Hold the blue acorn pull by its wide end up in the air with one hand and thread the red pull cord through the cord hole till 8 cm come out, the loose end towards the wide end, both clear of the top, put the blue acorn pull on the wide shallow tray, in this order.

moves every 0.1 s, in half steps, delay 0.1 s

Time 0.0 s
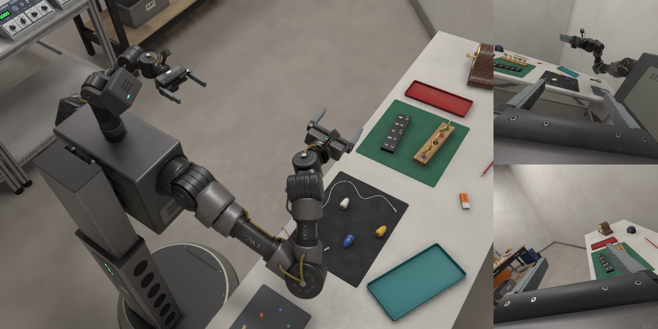C551 R550745483554507584582520446110e515781380 L432760539575507434434490425110e332794594

hold
R500496500 L500496500
R500490500e500490500 L500490500e500490500
R500478500e500480500 L500480500e500478500
R500468500e498468500 L500468500e498468498
R498458500e500460500 L498458500e500458500
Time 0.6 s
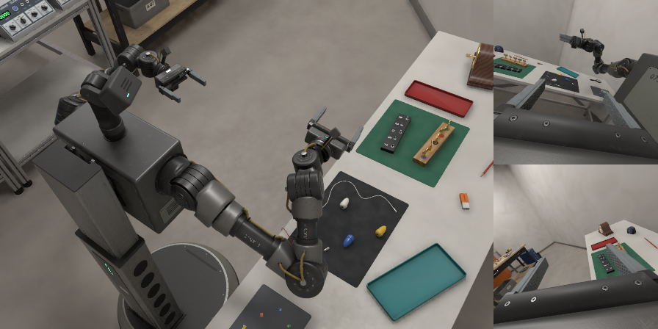C551 R550742483554507584582520446110e515778380 L432757539575507434434490425110e332790594

R498450500e502450500 L498450500e502452502
R500444500e504442500 L500444500e504448504
R500444500e504442498 L500444500e504448504
R500450500e502450498 L500450500e502452502
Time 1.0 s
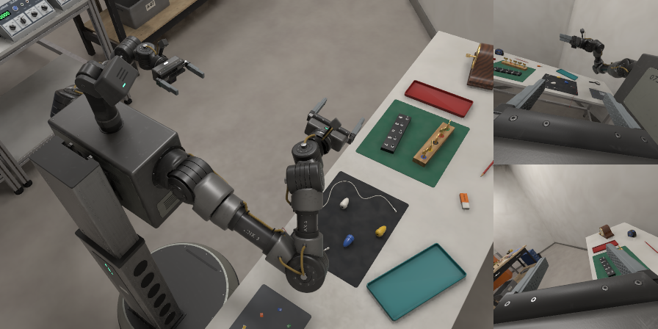C551 R550732483554507584582520446110e516767379 L432747539575507434434490425110e332780594

R500458500e498460500 L500458500e498458500
R500458500e498458500 L500458500e498456498
R500452500e500452500 L500452500e500452500
R500452500e500454500 L498452500e500454500
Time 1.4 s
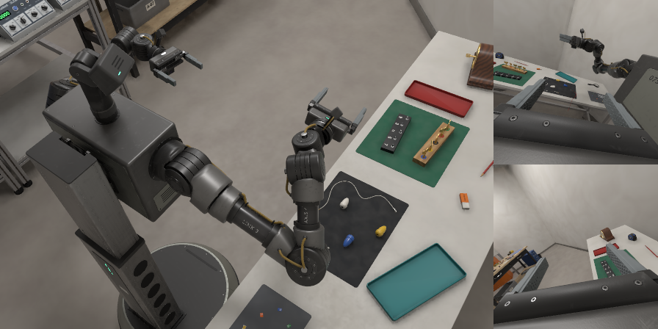C551 R550723483554507584582520446110e516758379 L432738539575507434434490425110e332771594

R498452500e500454500 L498452500e500454500
R498452500e500454500 L500454500e500454500
R500454500e500456500 L500456500e500454500
R500454500e500454500 L500454500e500454500
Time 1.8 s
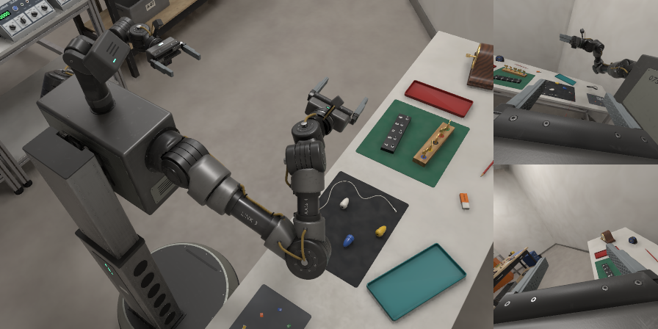C551 R549713483554507584582520446110e516748379 L432728539575507434434490425110e332762594

R500456500e500454500 L500454500e500454500
R500454500e500454500 L500454500e500454500
R500454500e500456500 L500456500e500456500
R500456500e500456500 L500456500e500456500
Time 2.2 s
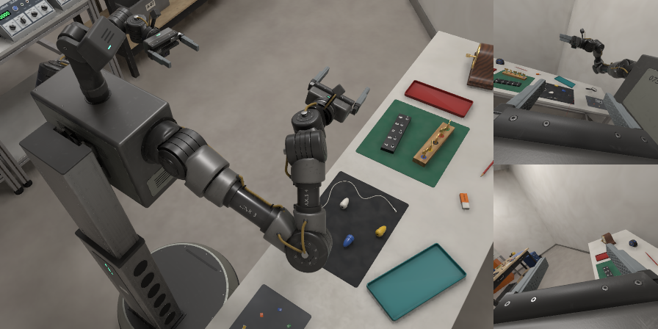C551 R550705483554507584582520446110e516739379 L432719539575507434434490425110e332753594

R500458500e498460500 L500458500e500458500
R500456500e500458500 L500456500e500456500
R500454500e500456500 L498456500e500456500
R498456500e500456500 L498456500e500456500
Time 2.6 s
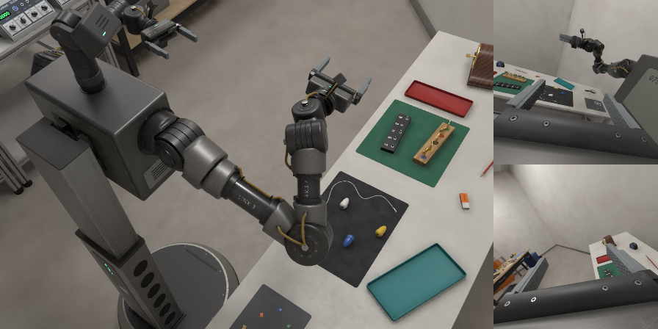C551 R550696483554507584582520446110e516731379 L432711539575507434434490425110e332744594

R498460500e498462500 L498460498e498460498
R500466500e494470500 L500466500e496462496
R500476500e494480500 L500476500e496472496
L500488500e498484498
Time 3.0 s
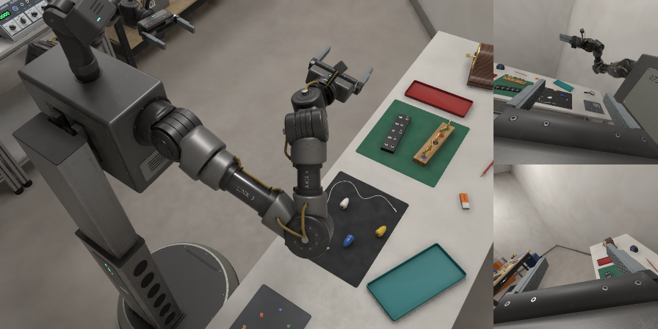C551 R550689484554507584582520446110e516725380 L432704539575507434434490425110e332738594

R500496500
R500498500
hold
hold
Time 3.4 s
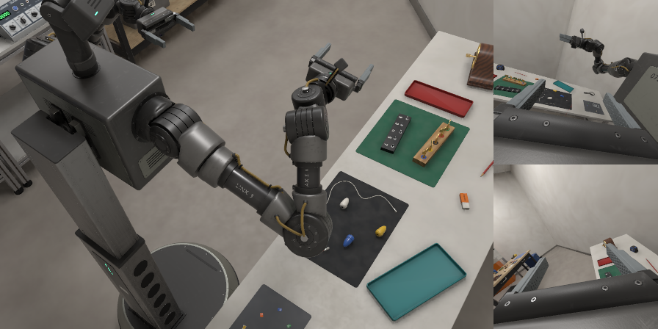C551 R550688483554507584582520446110e515724380 L432702539575507434434490425110e331737594

R500516496498502504500
R502538492494504510491
R506574484491508518500
R507602478487510524484
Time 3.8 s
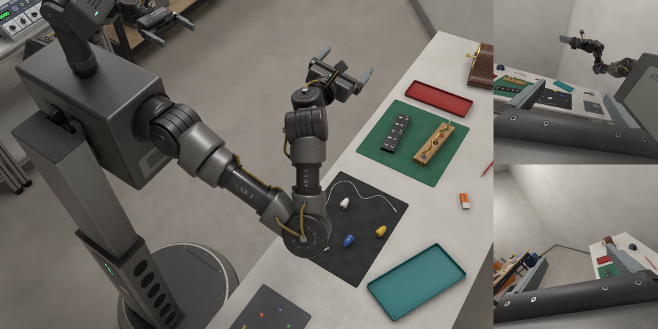C551 R550692482555512583580522444110e514726379 L432702539575507434434490425110e331736594

R505626470483514531500
R503638464479516533492
R499642460477516533500e467514471
R495642458477516533493e467498461
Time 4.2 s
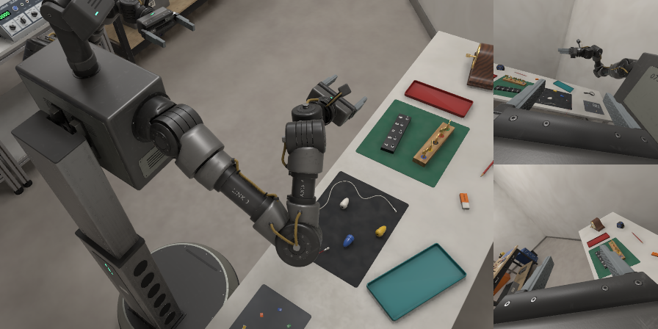C551 R551714477558529576571529435087e509732377 L432702539575507434434490425110e331736594

R491640452477518531500e469496463
R488636448475518529493e475498471
R484634446475516529500e477486469
R480634445473516527493e479486473
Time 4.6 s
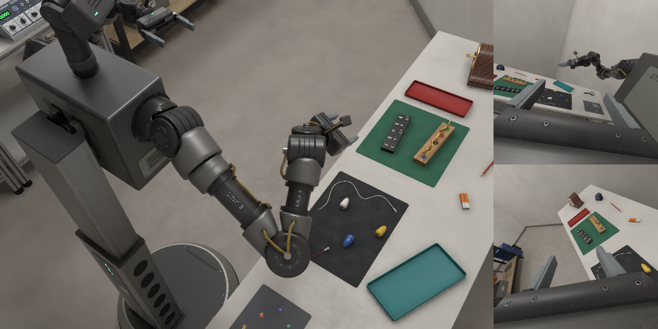C551 R549742468557552563556532423073e502733370 L432702539575507434434490425110e331737594

R476632441473516525500e479496479
R472630437473516525494
R470628433473516525500
R468624431473516523493
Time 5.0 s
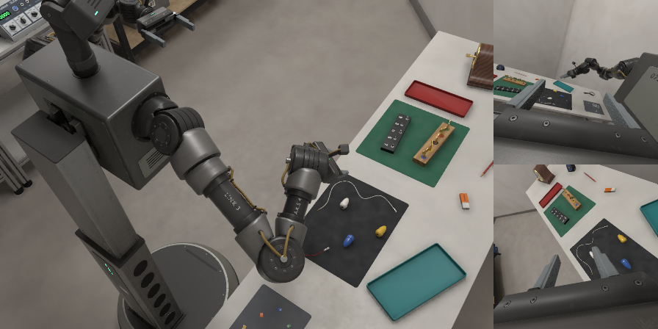C551 R544771455551574544540525412060e496734365 L432702539575507434434490425110e331736594

R466622431473514521500
R462622429471514519494
R458620427471512519500
R458614425471512517495
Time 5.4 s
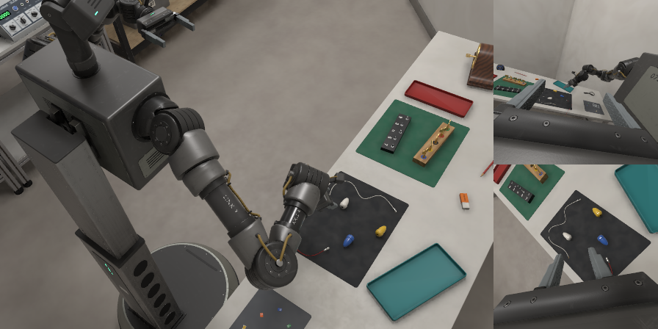C551 R538793443544586526529514405047e493737364 L432702539575507434434490425110e331736594

R458608427473512517500
R460596433474510515500
R470572451482508511500
R479548467488504506500
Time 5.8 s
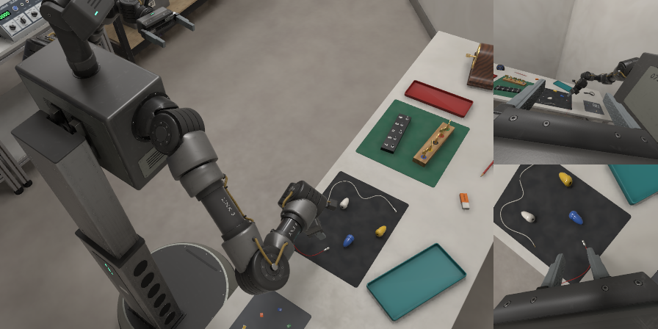C551 R530814429535593507521499402042e487742365 L432702539575507434434490425110e331736594

R490522484494502504500
R496508494496500502497
R500500500500500500497
hold
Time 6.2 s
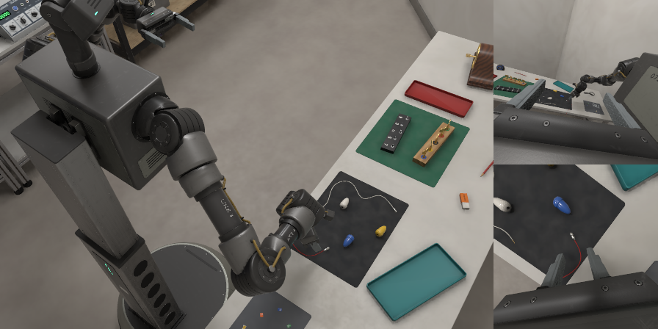C551 R527821425532595501519494402042e486744365 L432702539575507434434490425110e331736594

hold
hold
hold
hold
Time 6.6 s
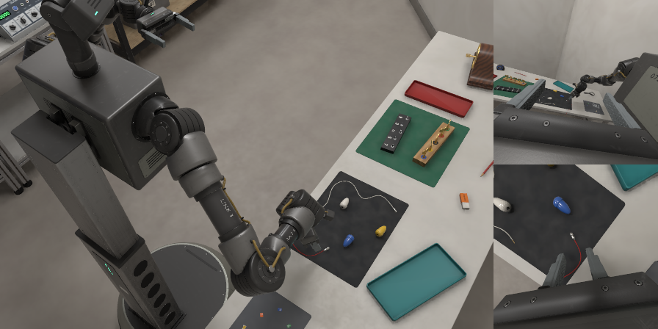C551 R527821425532595501519495402039e485744365 L432702539575507434434490425110e331736594

R500514498500498508495
R500532494498494516485
R502552490499490526500e513514518
R502564488501488530500
R500560490501490524500
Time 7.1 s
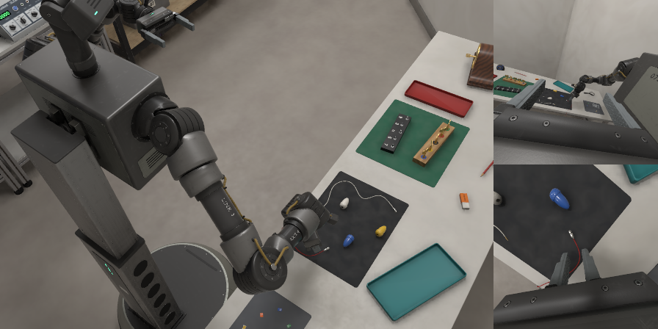C551 R527828423520598502524497403024e487747368 L432702539575507434434490425110e331736594

R498546494500494514500
R498530498500496506500
R498518500500498502497
hold
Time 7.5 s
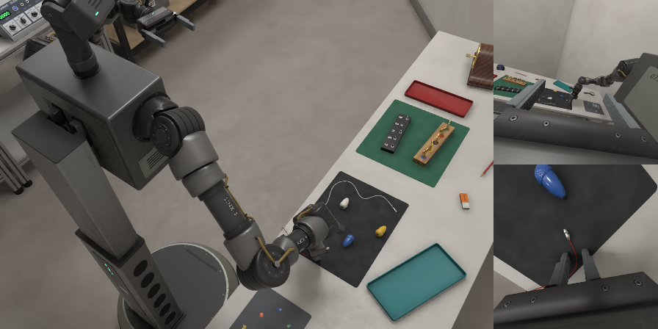C551 R527836422511599503528500404024e488749370 L432702539575507434434490425110e332736594

hold
R500508498
hold
hold
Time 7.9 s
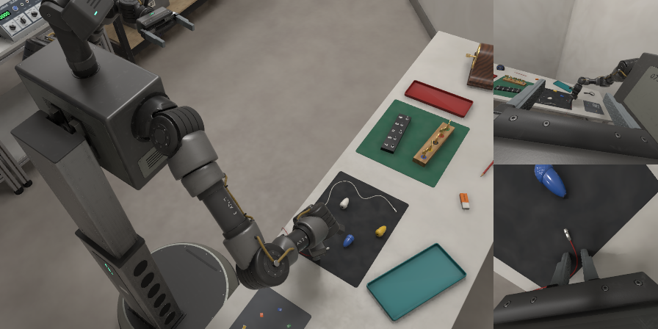C551 R527836423511599503529500404021e488749370 L431702539575507434434490425110e331736594

hold
hold
R500504496500500500479
hold
R500502496
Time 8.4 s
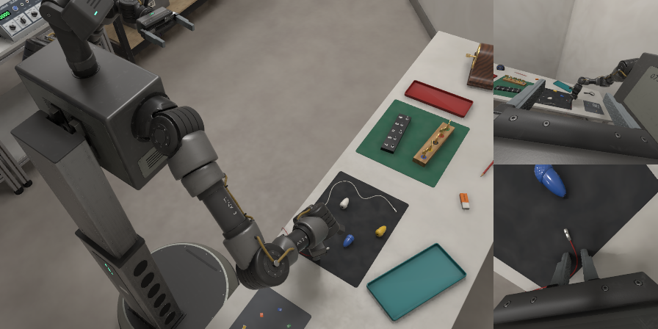C551 R527836422511599503529500404014e488749370 L432702539575507434434490425110e331736594

R498502498
hold
hold
hold
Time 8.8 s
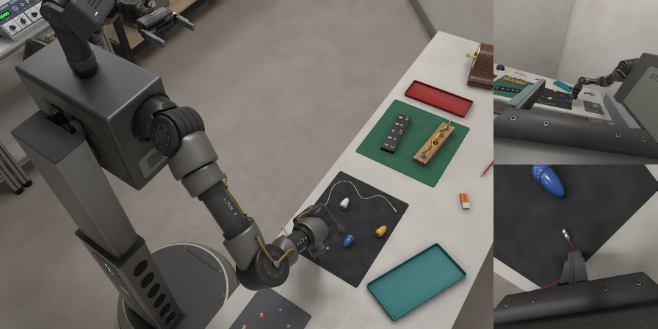C551 R527836422511599503529500404000e488748370 L432702539575507434434490425110e332736594

hold
hold
hold
hold
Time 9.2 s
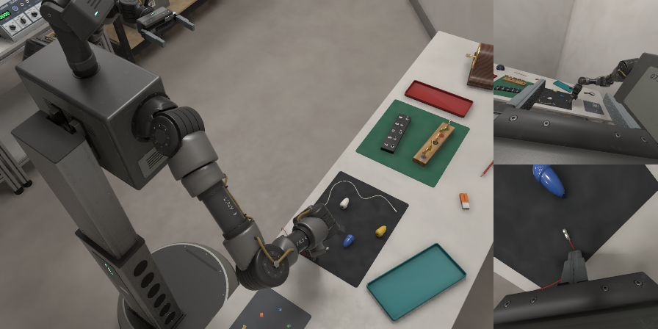C551 R527836422511599503529500404000e488748370 L432702539575507434434490425110e331736594

hold
hold
hold
hold
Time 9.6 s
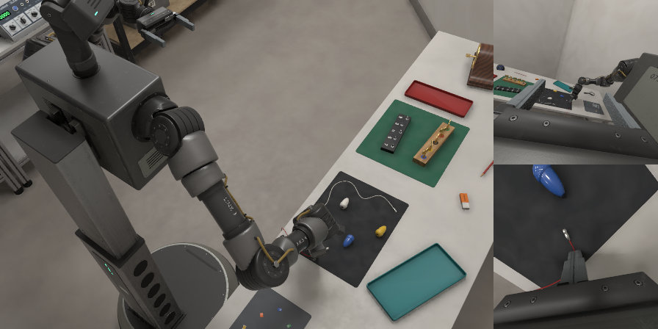C551 R527836422511599503529500404000e488748370 L432702539575507434434490425110e331736594

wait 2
R500496500
R500486502
R500476510500502500500
R503468518502504498500
R503460532504508496500e528480505
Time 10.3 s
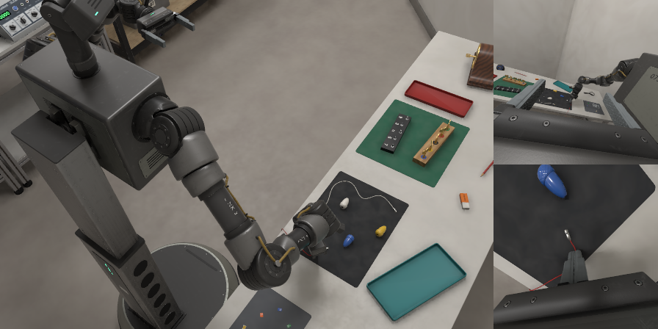C551 R527834423511599503528500404000e489747370 L432702539575507434434490425110e331736594

R505456544506510496500e538472509
R506450558508514494500e551468516
R506446572510516492500e559464526
R507442588512520490500e573458540
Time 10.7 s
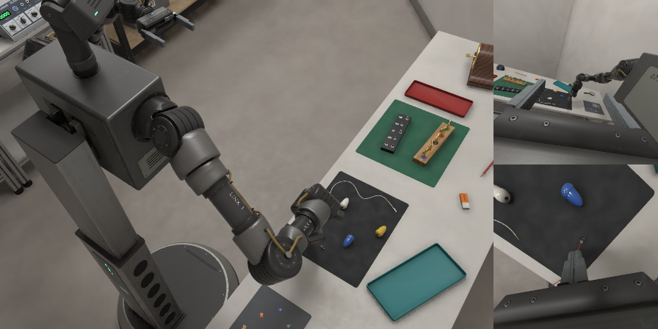C551 R528825432515599506520503402000e495743371 L432702539575507434434490425110e331736594

R509440598512524490500e578464556
R507442606516528492500e570480572 L502506502500498500500
R506444614518530491500e563494586 L506510502500496502496
R500446616518532493500e557504598 L512520502502492502500
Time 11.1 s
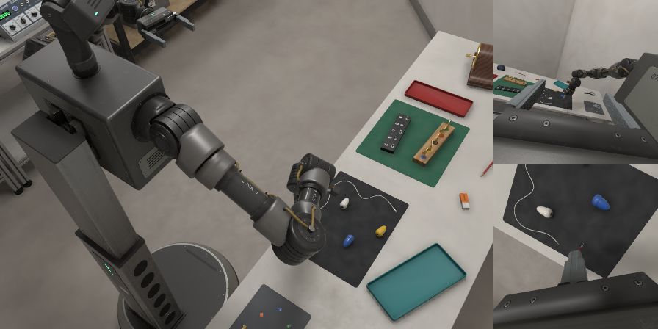C551 R529812454525596512502512401000e513737385 L432703539576507435436490424110e332737593

R496446614518530493500e555500606 L518528501502490504491
R489448608518528497500e559478606 L522540501502486504500
R489450598516524500500e561452602 L524544503502484504500
R485450593516524504500e559436602 L528550503504482506493
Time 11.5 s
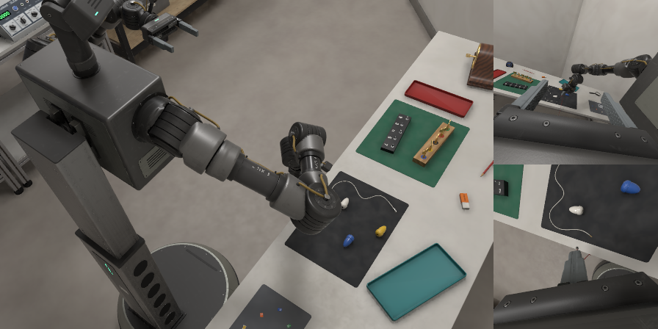C551 R528802476531593518483524404000e524733406 L437710539581510442443490419101e332741591

R481446595518524505500e551432602 L534558505504480508500
R475442599520524507500e541430609 L540568505504476508494
R471436599520524507500e531428611 L544572505504474508500
R463432601520526509500e524428613 L544576507506472510493
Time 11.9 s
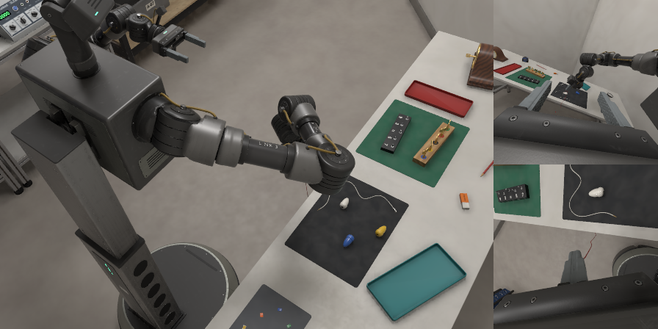C551 R524791494531592525467535412000e533719427 L444723540588516455456490411088e336748587

R459430599518526511500e514428614 L544578507506470510500
R453428596518524513500e505422608 L542580507506470510493
R449428590516524515500e497414604 L542578505506470508500
R443424584514524516500e491404602 L544576507506472508493
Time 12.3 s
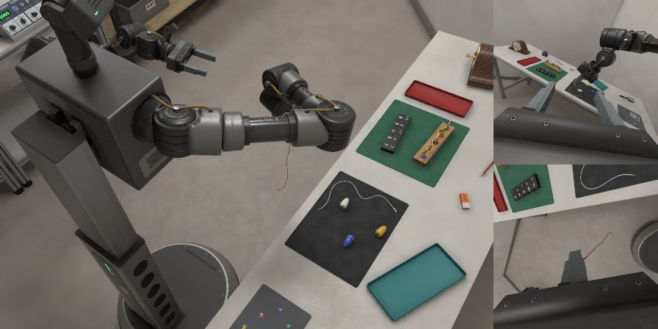C551 R515777514528590532450542425000e535704448 L453738541594523473475492404074e340759578

R438424580513524518500e481396599 L544576507504472510500
R434422574513522518500e471386589 L542576507504470510494
R430422568511522520500e462382579 L542576507504470508500
R428422560511522520500e454376567 L542578505506470508493
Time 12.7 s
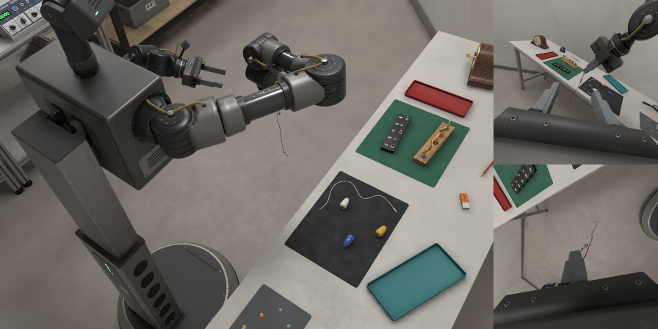C551 R503762529523590536434542438000e530682466 L462753543595529492494494400061e345771562

R430426556509520518500e452390558 L542576505506472508500
R437434548506518516500e459422543 L538574505506472510495
R445442544506514516500e465448533 L534566507504474508500
R455452537504512514500e475466525 L530558505504478508497
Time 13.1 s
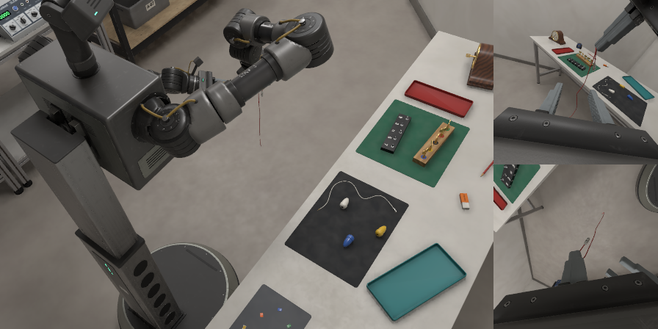C551 R492749538519591538423537448000e523667475 L469766544594534509510497401049e348780545

R465462529504510510500 L524546505504482506500e514514448
R473472521502508508500 L518534505502484504500e511504482
R481480517502504506500 L510524506502488502500e506500502
R488488510502502504500 L506514504e504498504
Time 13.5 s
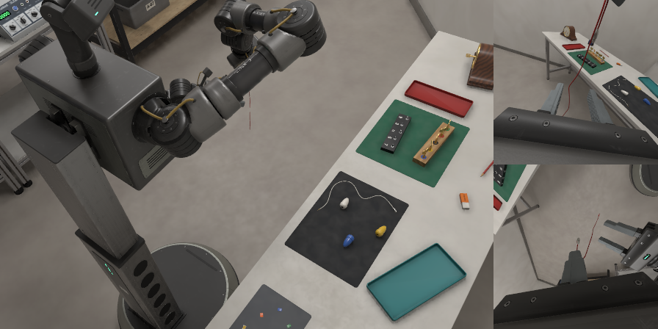C551 R485742544515591539417533455000e518661480 L473775544590538520522500402046e352784533

Le502500502
hold
hold
R500498500
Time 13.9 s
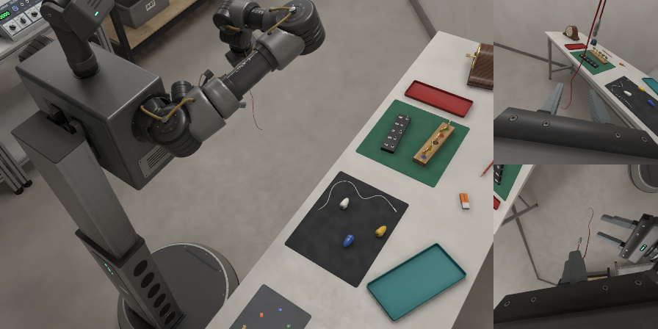C551 R484741544514591540417533455000e518661480 L474776544590538521523500403046e352784533

hold
hold
hold
hold
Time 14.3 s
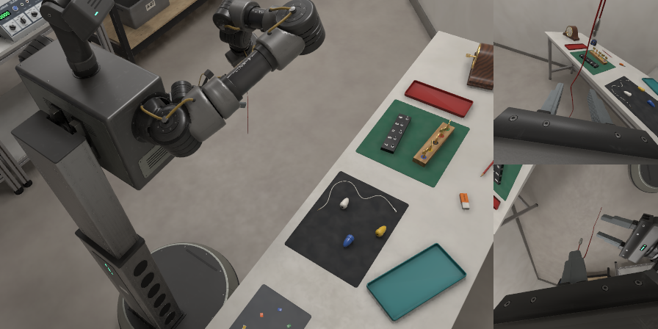C551 R484741544514591540417533455000e518661480 L474776544590537521523500403046e352784533

hold
hold
hold
hold
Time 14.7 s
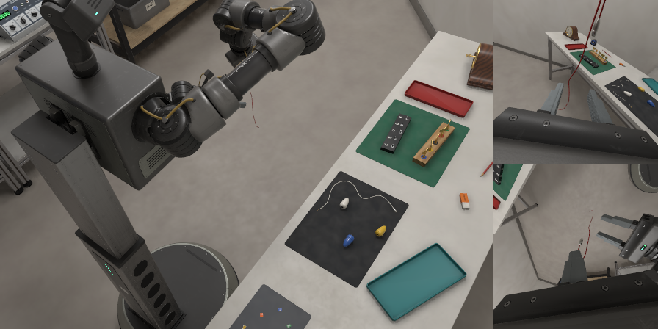C551 R484741544514591540417533455000e518661480 L474776544590537521523500403046e352784533

hold
hold
hold
hold
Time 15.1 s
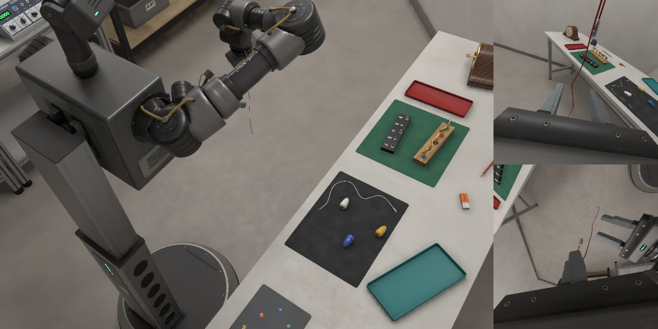C551 R484741544514591540417533455000e518661480 L474776544590537521523500403046e352784533

hold
hold
hold
hold
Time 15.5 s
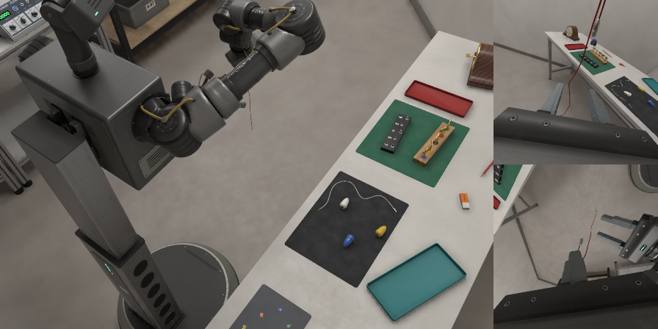C551 R484741544514591540417533455000e518661480 L474776544590537521523500403046e352784533

hold
hold
hold
hold
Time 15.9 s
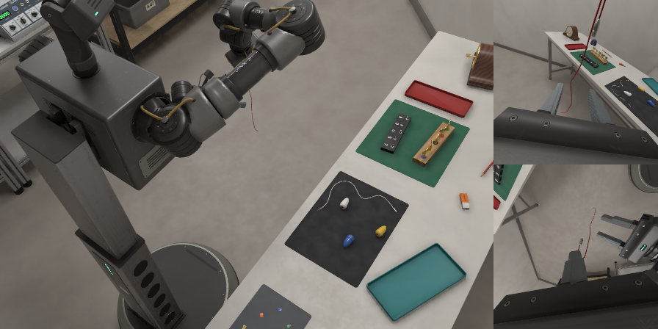C551 R484741544514591540417533455000e518661480 L474776544590537521523500403046e352784533

hold
hold
hold
hold
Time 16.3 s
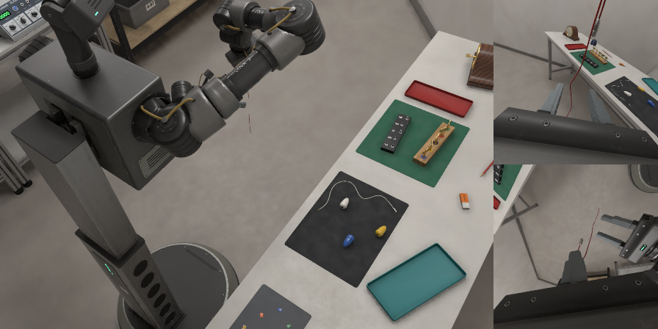C551 R484741544514591540417533455000e518661480 L474776544590537521523500403046e352784533

hold
hold
hold
hold
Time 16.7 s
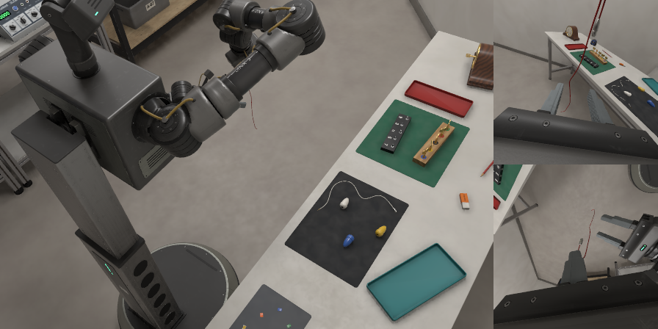C551 R484741544514591540417533455000e518661480 L474776544590537521523500403046e352784533

hold
hold
hold
hold
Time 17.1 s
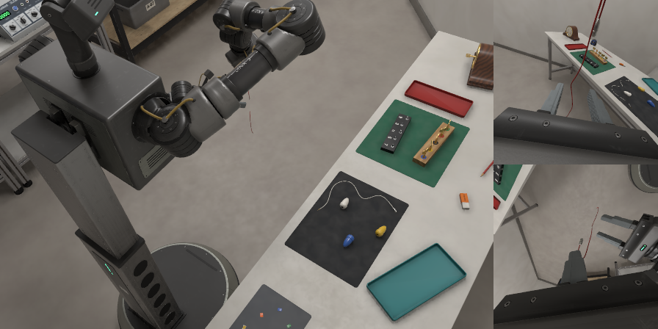C551 R484741544514591540417533455000e518661480 L474776544590537521523500403046e352784533

hold
hold
hold
hold
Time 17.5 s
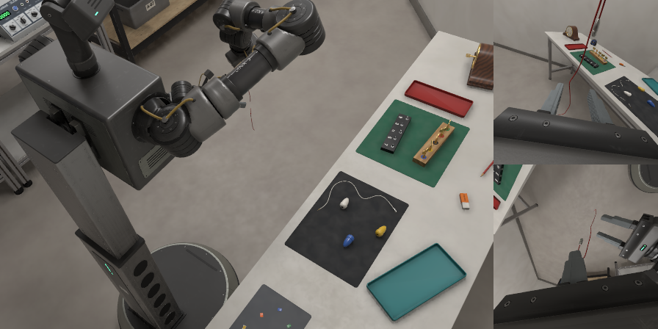C551 R484741544514591540417533455000e518661480 L474776544590537521523500403046e352784533

hold
hold
hold
hold
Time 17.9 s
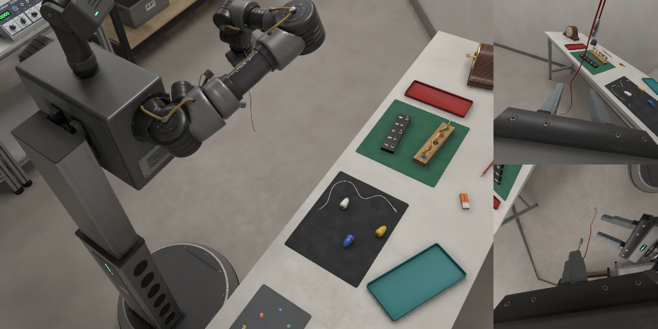C551 R484741544514591540417533455000e518661480 L474776544590537521523500403046e352784533

hold
hold
hold
hold
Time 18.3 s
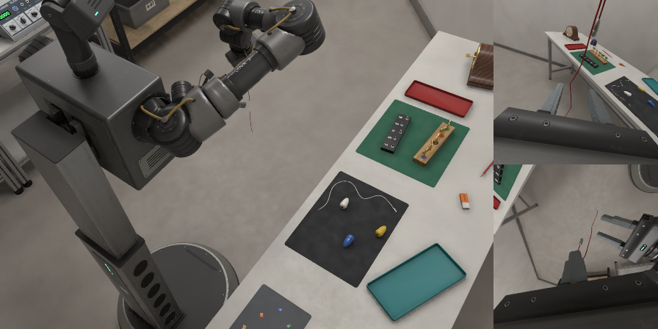C551 R484741544514591540417533455000e518661480 L474776544590537521523500403046e352784533

hold
hold
hold
hold
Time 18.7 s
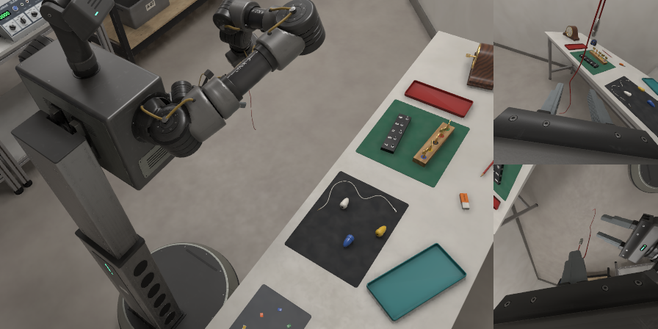C551 R484741544514591540417533455000e518661480 L474776544590537521523500403046e352784533

hold
hold
hold
hold
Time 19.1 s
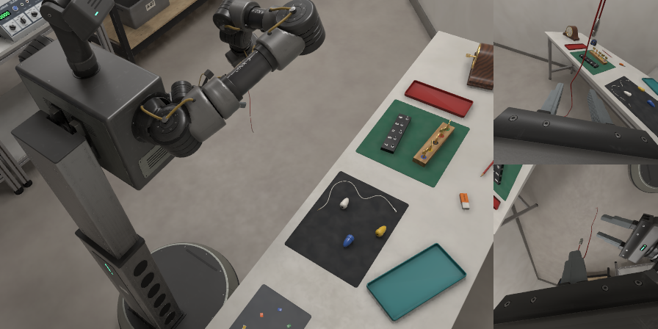C551 R484741544514591540417533455000e518661480 L474776544590537521523500403046e352784533

hold
hold
hold
hold
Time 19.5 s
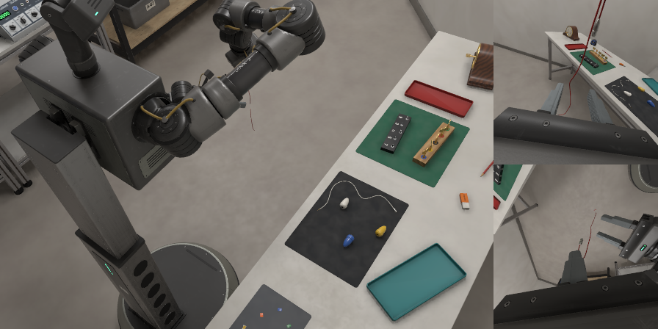C551 R484741544514591540417533455000e518661480 L474776544590537521523500403046e352784533

hold
hold
hold
hold
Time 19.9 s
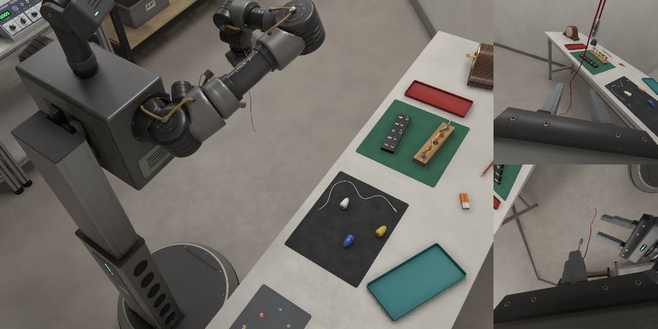C551 R484741544514591540417533455000e518661480 L474776544590537521523500403046e352784533

hold
hold
hold
hold
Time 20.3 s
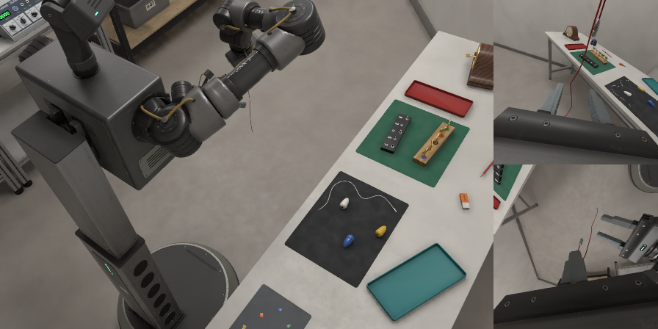C551 R484741544514591540417533455000e518661480 L474776544590537521523500403046e352784533

hold
hold
hold
hold
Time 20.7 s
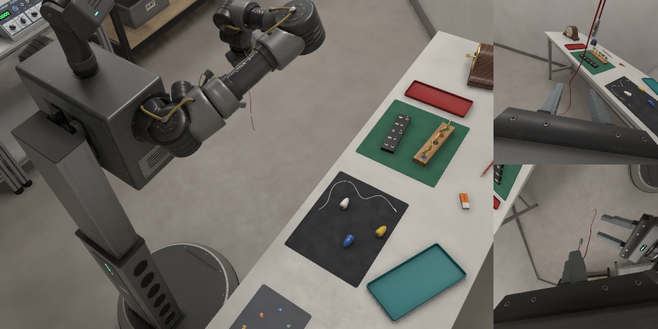C551 R484741544514591540417533455000e518661480 L474776544590537521523500403046e352784533

hold
hold
hold
hold
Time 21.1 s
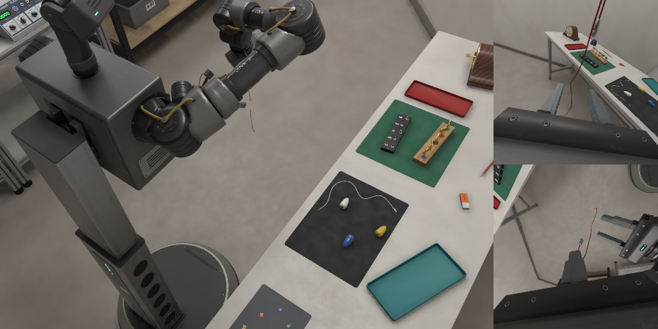C551 R484741544514591540417533455000e518661480 L474776544590537521523500403046e352784533

hold
hold
hold
hold
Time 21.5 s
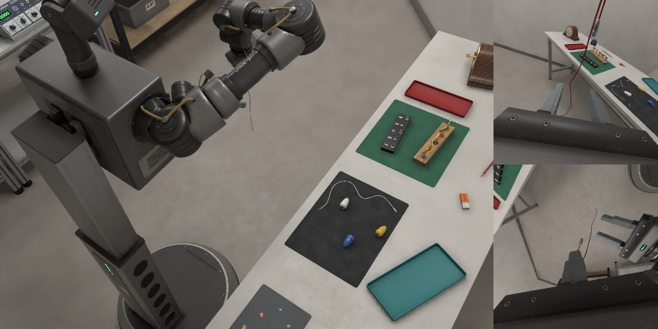C551 R484741544514591540417533455000e518661480 L474776544590537521523500403046e352784533

hold
hold
hold
hold
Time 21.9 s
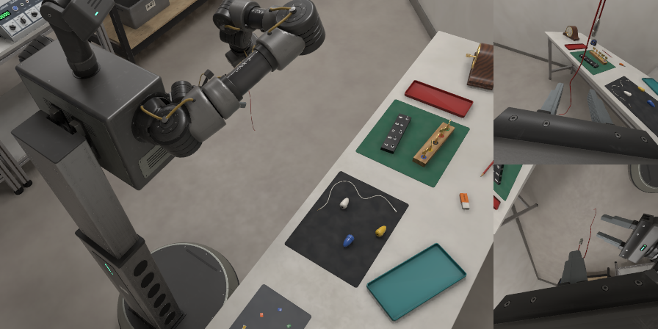C551 R484741544514591540417533455000e518661480 L474776544590537521523500403046e352784533

hold
hold
hold
hold
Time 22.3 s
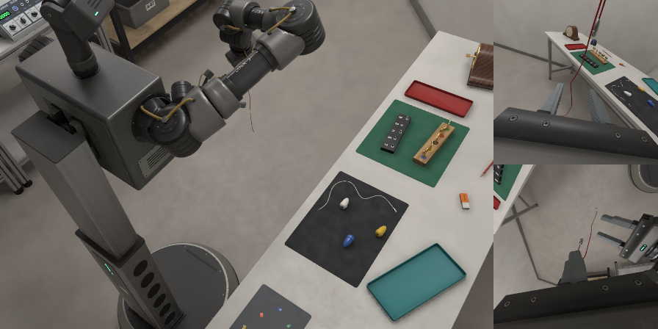C551 R484741544514591540417533455000e518661480 L474776544590537521523500403046e352784533

hold
hold
hold
hold
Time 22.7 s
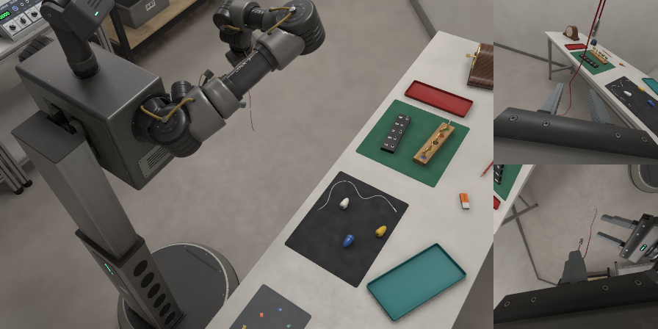C551 R484741544514591540417533455000e518661480 L474776544590537521523500403046e352784533

hold
hold
hold
hold
hold
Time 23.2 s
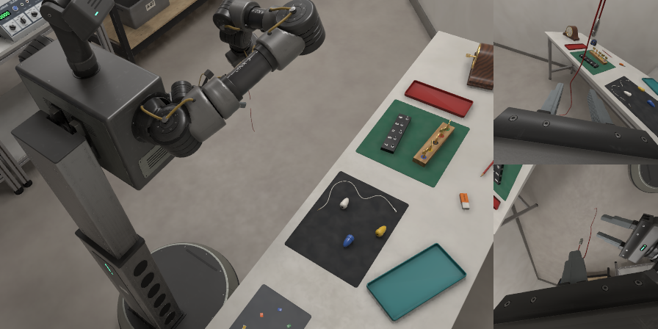C551 R484741544514591540417533455000e518661480 L474776544590537521523500403046e352784533

L506504510500500500493e501492524
L513510520500500500487e503484548
L529518525e516478558
L541522523500500500487e528478553
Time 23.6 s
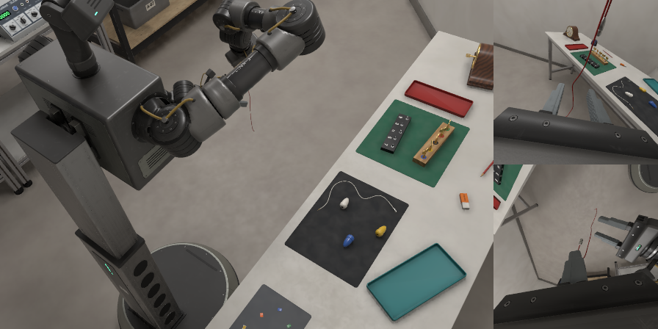C551 R484741544514591540417533455000e518661480 L476777547590537521523500403035e352782537

L543518517e533478545
L534514511e527478539
L518508503e517486525
Le506494512
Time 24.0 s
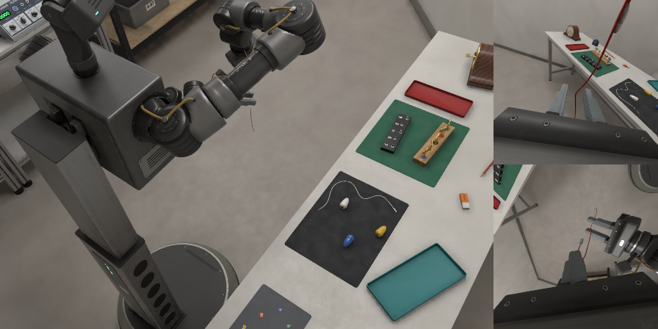C551 R484741544514591540417533455000e518661480 L484781550590537521523500403030e359777548

R498500500
L500498500500500500470
hold
hold
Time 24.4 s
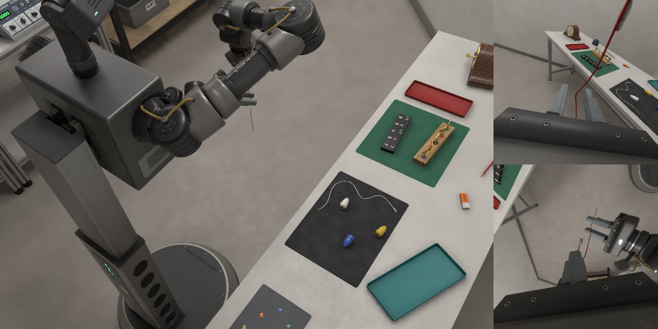C551 R484741544514591540417533455000e518661480 L484781550590537521523500403022e359777548

hold
hold
L498500500
hold
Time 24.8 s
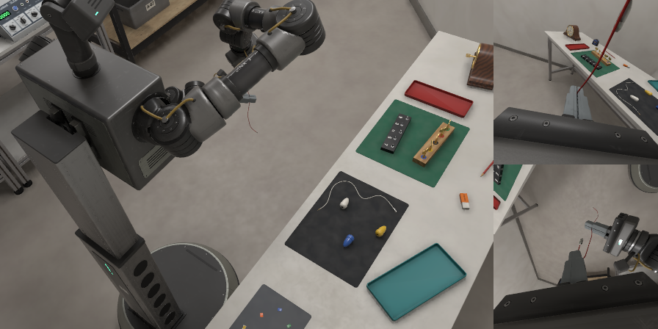C551 R484741544514591540417533455000e518661480 L484781550590537521523500403000e359777548

hold
hold
hold
hold
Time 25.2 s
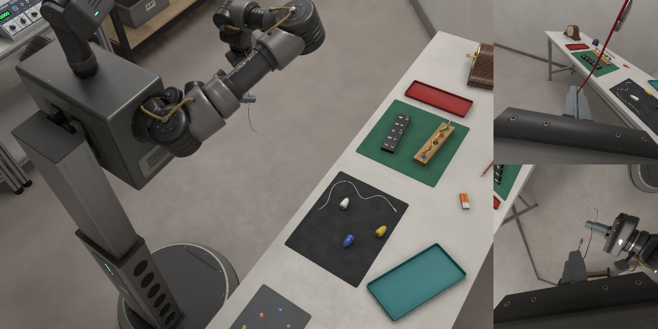C551 R484741544514591540417533455000e518661480 L484781550590537521523500403000e359777548

hold
hold
hold
hold
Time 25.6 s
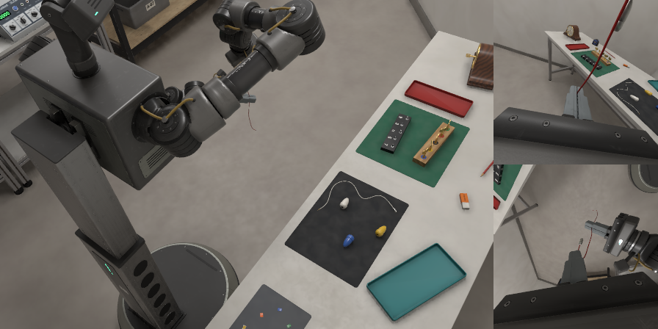C551 R484741544514591540417533455000e518661480 L484781550590537521523500403000e359777548

hold
hold
hold
hold
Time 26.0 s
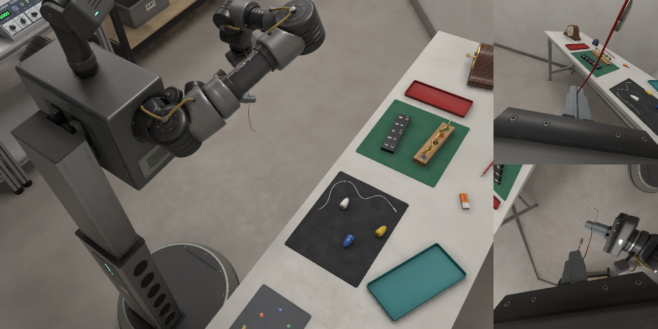C551 R484741544514591540417533455000e518661480 L484781550590537521523500403000e359777548

hold
hold
hold
hold
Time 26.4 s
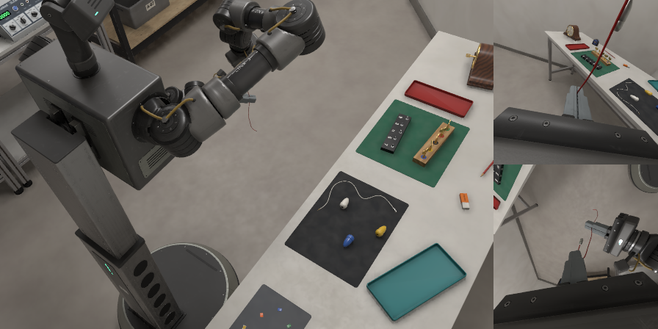C551 R484741544514591540417533455000e518661480 L484781550590537521523500403000e359777548

hold
hold
R500508502
R502518504
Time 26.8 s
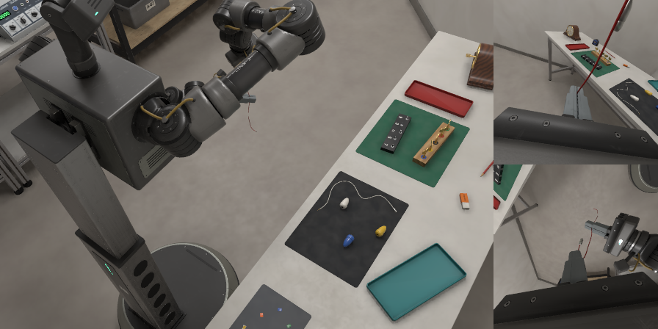C551 R484742545514591540417533455000e518661480 L484781550590537521523500403000e359777548

R506534508
R508546514
R510558516
R512560516500500500513
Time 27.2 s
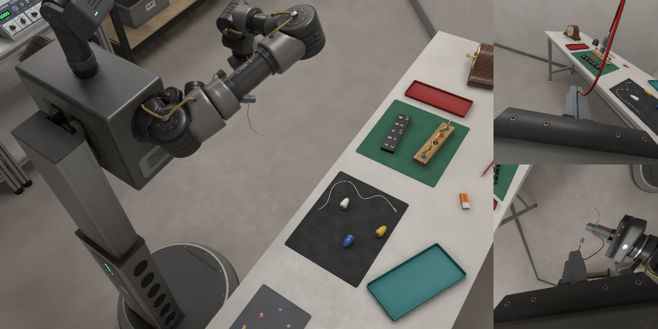C551 R486750547514591540417533455000e519668482 L484781550590537521523500403000e359777548

R514552512
R514540506500500500527
R524518495
R537502483500500500509e519500469
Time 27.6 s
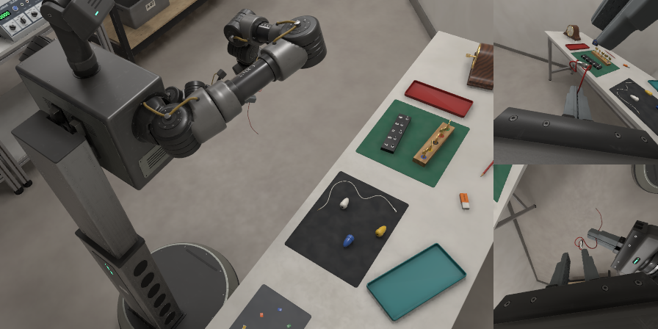C551 R489759548514591539417532455027e521675482 L484781550590537521523500403000e359777548

R553490472502502500500e530492447
R565490462502504500504
R570502450502508504500 L500498498498498500500
R572518438500516508500 L500496500496496500500
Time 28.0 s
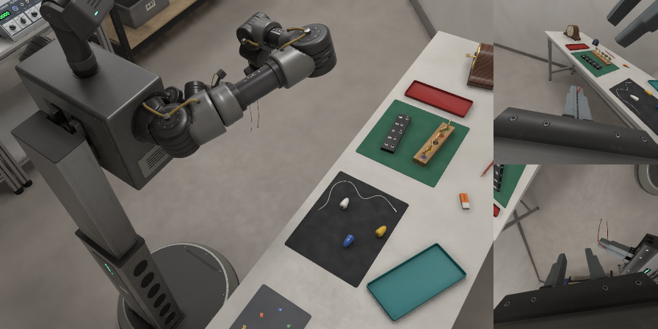C551 R501757541515591540415532458036e527675470 L483781550590537521523500403000e359777548

R568538426502524514500 L502492500492494502500
R565552416502532516503e539542397 L502488500488494502500
R563562406502536516500e533546393 L500482500482490505500
R561562402502538514500e525544393 L500478500478488505500
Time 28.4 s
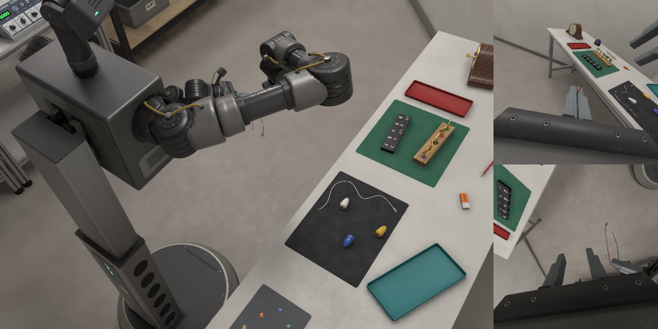C551 R514767525513591538406524476039e535683450 L484779550588541523528492404000e361777546

R559562402500536512500e517542393 L500476500474484505500
R557562400500536512503 L500472502472482507500
R557562396498536510500 L500466502470482507500
R555558394498536508500 L502464500472484507500
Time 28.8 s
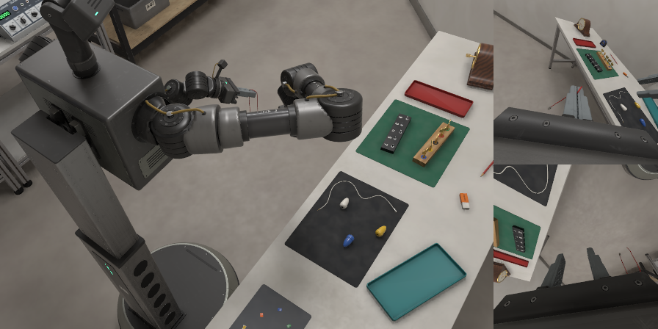C551 R525779505515592535401516500042e537692428 L484773550584549524539477411000e367777542

R553556394498536506500 L502462500474484505500
R547552399496534504500 L500462500478486505500
R530534433498522502500 L500474500486492502500e527494481
R511514474498508500503 L500488500e510492508
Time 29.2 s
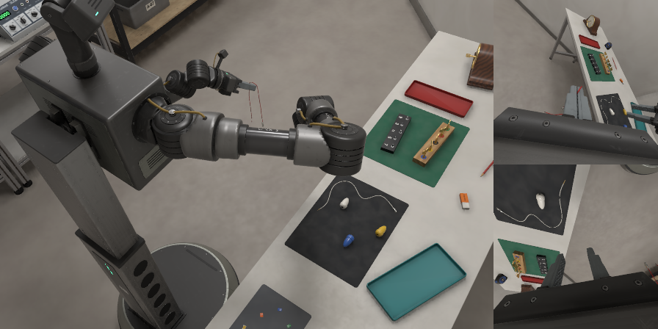C551 R534789486519594530403513522042e535697412 L484767549580555523547465419000e374777535

R502504494498502500500 L498496504e501490526
R513518466498512500500 L498484506494498502500e516492502
R528536427496524500500 L500468504490494502500e535494469
R528534427496520500500 L504468496490494502500e533494475
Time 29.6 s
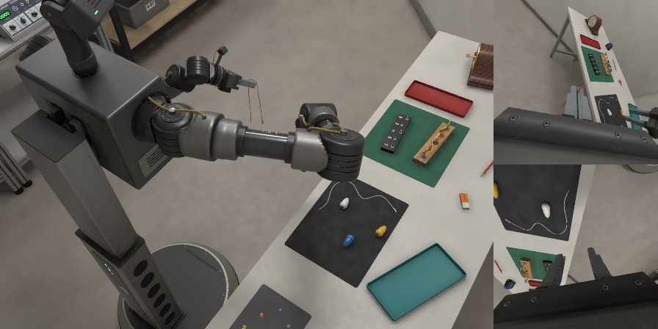C551 R536793480521594527405513529045e534698407 L484763551579556523549462422000e377775535

R515518460 Le516490508
R504502492500502500500 Le503486540
Le499484546
Le503482546
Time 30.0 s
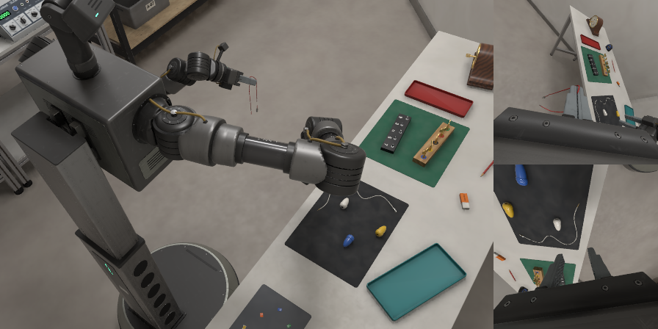C551 R538795474522594525406513533045e533698404 L484762550579557523551462423000e379773540

R498500502 Le505480544
R513516466500510500500 L502484494498500502500e526484507
R528534423496522500500 L506464492494498502500e554490448
R528534421496522500500 L504464496e560490442
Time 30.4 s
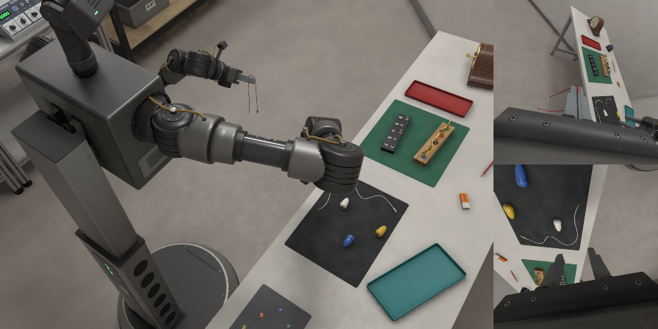C551 R540798468524595522409514539045e532699400 L484758550578558523551460424000e383769542

R513518458 L502484498496498502500e538484487
R502504490 Le517476533
Le508470554
Le506466566
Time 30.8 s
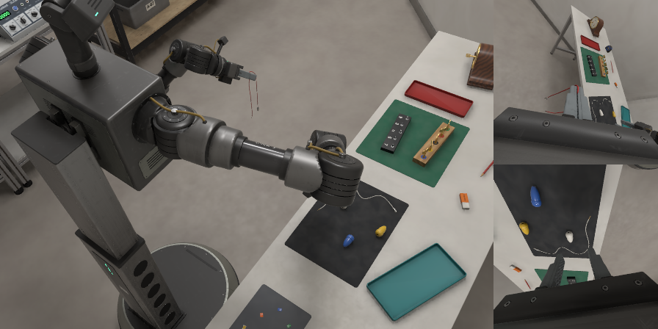C551 R542800463525595521411514543045e531699397 L485756550578559523552460425000e388765545

L500500500e502460572
Le500452578
Le497444582
Le497438582
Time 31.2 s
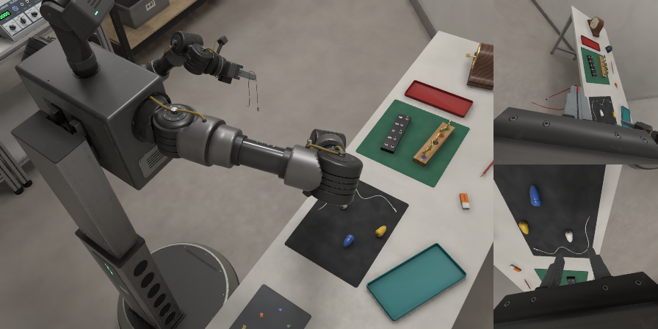C551 R542800463525595521411514543045e531699397 L485756550578559523552460425000e388756560

Le496430580
Le500422576
Le502416570
Le504410564
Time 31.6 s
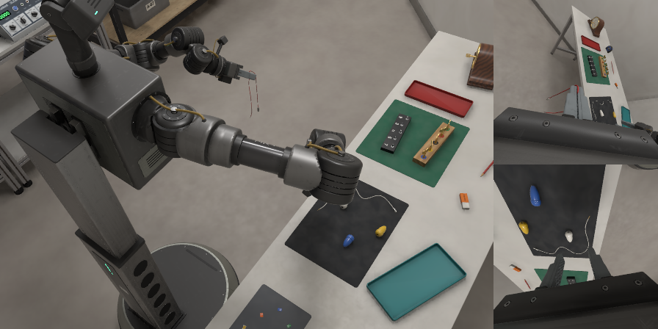C551 R542800463525595520411514543045e531699397 L485756550578559523553460425000e388741575

Le506406556
Le507402548
R502504490498504500503 L498496502498500500500e511404538
R515522452496514498500 L498478502496498500500e517422519
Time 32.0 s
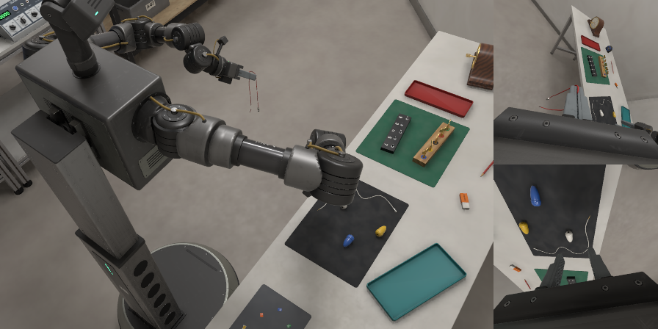C551 R542800462525595520411514543045e530699397 L485756550578559523553459425000e390722584

R527540409494524498504 L500460500492496502500
R534552383492530496500 L504446498490496502500
R533554387492528496500 L504448498492494502500e526440497
R529558407492524496500 L504454500492494502500e522428501
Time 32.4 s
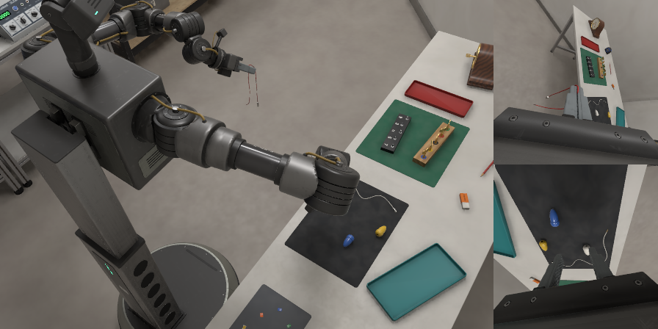C551 R548810443529595510420518558049e527700389 L485747550577561522555456429000e394711585

R526556433494518498500 L502462502492496502500e514426506
R521548463496510498500 L502470504494498502500e508440504
R513534484 L500476502496498502500e508452500
R506518496 L500482500e506464502
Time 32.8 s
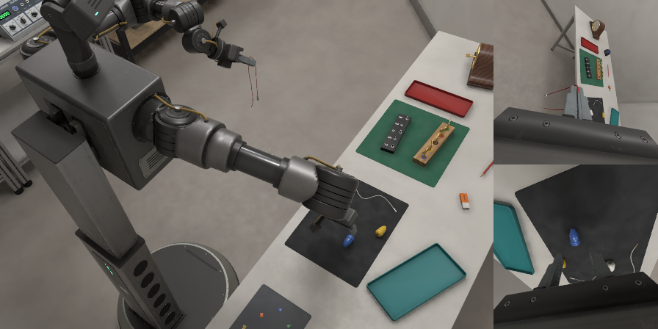C551 R552819433531595505426521564049e527703390 L486741551575562521557454432000e396699585

L500488498e502470498
L500494498498500500500
hold
L498502502
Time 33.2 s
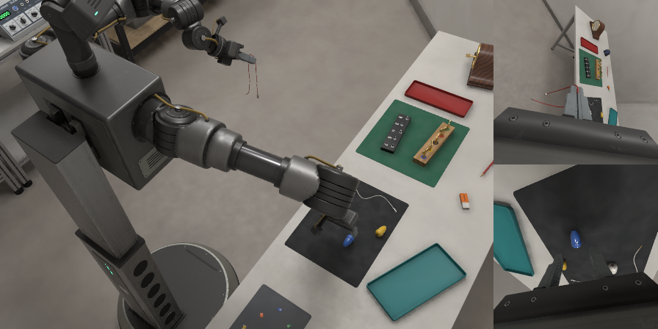C551 R552820433531595505426521563049e528703391 L486739550575563520558453433000e396696585

hold
hold
hold
hold
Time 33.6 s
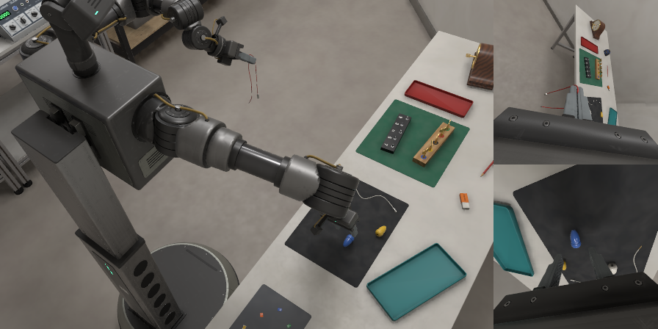C551 R552820433531595505426521563049e528703391 L486739550575563520558453433000e396696585

hold
hold
hold
hold
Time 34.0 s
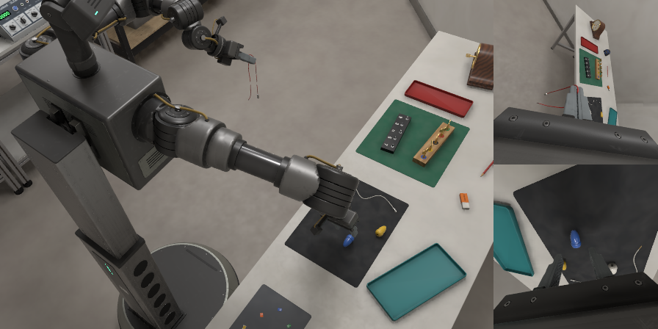C551 R552820433531595505426521563049e528703391 L486740550575563520558453433000e396696585

hold
hold
hold
hold
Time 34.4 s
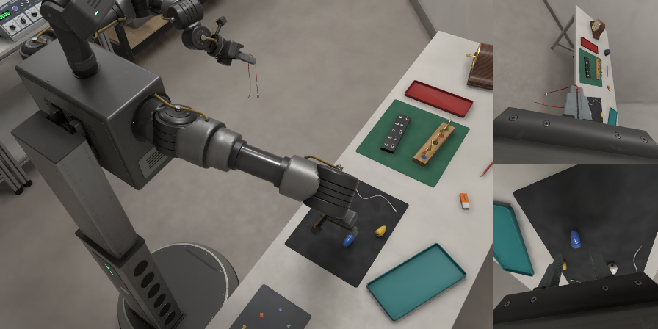C551 R552820433531595505426521563049e528703391 L486740550575563520558453433000e396696585

hold
hold
hold
hold
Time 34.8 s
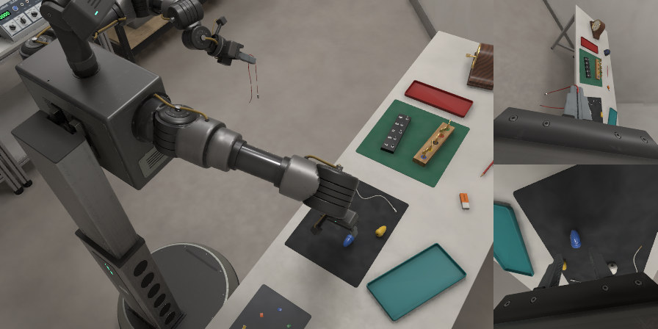C551 R552820433531595505426521563049e528703391 L486740550575563520558453433000e396696585

hold
hold
hold
hold
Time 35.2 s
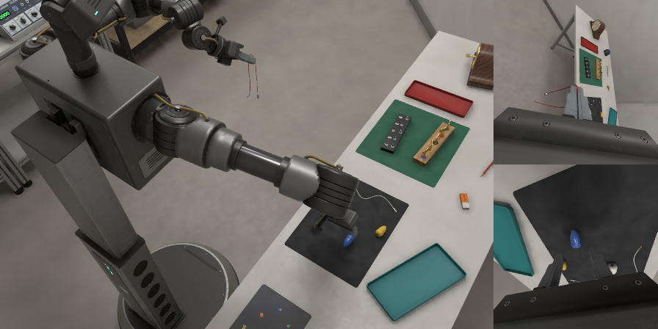C551 R552820433531595505426521563049e528703391 L486740550575563520558453433000e396696585

hold
hold
hold
hold
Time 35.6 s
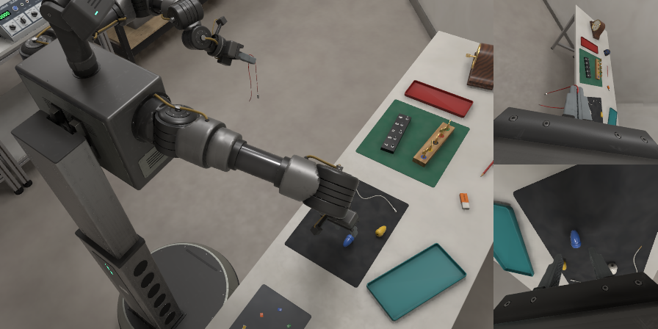C551 R552820433531595505426521563049e528703391 L486740550575563520558453433000e396696585

hold
hold
hold
hold
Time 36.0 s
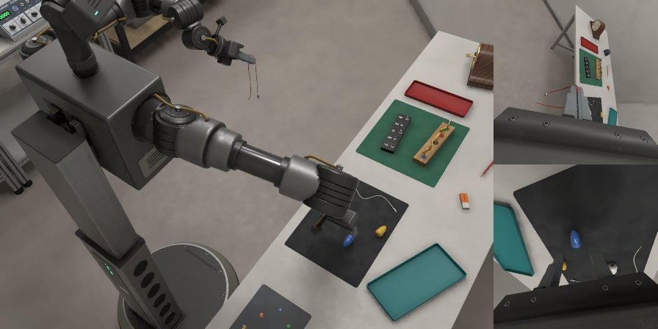C551 R552820433531595505426521563049e528703391 L486740550575563520558453433000e396696585

hold
R500502500500502500497
R502512502
R506524504
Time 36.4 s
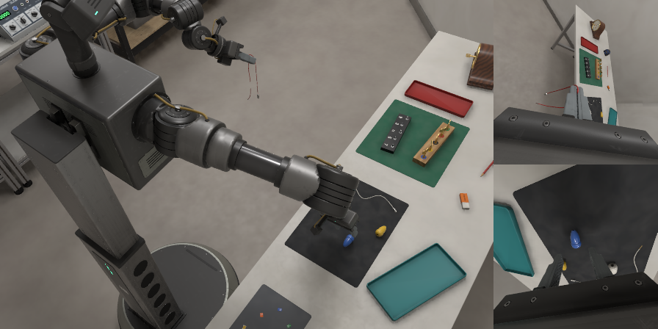C551 R553821433531595505426521564046e528704392 L486739550575563520558453433000e396696585

R510540504500502500493
R514550506500504500492
R514552504
R514544504
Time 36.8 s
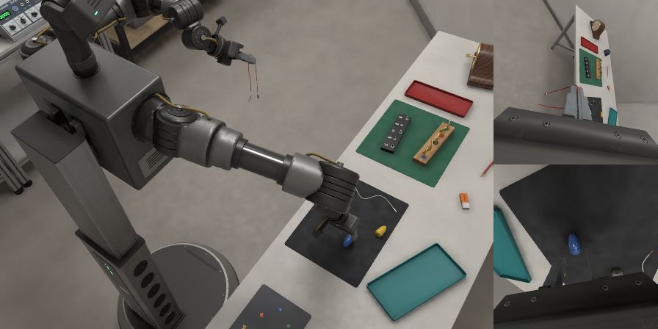C551 R555829434531595504427521565038e529708397 L486739550575563520558453433000e396696585

R510532502
R506520502
hold
R500502500
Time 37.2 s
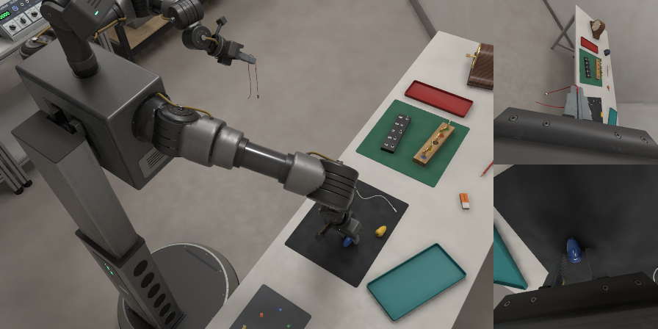C551 R557835434531595504427521565038e530713402 L486739550575563520558453433000e396696585

hold
R500502500500500500462
hold
hold
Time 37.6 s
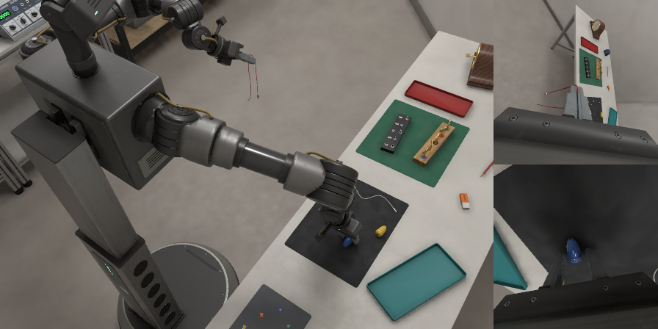C551 R557835434531595504427521565038e530713402 L486739550575563520558453433000e396696585

hold
hold
hold
hold
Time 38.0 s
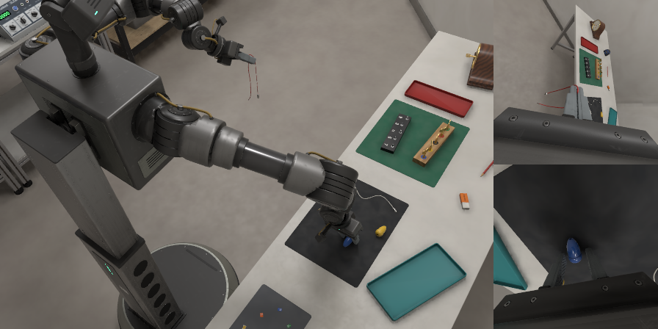C551 R557835434531595504427521565025e530713402 L486740550575563520558453433000e396696585

hold
hold
hold
hold
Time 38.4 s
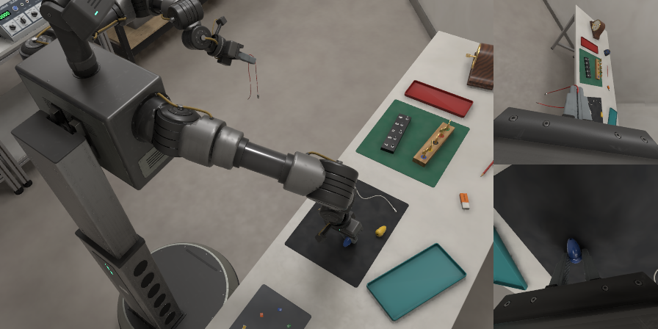C551 R557835434531595504427521565024e530713402 L486740550575563520558453433000e396696585

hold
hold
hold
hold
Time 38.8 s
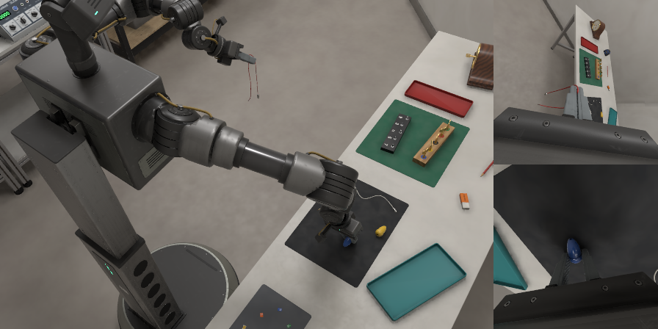C551 R557835434531595504427521565024e530713402 L486739550575563520558453433000e396696585

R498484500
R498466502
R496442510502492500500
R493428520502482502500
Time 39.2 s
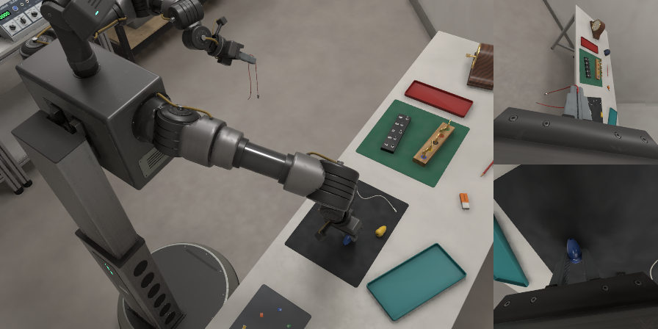C551 R556829435531595505426521564024e530709398 L486740550575563520558453433000e396696585

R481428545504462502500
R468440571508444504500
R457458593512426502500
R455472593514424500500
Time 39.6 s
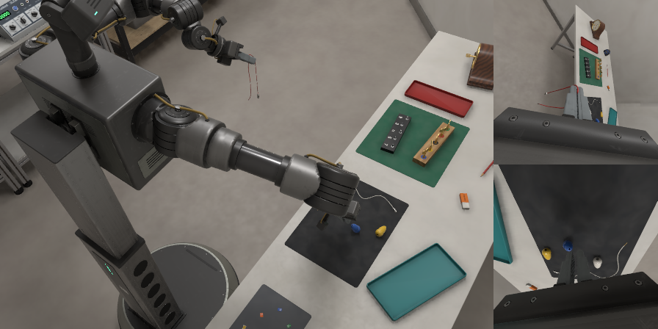C551 R551817447525595520408517536000e528704392 L486739550575563520558453433000e396696585

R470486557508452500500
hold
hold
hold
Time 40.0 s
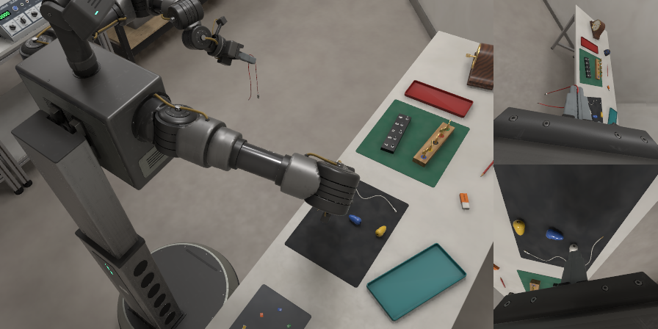C551 R547815455520594528403516516000e528704393 L486740550575563520558453433000e396696585

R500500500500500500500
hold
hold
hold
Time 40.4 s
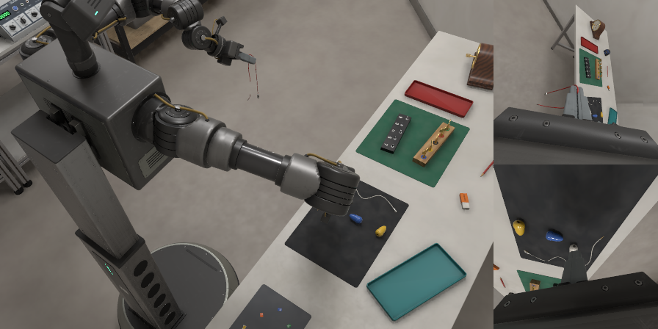C551 R547815455520594528403516516000e528704393 L486740550575563520558453433000e396696585

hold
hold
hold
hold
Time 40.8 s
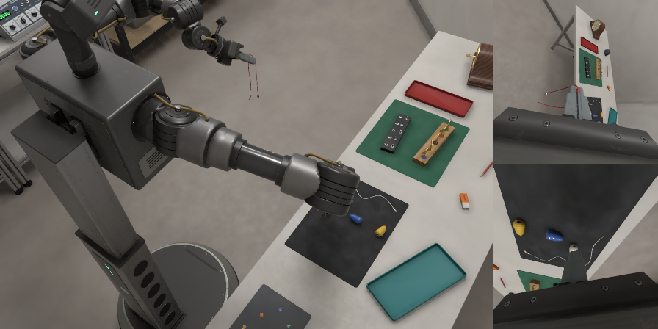C551 R547815455520594528403516516000e528704393 L486739550575563520558453433000e396696585

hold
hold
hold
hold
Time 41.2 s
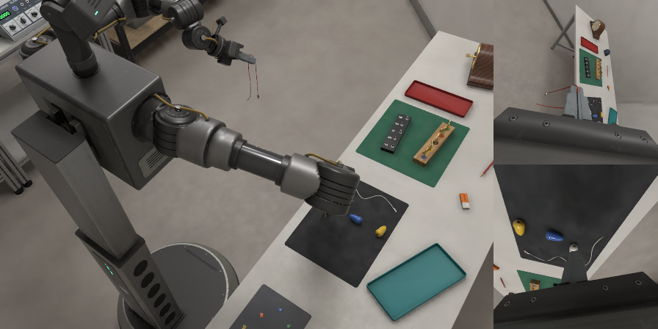C551 R547815455520594528403516516000e528704393 L486740550575563520558453433000e396696585

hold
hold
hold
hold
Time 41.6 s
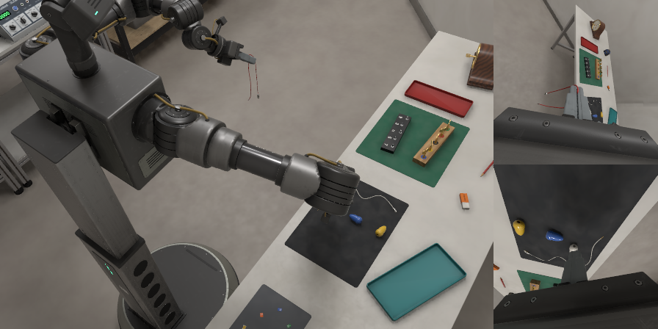C551 R547815455520594528403516516000e528704393 L486740550575563520558453433000e396696585

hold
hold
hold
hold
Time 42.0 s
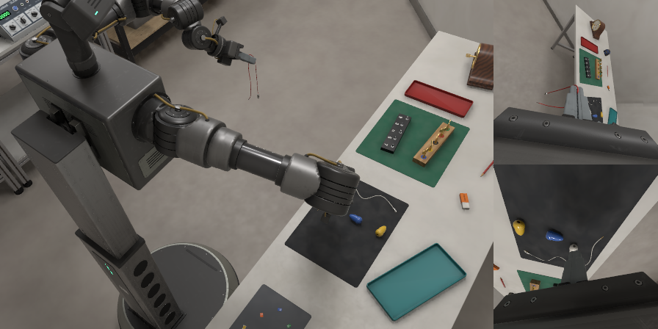C551 R547815455520594528403516516000e528704393 L486740550575563520558453433000e396696585

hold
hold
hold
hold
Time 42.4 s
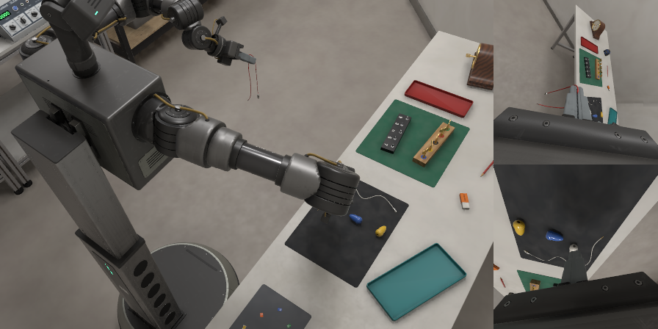C551 R547815455520594528403516516000e528704393 L486740550575563520558453433000e396696585

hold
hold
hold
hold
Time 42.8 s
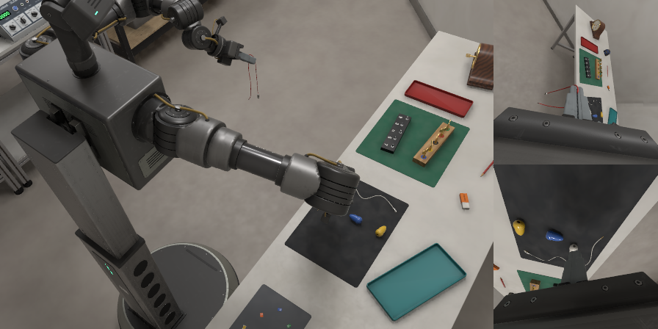C551 R547815455520594528403516516000e528704393 L486740550575563520558453433000e396696585

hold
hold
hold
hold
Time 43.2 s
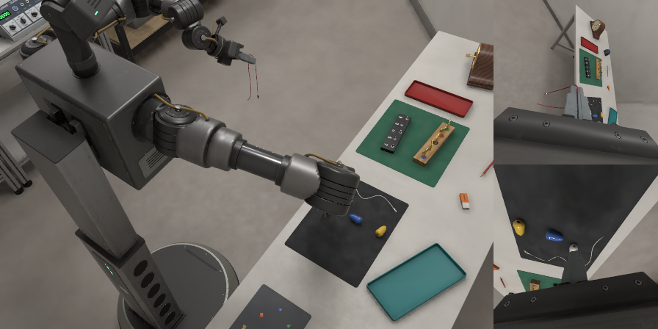C551 R547815455520594528403516516000e528704393 L486740550575563520558453433000e396696585

R500500500496484496510
R504502500490464490512
R508504500481438483500
R512504498473416477509
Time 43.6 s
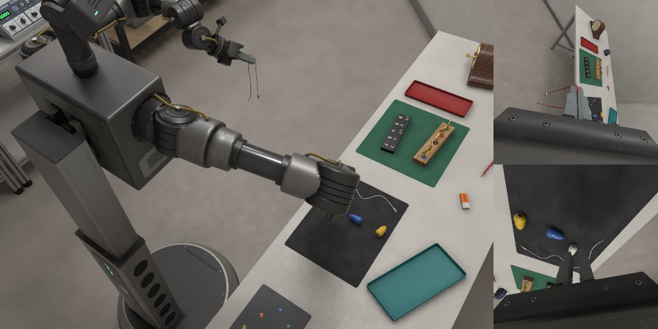C551 R548816455520595526403522493012e529704394 L486739550575563520558453433000e396696585

R512506500469402475500
R514506498467396475510
R514508498467394477500e513496534
R514506498467392477509e511496530
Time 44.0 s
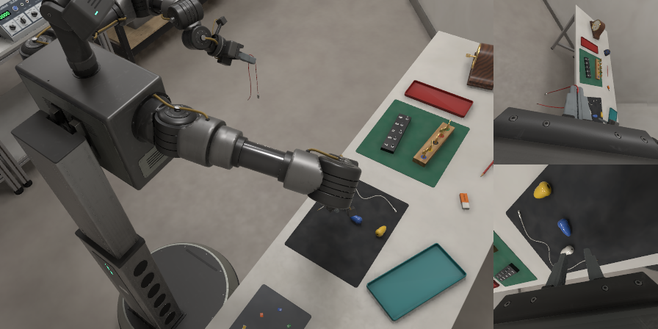C551 R551817454519596519436527428031e531704399 L486740550575563520558453433000e396696585

R516506500467392481500e509502526
R514508498467394483508
R514508498468394485500
R514506498468392485500
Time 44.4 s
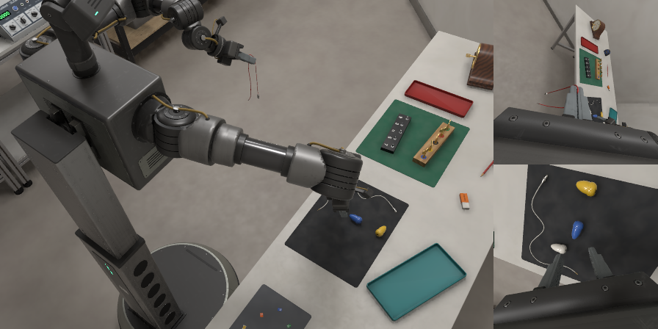C551 R554819454520597512504511401049e532705404 L486740550575563520558453433000e396696585

R514506498468392489500
R514506498468392491500e505508524
R514506498466390493500e505508526
R514506498466390495500
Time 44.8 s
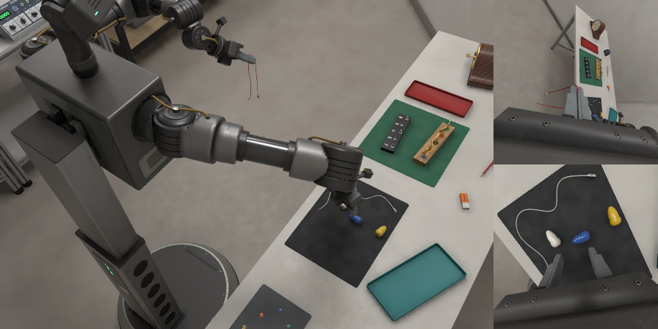C551 R557820453520598504571489430049e534706409 L486739550575563520558453433000e396696585

R516506500468392497500
R514506498468392499500
R514506498466392501500e503510526
R514506498466392503500
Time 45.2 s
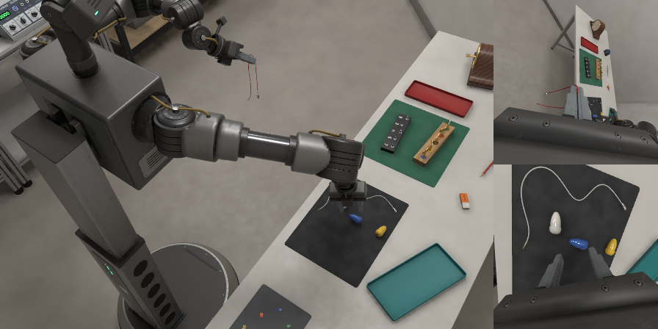C551 R560821453520598497598480499049e535706416 L486740550575563520558453433000e396696585

R514506498468392507500e501514524
R514504498470396507500e503506528
R510504498474418507500e503502526
R506504500482444505500
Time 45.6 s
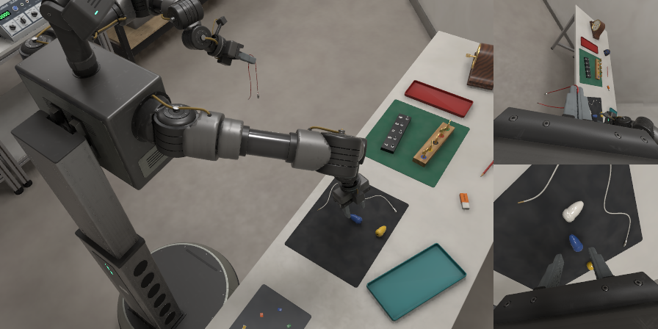C551 R562822452520598490576491564049e535708421 L486740550575563520558453433000e396696585

R504500500490472502500
hold
R500498500500498500500
hold
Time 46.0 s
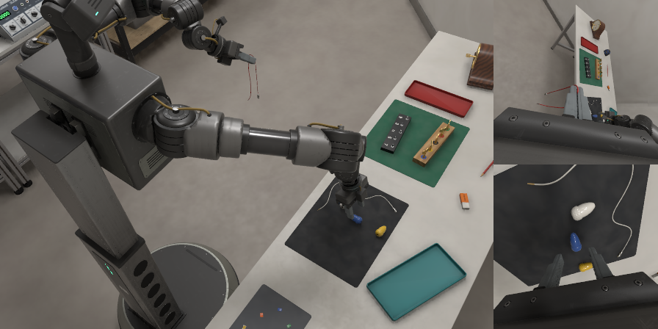C551 R563822452520597488568495574049e536708423 L486739550575563520558453433000e396696585

hold
hold
hold
hold
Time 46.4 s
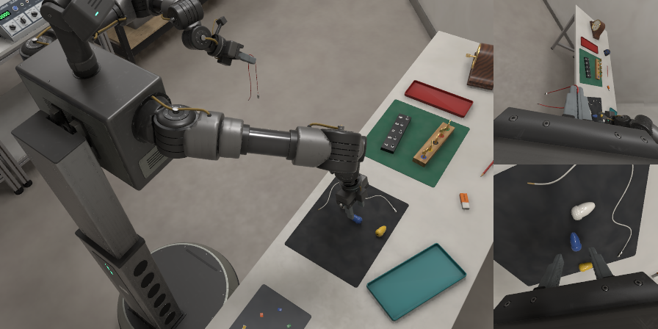C551 R563822452520597489567495574049e536707423 L486740550575563520558453433000e396696585

hold
hold
hold
R502512498500500500497
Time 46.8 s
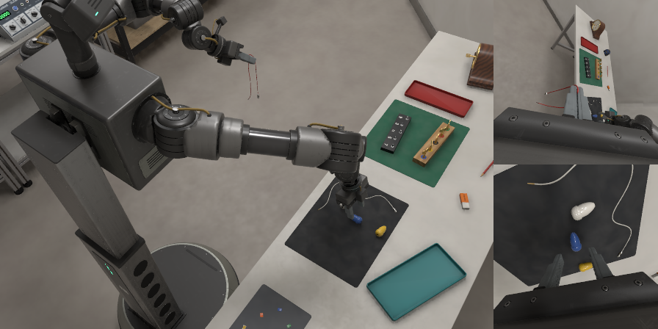C551 R563822452520597489568495574049e536707423 L486739550575563520558453433000e396696585

R506524498500500500490
R510540496
R514546494
R512546494
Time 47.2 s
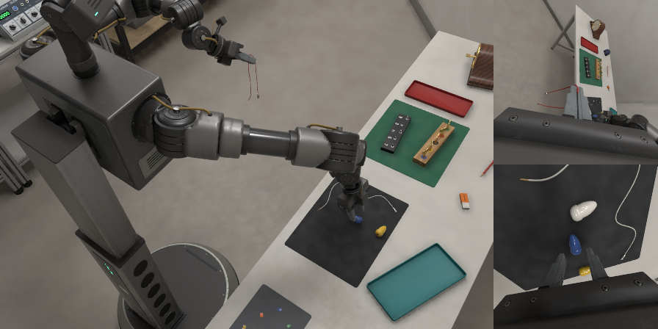C551 R565829451520597488568495574039e535712426 L486739550575563520558453433000e396696585

R510538496
R506528498
R504518498
R500508498
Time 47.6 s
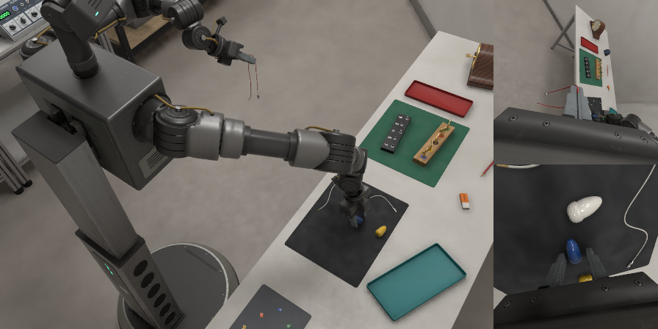C551 R566835451520597488567495574039e534717428 L486740550575563520558453433000e396696585

hold
hold
R500500500500500498461
hold
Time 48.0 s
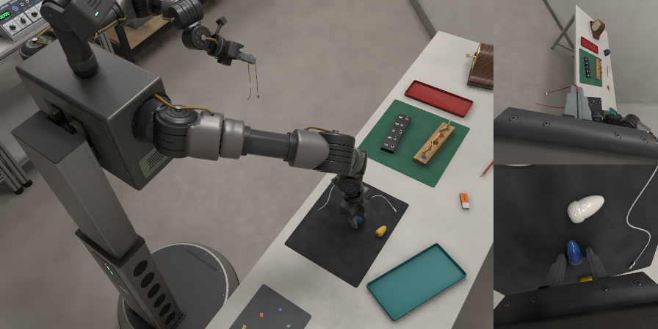C551 R566836450520597488567495574039e534717428 L486740550575563520558453433000e396696585

hold
hold
hold
hold
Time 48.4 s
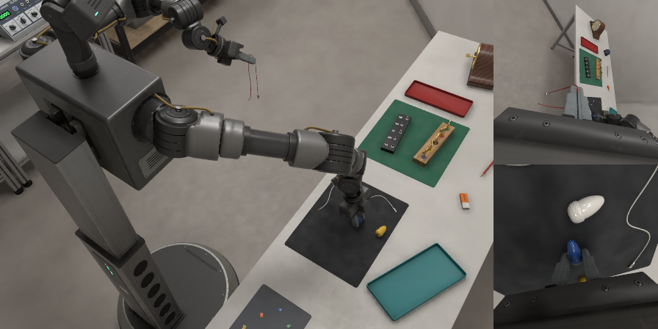C551 R566836450521597488567495574024e534717428 L486739550575563520558453433000e396696585

hold
hold
R500486500
R498468502
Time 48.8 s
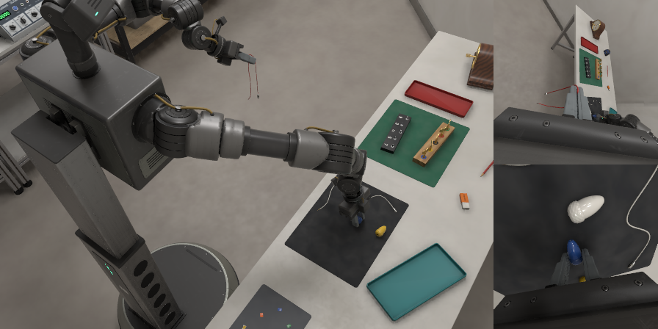C551 R566835450521597488567495574024e534717428 L486740550575563520558453433000e396696585

R492442510504500504500
R483426519508500506500
R463428543514498514500
R444442566521496519500
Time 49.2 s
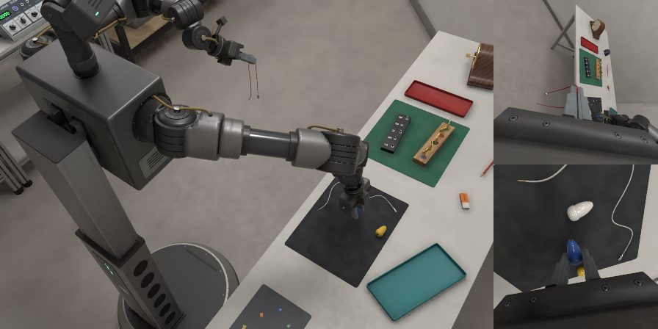C551 R563823454517598494567493574024e535708421 L486739550575563520558453433000e396696585

R425456590529496527500
R413468599533498531500
R405472603537498535500
R401474603537498535500e498502494
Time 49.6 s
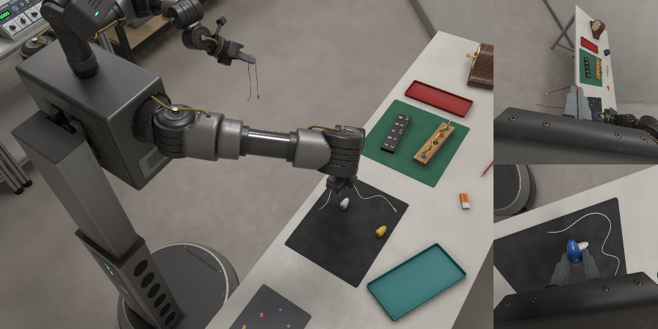C551 R549816471501599512567491573024e536705419 L486740550575563520558453433000e396696585

R399474599537498537500e498506500
R395474599539500539500e498514502
R393474595539502541500
R391474595539504543500
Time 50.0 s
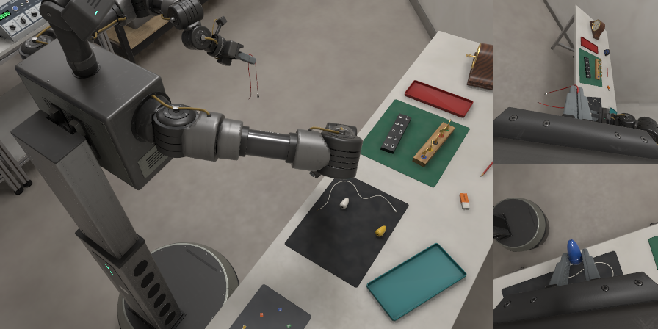C551 R527810493475588539570489570024e535708419 L486740550575563520558453433000e396696585

R391474595541504545500
R391474593541506547500
R391472593544508549500
R391472591548512551500
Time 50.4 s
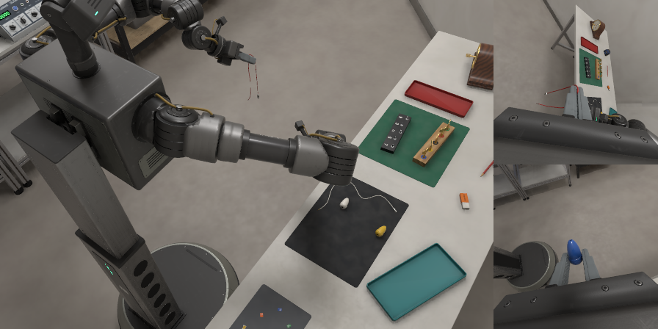C551 R507805511453564561576493565024e533718421 L486739550575563520558453433000e396696585

R393476591552518552500
R401478589554522556500
R409480585556528558500
R420482577560536558500
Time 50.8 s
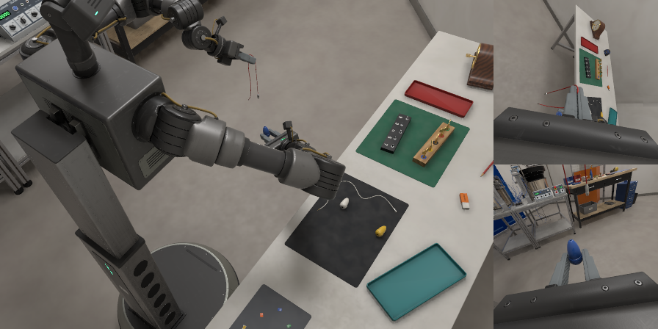C551 R487800530447519583585501553024e524741425 L486739550575563520558453433000e396696585

R436488562558544554500
R452494550554548548500
R465496543543544539500
R473496545533536529500
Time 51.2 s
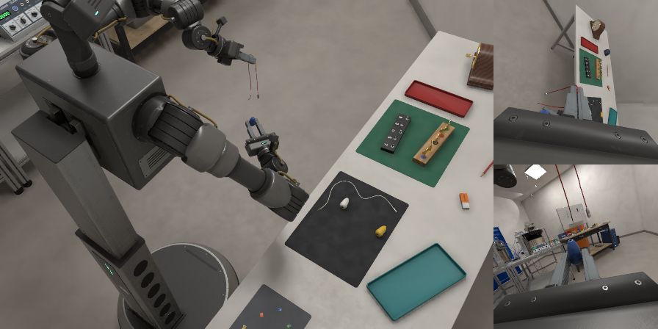C551 R477798541474473593594515531024e498769430 L486739550575563520558453433000e396696585

R484492553519524517500
R486492558508512508500
R490490560
R492490554
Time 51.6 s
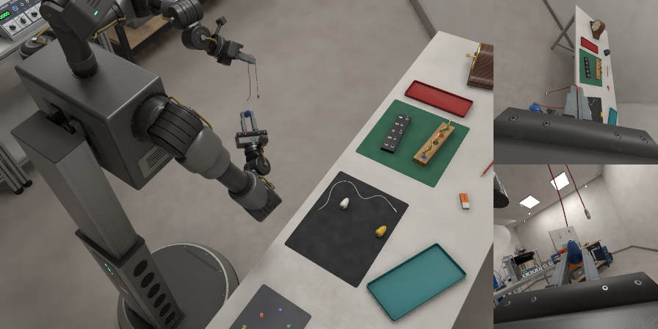C551 R474796552486463592596519522024e485777439 L486740550575563520558453433000e396696585

R493490540
R495494526
R496498512
hold
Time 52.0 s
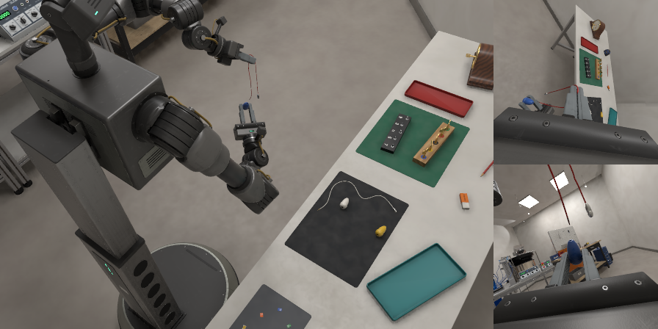C551 R473795558486464592596519522024e484776444 L486739550575563520558453433000e396696585

hold
hold
hold
hold
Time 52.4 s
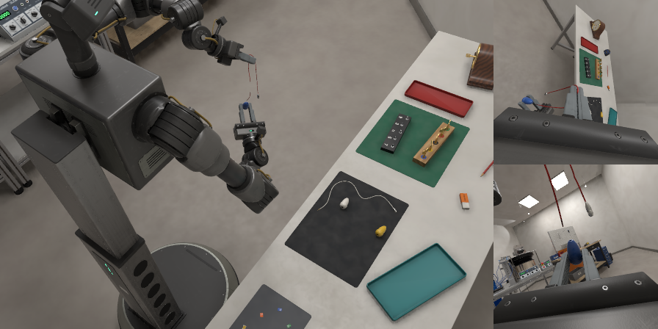C551 R473795558486464592596519522024e484776445 L486740550575563520558453433000e396696585

hold
hold
hold
hold
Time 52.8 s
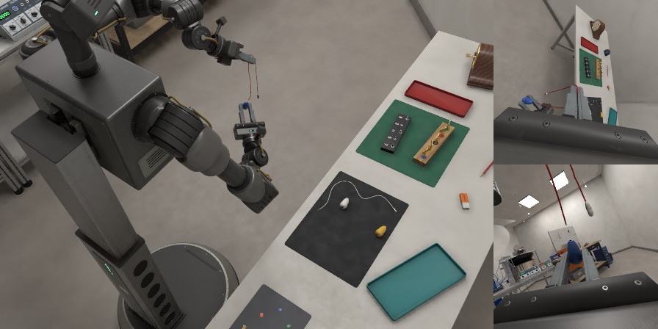C551 R473795558486464592596519522024e484776444 L486740550575563520558453433000e396696585

hold
hold
hold
hold
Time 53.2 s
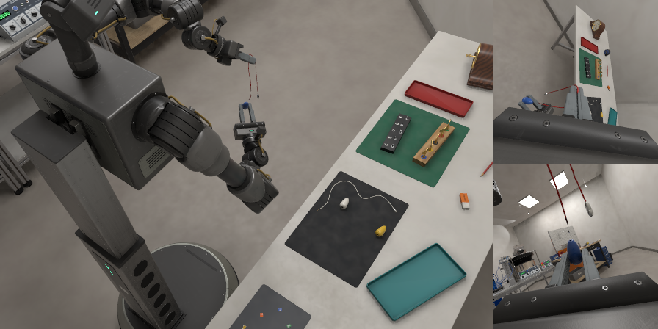C551 R473795558486464592596519522024e484776444 L486740550575563520558453433000e396696585

hold
hold
hold
hold
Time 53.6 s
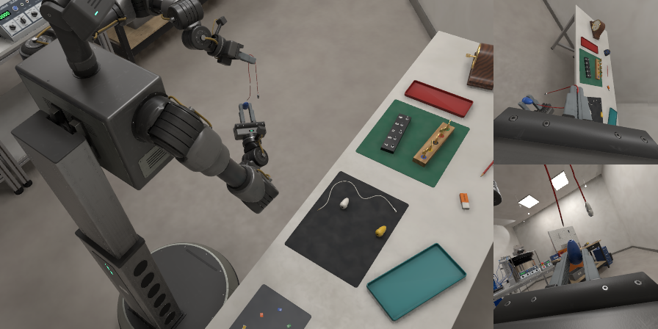C551 R473795558486464592596519522024e484776444 L486740550575563520558453433000e396696585

R498490496
R498480492
R500478490
R502482490
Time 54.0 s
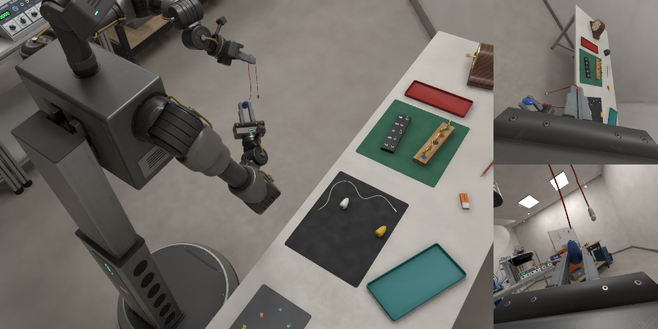C551 R473792557486464592596519522024e487775442 L486739550575563520558453433000e396696585

hold
hold
hold
hold
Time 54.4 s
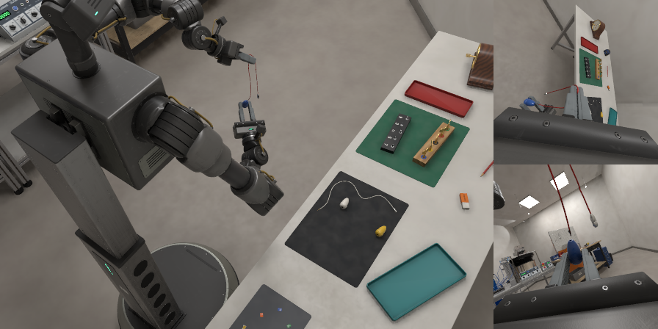C551 R473791556486464592596519522024e488775441 L486740550575563520558453433000e396696585

hold
hold
hold
hold
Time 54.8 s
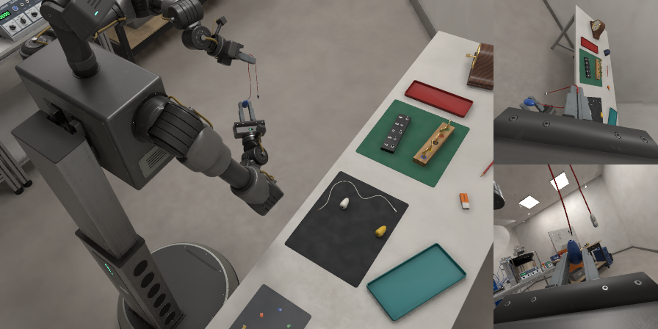C551 R473791556486464592596519522024e488775441 L486739550575563520558453433000e396696585

hold
hold
hold
hold
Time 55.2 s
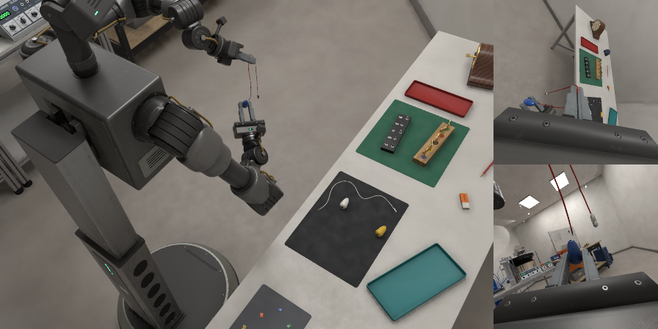C551 R473791556486464592596519522024e488775441 L486740550575563520558453433000e396696585

hold
hold
hold
hold
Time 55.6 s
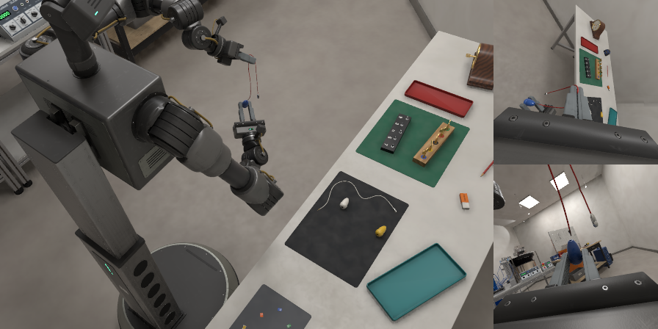C551 R473791556486464592596519522024e488775441 L486740550575563520558453433000e396696585

hold
hold
hold
hold
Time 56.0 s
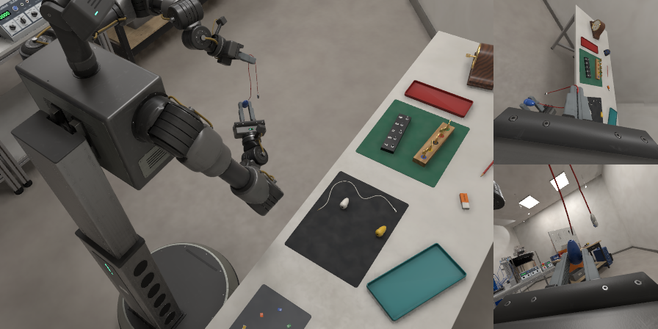C551 R473791556486464592596519522024e488775441 L486740550575563520558453433000e396696585

hold
hold
hold
hold
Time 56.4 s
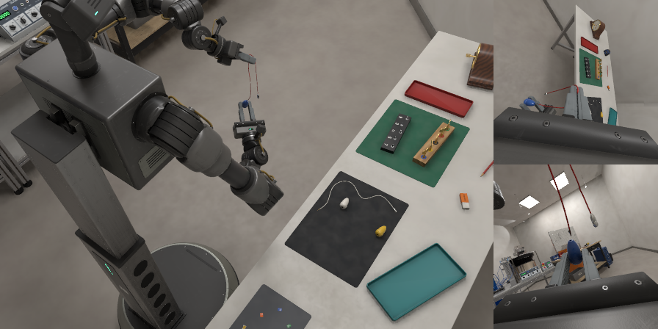C551 R473791556486464592596519522024e488775441 L486740550575563520558453433000e396696585

hold
hold
hold
hold
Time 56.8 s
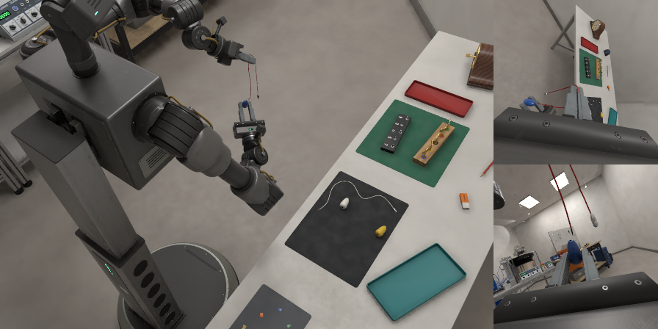C551 R473791556486464592596519522024e488775441 L486740550575563520558453433000e396696585

hold
hold
hold
hold
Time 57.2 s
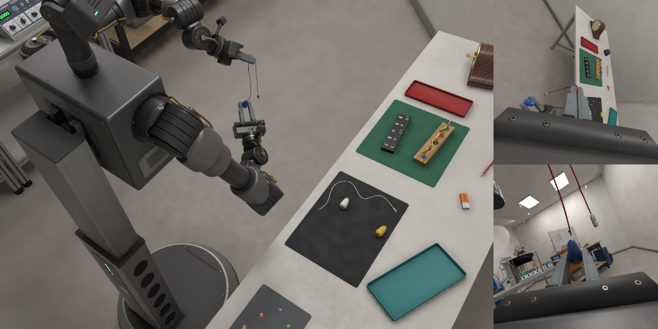C551 R473791556486464592596519522024e488775441 L486740550575563520558453433000e396696585

hold
hold
hold
hold
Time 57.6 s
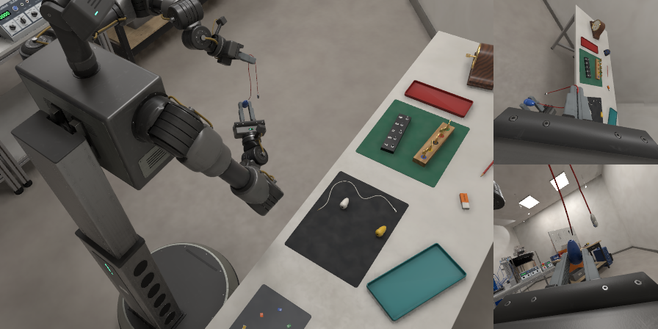C551 R473791556486464592596519522024e488775441 L486740550575563520558453433000e396696585

hold
hold
hold
hold
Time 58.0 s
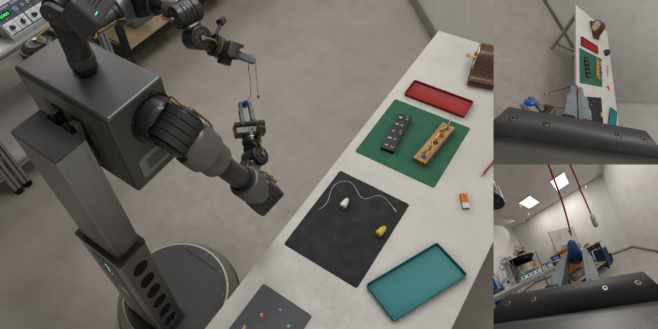C551 R473791556486464592596519522024e488775441 L486740550575563520558453433000e396696585

hold
hold
hold
hold
hold
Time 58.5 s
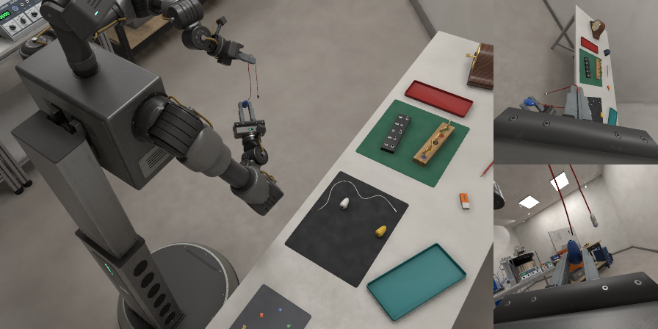C551 R473791556486464592596519522024e488775441 L486740550575563520558453433000e396696585

hold
hold
hold
R502500502
R506498502
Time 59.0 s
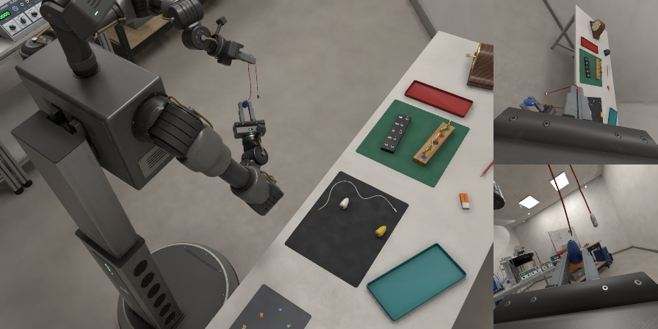C551 R473791556486464592596519522024e488775442 L486739550575563520558453433000e396696585

hold
R504496498
R502494496
R502492496
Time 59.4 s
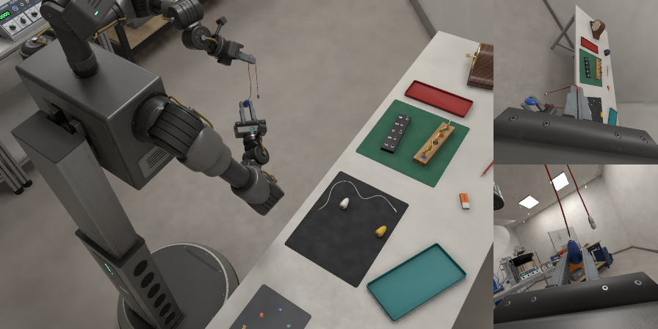C551 R474790556486464592596519522024e488775441 L486740550575563520558453433000e396696585

R502492496
R502492496
R502494496
R502494498
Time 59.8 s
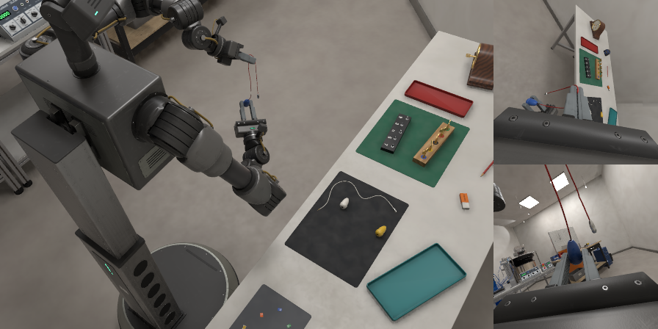C551 R474789555486464592596519522024e490774440 L486740550575563520558453433000e396696585

hold
hold
hold
R502500494496500498500e516490498
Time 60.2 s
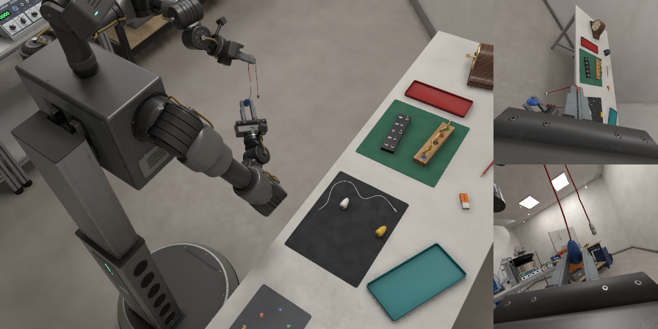C551 R475788555486464592596519522024e490774440 L486740550575563520558453433000e396696585

R504500490492500494500
R506500490492500494500
R504500492494498496500
R502498494496498498500
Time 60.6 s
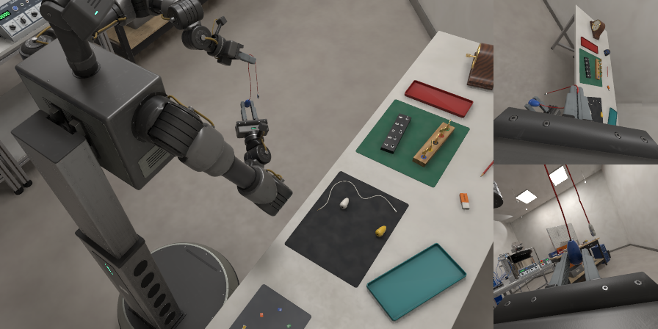C551 R475789554485469594596518522024e495771438 L486740550575563520558453433000e396696585

R502496496496500496500
R502494496
R504494496496500498500
R504494494
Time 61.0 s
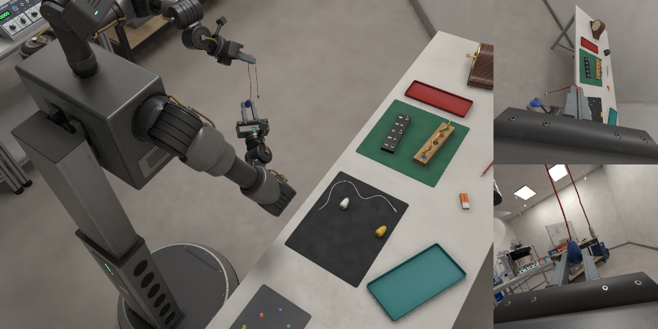C551 R476788553484471594596517521024e497769436 L486740550575563520558453433000e396696585

R504494494496500498500
R502496494
R502494496498500498500
R502496496496500498500
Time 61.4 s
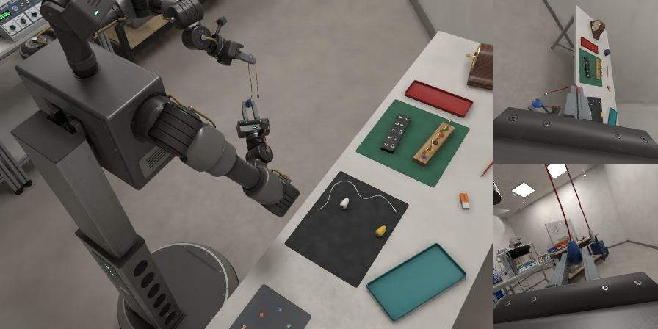C551 R477787552484473595596516521024e499768435 L486740550575563520558453433000e396696585

R502496496496500498500
R502496494494500496500
R504494492492500494500
R506492492492500494500
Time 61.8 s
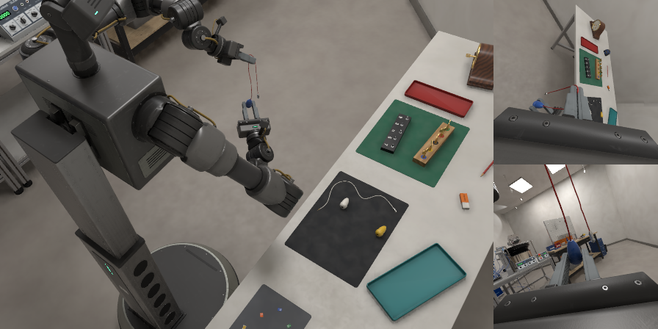C551 R477786551484478596597514520024e503765433 L486740550575563520558453433000e396696585

R504492492492498496500
R504494492492498494500
R504492494492500494500
R504494494492500494500
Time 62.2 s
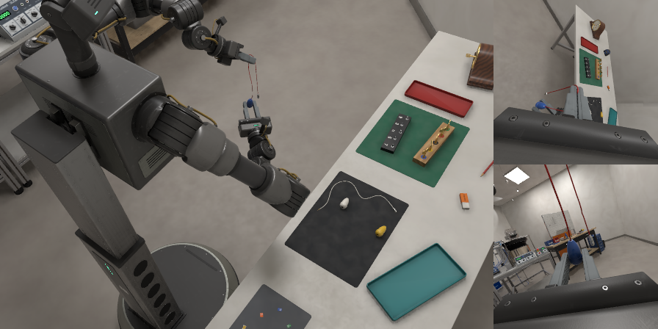C551 R478785549482484597597512520024e507762430 L486740550575563520558453433000e396696585

R504492494492500494500
R504492494492500494500
R504492494494500496500
R502492496496500498500
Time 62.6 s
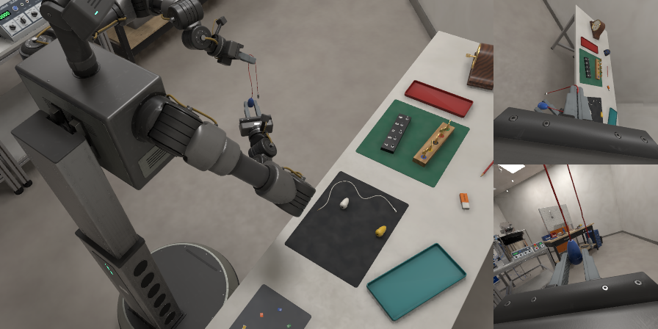C551 R479783548482490598598510519024e510759429 L486740550575563520558453433000e396696585

R502492496496500496500
R502492496496500496500
R502492496494500496500
R502492496494500496500
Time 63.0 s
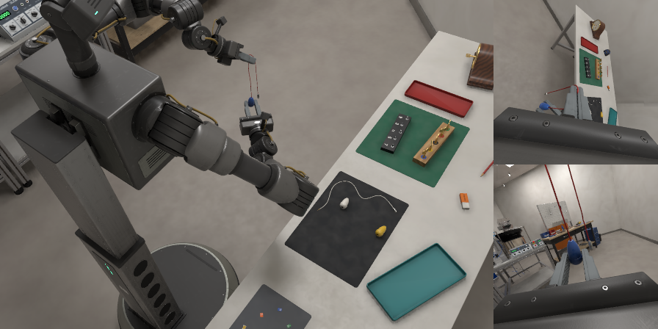C551 R479782547482493598598508519024e512756427 L486740550575563520558453433000e396696585

R502492496492500496500
R502492496492500494500
R502492496492500494500
R504492496492502494500
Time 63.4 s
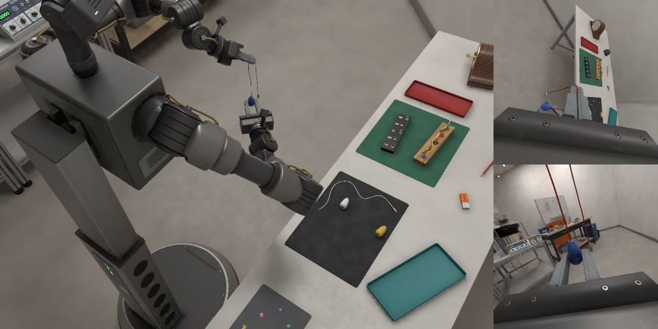C551 R480780546482499598598506518024e514754426 L486740550575563520558453433000e396696585

R502492496492500496500
R500490496494500496500
R500490498494500496500
R500492498
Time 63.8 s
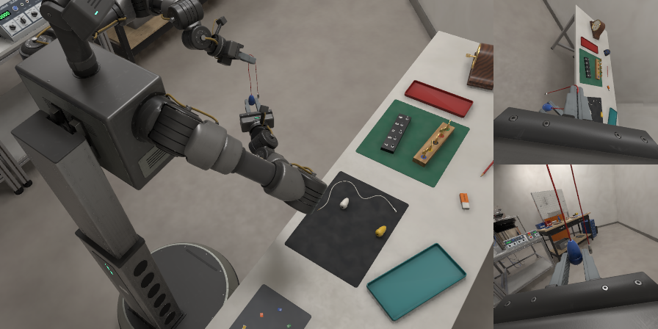C551 R480779546483505598598504517024e517751425 L486740550575563520558453433000e396696585

R500490500496502498500
R500490500496502498500
R500490500496502498500
R500492498496500498500
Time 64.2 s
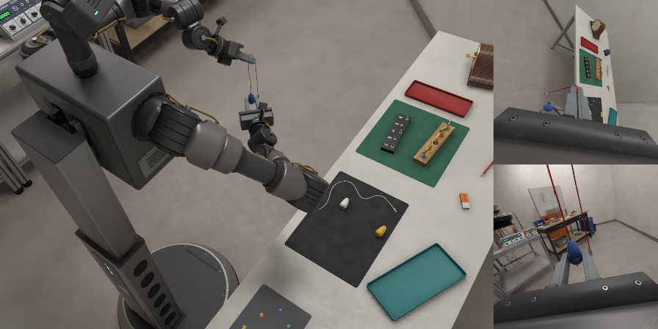C551 R480777545484508598599503516024e518749425 L486740550575563520558453433000e396696585

R500492498496500498500
hold
hold
hold
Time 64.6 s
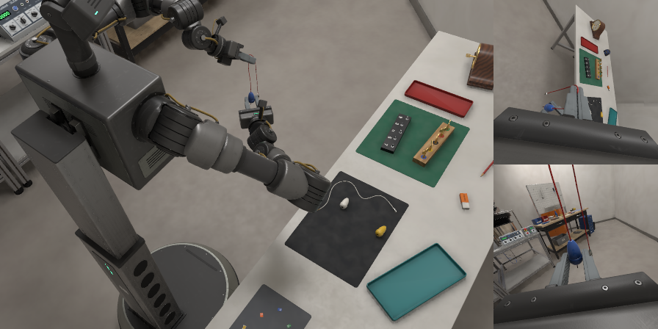C551 R480776545484510598599503516024e519748425 L486740550575563520558453433000e396696585

hold
hold
R500498500 L500500500504502498500
R500498502500498500500 L500498500508504498500
R500498504498496500500 L500498500514506496500
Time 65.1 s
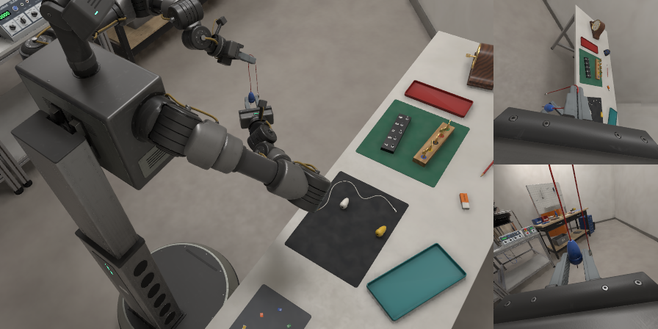C551 R480776545484510598599503516024e519748425 L486740550576562521557454432000e396696585

R500498506 L500498502520508491500
R500500508498494498500 L500498502526510489500
R498498510498494498500 L500496502530512487500
R498498510496492498500 L502496500534514487500
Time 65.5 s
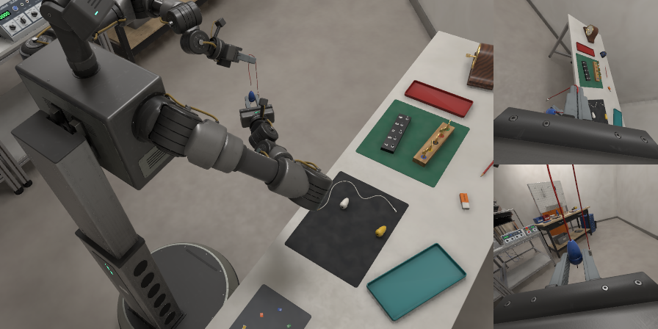C551 R481776546481511598598503518024e520747426 L486739551579556524551460424000e395697586

R500498510496492500500 L502498500536514485500
R500500510496492498500 L502496500538516485500
R500498512498492498500 L500496500538516485500e469480521
R498498512498492498500 L500494498534514485500
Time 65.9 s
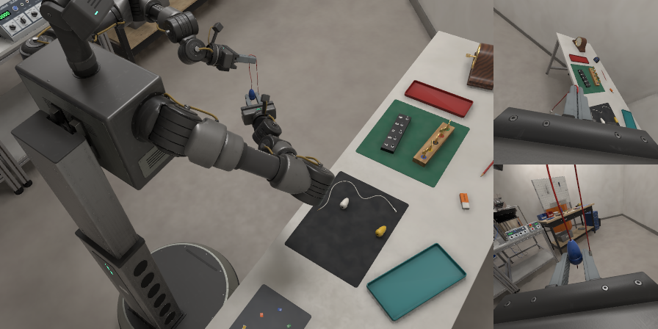C551 R481775549476513596597502524024e522744428 L487739550587540528539477411000e390699589

R500498510498492500500 L500494498530514485500
R500500506496494500500 L500494498528512487500
R500500504 L500492500526510489500e533428475
R500498504498496498500 L502492500520508491500e529462477
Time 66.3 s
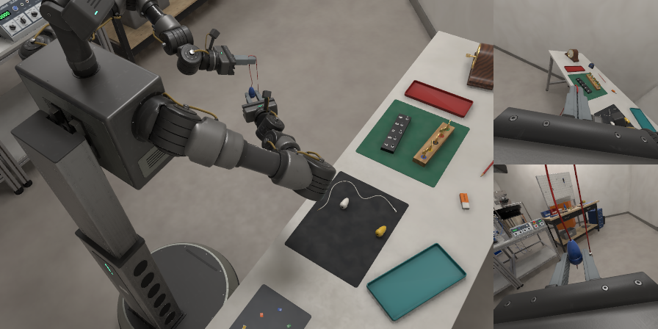C551 R481775551471515595596502529024e523742430 L486738550593526527530493405000e393685587

R500498504 L502494502512506494500e519482483
R498494504 L500496502506504496500
R498492502
R500488500
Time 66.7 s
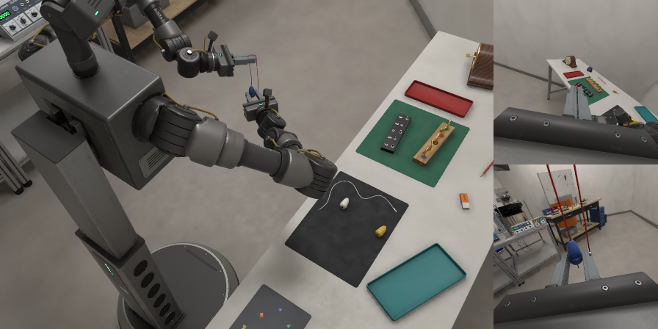C551 R481775551470516594595502530024e524741431 L486737551594521525526500403000e396682585

R500488498
R500488500
R500488500
R500488500
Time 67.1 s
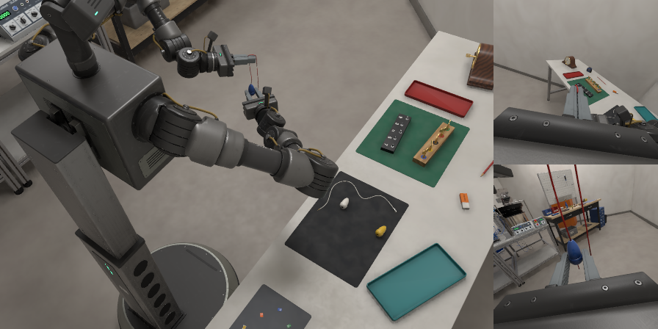C551 R481773551470516594595502530024e524741431 L487737550594521525526500403000e396682585

R498488500
R498488500
R500488500
R500490500
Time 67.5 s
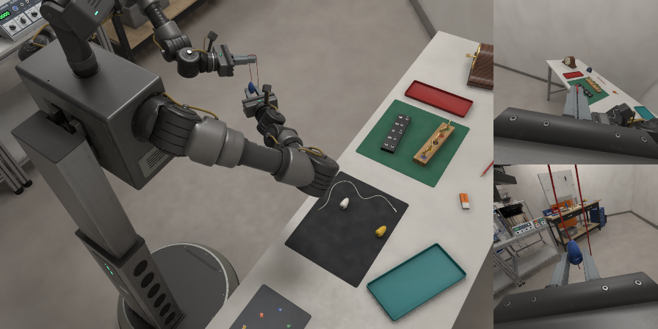C551 R481770551470516594595502530024e525739431 L487737551594521525526500403000e396682585

R500490500
R500488500
R500488500
R500488500
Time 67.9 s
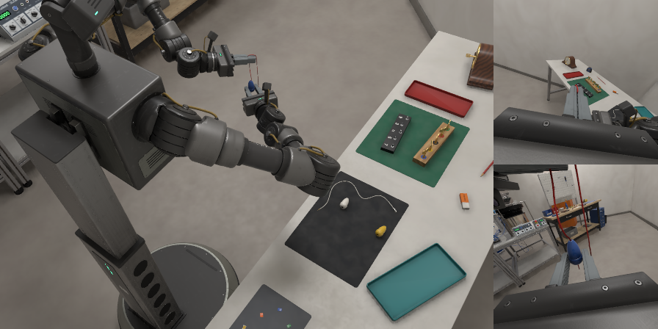C551 R481768551470516594595502530024e525739430 L487737551594521525526500403000e396682585

R500488500
R500488500
R498490500
R498490498
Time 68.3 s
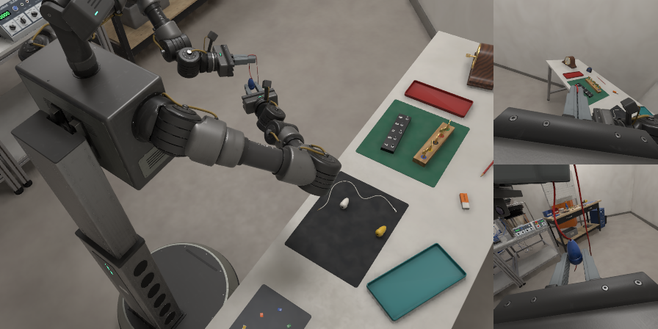C551 R481766551470516594595502530024e526738430 L487737550594521525526500403000e396682585

R500490498
R500488500
R500488500
R498488500
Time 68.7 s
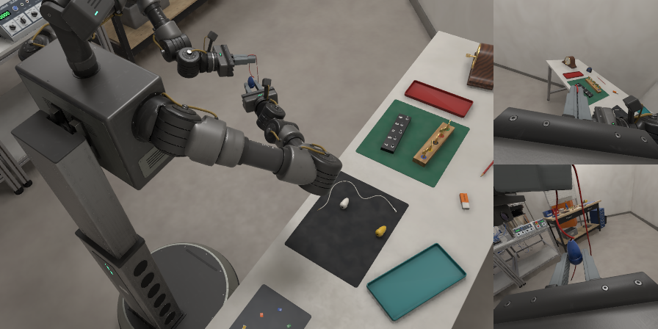C551 R481764551470516594595502530024e526736430 L487737550594521525526500403000e396682585

R500490500
R500488500
R500488500
R498488500
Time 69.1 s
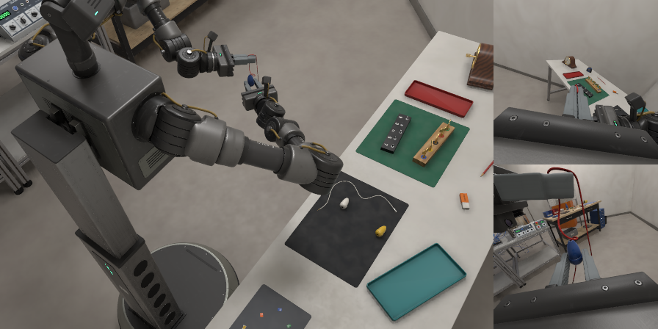C551 R481762551470516594595502530024e527735430 L487737551594521525526500403000e396682585

R498490500
R500490500e506488502
R500488500
R500488500
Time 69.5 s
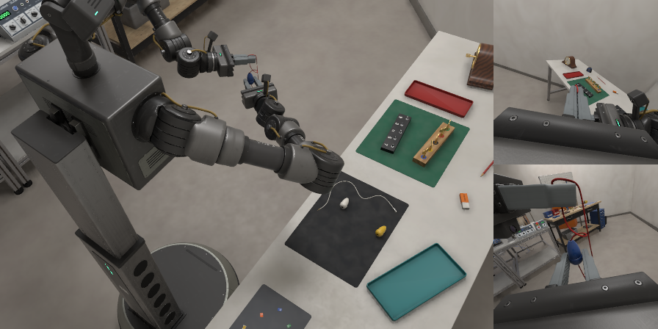C551 R481760551470516594595502530024e528734430 L487737551594521525526500403000e396682585

R500488500
hold
hold
hold
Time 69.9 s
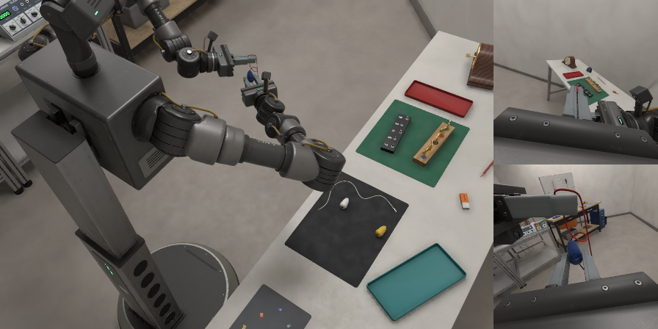C551 R481758551470516594595502530024e528733430 L487737550594521525526500403000e396682585

hold
hold
hold
hold
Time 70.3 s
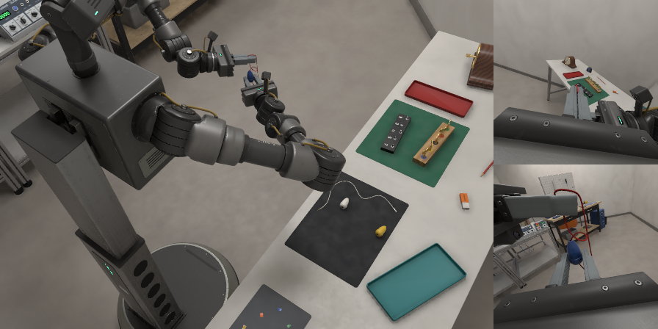C551 R481758551470516594595502530024e528733430 L487737551594521525526500403000e396682585

hold
hold
hold
hold
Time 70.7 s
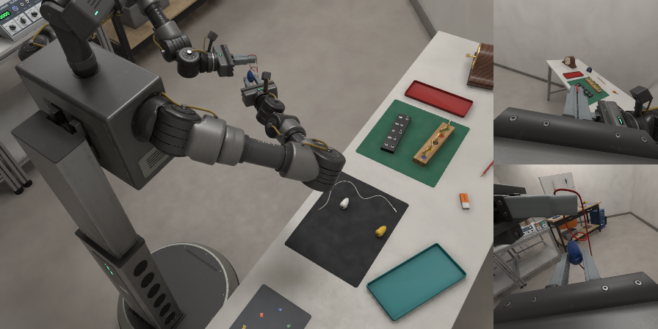C551 R481758551470516594595502530024e528733430 L487737551594521525526500403000e396682585

hold
hold
hold
hold
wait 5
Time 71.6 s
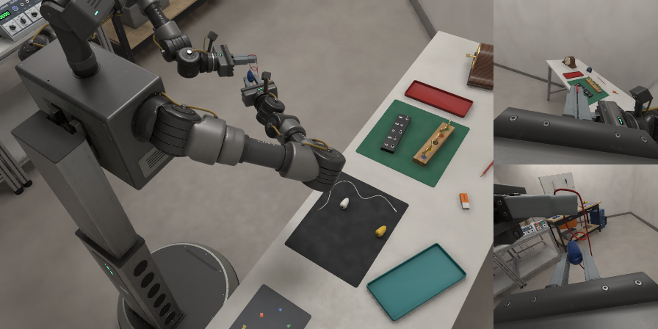C551 R481758551470516594595502530024e528733430 L487737551594521525526500403000e396682585

hold
hold
hold
hold
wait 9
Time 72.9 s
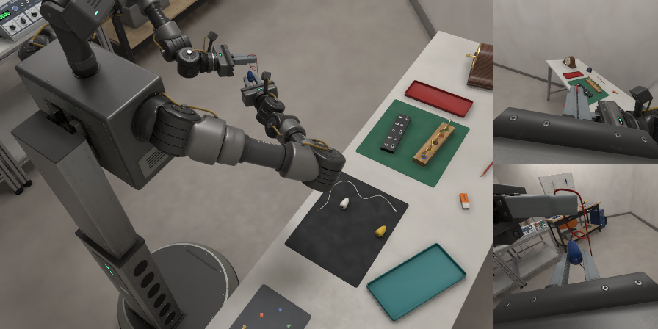C551 R481758551470516594595502530024e528733430 L487737551594521525526500403000e396682585

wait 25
R498502500
R498508500
R498518500
R500524500
R500528500
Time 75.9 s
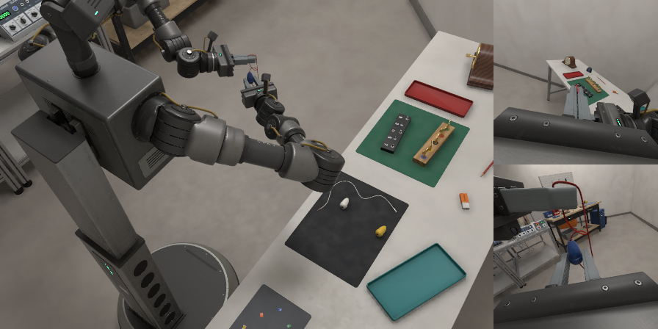C551 R481761551470516594595502530024e527735430 L487737551594521525526500403000e396682585

R500528500
R498530500
R498530500
R498530500
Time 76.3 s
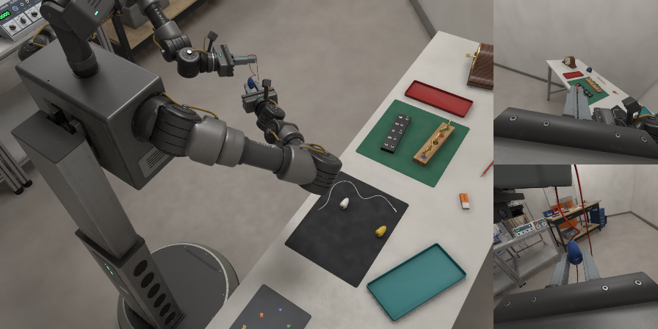C551 R480767551470516594595502530024e526738431 L487737550594521525526500403000e396682585

R500528498
R500520500
R500514500
R500508500500498502500
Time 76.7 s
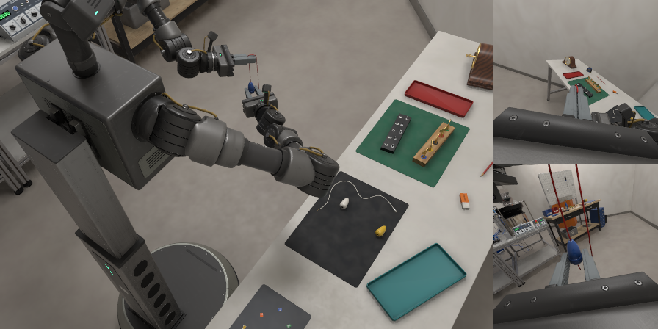C551 R481771551470516594595502530024e524740431 L487737550594521525526500403000e396682585

hold
hold
hold
hold
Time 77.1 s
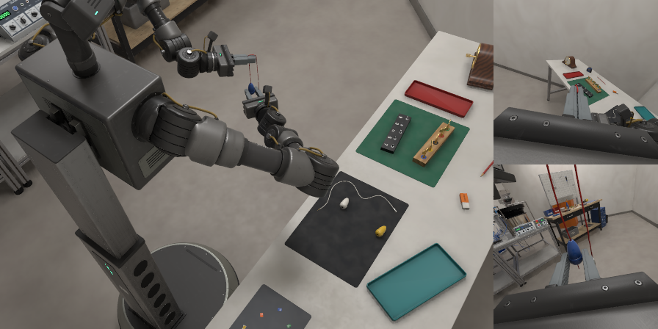C551 R481772551469516594595503531024e524740431 L487737551594521525526500403000e396682585

hold
hold
hold
hold
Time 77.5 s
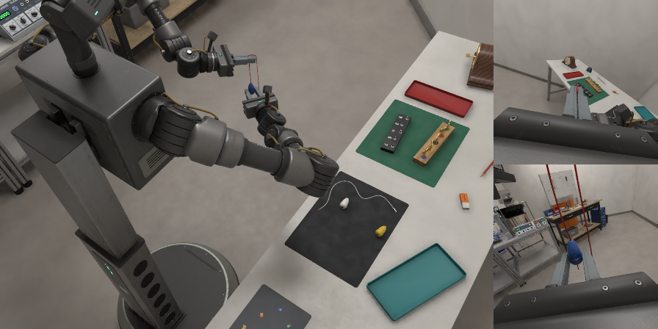C551 R481772551469516594595503531024e524740431 L487737551594521525526500403000e396682585

hold
hold
R498496500502502498500
R498494500
R498494500
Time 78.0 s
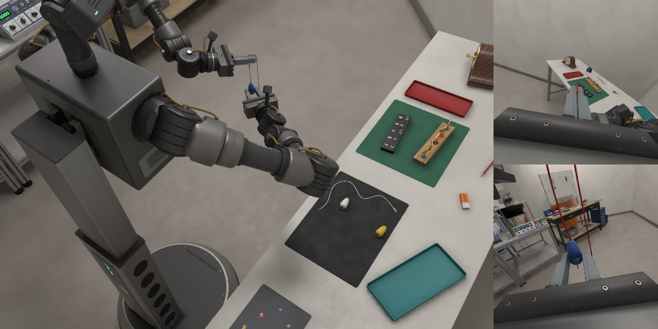C551 R481771551470515594595502530024e524740431 L487737551594521525526500403000e396682585

R500492500
R500492500
R500494500
R500494500
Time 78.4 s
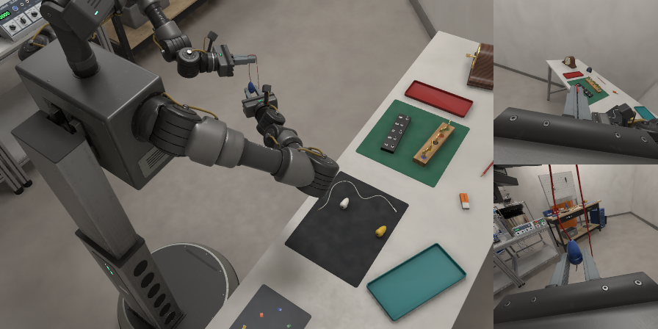C551 R480770551470515594595502530024e525740431 L487737551594521525526500403000e396682585

R500494500
R500494500
R500494500
R500494500
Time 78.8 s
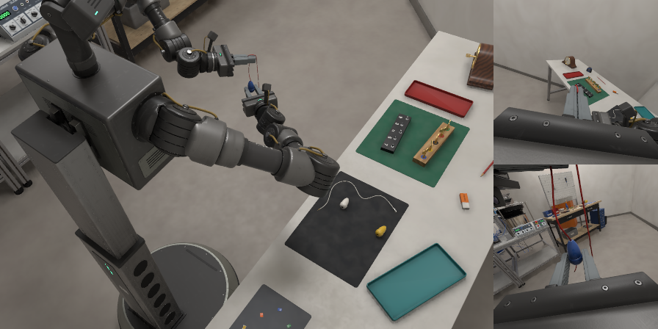C551 R480769551470515594595502530024e525739431 L487737551594521525526500403000e396682585

R500494500
R500494500
R500494500
hold
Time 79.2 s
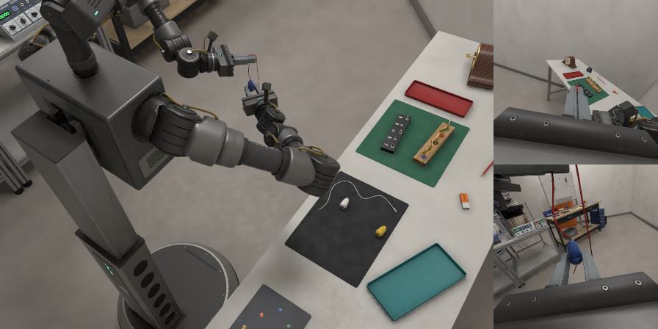C551 R481768551470515594595502530024e525739430 L487737551594521525526500403000e396682585

hold
R500498500
hold
hold
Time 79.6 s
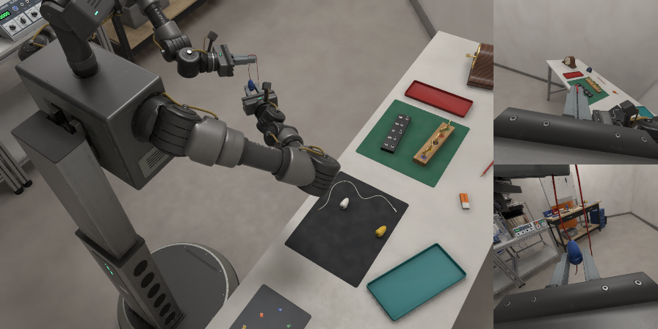C551 R481768551470515594595502530024e525739430 L487737551594521525526500403000e396682585

hold
hold
hold
hold
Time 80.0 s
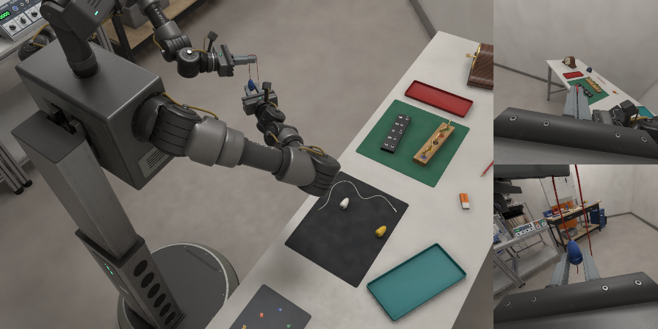C551 R481768551470515594595502530024e525738430 L487737551594521525526500403000e396682585

hold
hold
hold
R498496500498500500500
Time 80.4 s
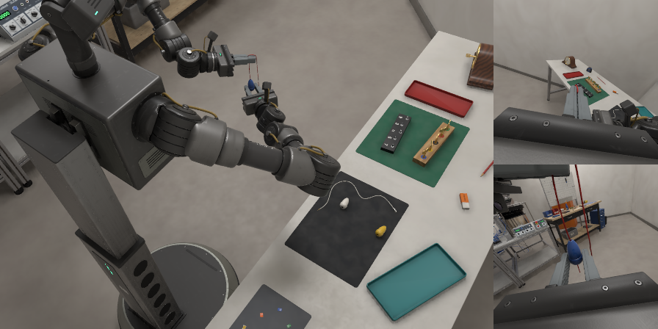C551 R481768551470515594595502530024e525738430 L487737551594521525526500403000e396682585

R498494500
R500492500
R500494500
R500494500
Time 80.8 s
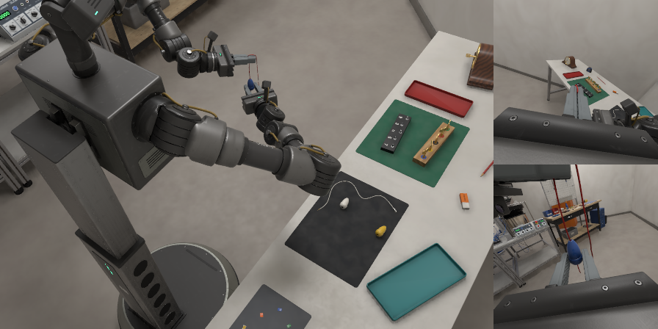C551 R481766551470516594595502530024e526738430 L487737551594521525526500403000e396682585

R500494500
R500494500
R500492498
R498492498
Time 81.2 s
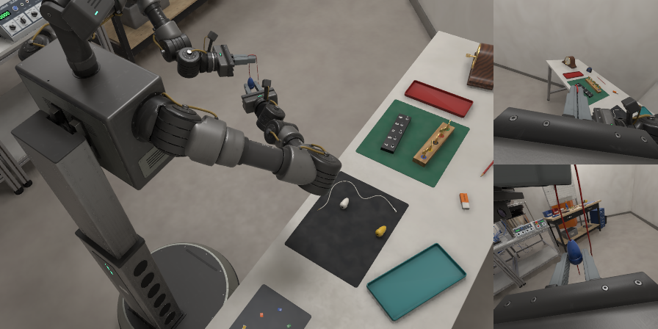C551 R481765551470516594595502530024e526737430 L487737551594521525526500403000e396682585

R498494500
R498494500
R500494500
R500492500
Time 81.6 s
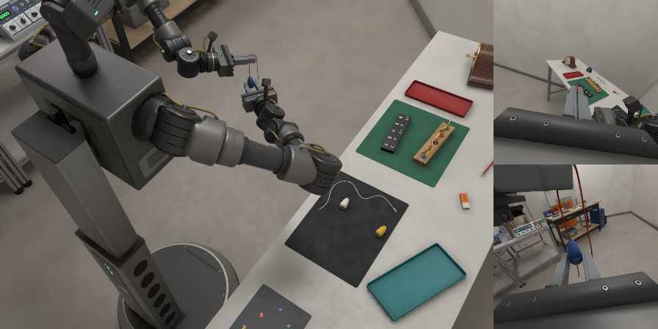C551 R480764551470516594595502530024e526737430 L487737551594521525526500403000e396682585

R500492500
R500492500
R500492500
R498494500
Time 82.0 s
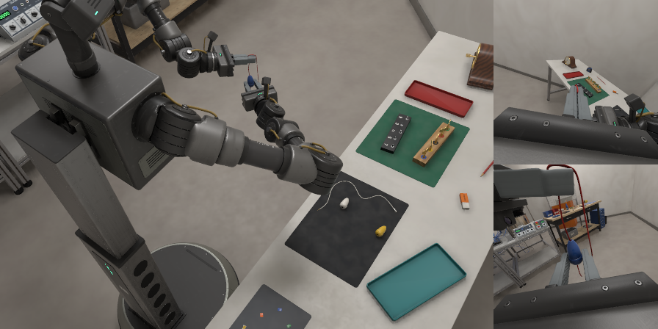C551 R481763551470516594595502530024e527736430 L487737551594521525526500403000e396682585

R498494500
R500494500
R500492500
R500492500
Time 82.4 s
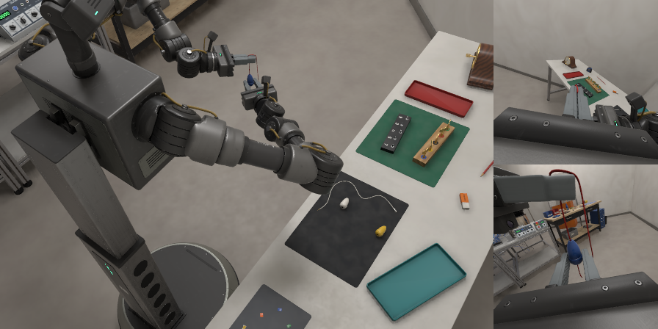C551 R480762551470516594595502530024e527735430 L487737551594521525526500403000e396682585

R498492500
R498494500
R498494500
R500494500
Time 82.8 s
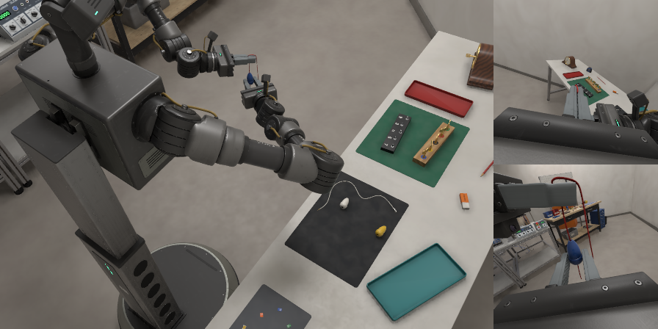C551 R480760551470516594595502530024e527735430 L487737551594521525526500403000e396682585

R500494500
R500496500
hold
hold
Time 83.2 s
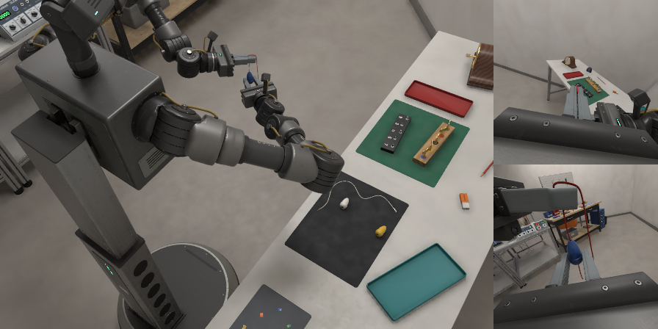C551 R480759551470516594595502530024e527734430 L487737551594521525526500403000e396682585

hold
hold
hold
hold
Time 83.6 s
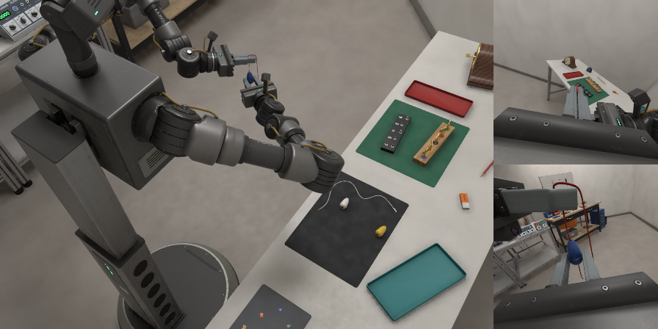C551 R480759551470516594595502530024e527734430 L487737551594521525526500403000e396682585

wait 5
R500494498
R502490498500498500500
R502486498
R500484500
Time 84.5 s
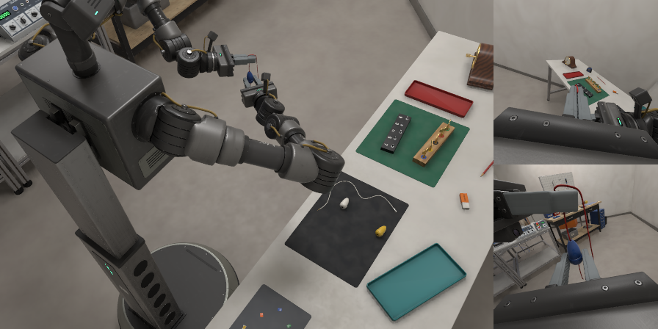C551 R481758551469516594595502531024e528733430 L487737551594521525526500403000e396682585

R500484500
R500486500
R498486500
R498486500
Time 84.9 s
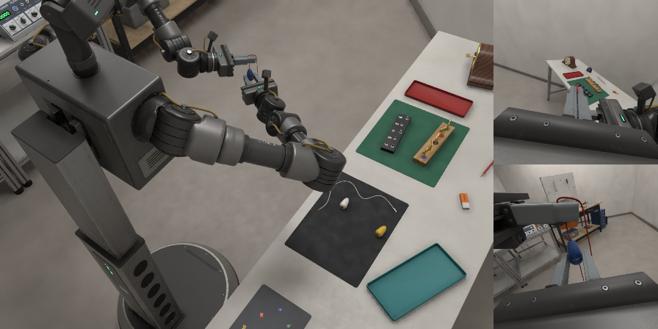C551 R481755551469516594595502531024e529732430 L487737551594521525526500403000e396682585

R500486500e506486504
R500486500
R500486500
R498488500
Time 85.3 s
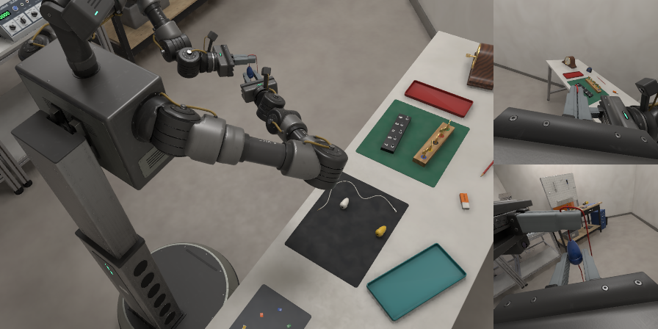C551 R481753551469516594595502531024e529730430 L487737550594521525526500403000e396682585

hold
hold
hold
hold
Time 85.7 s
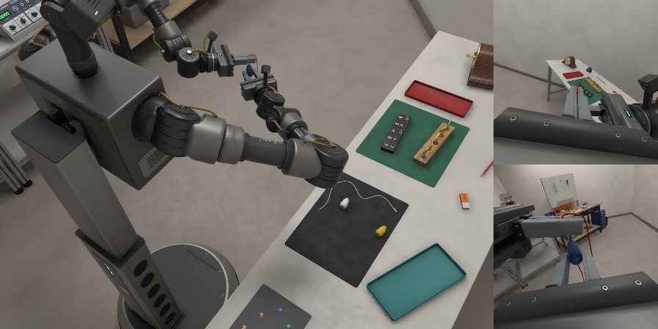C551 R481751551469516594595502531024e530729430 L487737550594521525526500403000e396682585

hold
hold
hold
hold
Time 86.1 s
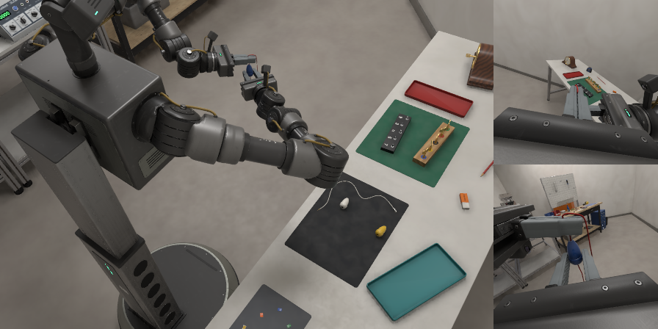C551 R481751551469516594595502531024e530729430 L487737551594521525526500403000e396682585

hold
hold
hold
hold
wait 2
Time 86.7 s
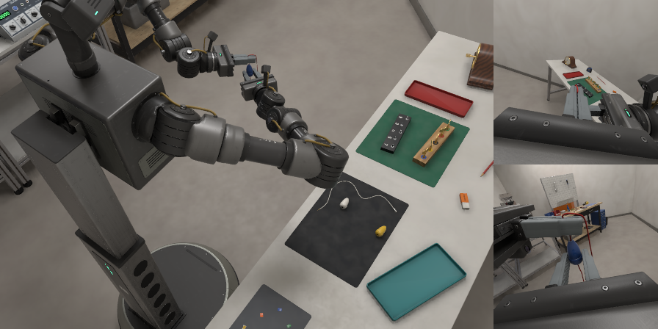C551 R481751551469516594595502531024e530729430 L487737551594521525526500403000e396682585

hold
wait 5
L500500500500500500515
hold
hold
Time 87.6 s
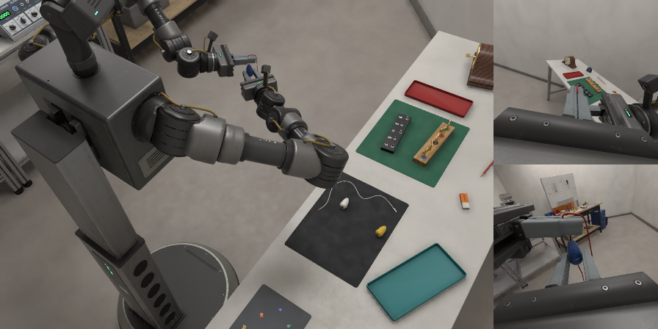C551 R481751551469516594595502531024e530729430 L487737551594521525526500403013e396682585

hold
hold
hold
hold
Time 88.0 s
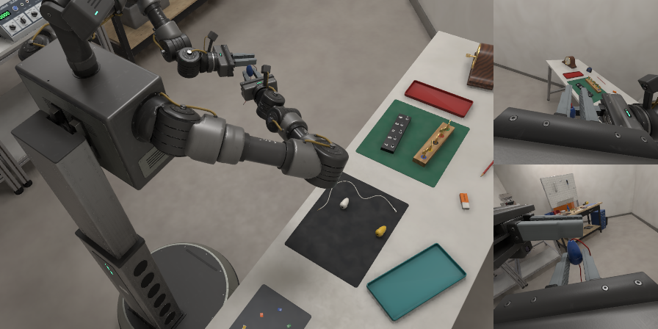C551 R481751551469516594595502531024e530729430 L487737551594521525526500403015e396682585

hold
R502498500
R504498502
R510498504
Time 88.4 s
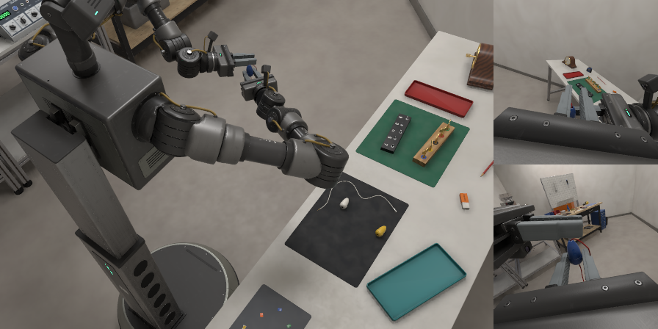C551 R481751551469516594595502531024e530729430 L487737551594521525526500403015e396682585

R514500504
R518500503
R522500505
R526500503
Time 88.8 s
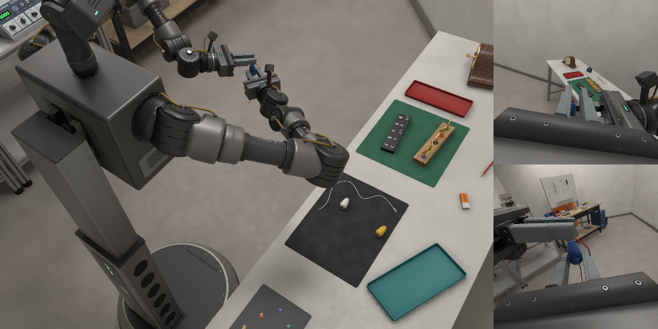C551 R484751552469516594595502531024e530728430 L487737551594521525526500403015e396682585

R528500499502502500500
R530502495
R532502491502504502500
R537502483504504502500
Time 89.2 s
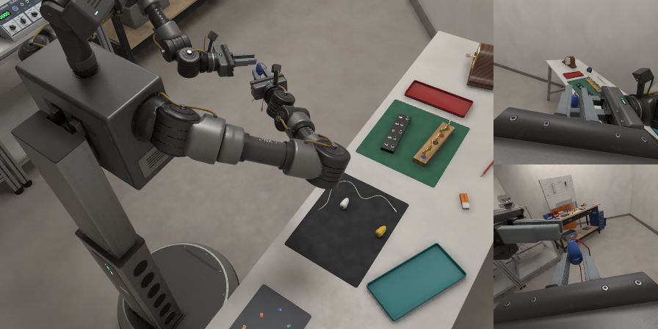C551 R490751551470515594595502530024e530727428 L487737551594521525526500403015e396682585

R545502473506506502500
R555504458508510500500 L498500500500500500515
R562504442510512502500 L494502502498498504500
R570506426514514502500 L488506502496498508500
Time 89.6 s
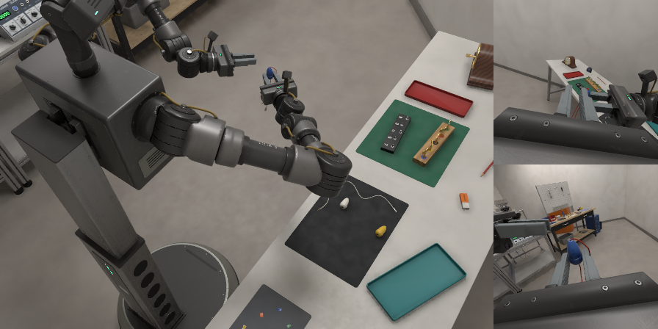C551 R499752545475511596597501525024e530727421 L487737551594521525526500403016e396682585

R577506412516516504500 L480508507494496512500
R579508406516520504500 L472510513494496514500
R579508404514522504500e486478426 L465512519493494518500
R577510406514524502500 L461514521493494520500
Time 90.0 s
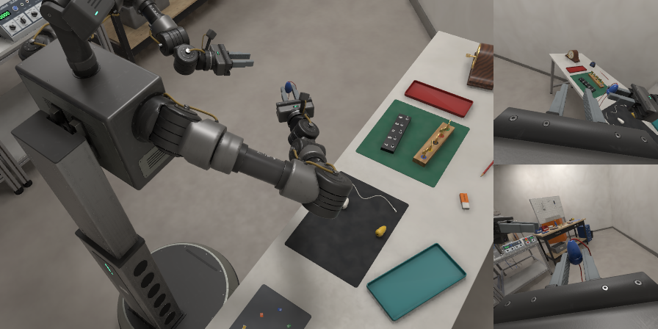C551 R516754525488500599599502512024e527723401 L482739553591531527529498404030e387689592

R583510401512528502500 L457516523493494524500e488502508
R593512391512536502500 L455520525491492528500
R600512381510542502500 L451518528491490530500
R602516379506546500500 L451520526491490530500
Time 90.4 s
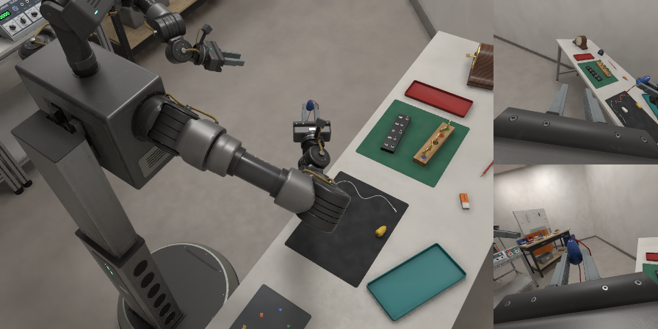C551 R533756504510493599599502490024e523718390 L473742557583548529533498406030e385687593

R602516379504550500500 L449520528489490530500
R600514381502554500500 L449520528489490530500
R602516379502556500500 L447520528489490530500
R604516377500556500500 L451518524491492528500
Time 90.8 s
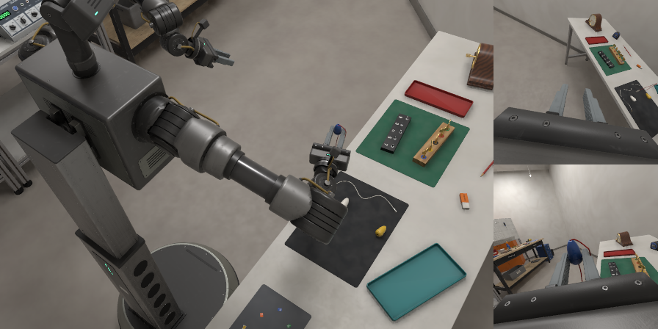C551 R550758483539491592592502461024e521716384 L464746562572563529539498408030e385680592

R602516375500556502500 L459514519493494524500
R604516373500558502500 L464512515493494520500
R602518371500558500500 L474508511494496514500
R600518371500558500500e488516488 L482506509496496510500
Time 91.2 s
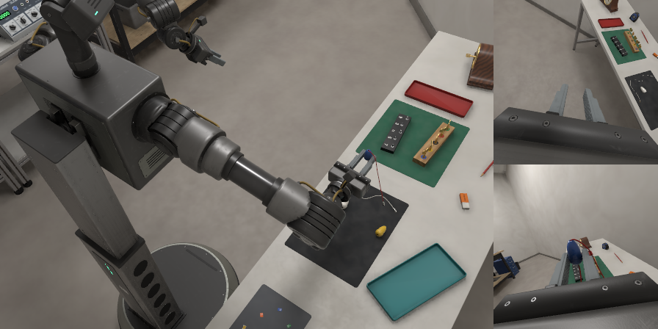C551 R573761455572491569569502428024e519715380 L456748566560575528543500410030e381675593

R596518373500558500500e484520485
R592516375502556502500e479524483
R588516377502554502500e479524483
R580516385500550502500e484522489
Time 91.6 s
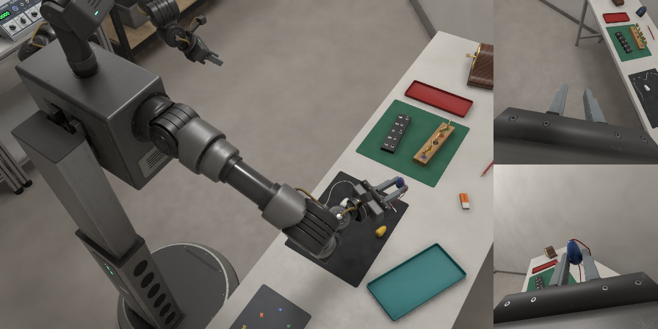C551 R591764431592491539539503408024e515719377 L455749566558577529544500410030e381674593

R569514398500544500500e492518498
R561512408500540500500e496516504
R552512422500534502500e498514504
R544510437500528502500
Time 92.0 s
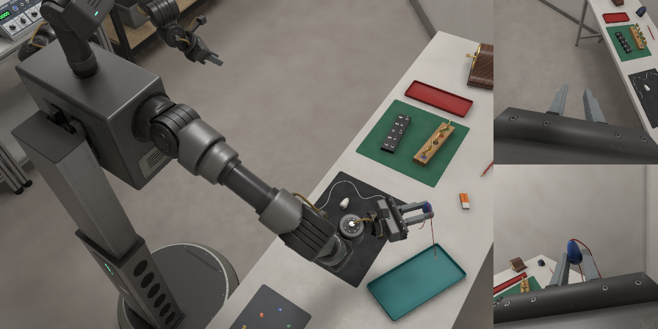C551 R603766412599491514514502401024e514722377 L455749566558576529544500410030e381674593

R532508451500522502500
R523506463500516502500
R513504476500512500500
R508502488500508500500
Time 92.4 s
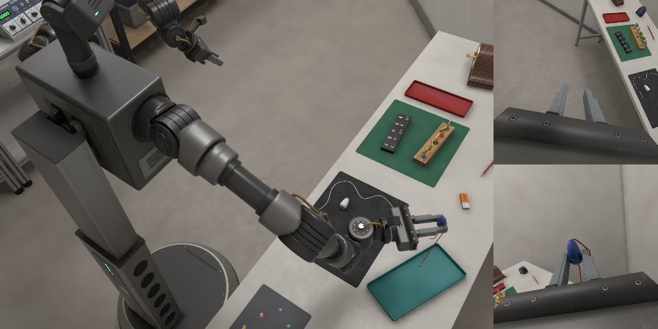C551 R608767404600491503503502400024e514723377 L455749566558576529544500410030e381674593

R504502494
hold
hold
hold
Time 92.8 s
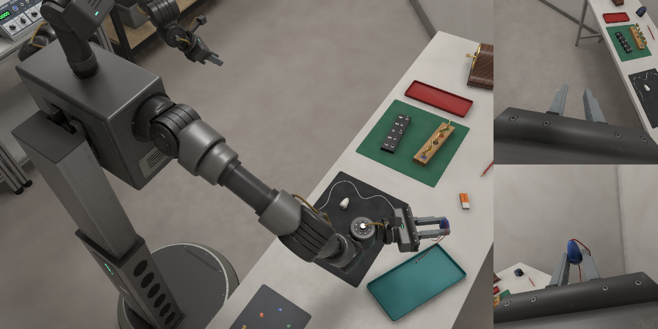C551 R609767404600491501501502400024e514724377 L455749566558576529544500410030e381675593

hold
hold
hold
hold
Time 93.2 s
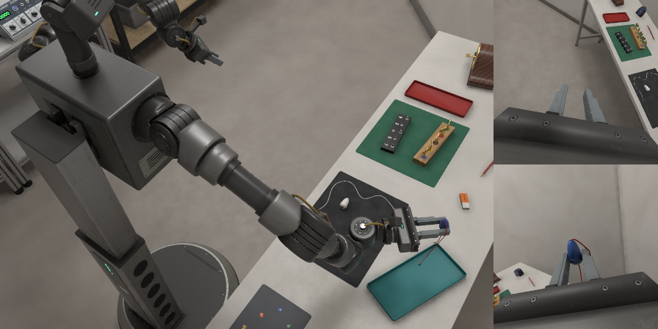C551 R609768404600491501501502400024e514724377 L455749566558576529544500410030e381675593

hold
hold
hold
hold
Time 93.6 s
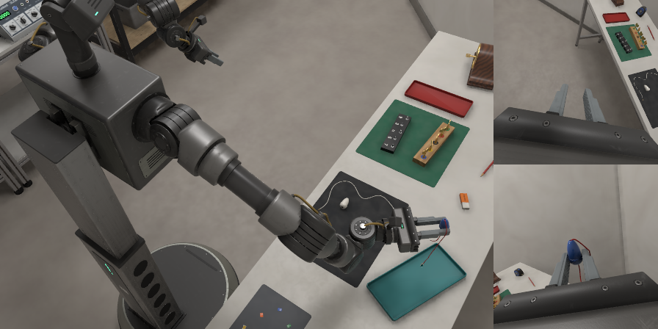C551 R609768404600491501501502400024e514724377 L455749566558576529544500410030e381675593

hold
hold
hold
hold
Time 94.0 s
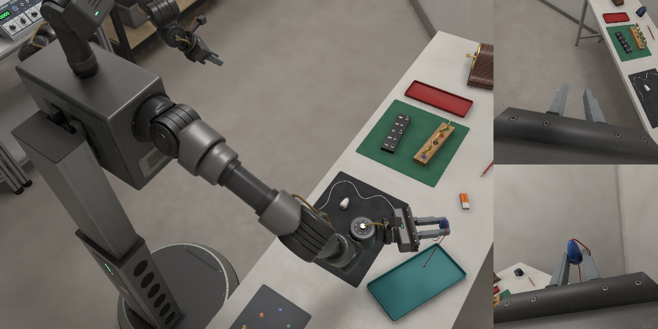C551 R609768404600491501501502400024e514724377 L455749566558576529544500410030e381675593

hold
hold
hold
hold
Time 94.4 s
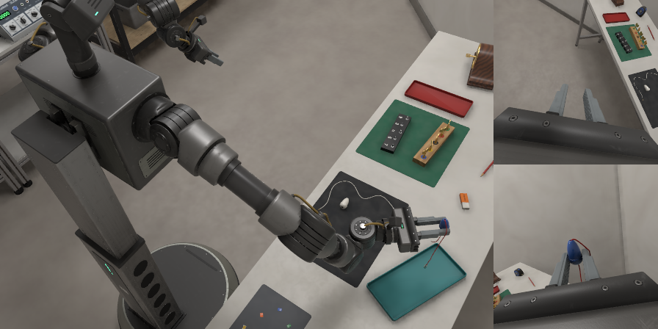C551 R609768404600491501501502400024e514724377 L455749566558576529544500410030e381675593

hold
hold
hold
hold
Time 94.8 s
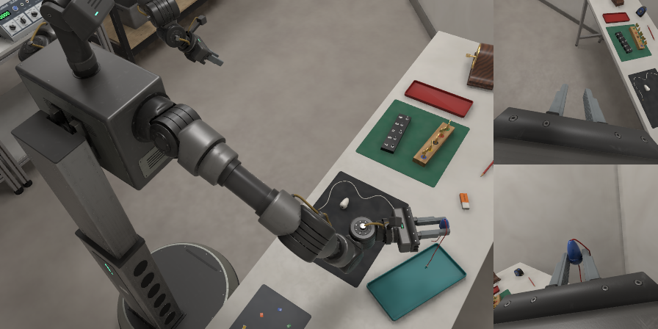C551 R609768404600491501501502400024e514724377 L455749566558576529544500410030e381675593

hold
hold
hold
hold
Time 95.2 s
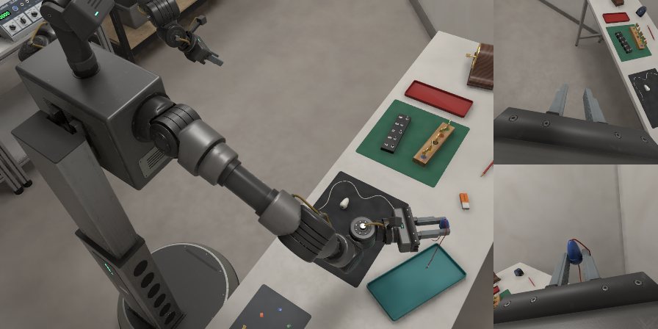C551 R609768404600491501501502400024e514724377 L455749566558576529544500410030e381675593

hold
hold
hold
hold
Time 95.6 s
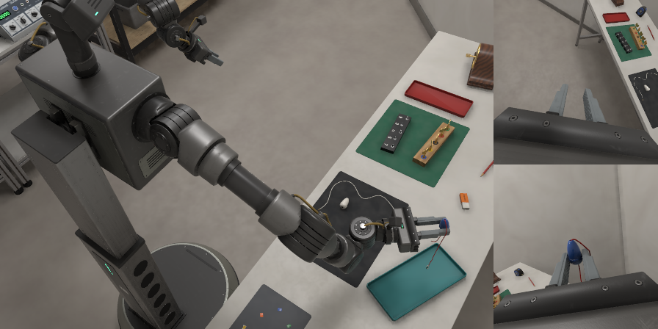C551 R609768404600491501501502400024e514724377 L455749566558576529544500410030e381675593

hold
hold
hold
hold
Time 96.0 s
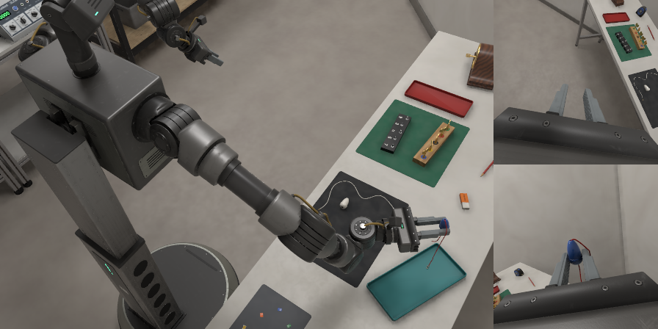C551 R609768404600491501501502400024e514724377 L455749566558576529544500410030e381675593

hold
hold
hold
hold
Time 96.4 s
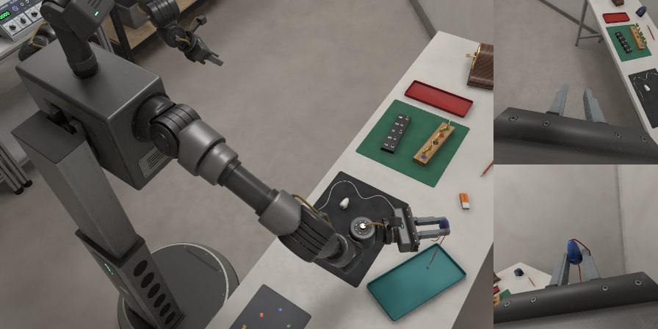C551 R609768404600491501501502400024e514724377 L455749566558576529544500410030e381675593

hold
hold
R498512498
R496530494
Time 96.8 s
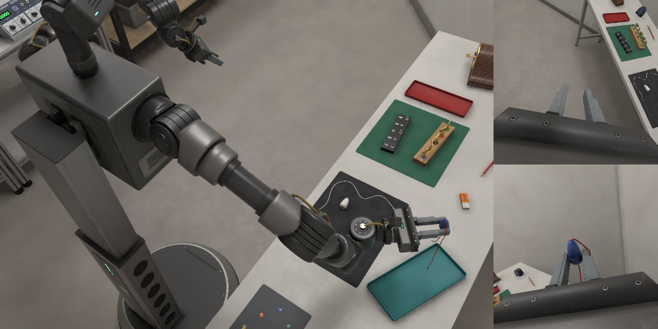C551 R609768404600491501501502400024e514724377 L455749566558576529544500410030e381674593

R496558490
R494578486
R492592484500500502500
R492590484502500506500
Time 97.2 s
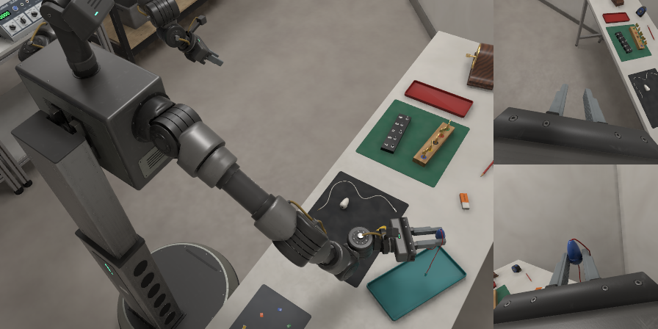C551 R608782401600492501501502400024e509738381 L455749566558576529544500410030e381675593

R490582488507504518500
R486574490511508532500
R480564495517510547500
R476558499520512557500
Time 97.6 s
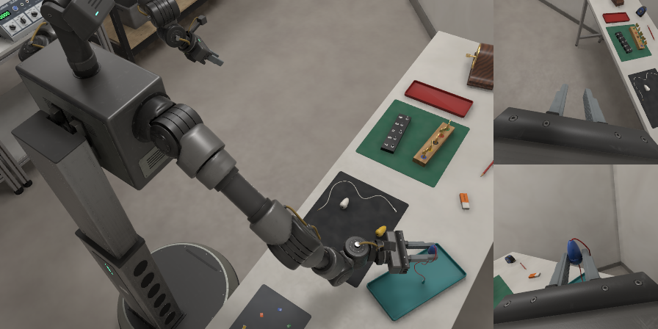C551 R606798399599511497496509401024e507739380 L455749566558577529544500410030e381675593

R474554503522512563500
R472554505522512565500
R470552505522512567500
R468552503520514565500
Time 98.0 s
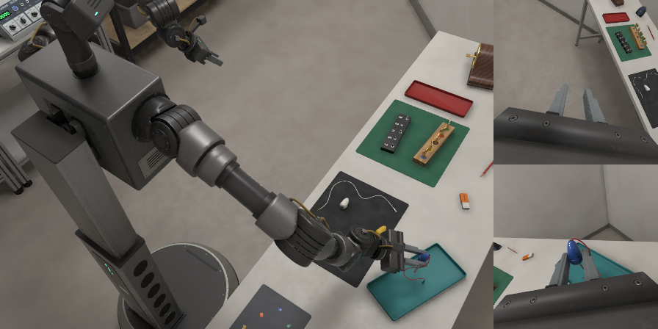C551 R600808400586551494482520404024e513720375 L455749566558576529544500410030e381675593

R468552499520514567500
R466552497522514567500
R470548491522514565500
R470548485520514563500
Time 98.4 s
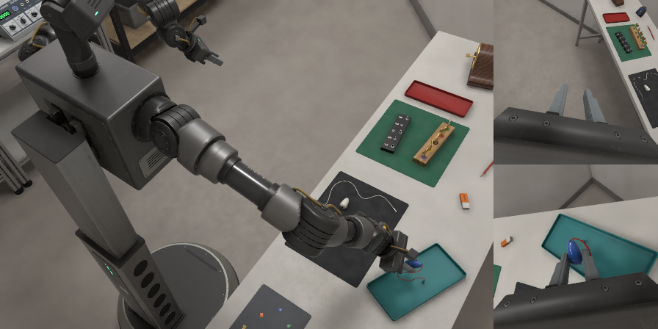C551 R595817400560580497466522409024e516716376 L455749566558576529544500410030e381675593

R474542485518512555500
R478534489515510546500
R482530489513508540500
R482528493509506532500
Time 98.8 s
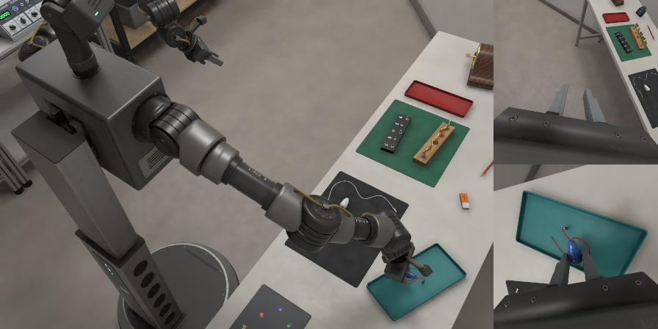C551 R590826396526597505450517415024e519726388 L455749566558576529544500410030e381674593

R484522496507504520500
R490514498502502512500
R492514498502504508500e518514565
R492516500502504508500e514512560
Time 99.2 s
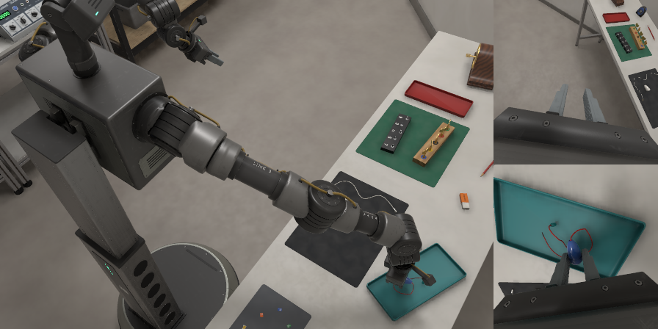C551 R587830396515599509446515417024e524731403 L455749566558576529544500410030e381674593

R496512496502502508500
R498510494
R494518494500498504500
R492524492
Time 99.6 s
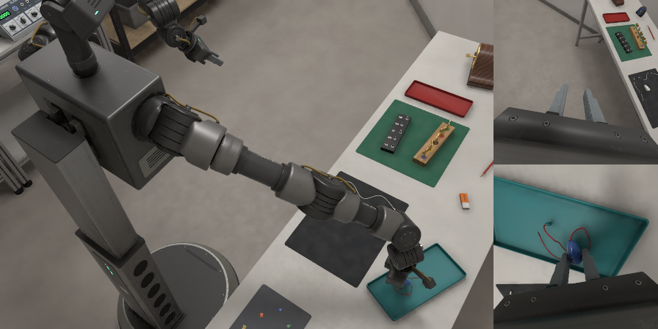C551 R587832395511599510445514418024e525734409 L455749566558577529544500410030e381674593

R494520496500500500516
R496510496
hold
hold
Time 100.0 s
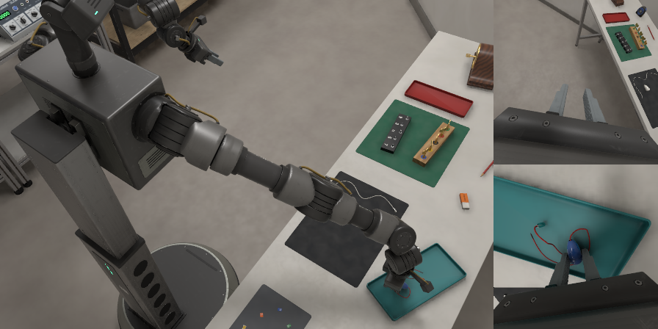C551 R586835395511599510445514418038e524736409 L455749566558576529544500410030e381674593

hold
R500504500
hold
L500500500
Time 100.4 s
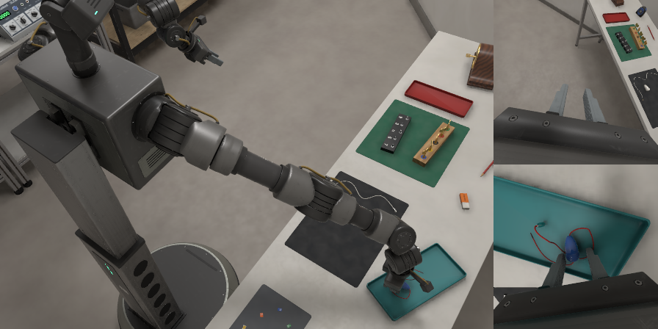C551 R586835395511599510445514418040e524736410 L455749566558576529544500410030e381674593

hold
hold
R500490500e505476474
R498476498500500500509e508450442
R498460496498500496500
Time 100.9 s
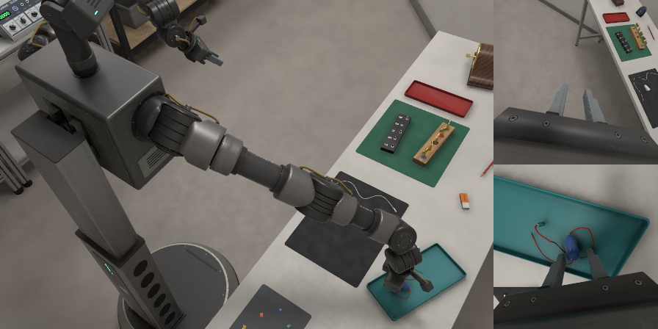C551 R586833394511599509444514418040e524731405 L455749566558577529544500410030e381675593

R498448498498500490500
R500436500498498486500e485424400
R500430502495498482518
R500420502493498474500
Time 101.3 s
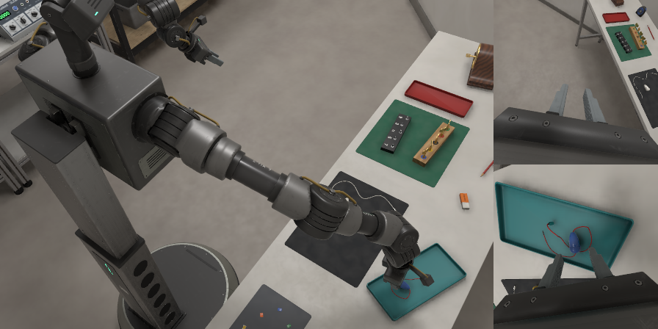C551 R586822394519598507446516417062e522716386 L455749566558576529544500410030e381675593

R496410504493500468500
R492412506495500468508
R490426506495500472500
R494448504497500480500
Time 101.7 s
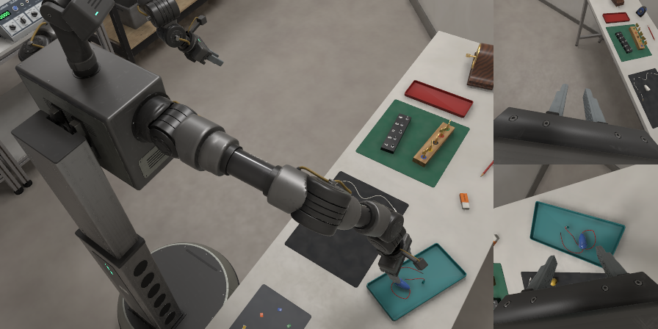C551 R585805395540592502450523416075e521693378 L455749566558576529544500410030e381675593

R498474500
R500494500
hold
hold
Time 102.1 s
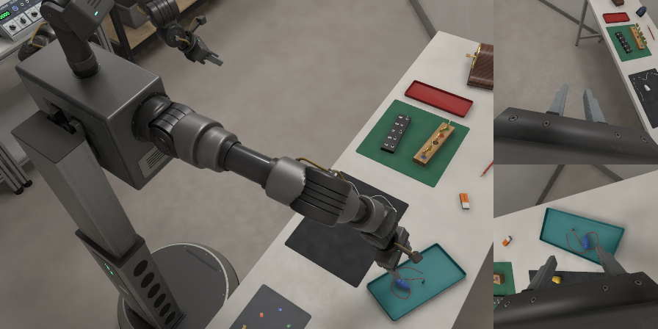C551 R585802395543590501451525416075e520689378 L455749566558577529544500410030e381675593

hold
hold
hold
hold
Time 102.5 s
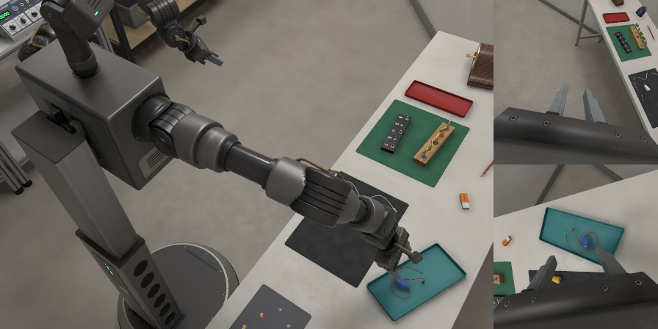C551 R585802395543590501451525416075e520689378 L455749566558576529544500410030e381675593

hold
hold
hold
hold
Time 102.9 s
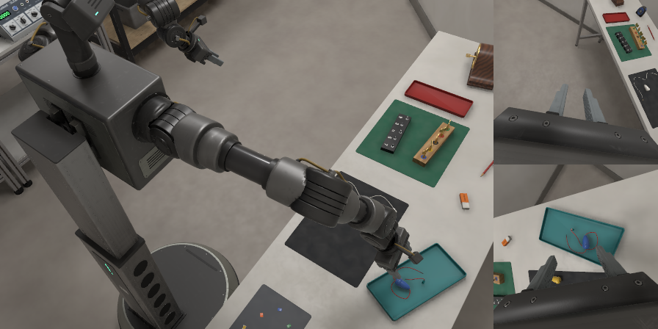C551 R585802395543590501451525416075e520689378 L455749566558576529544500410030e381675593

hold
R500500500
hold
hold
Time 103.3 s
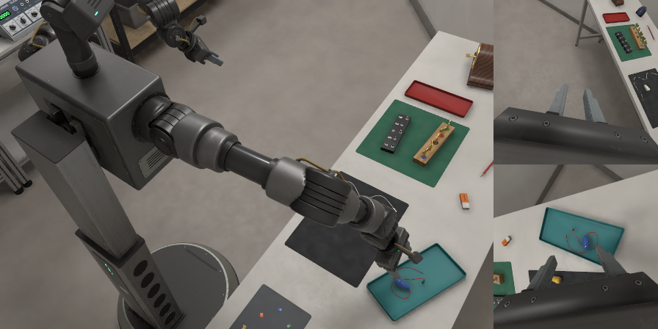C551 R585802395543590501451525416075e520689378 L455749566558576529544500410030e381675593

done
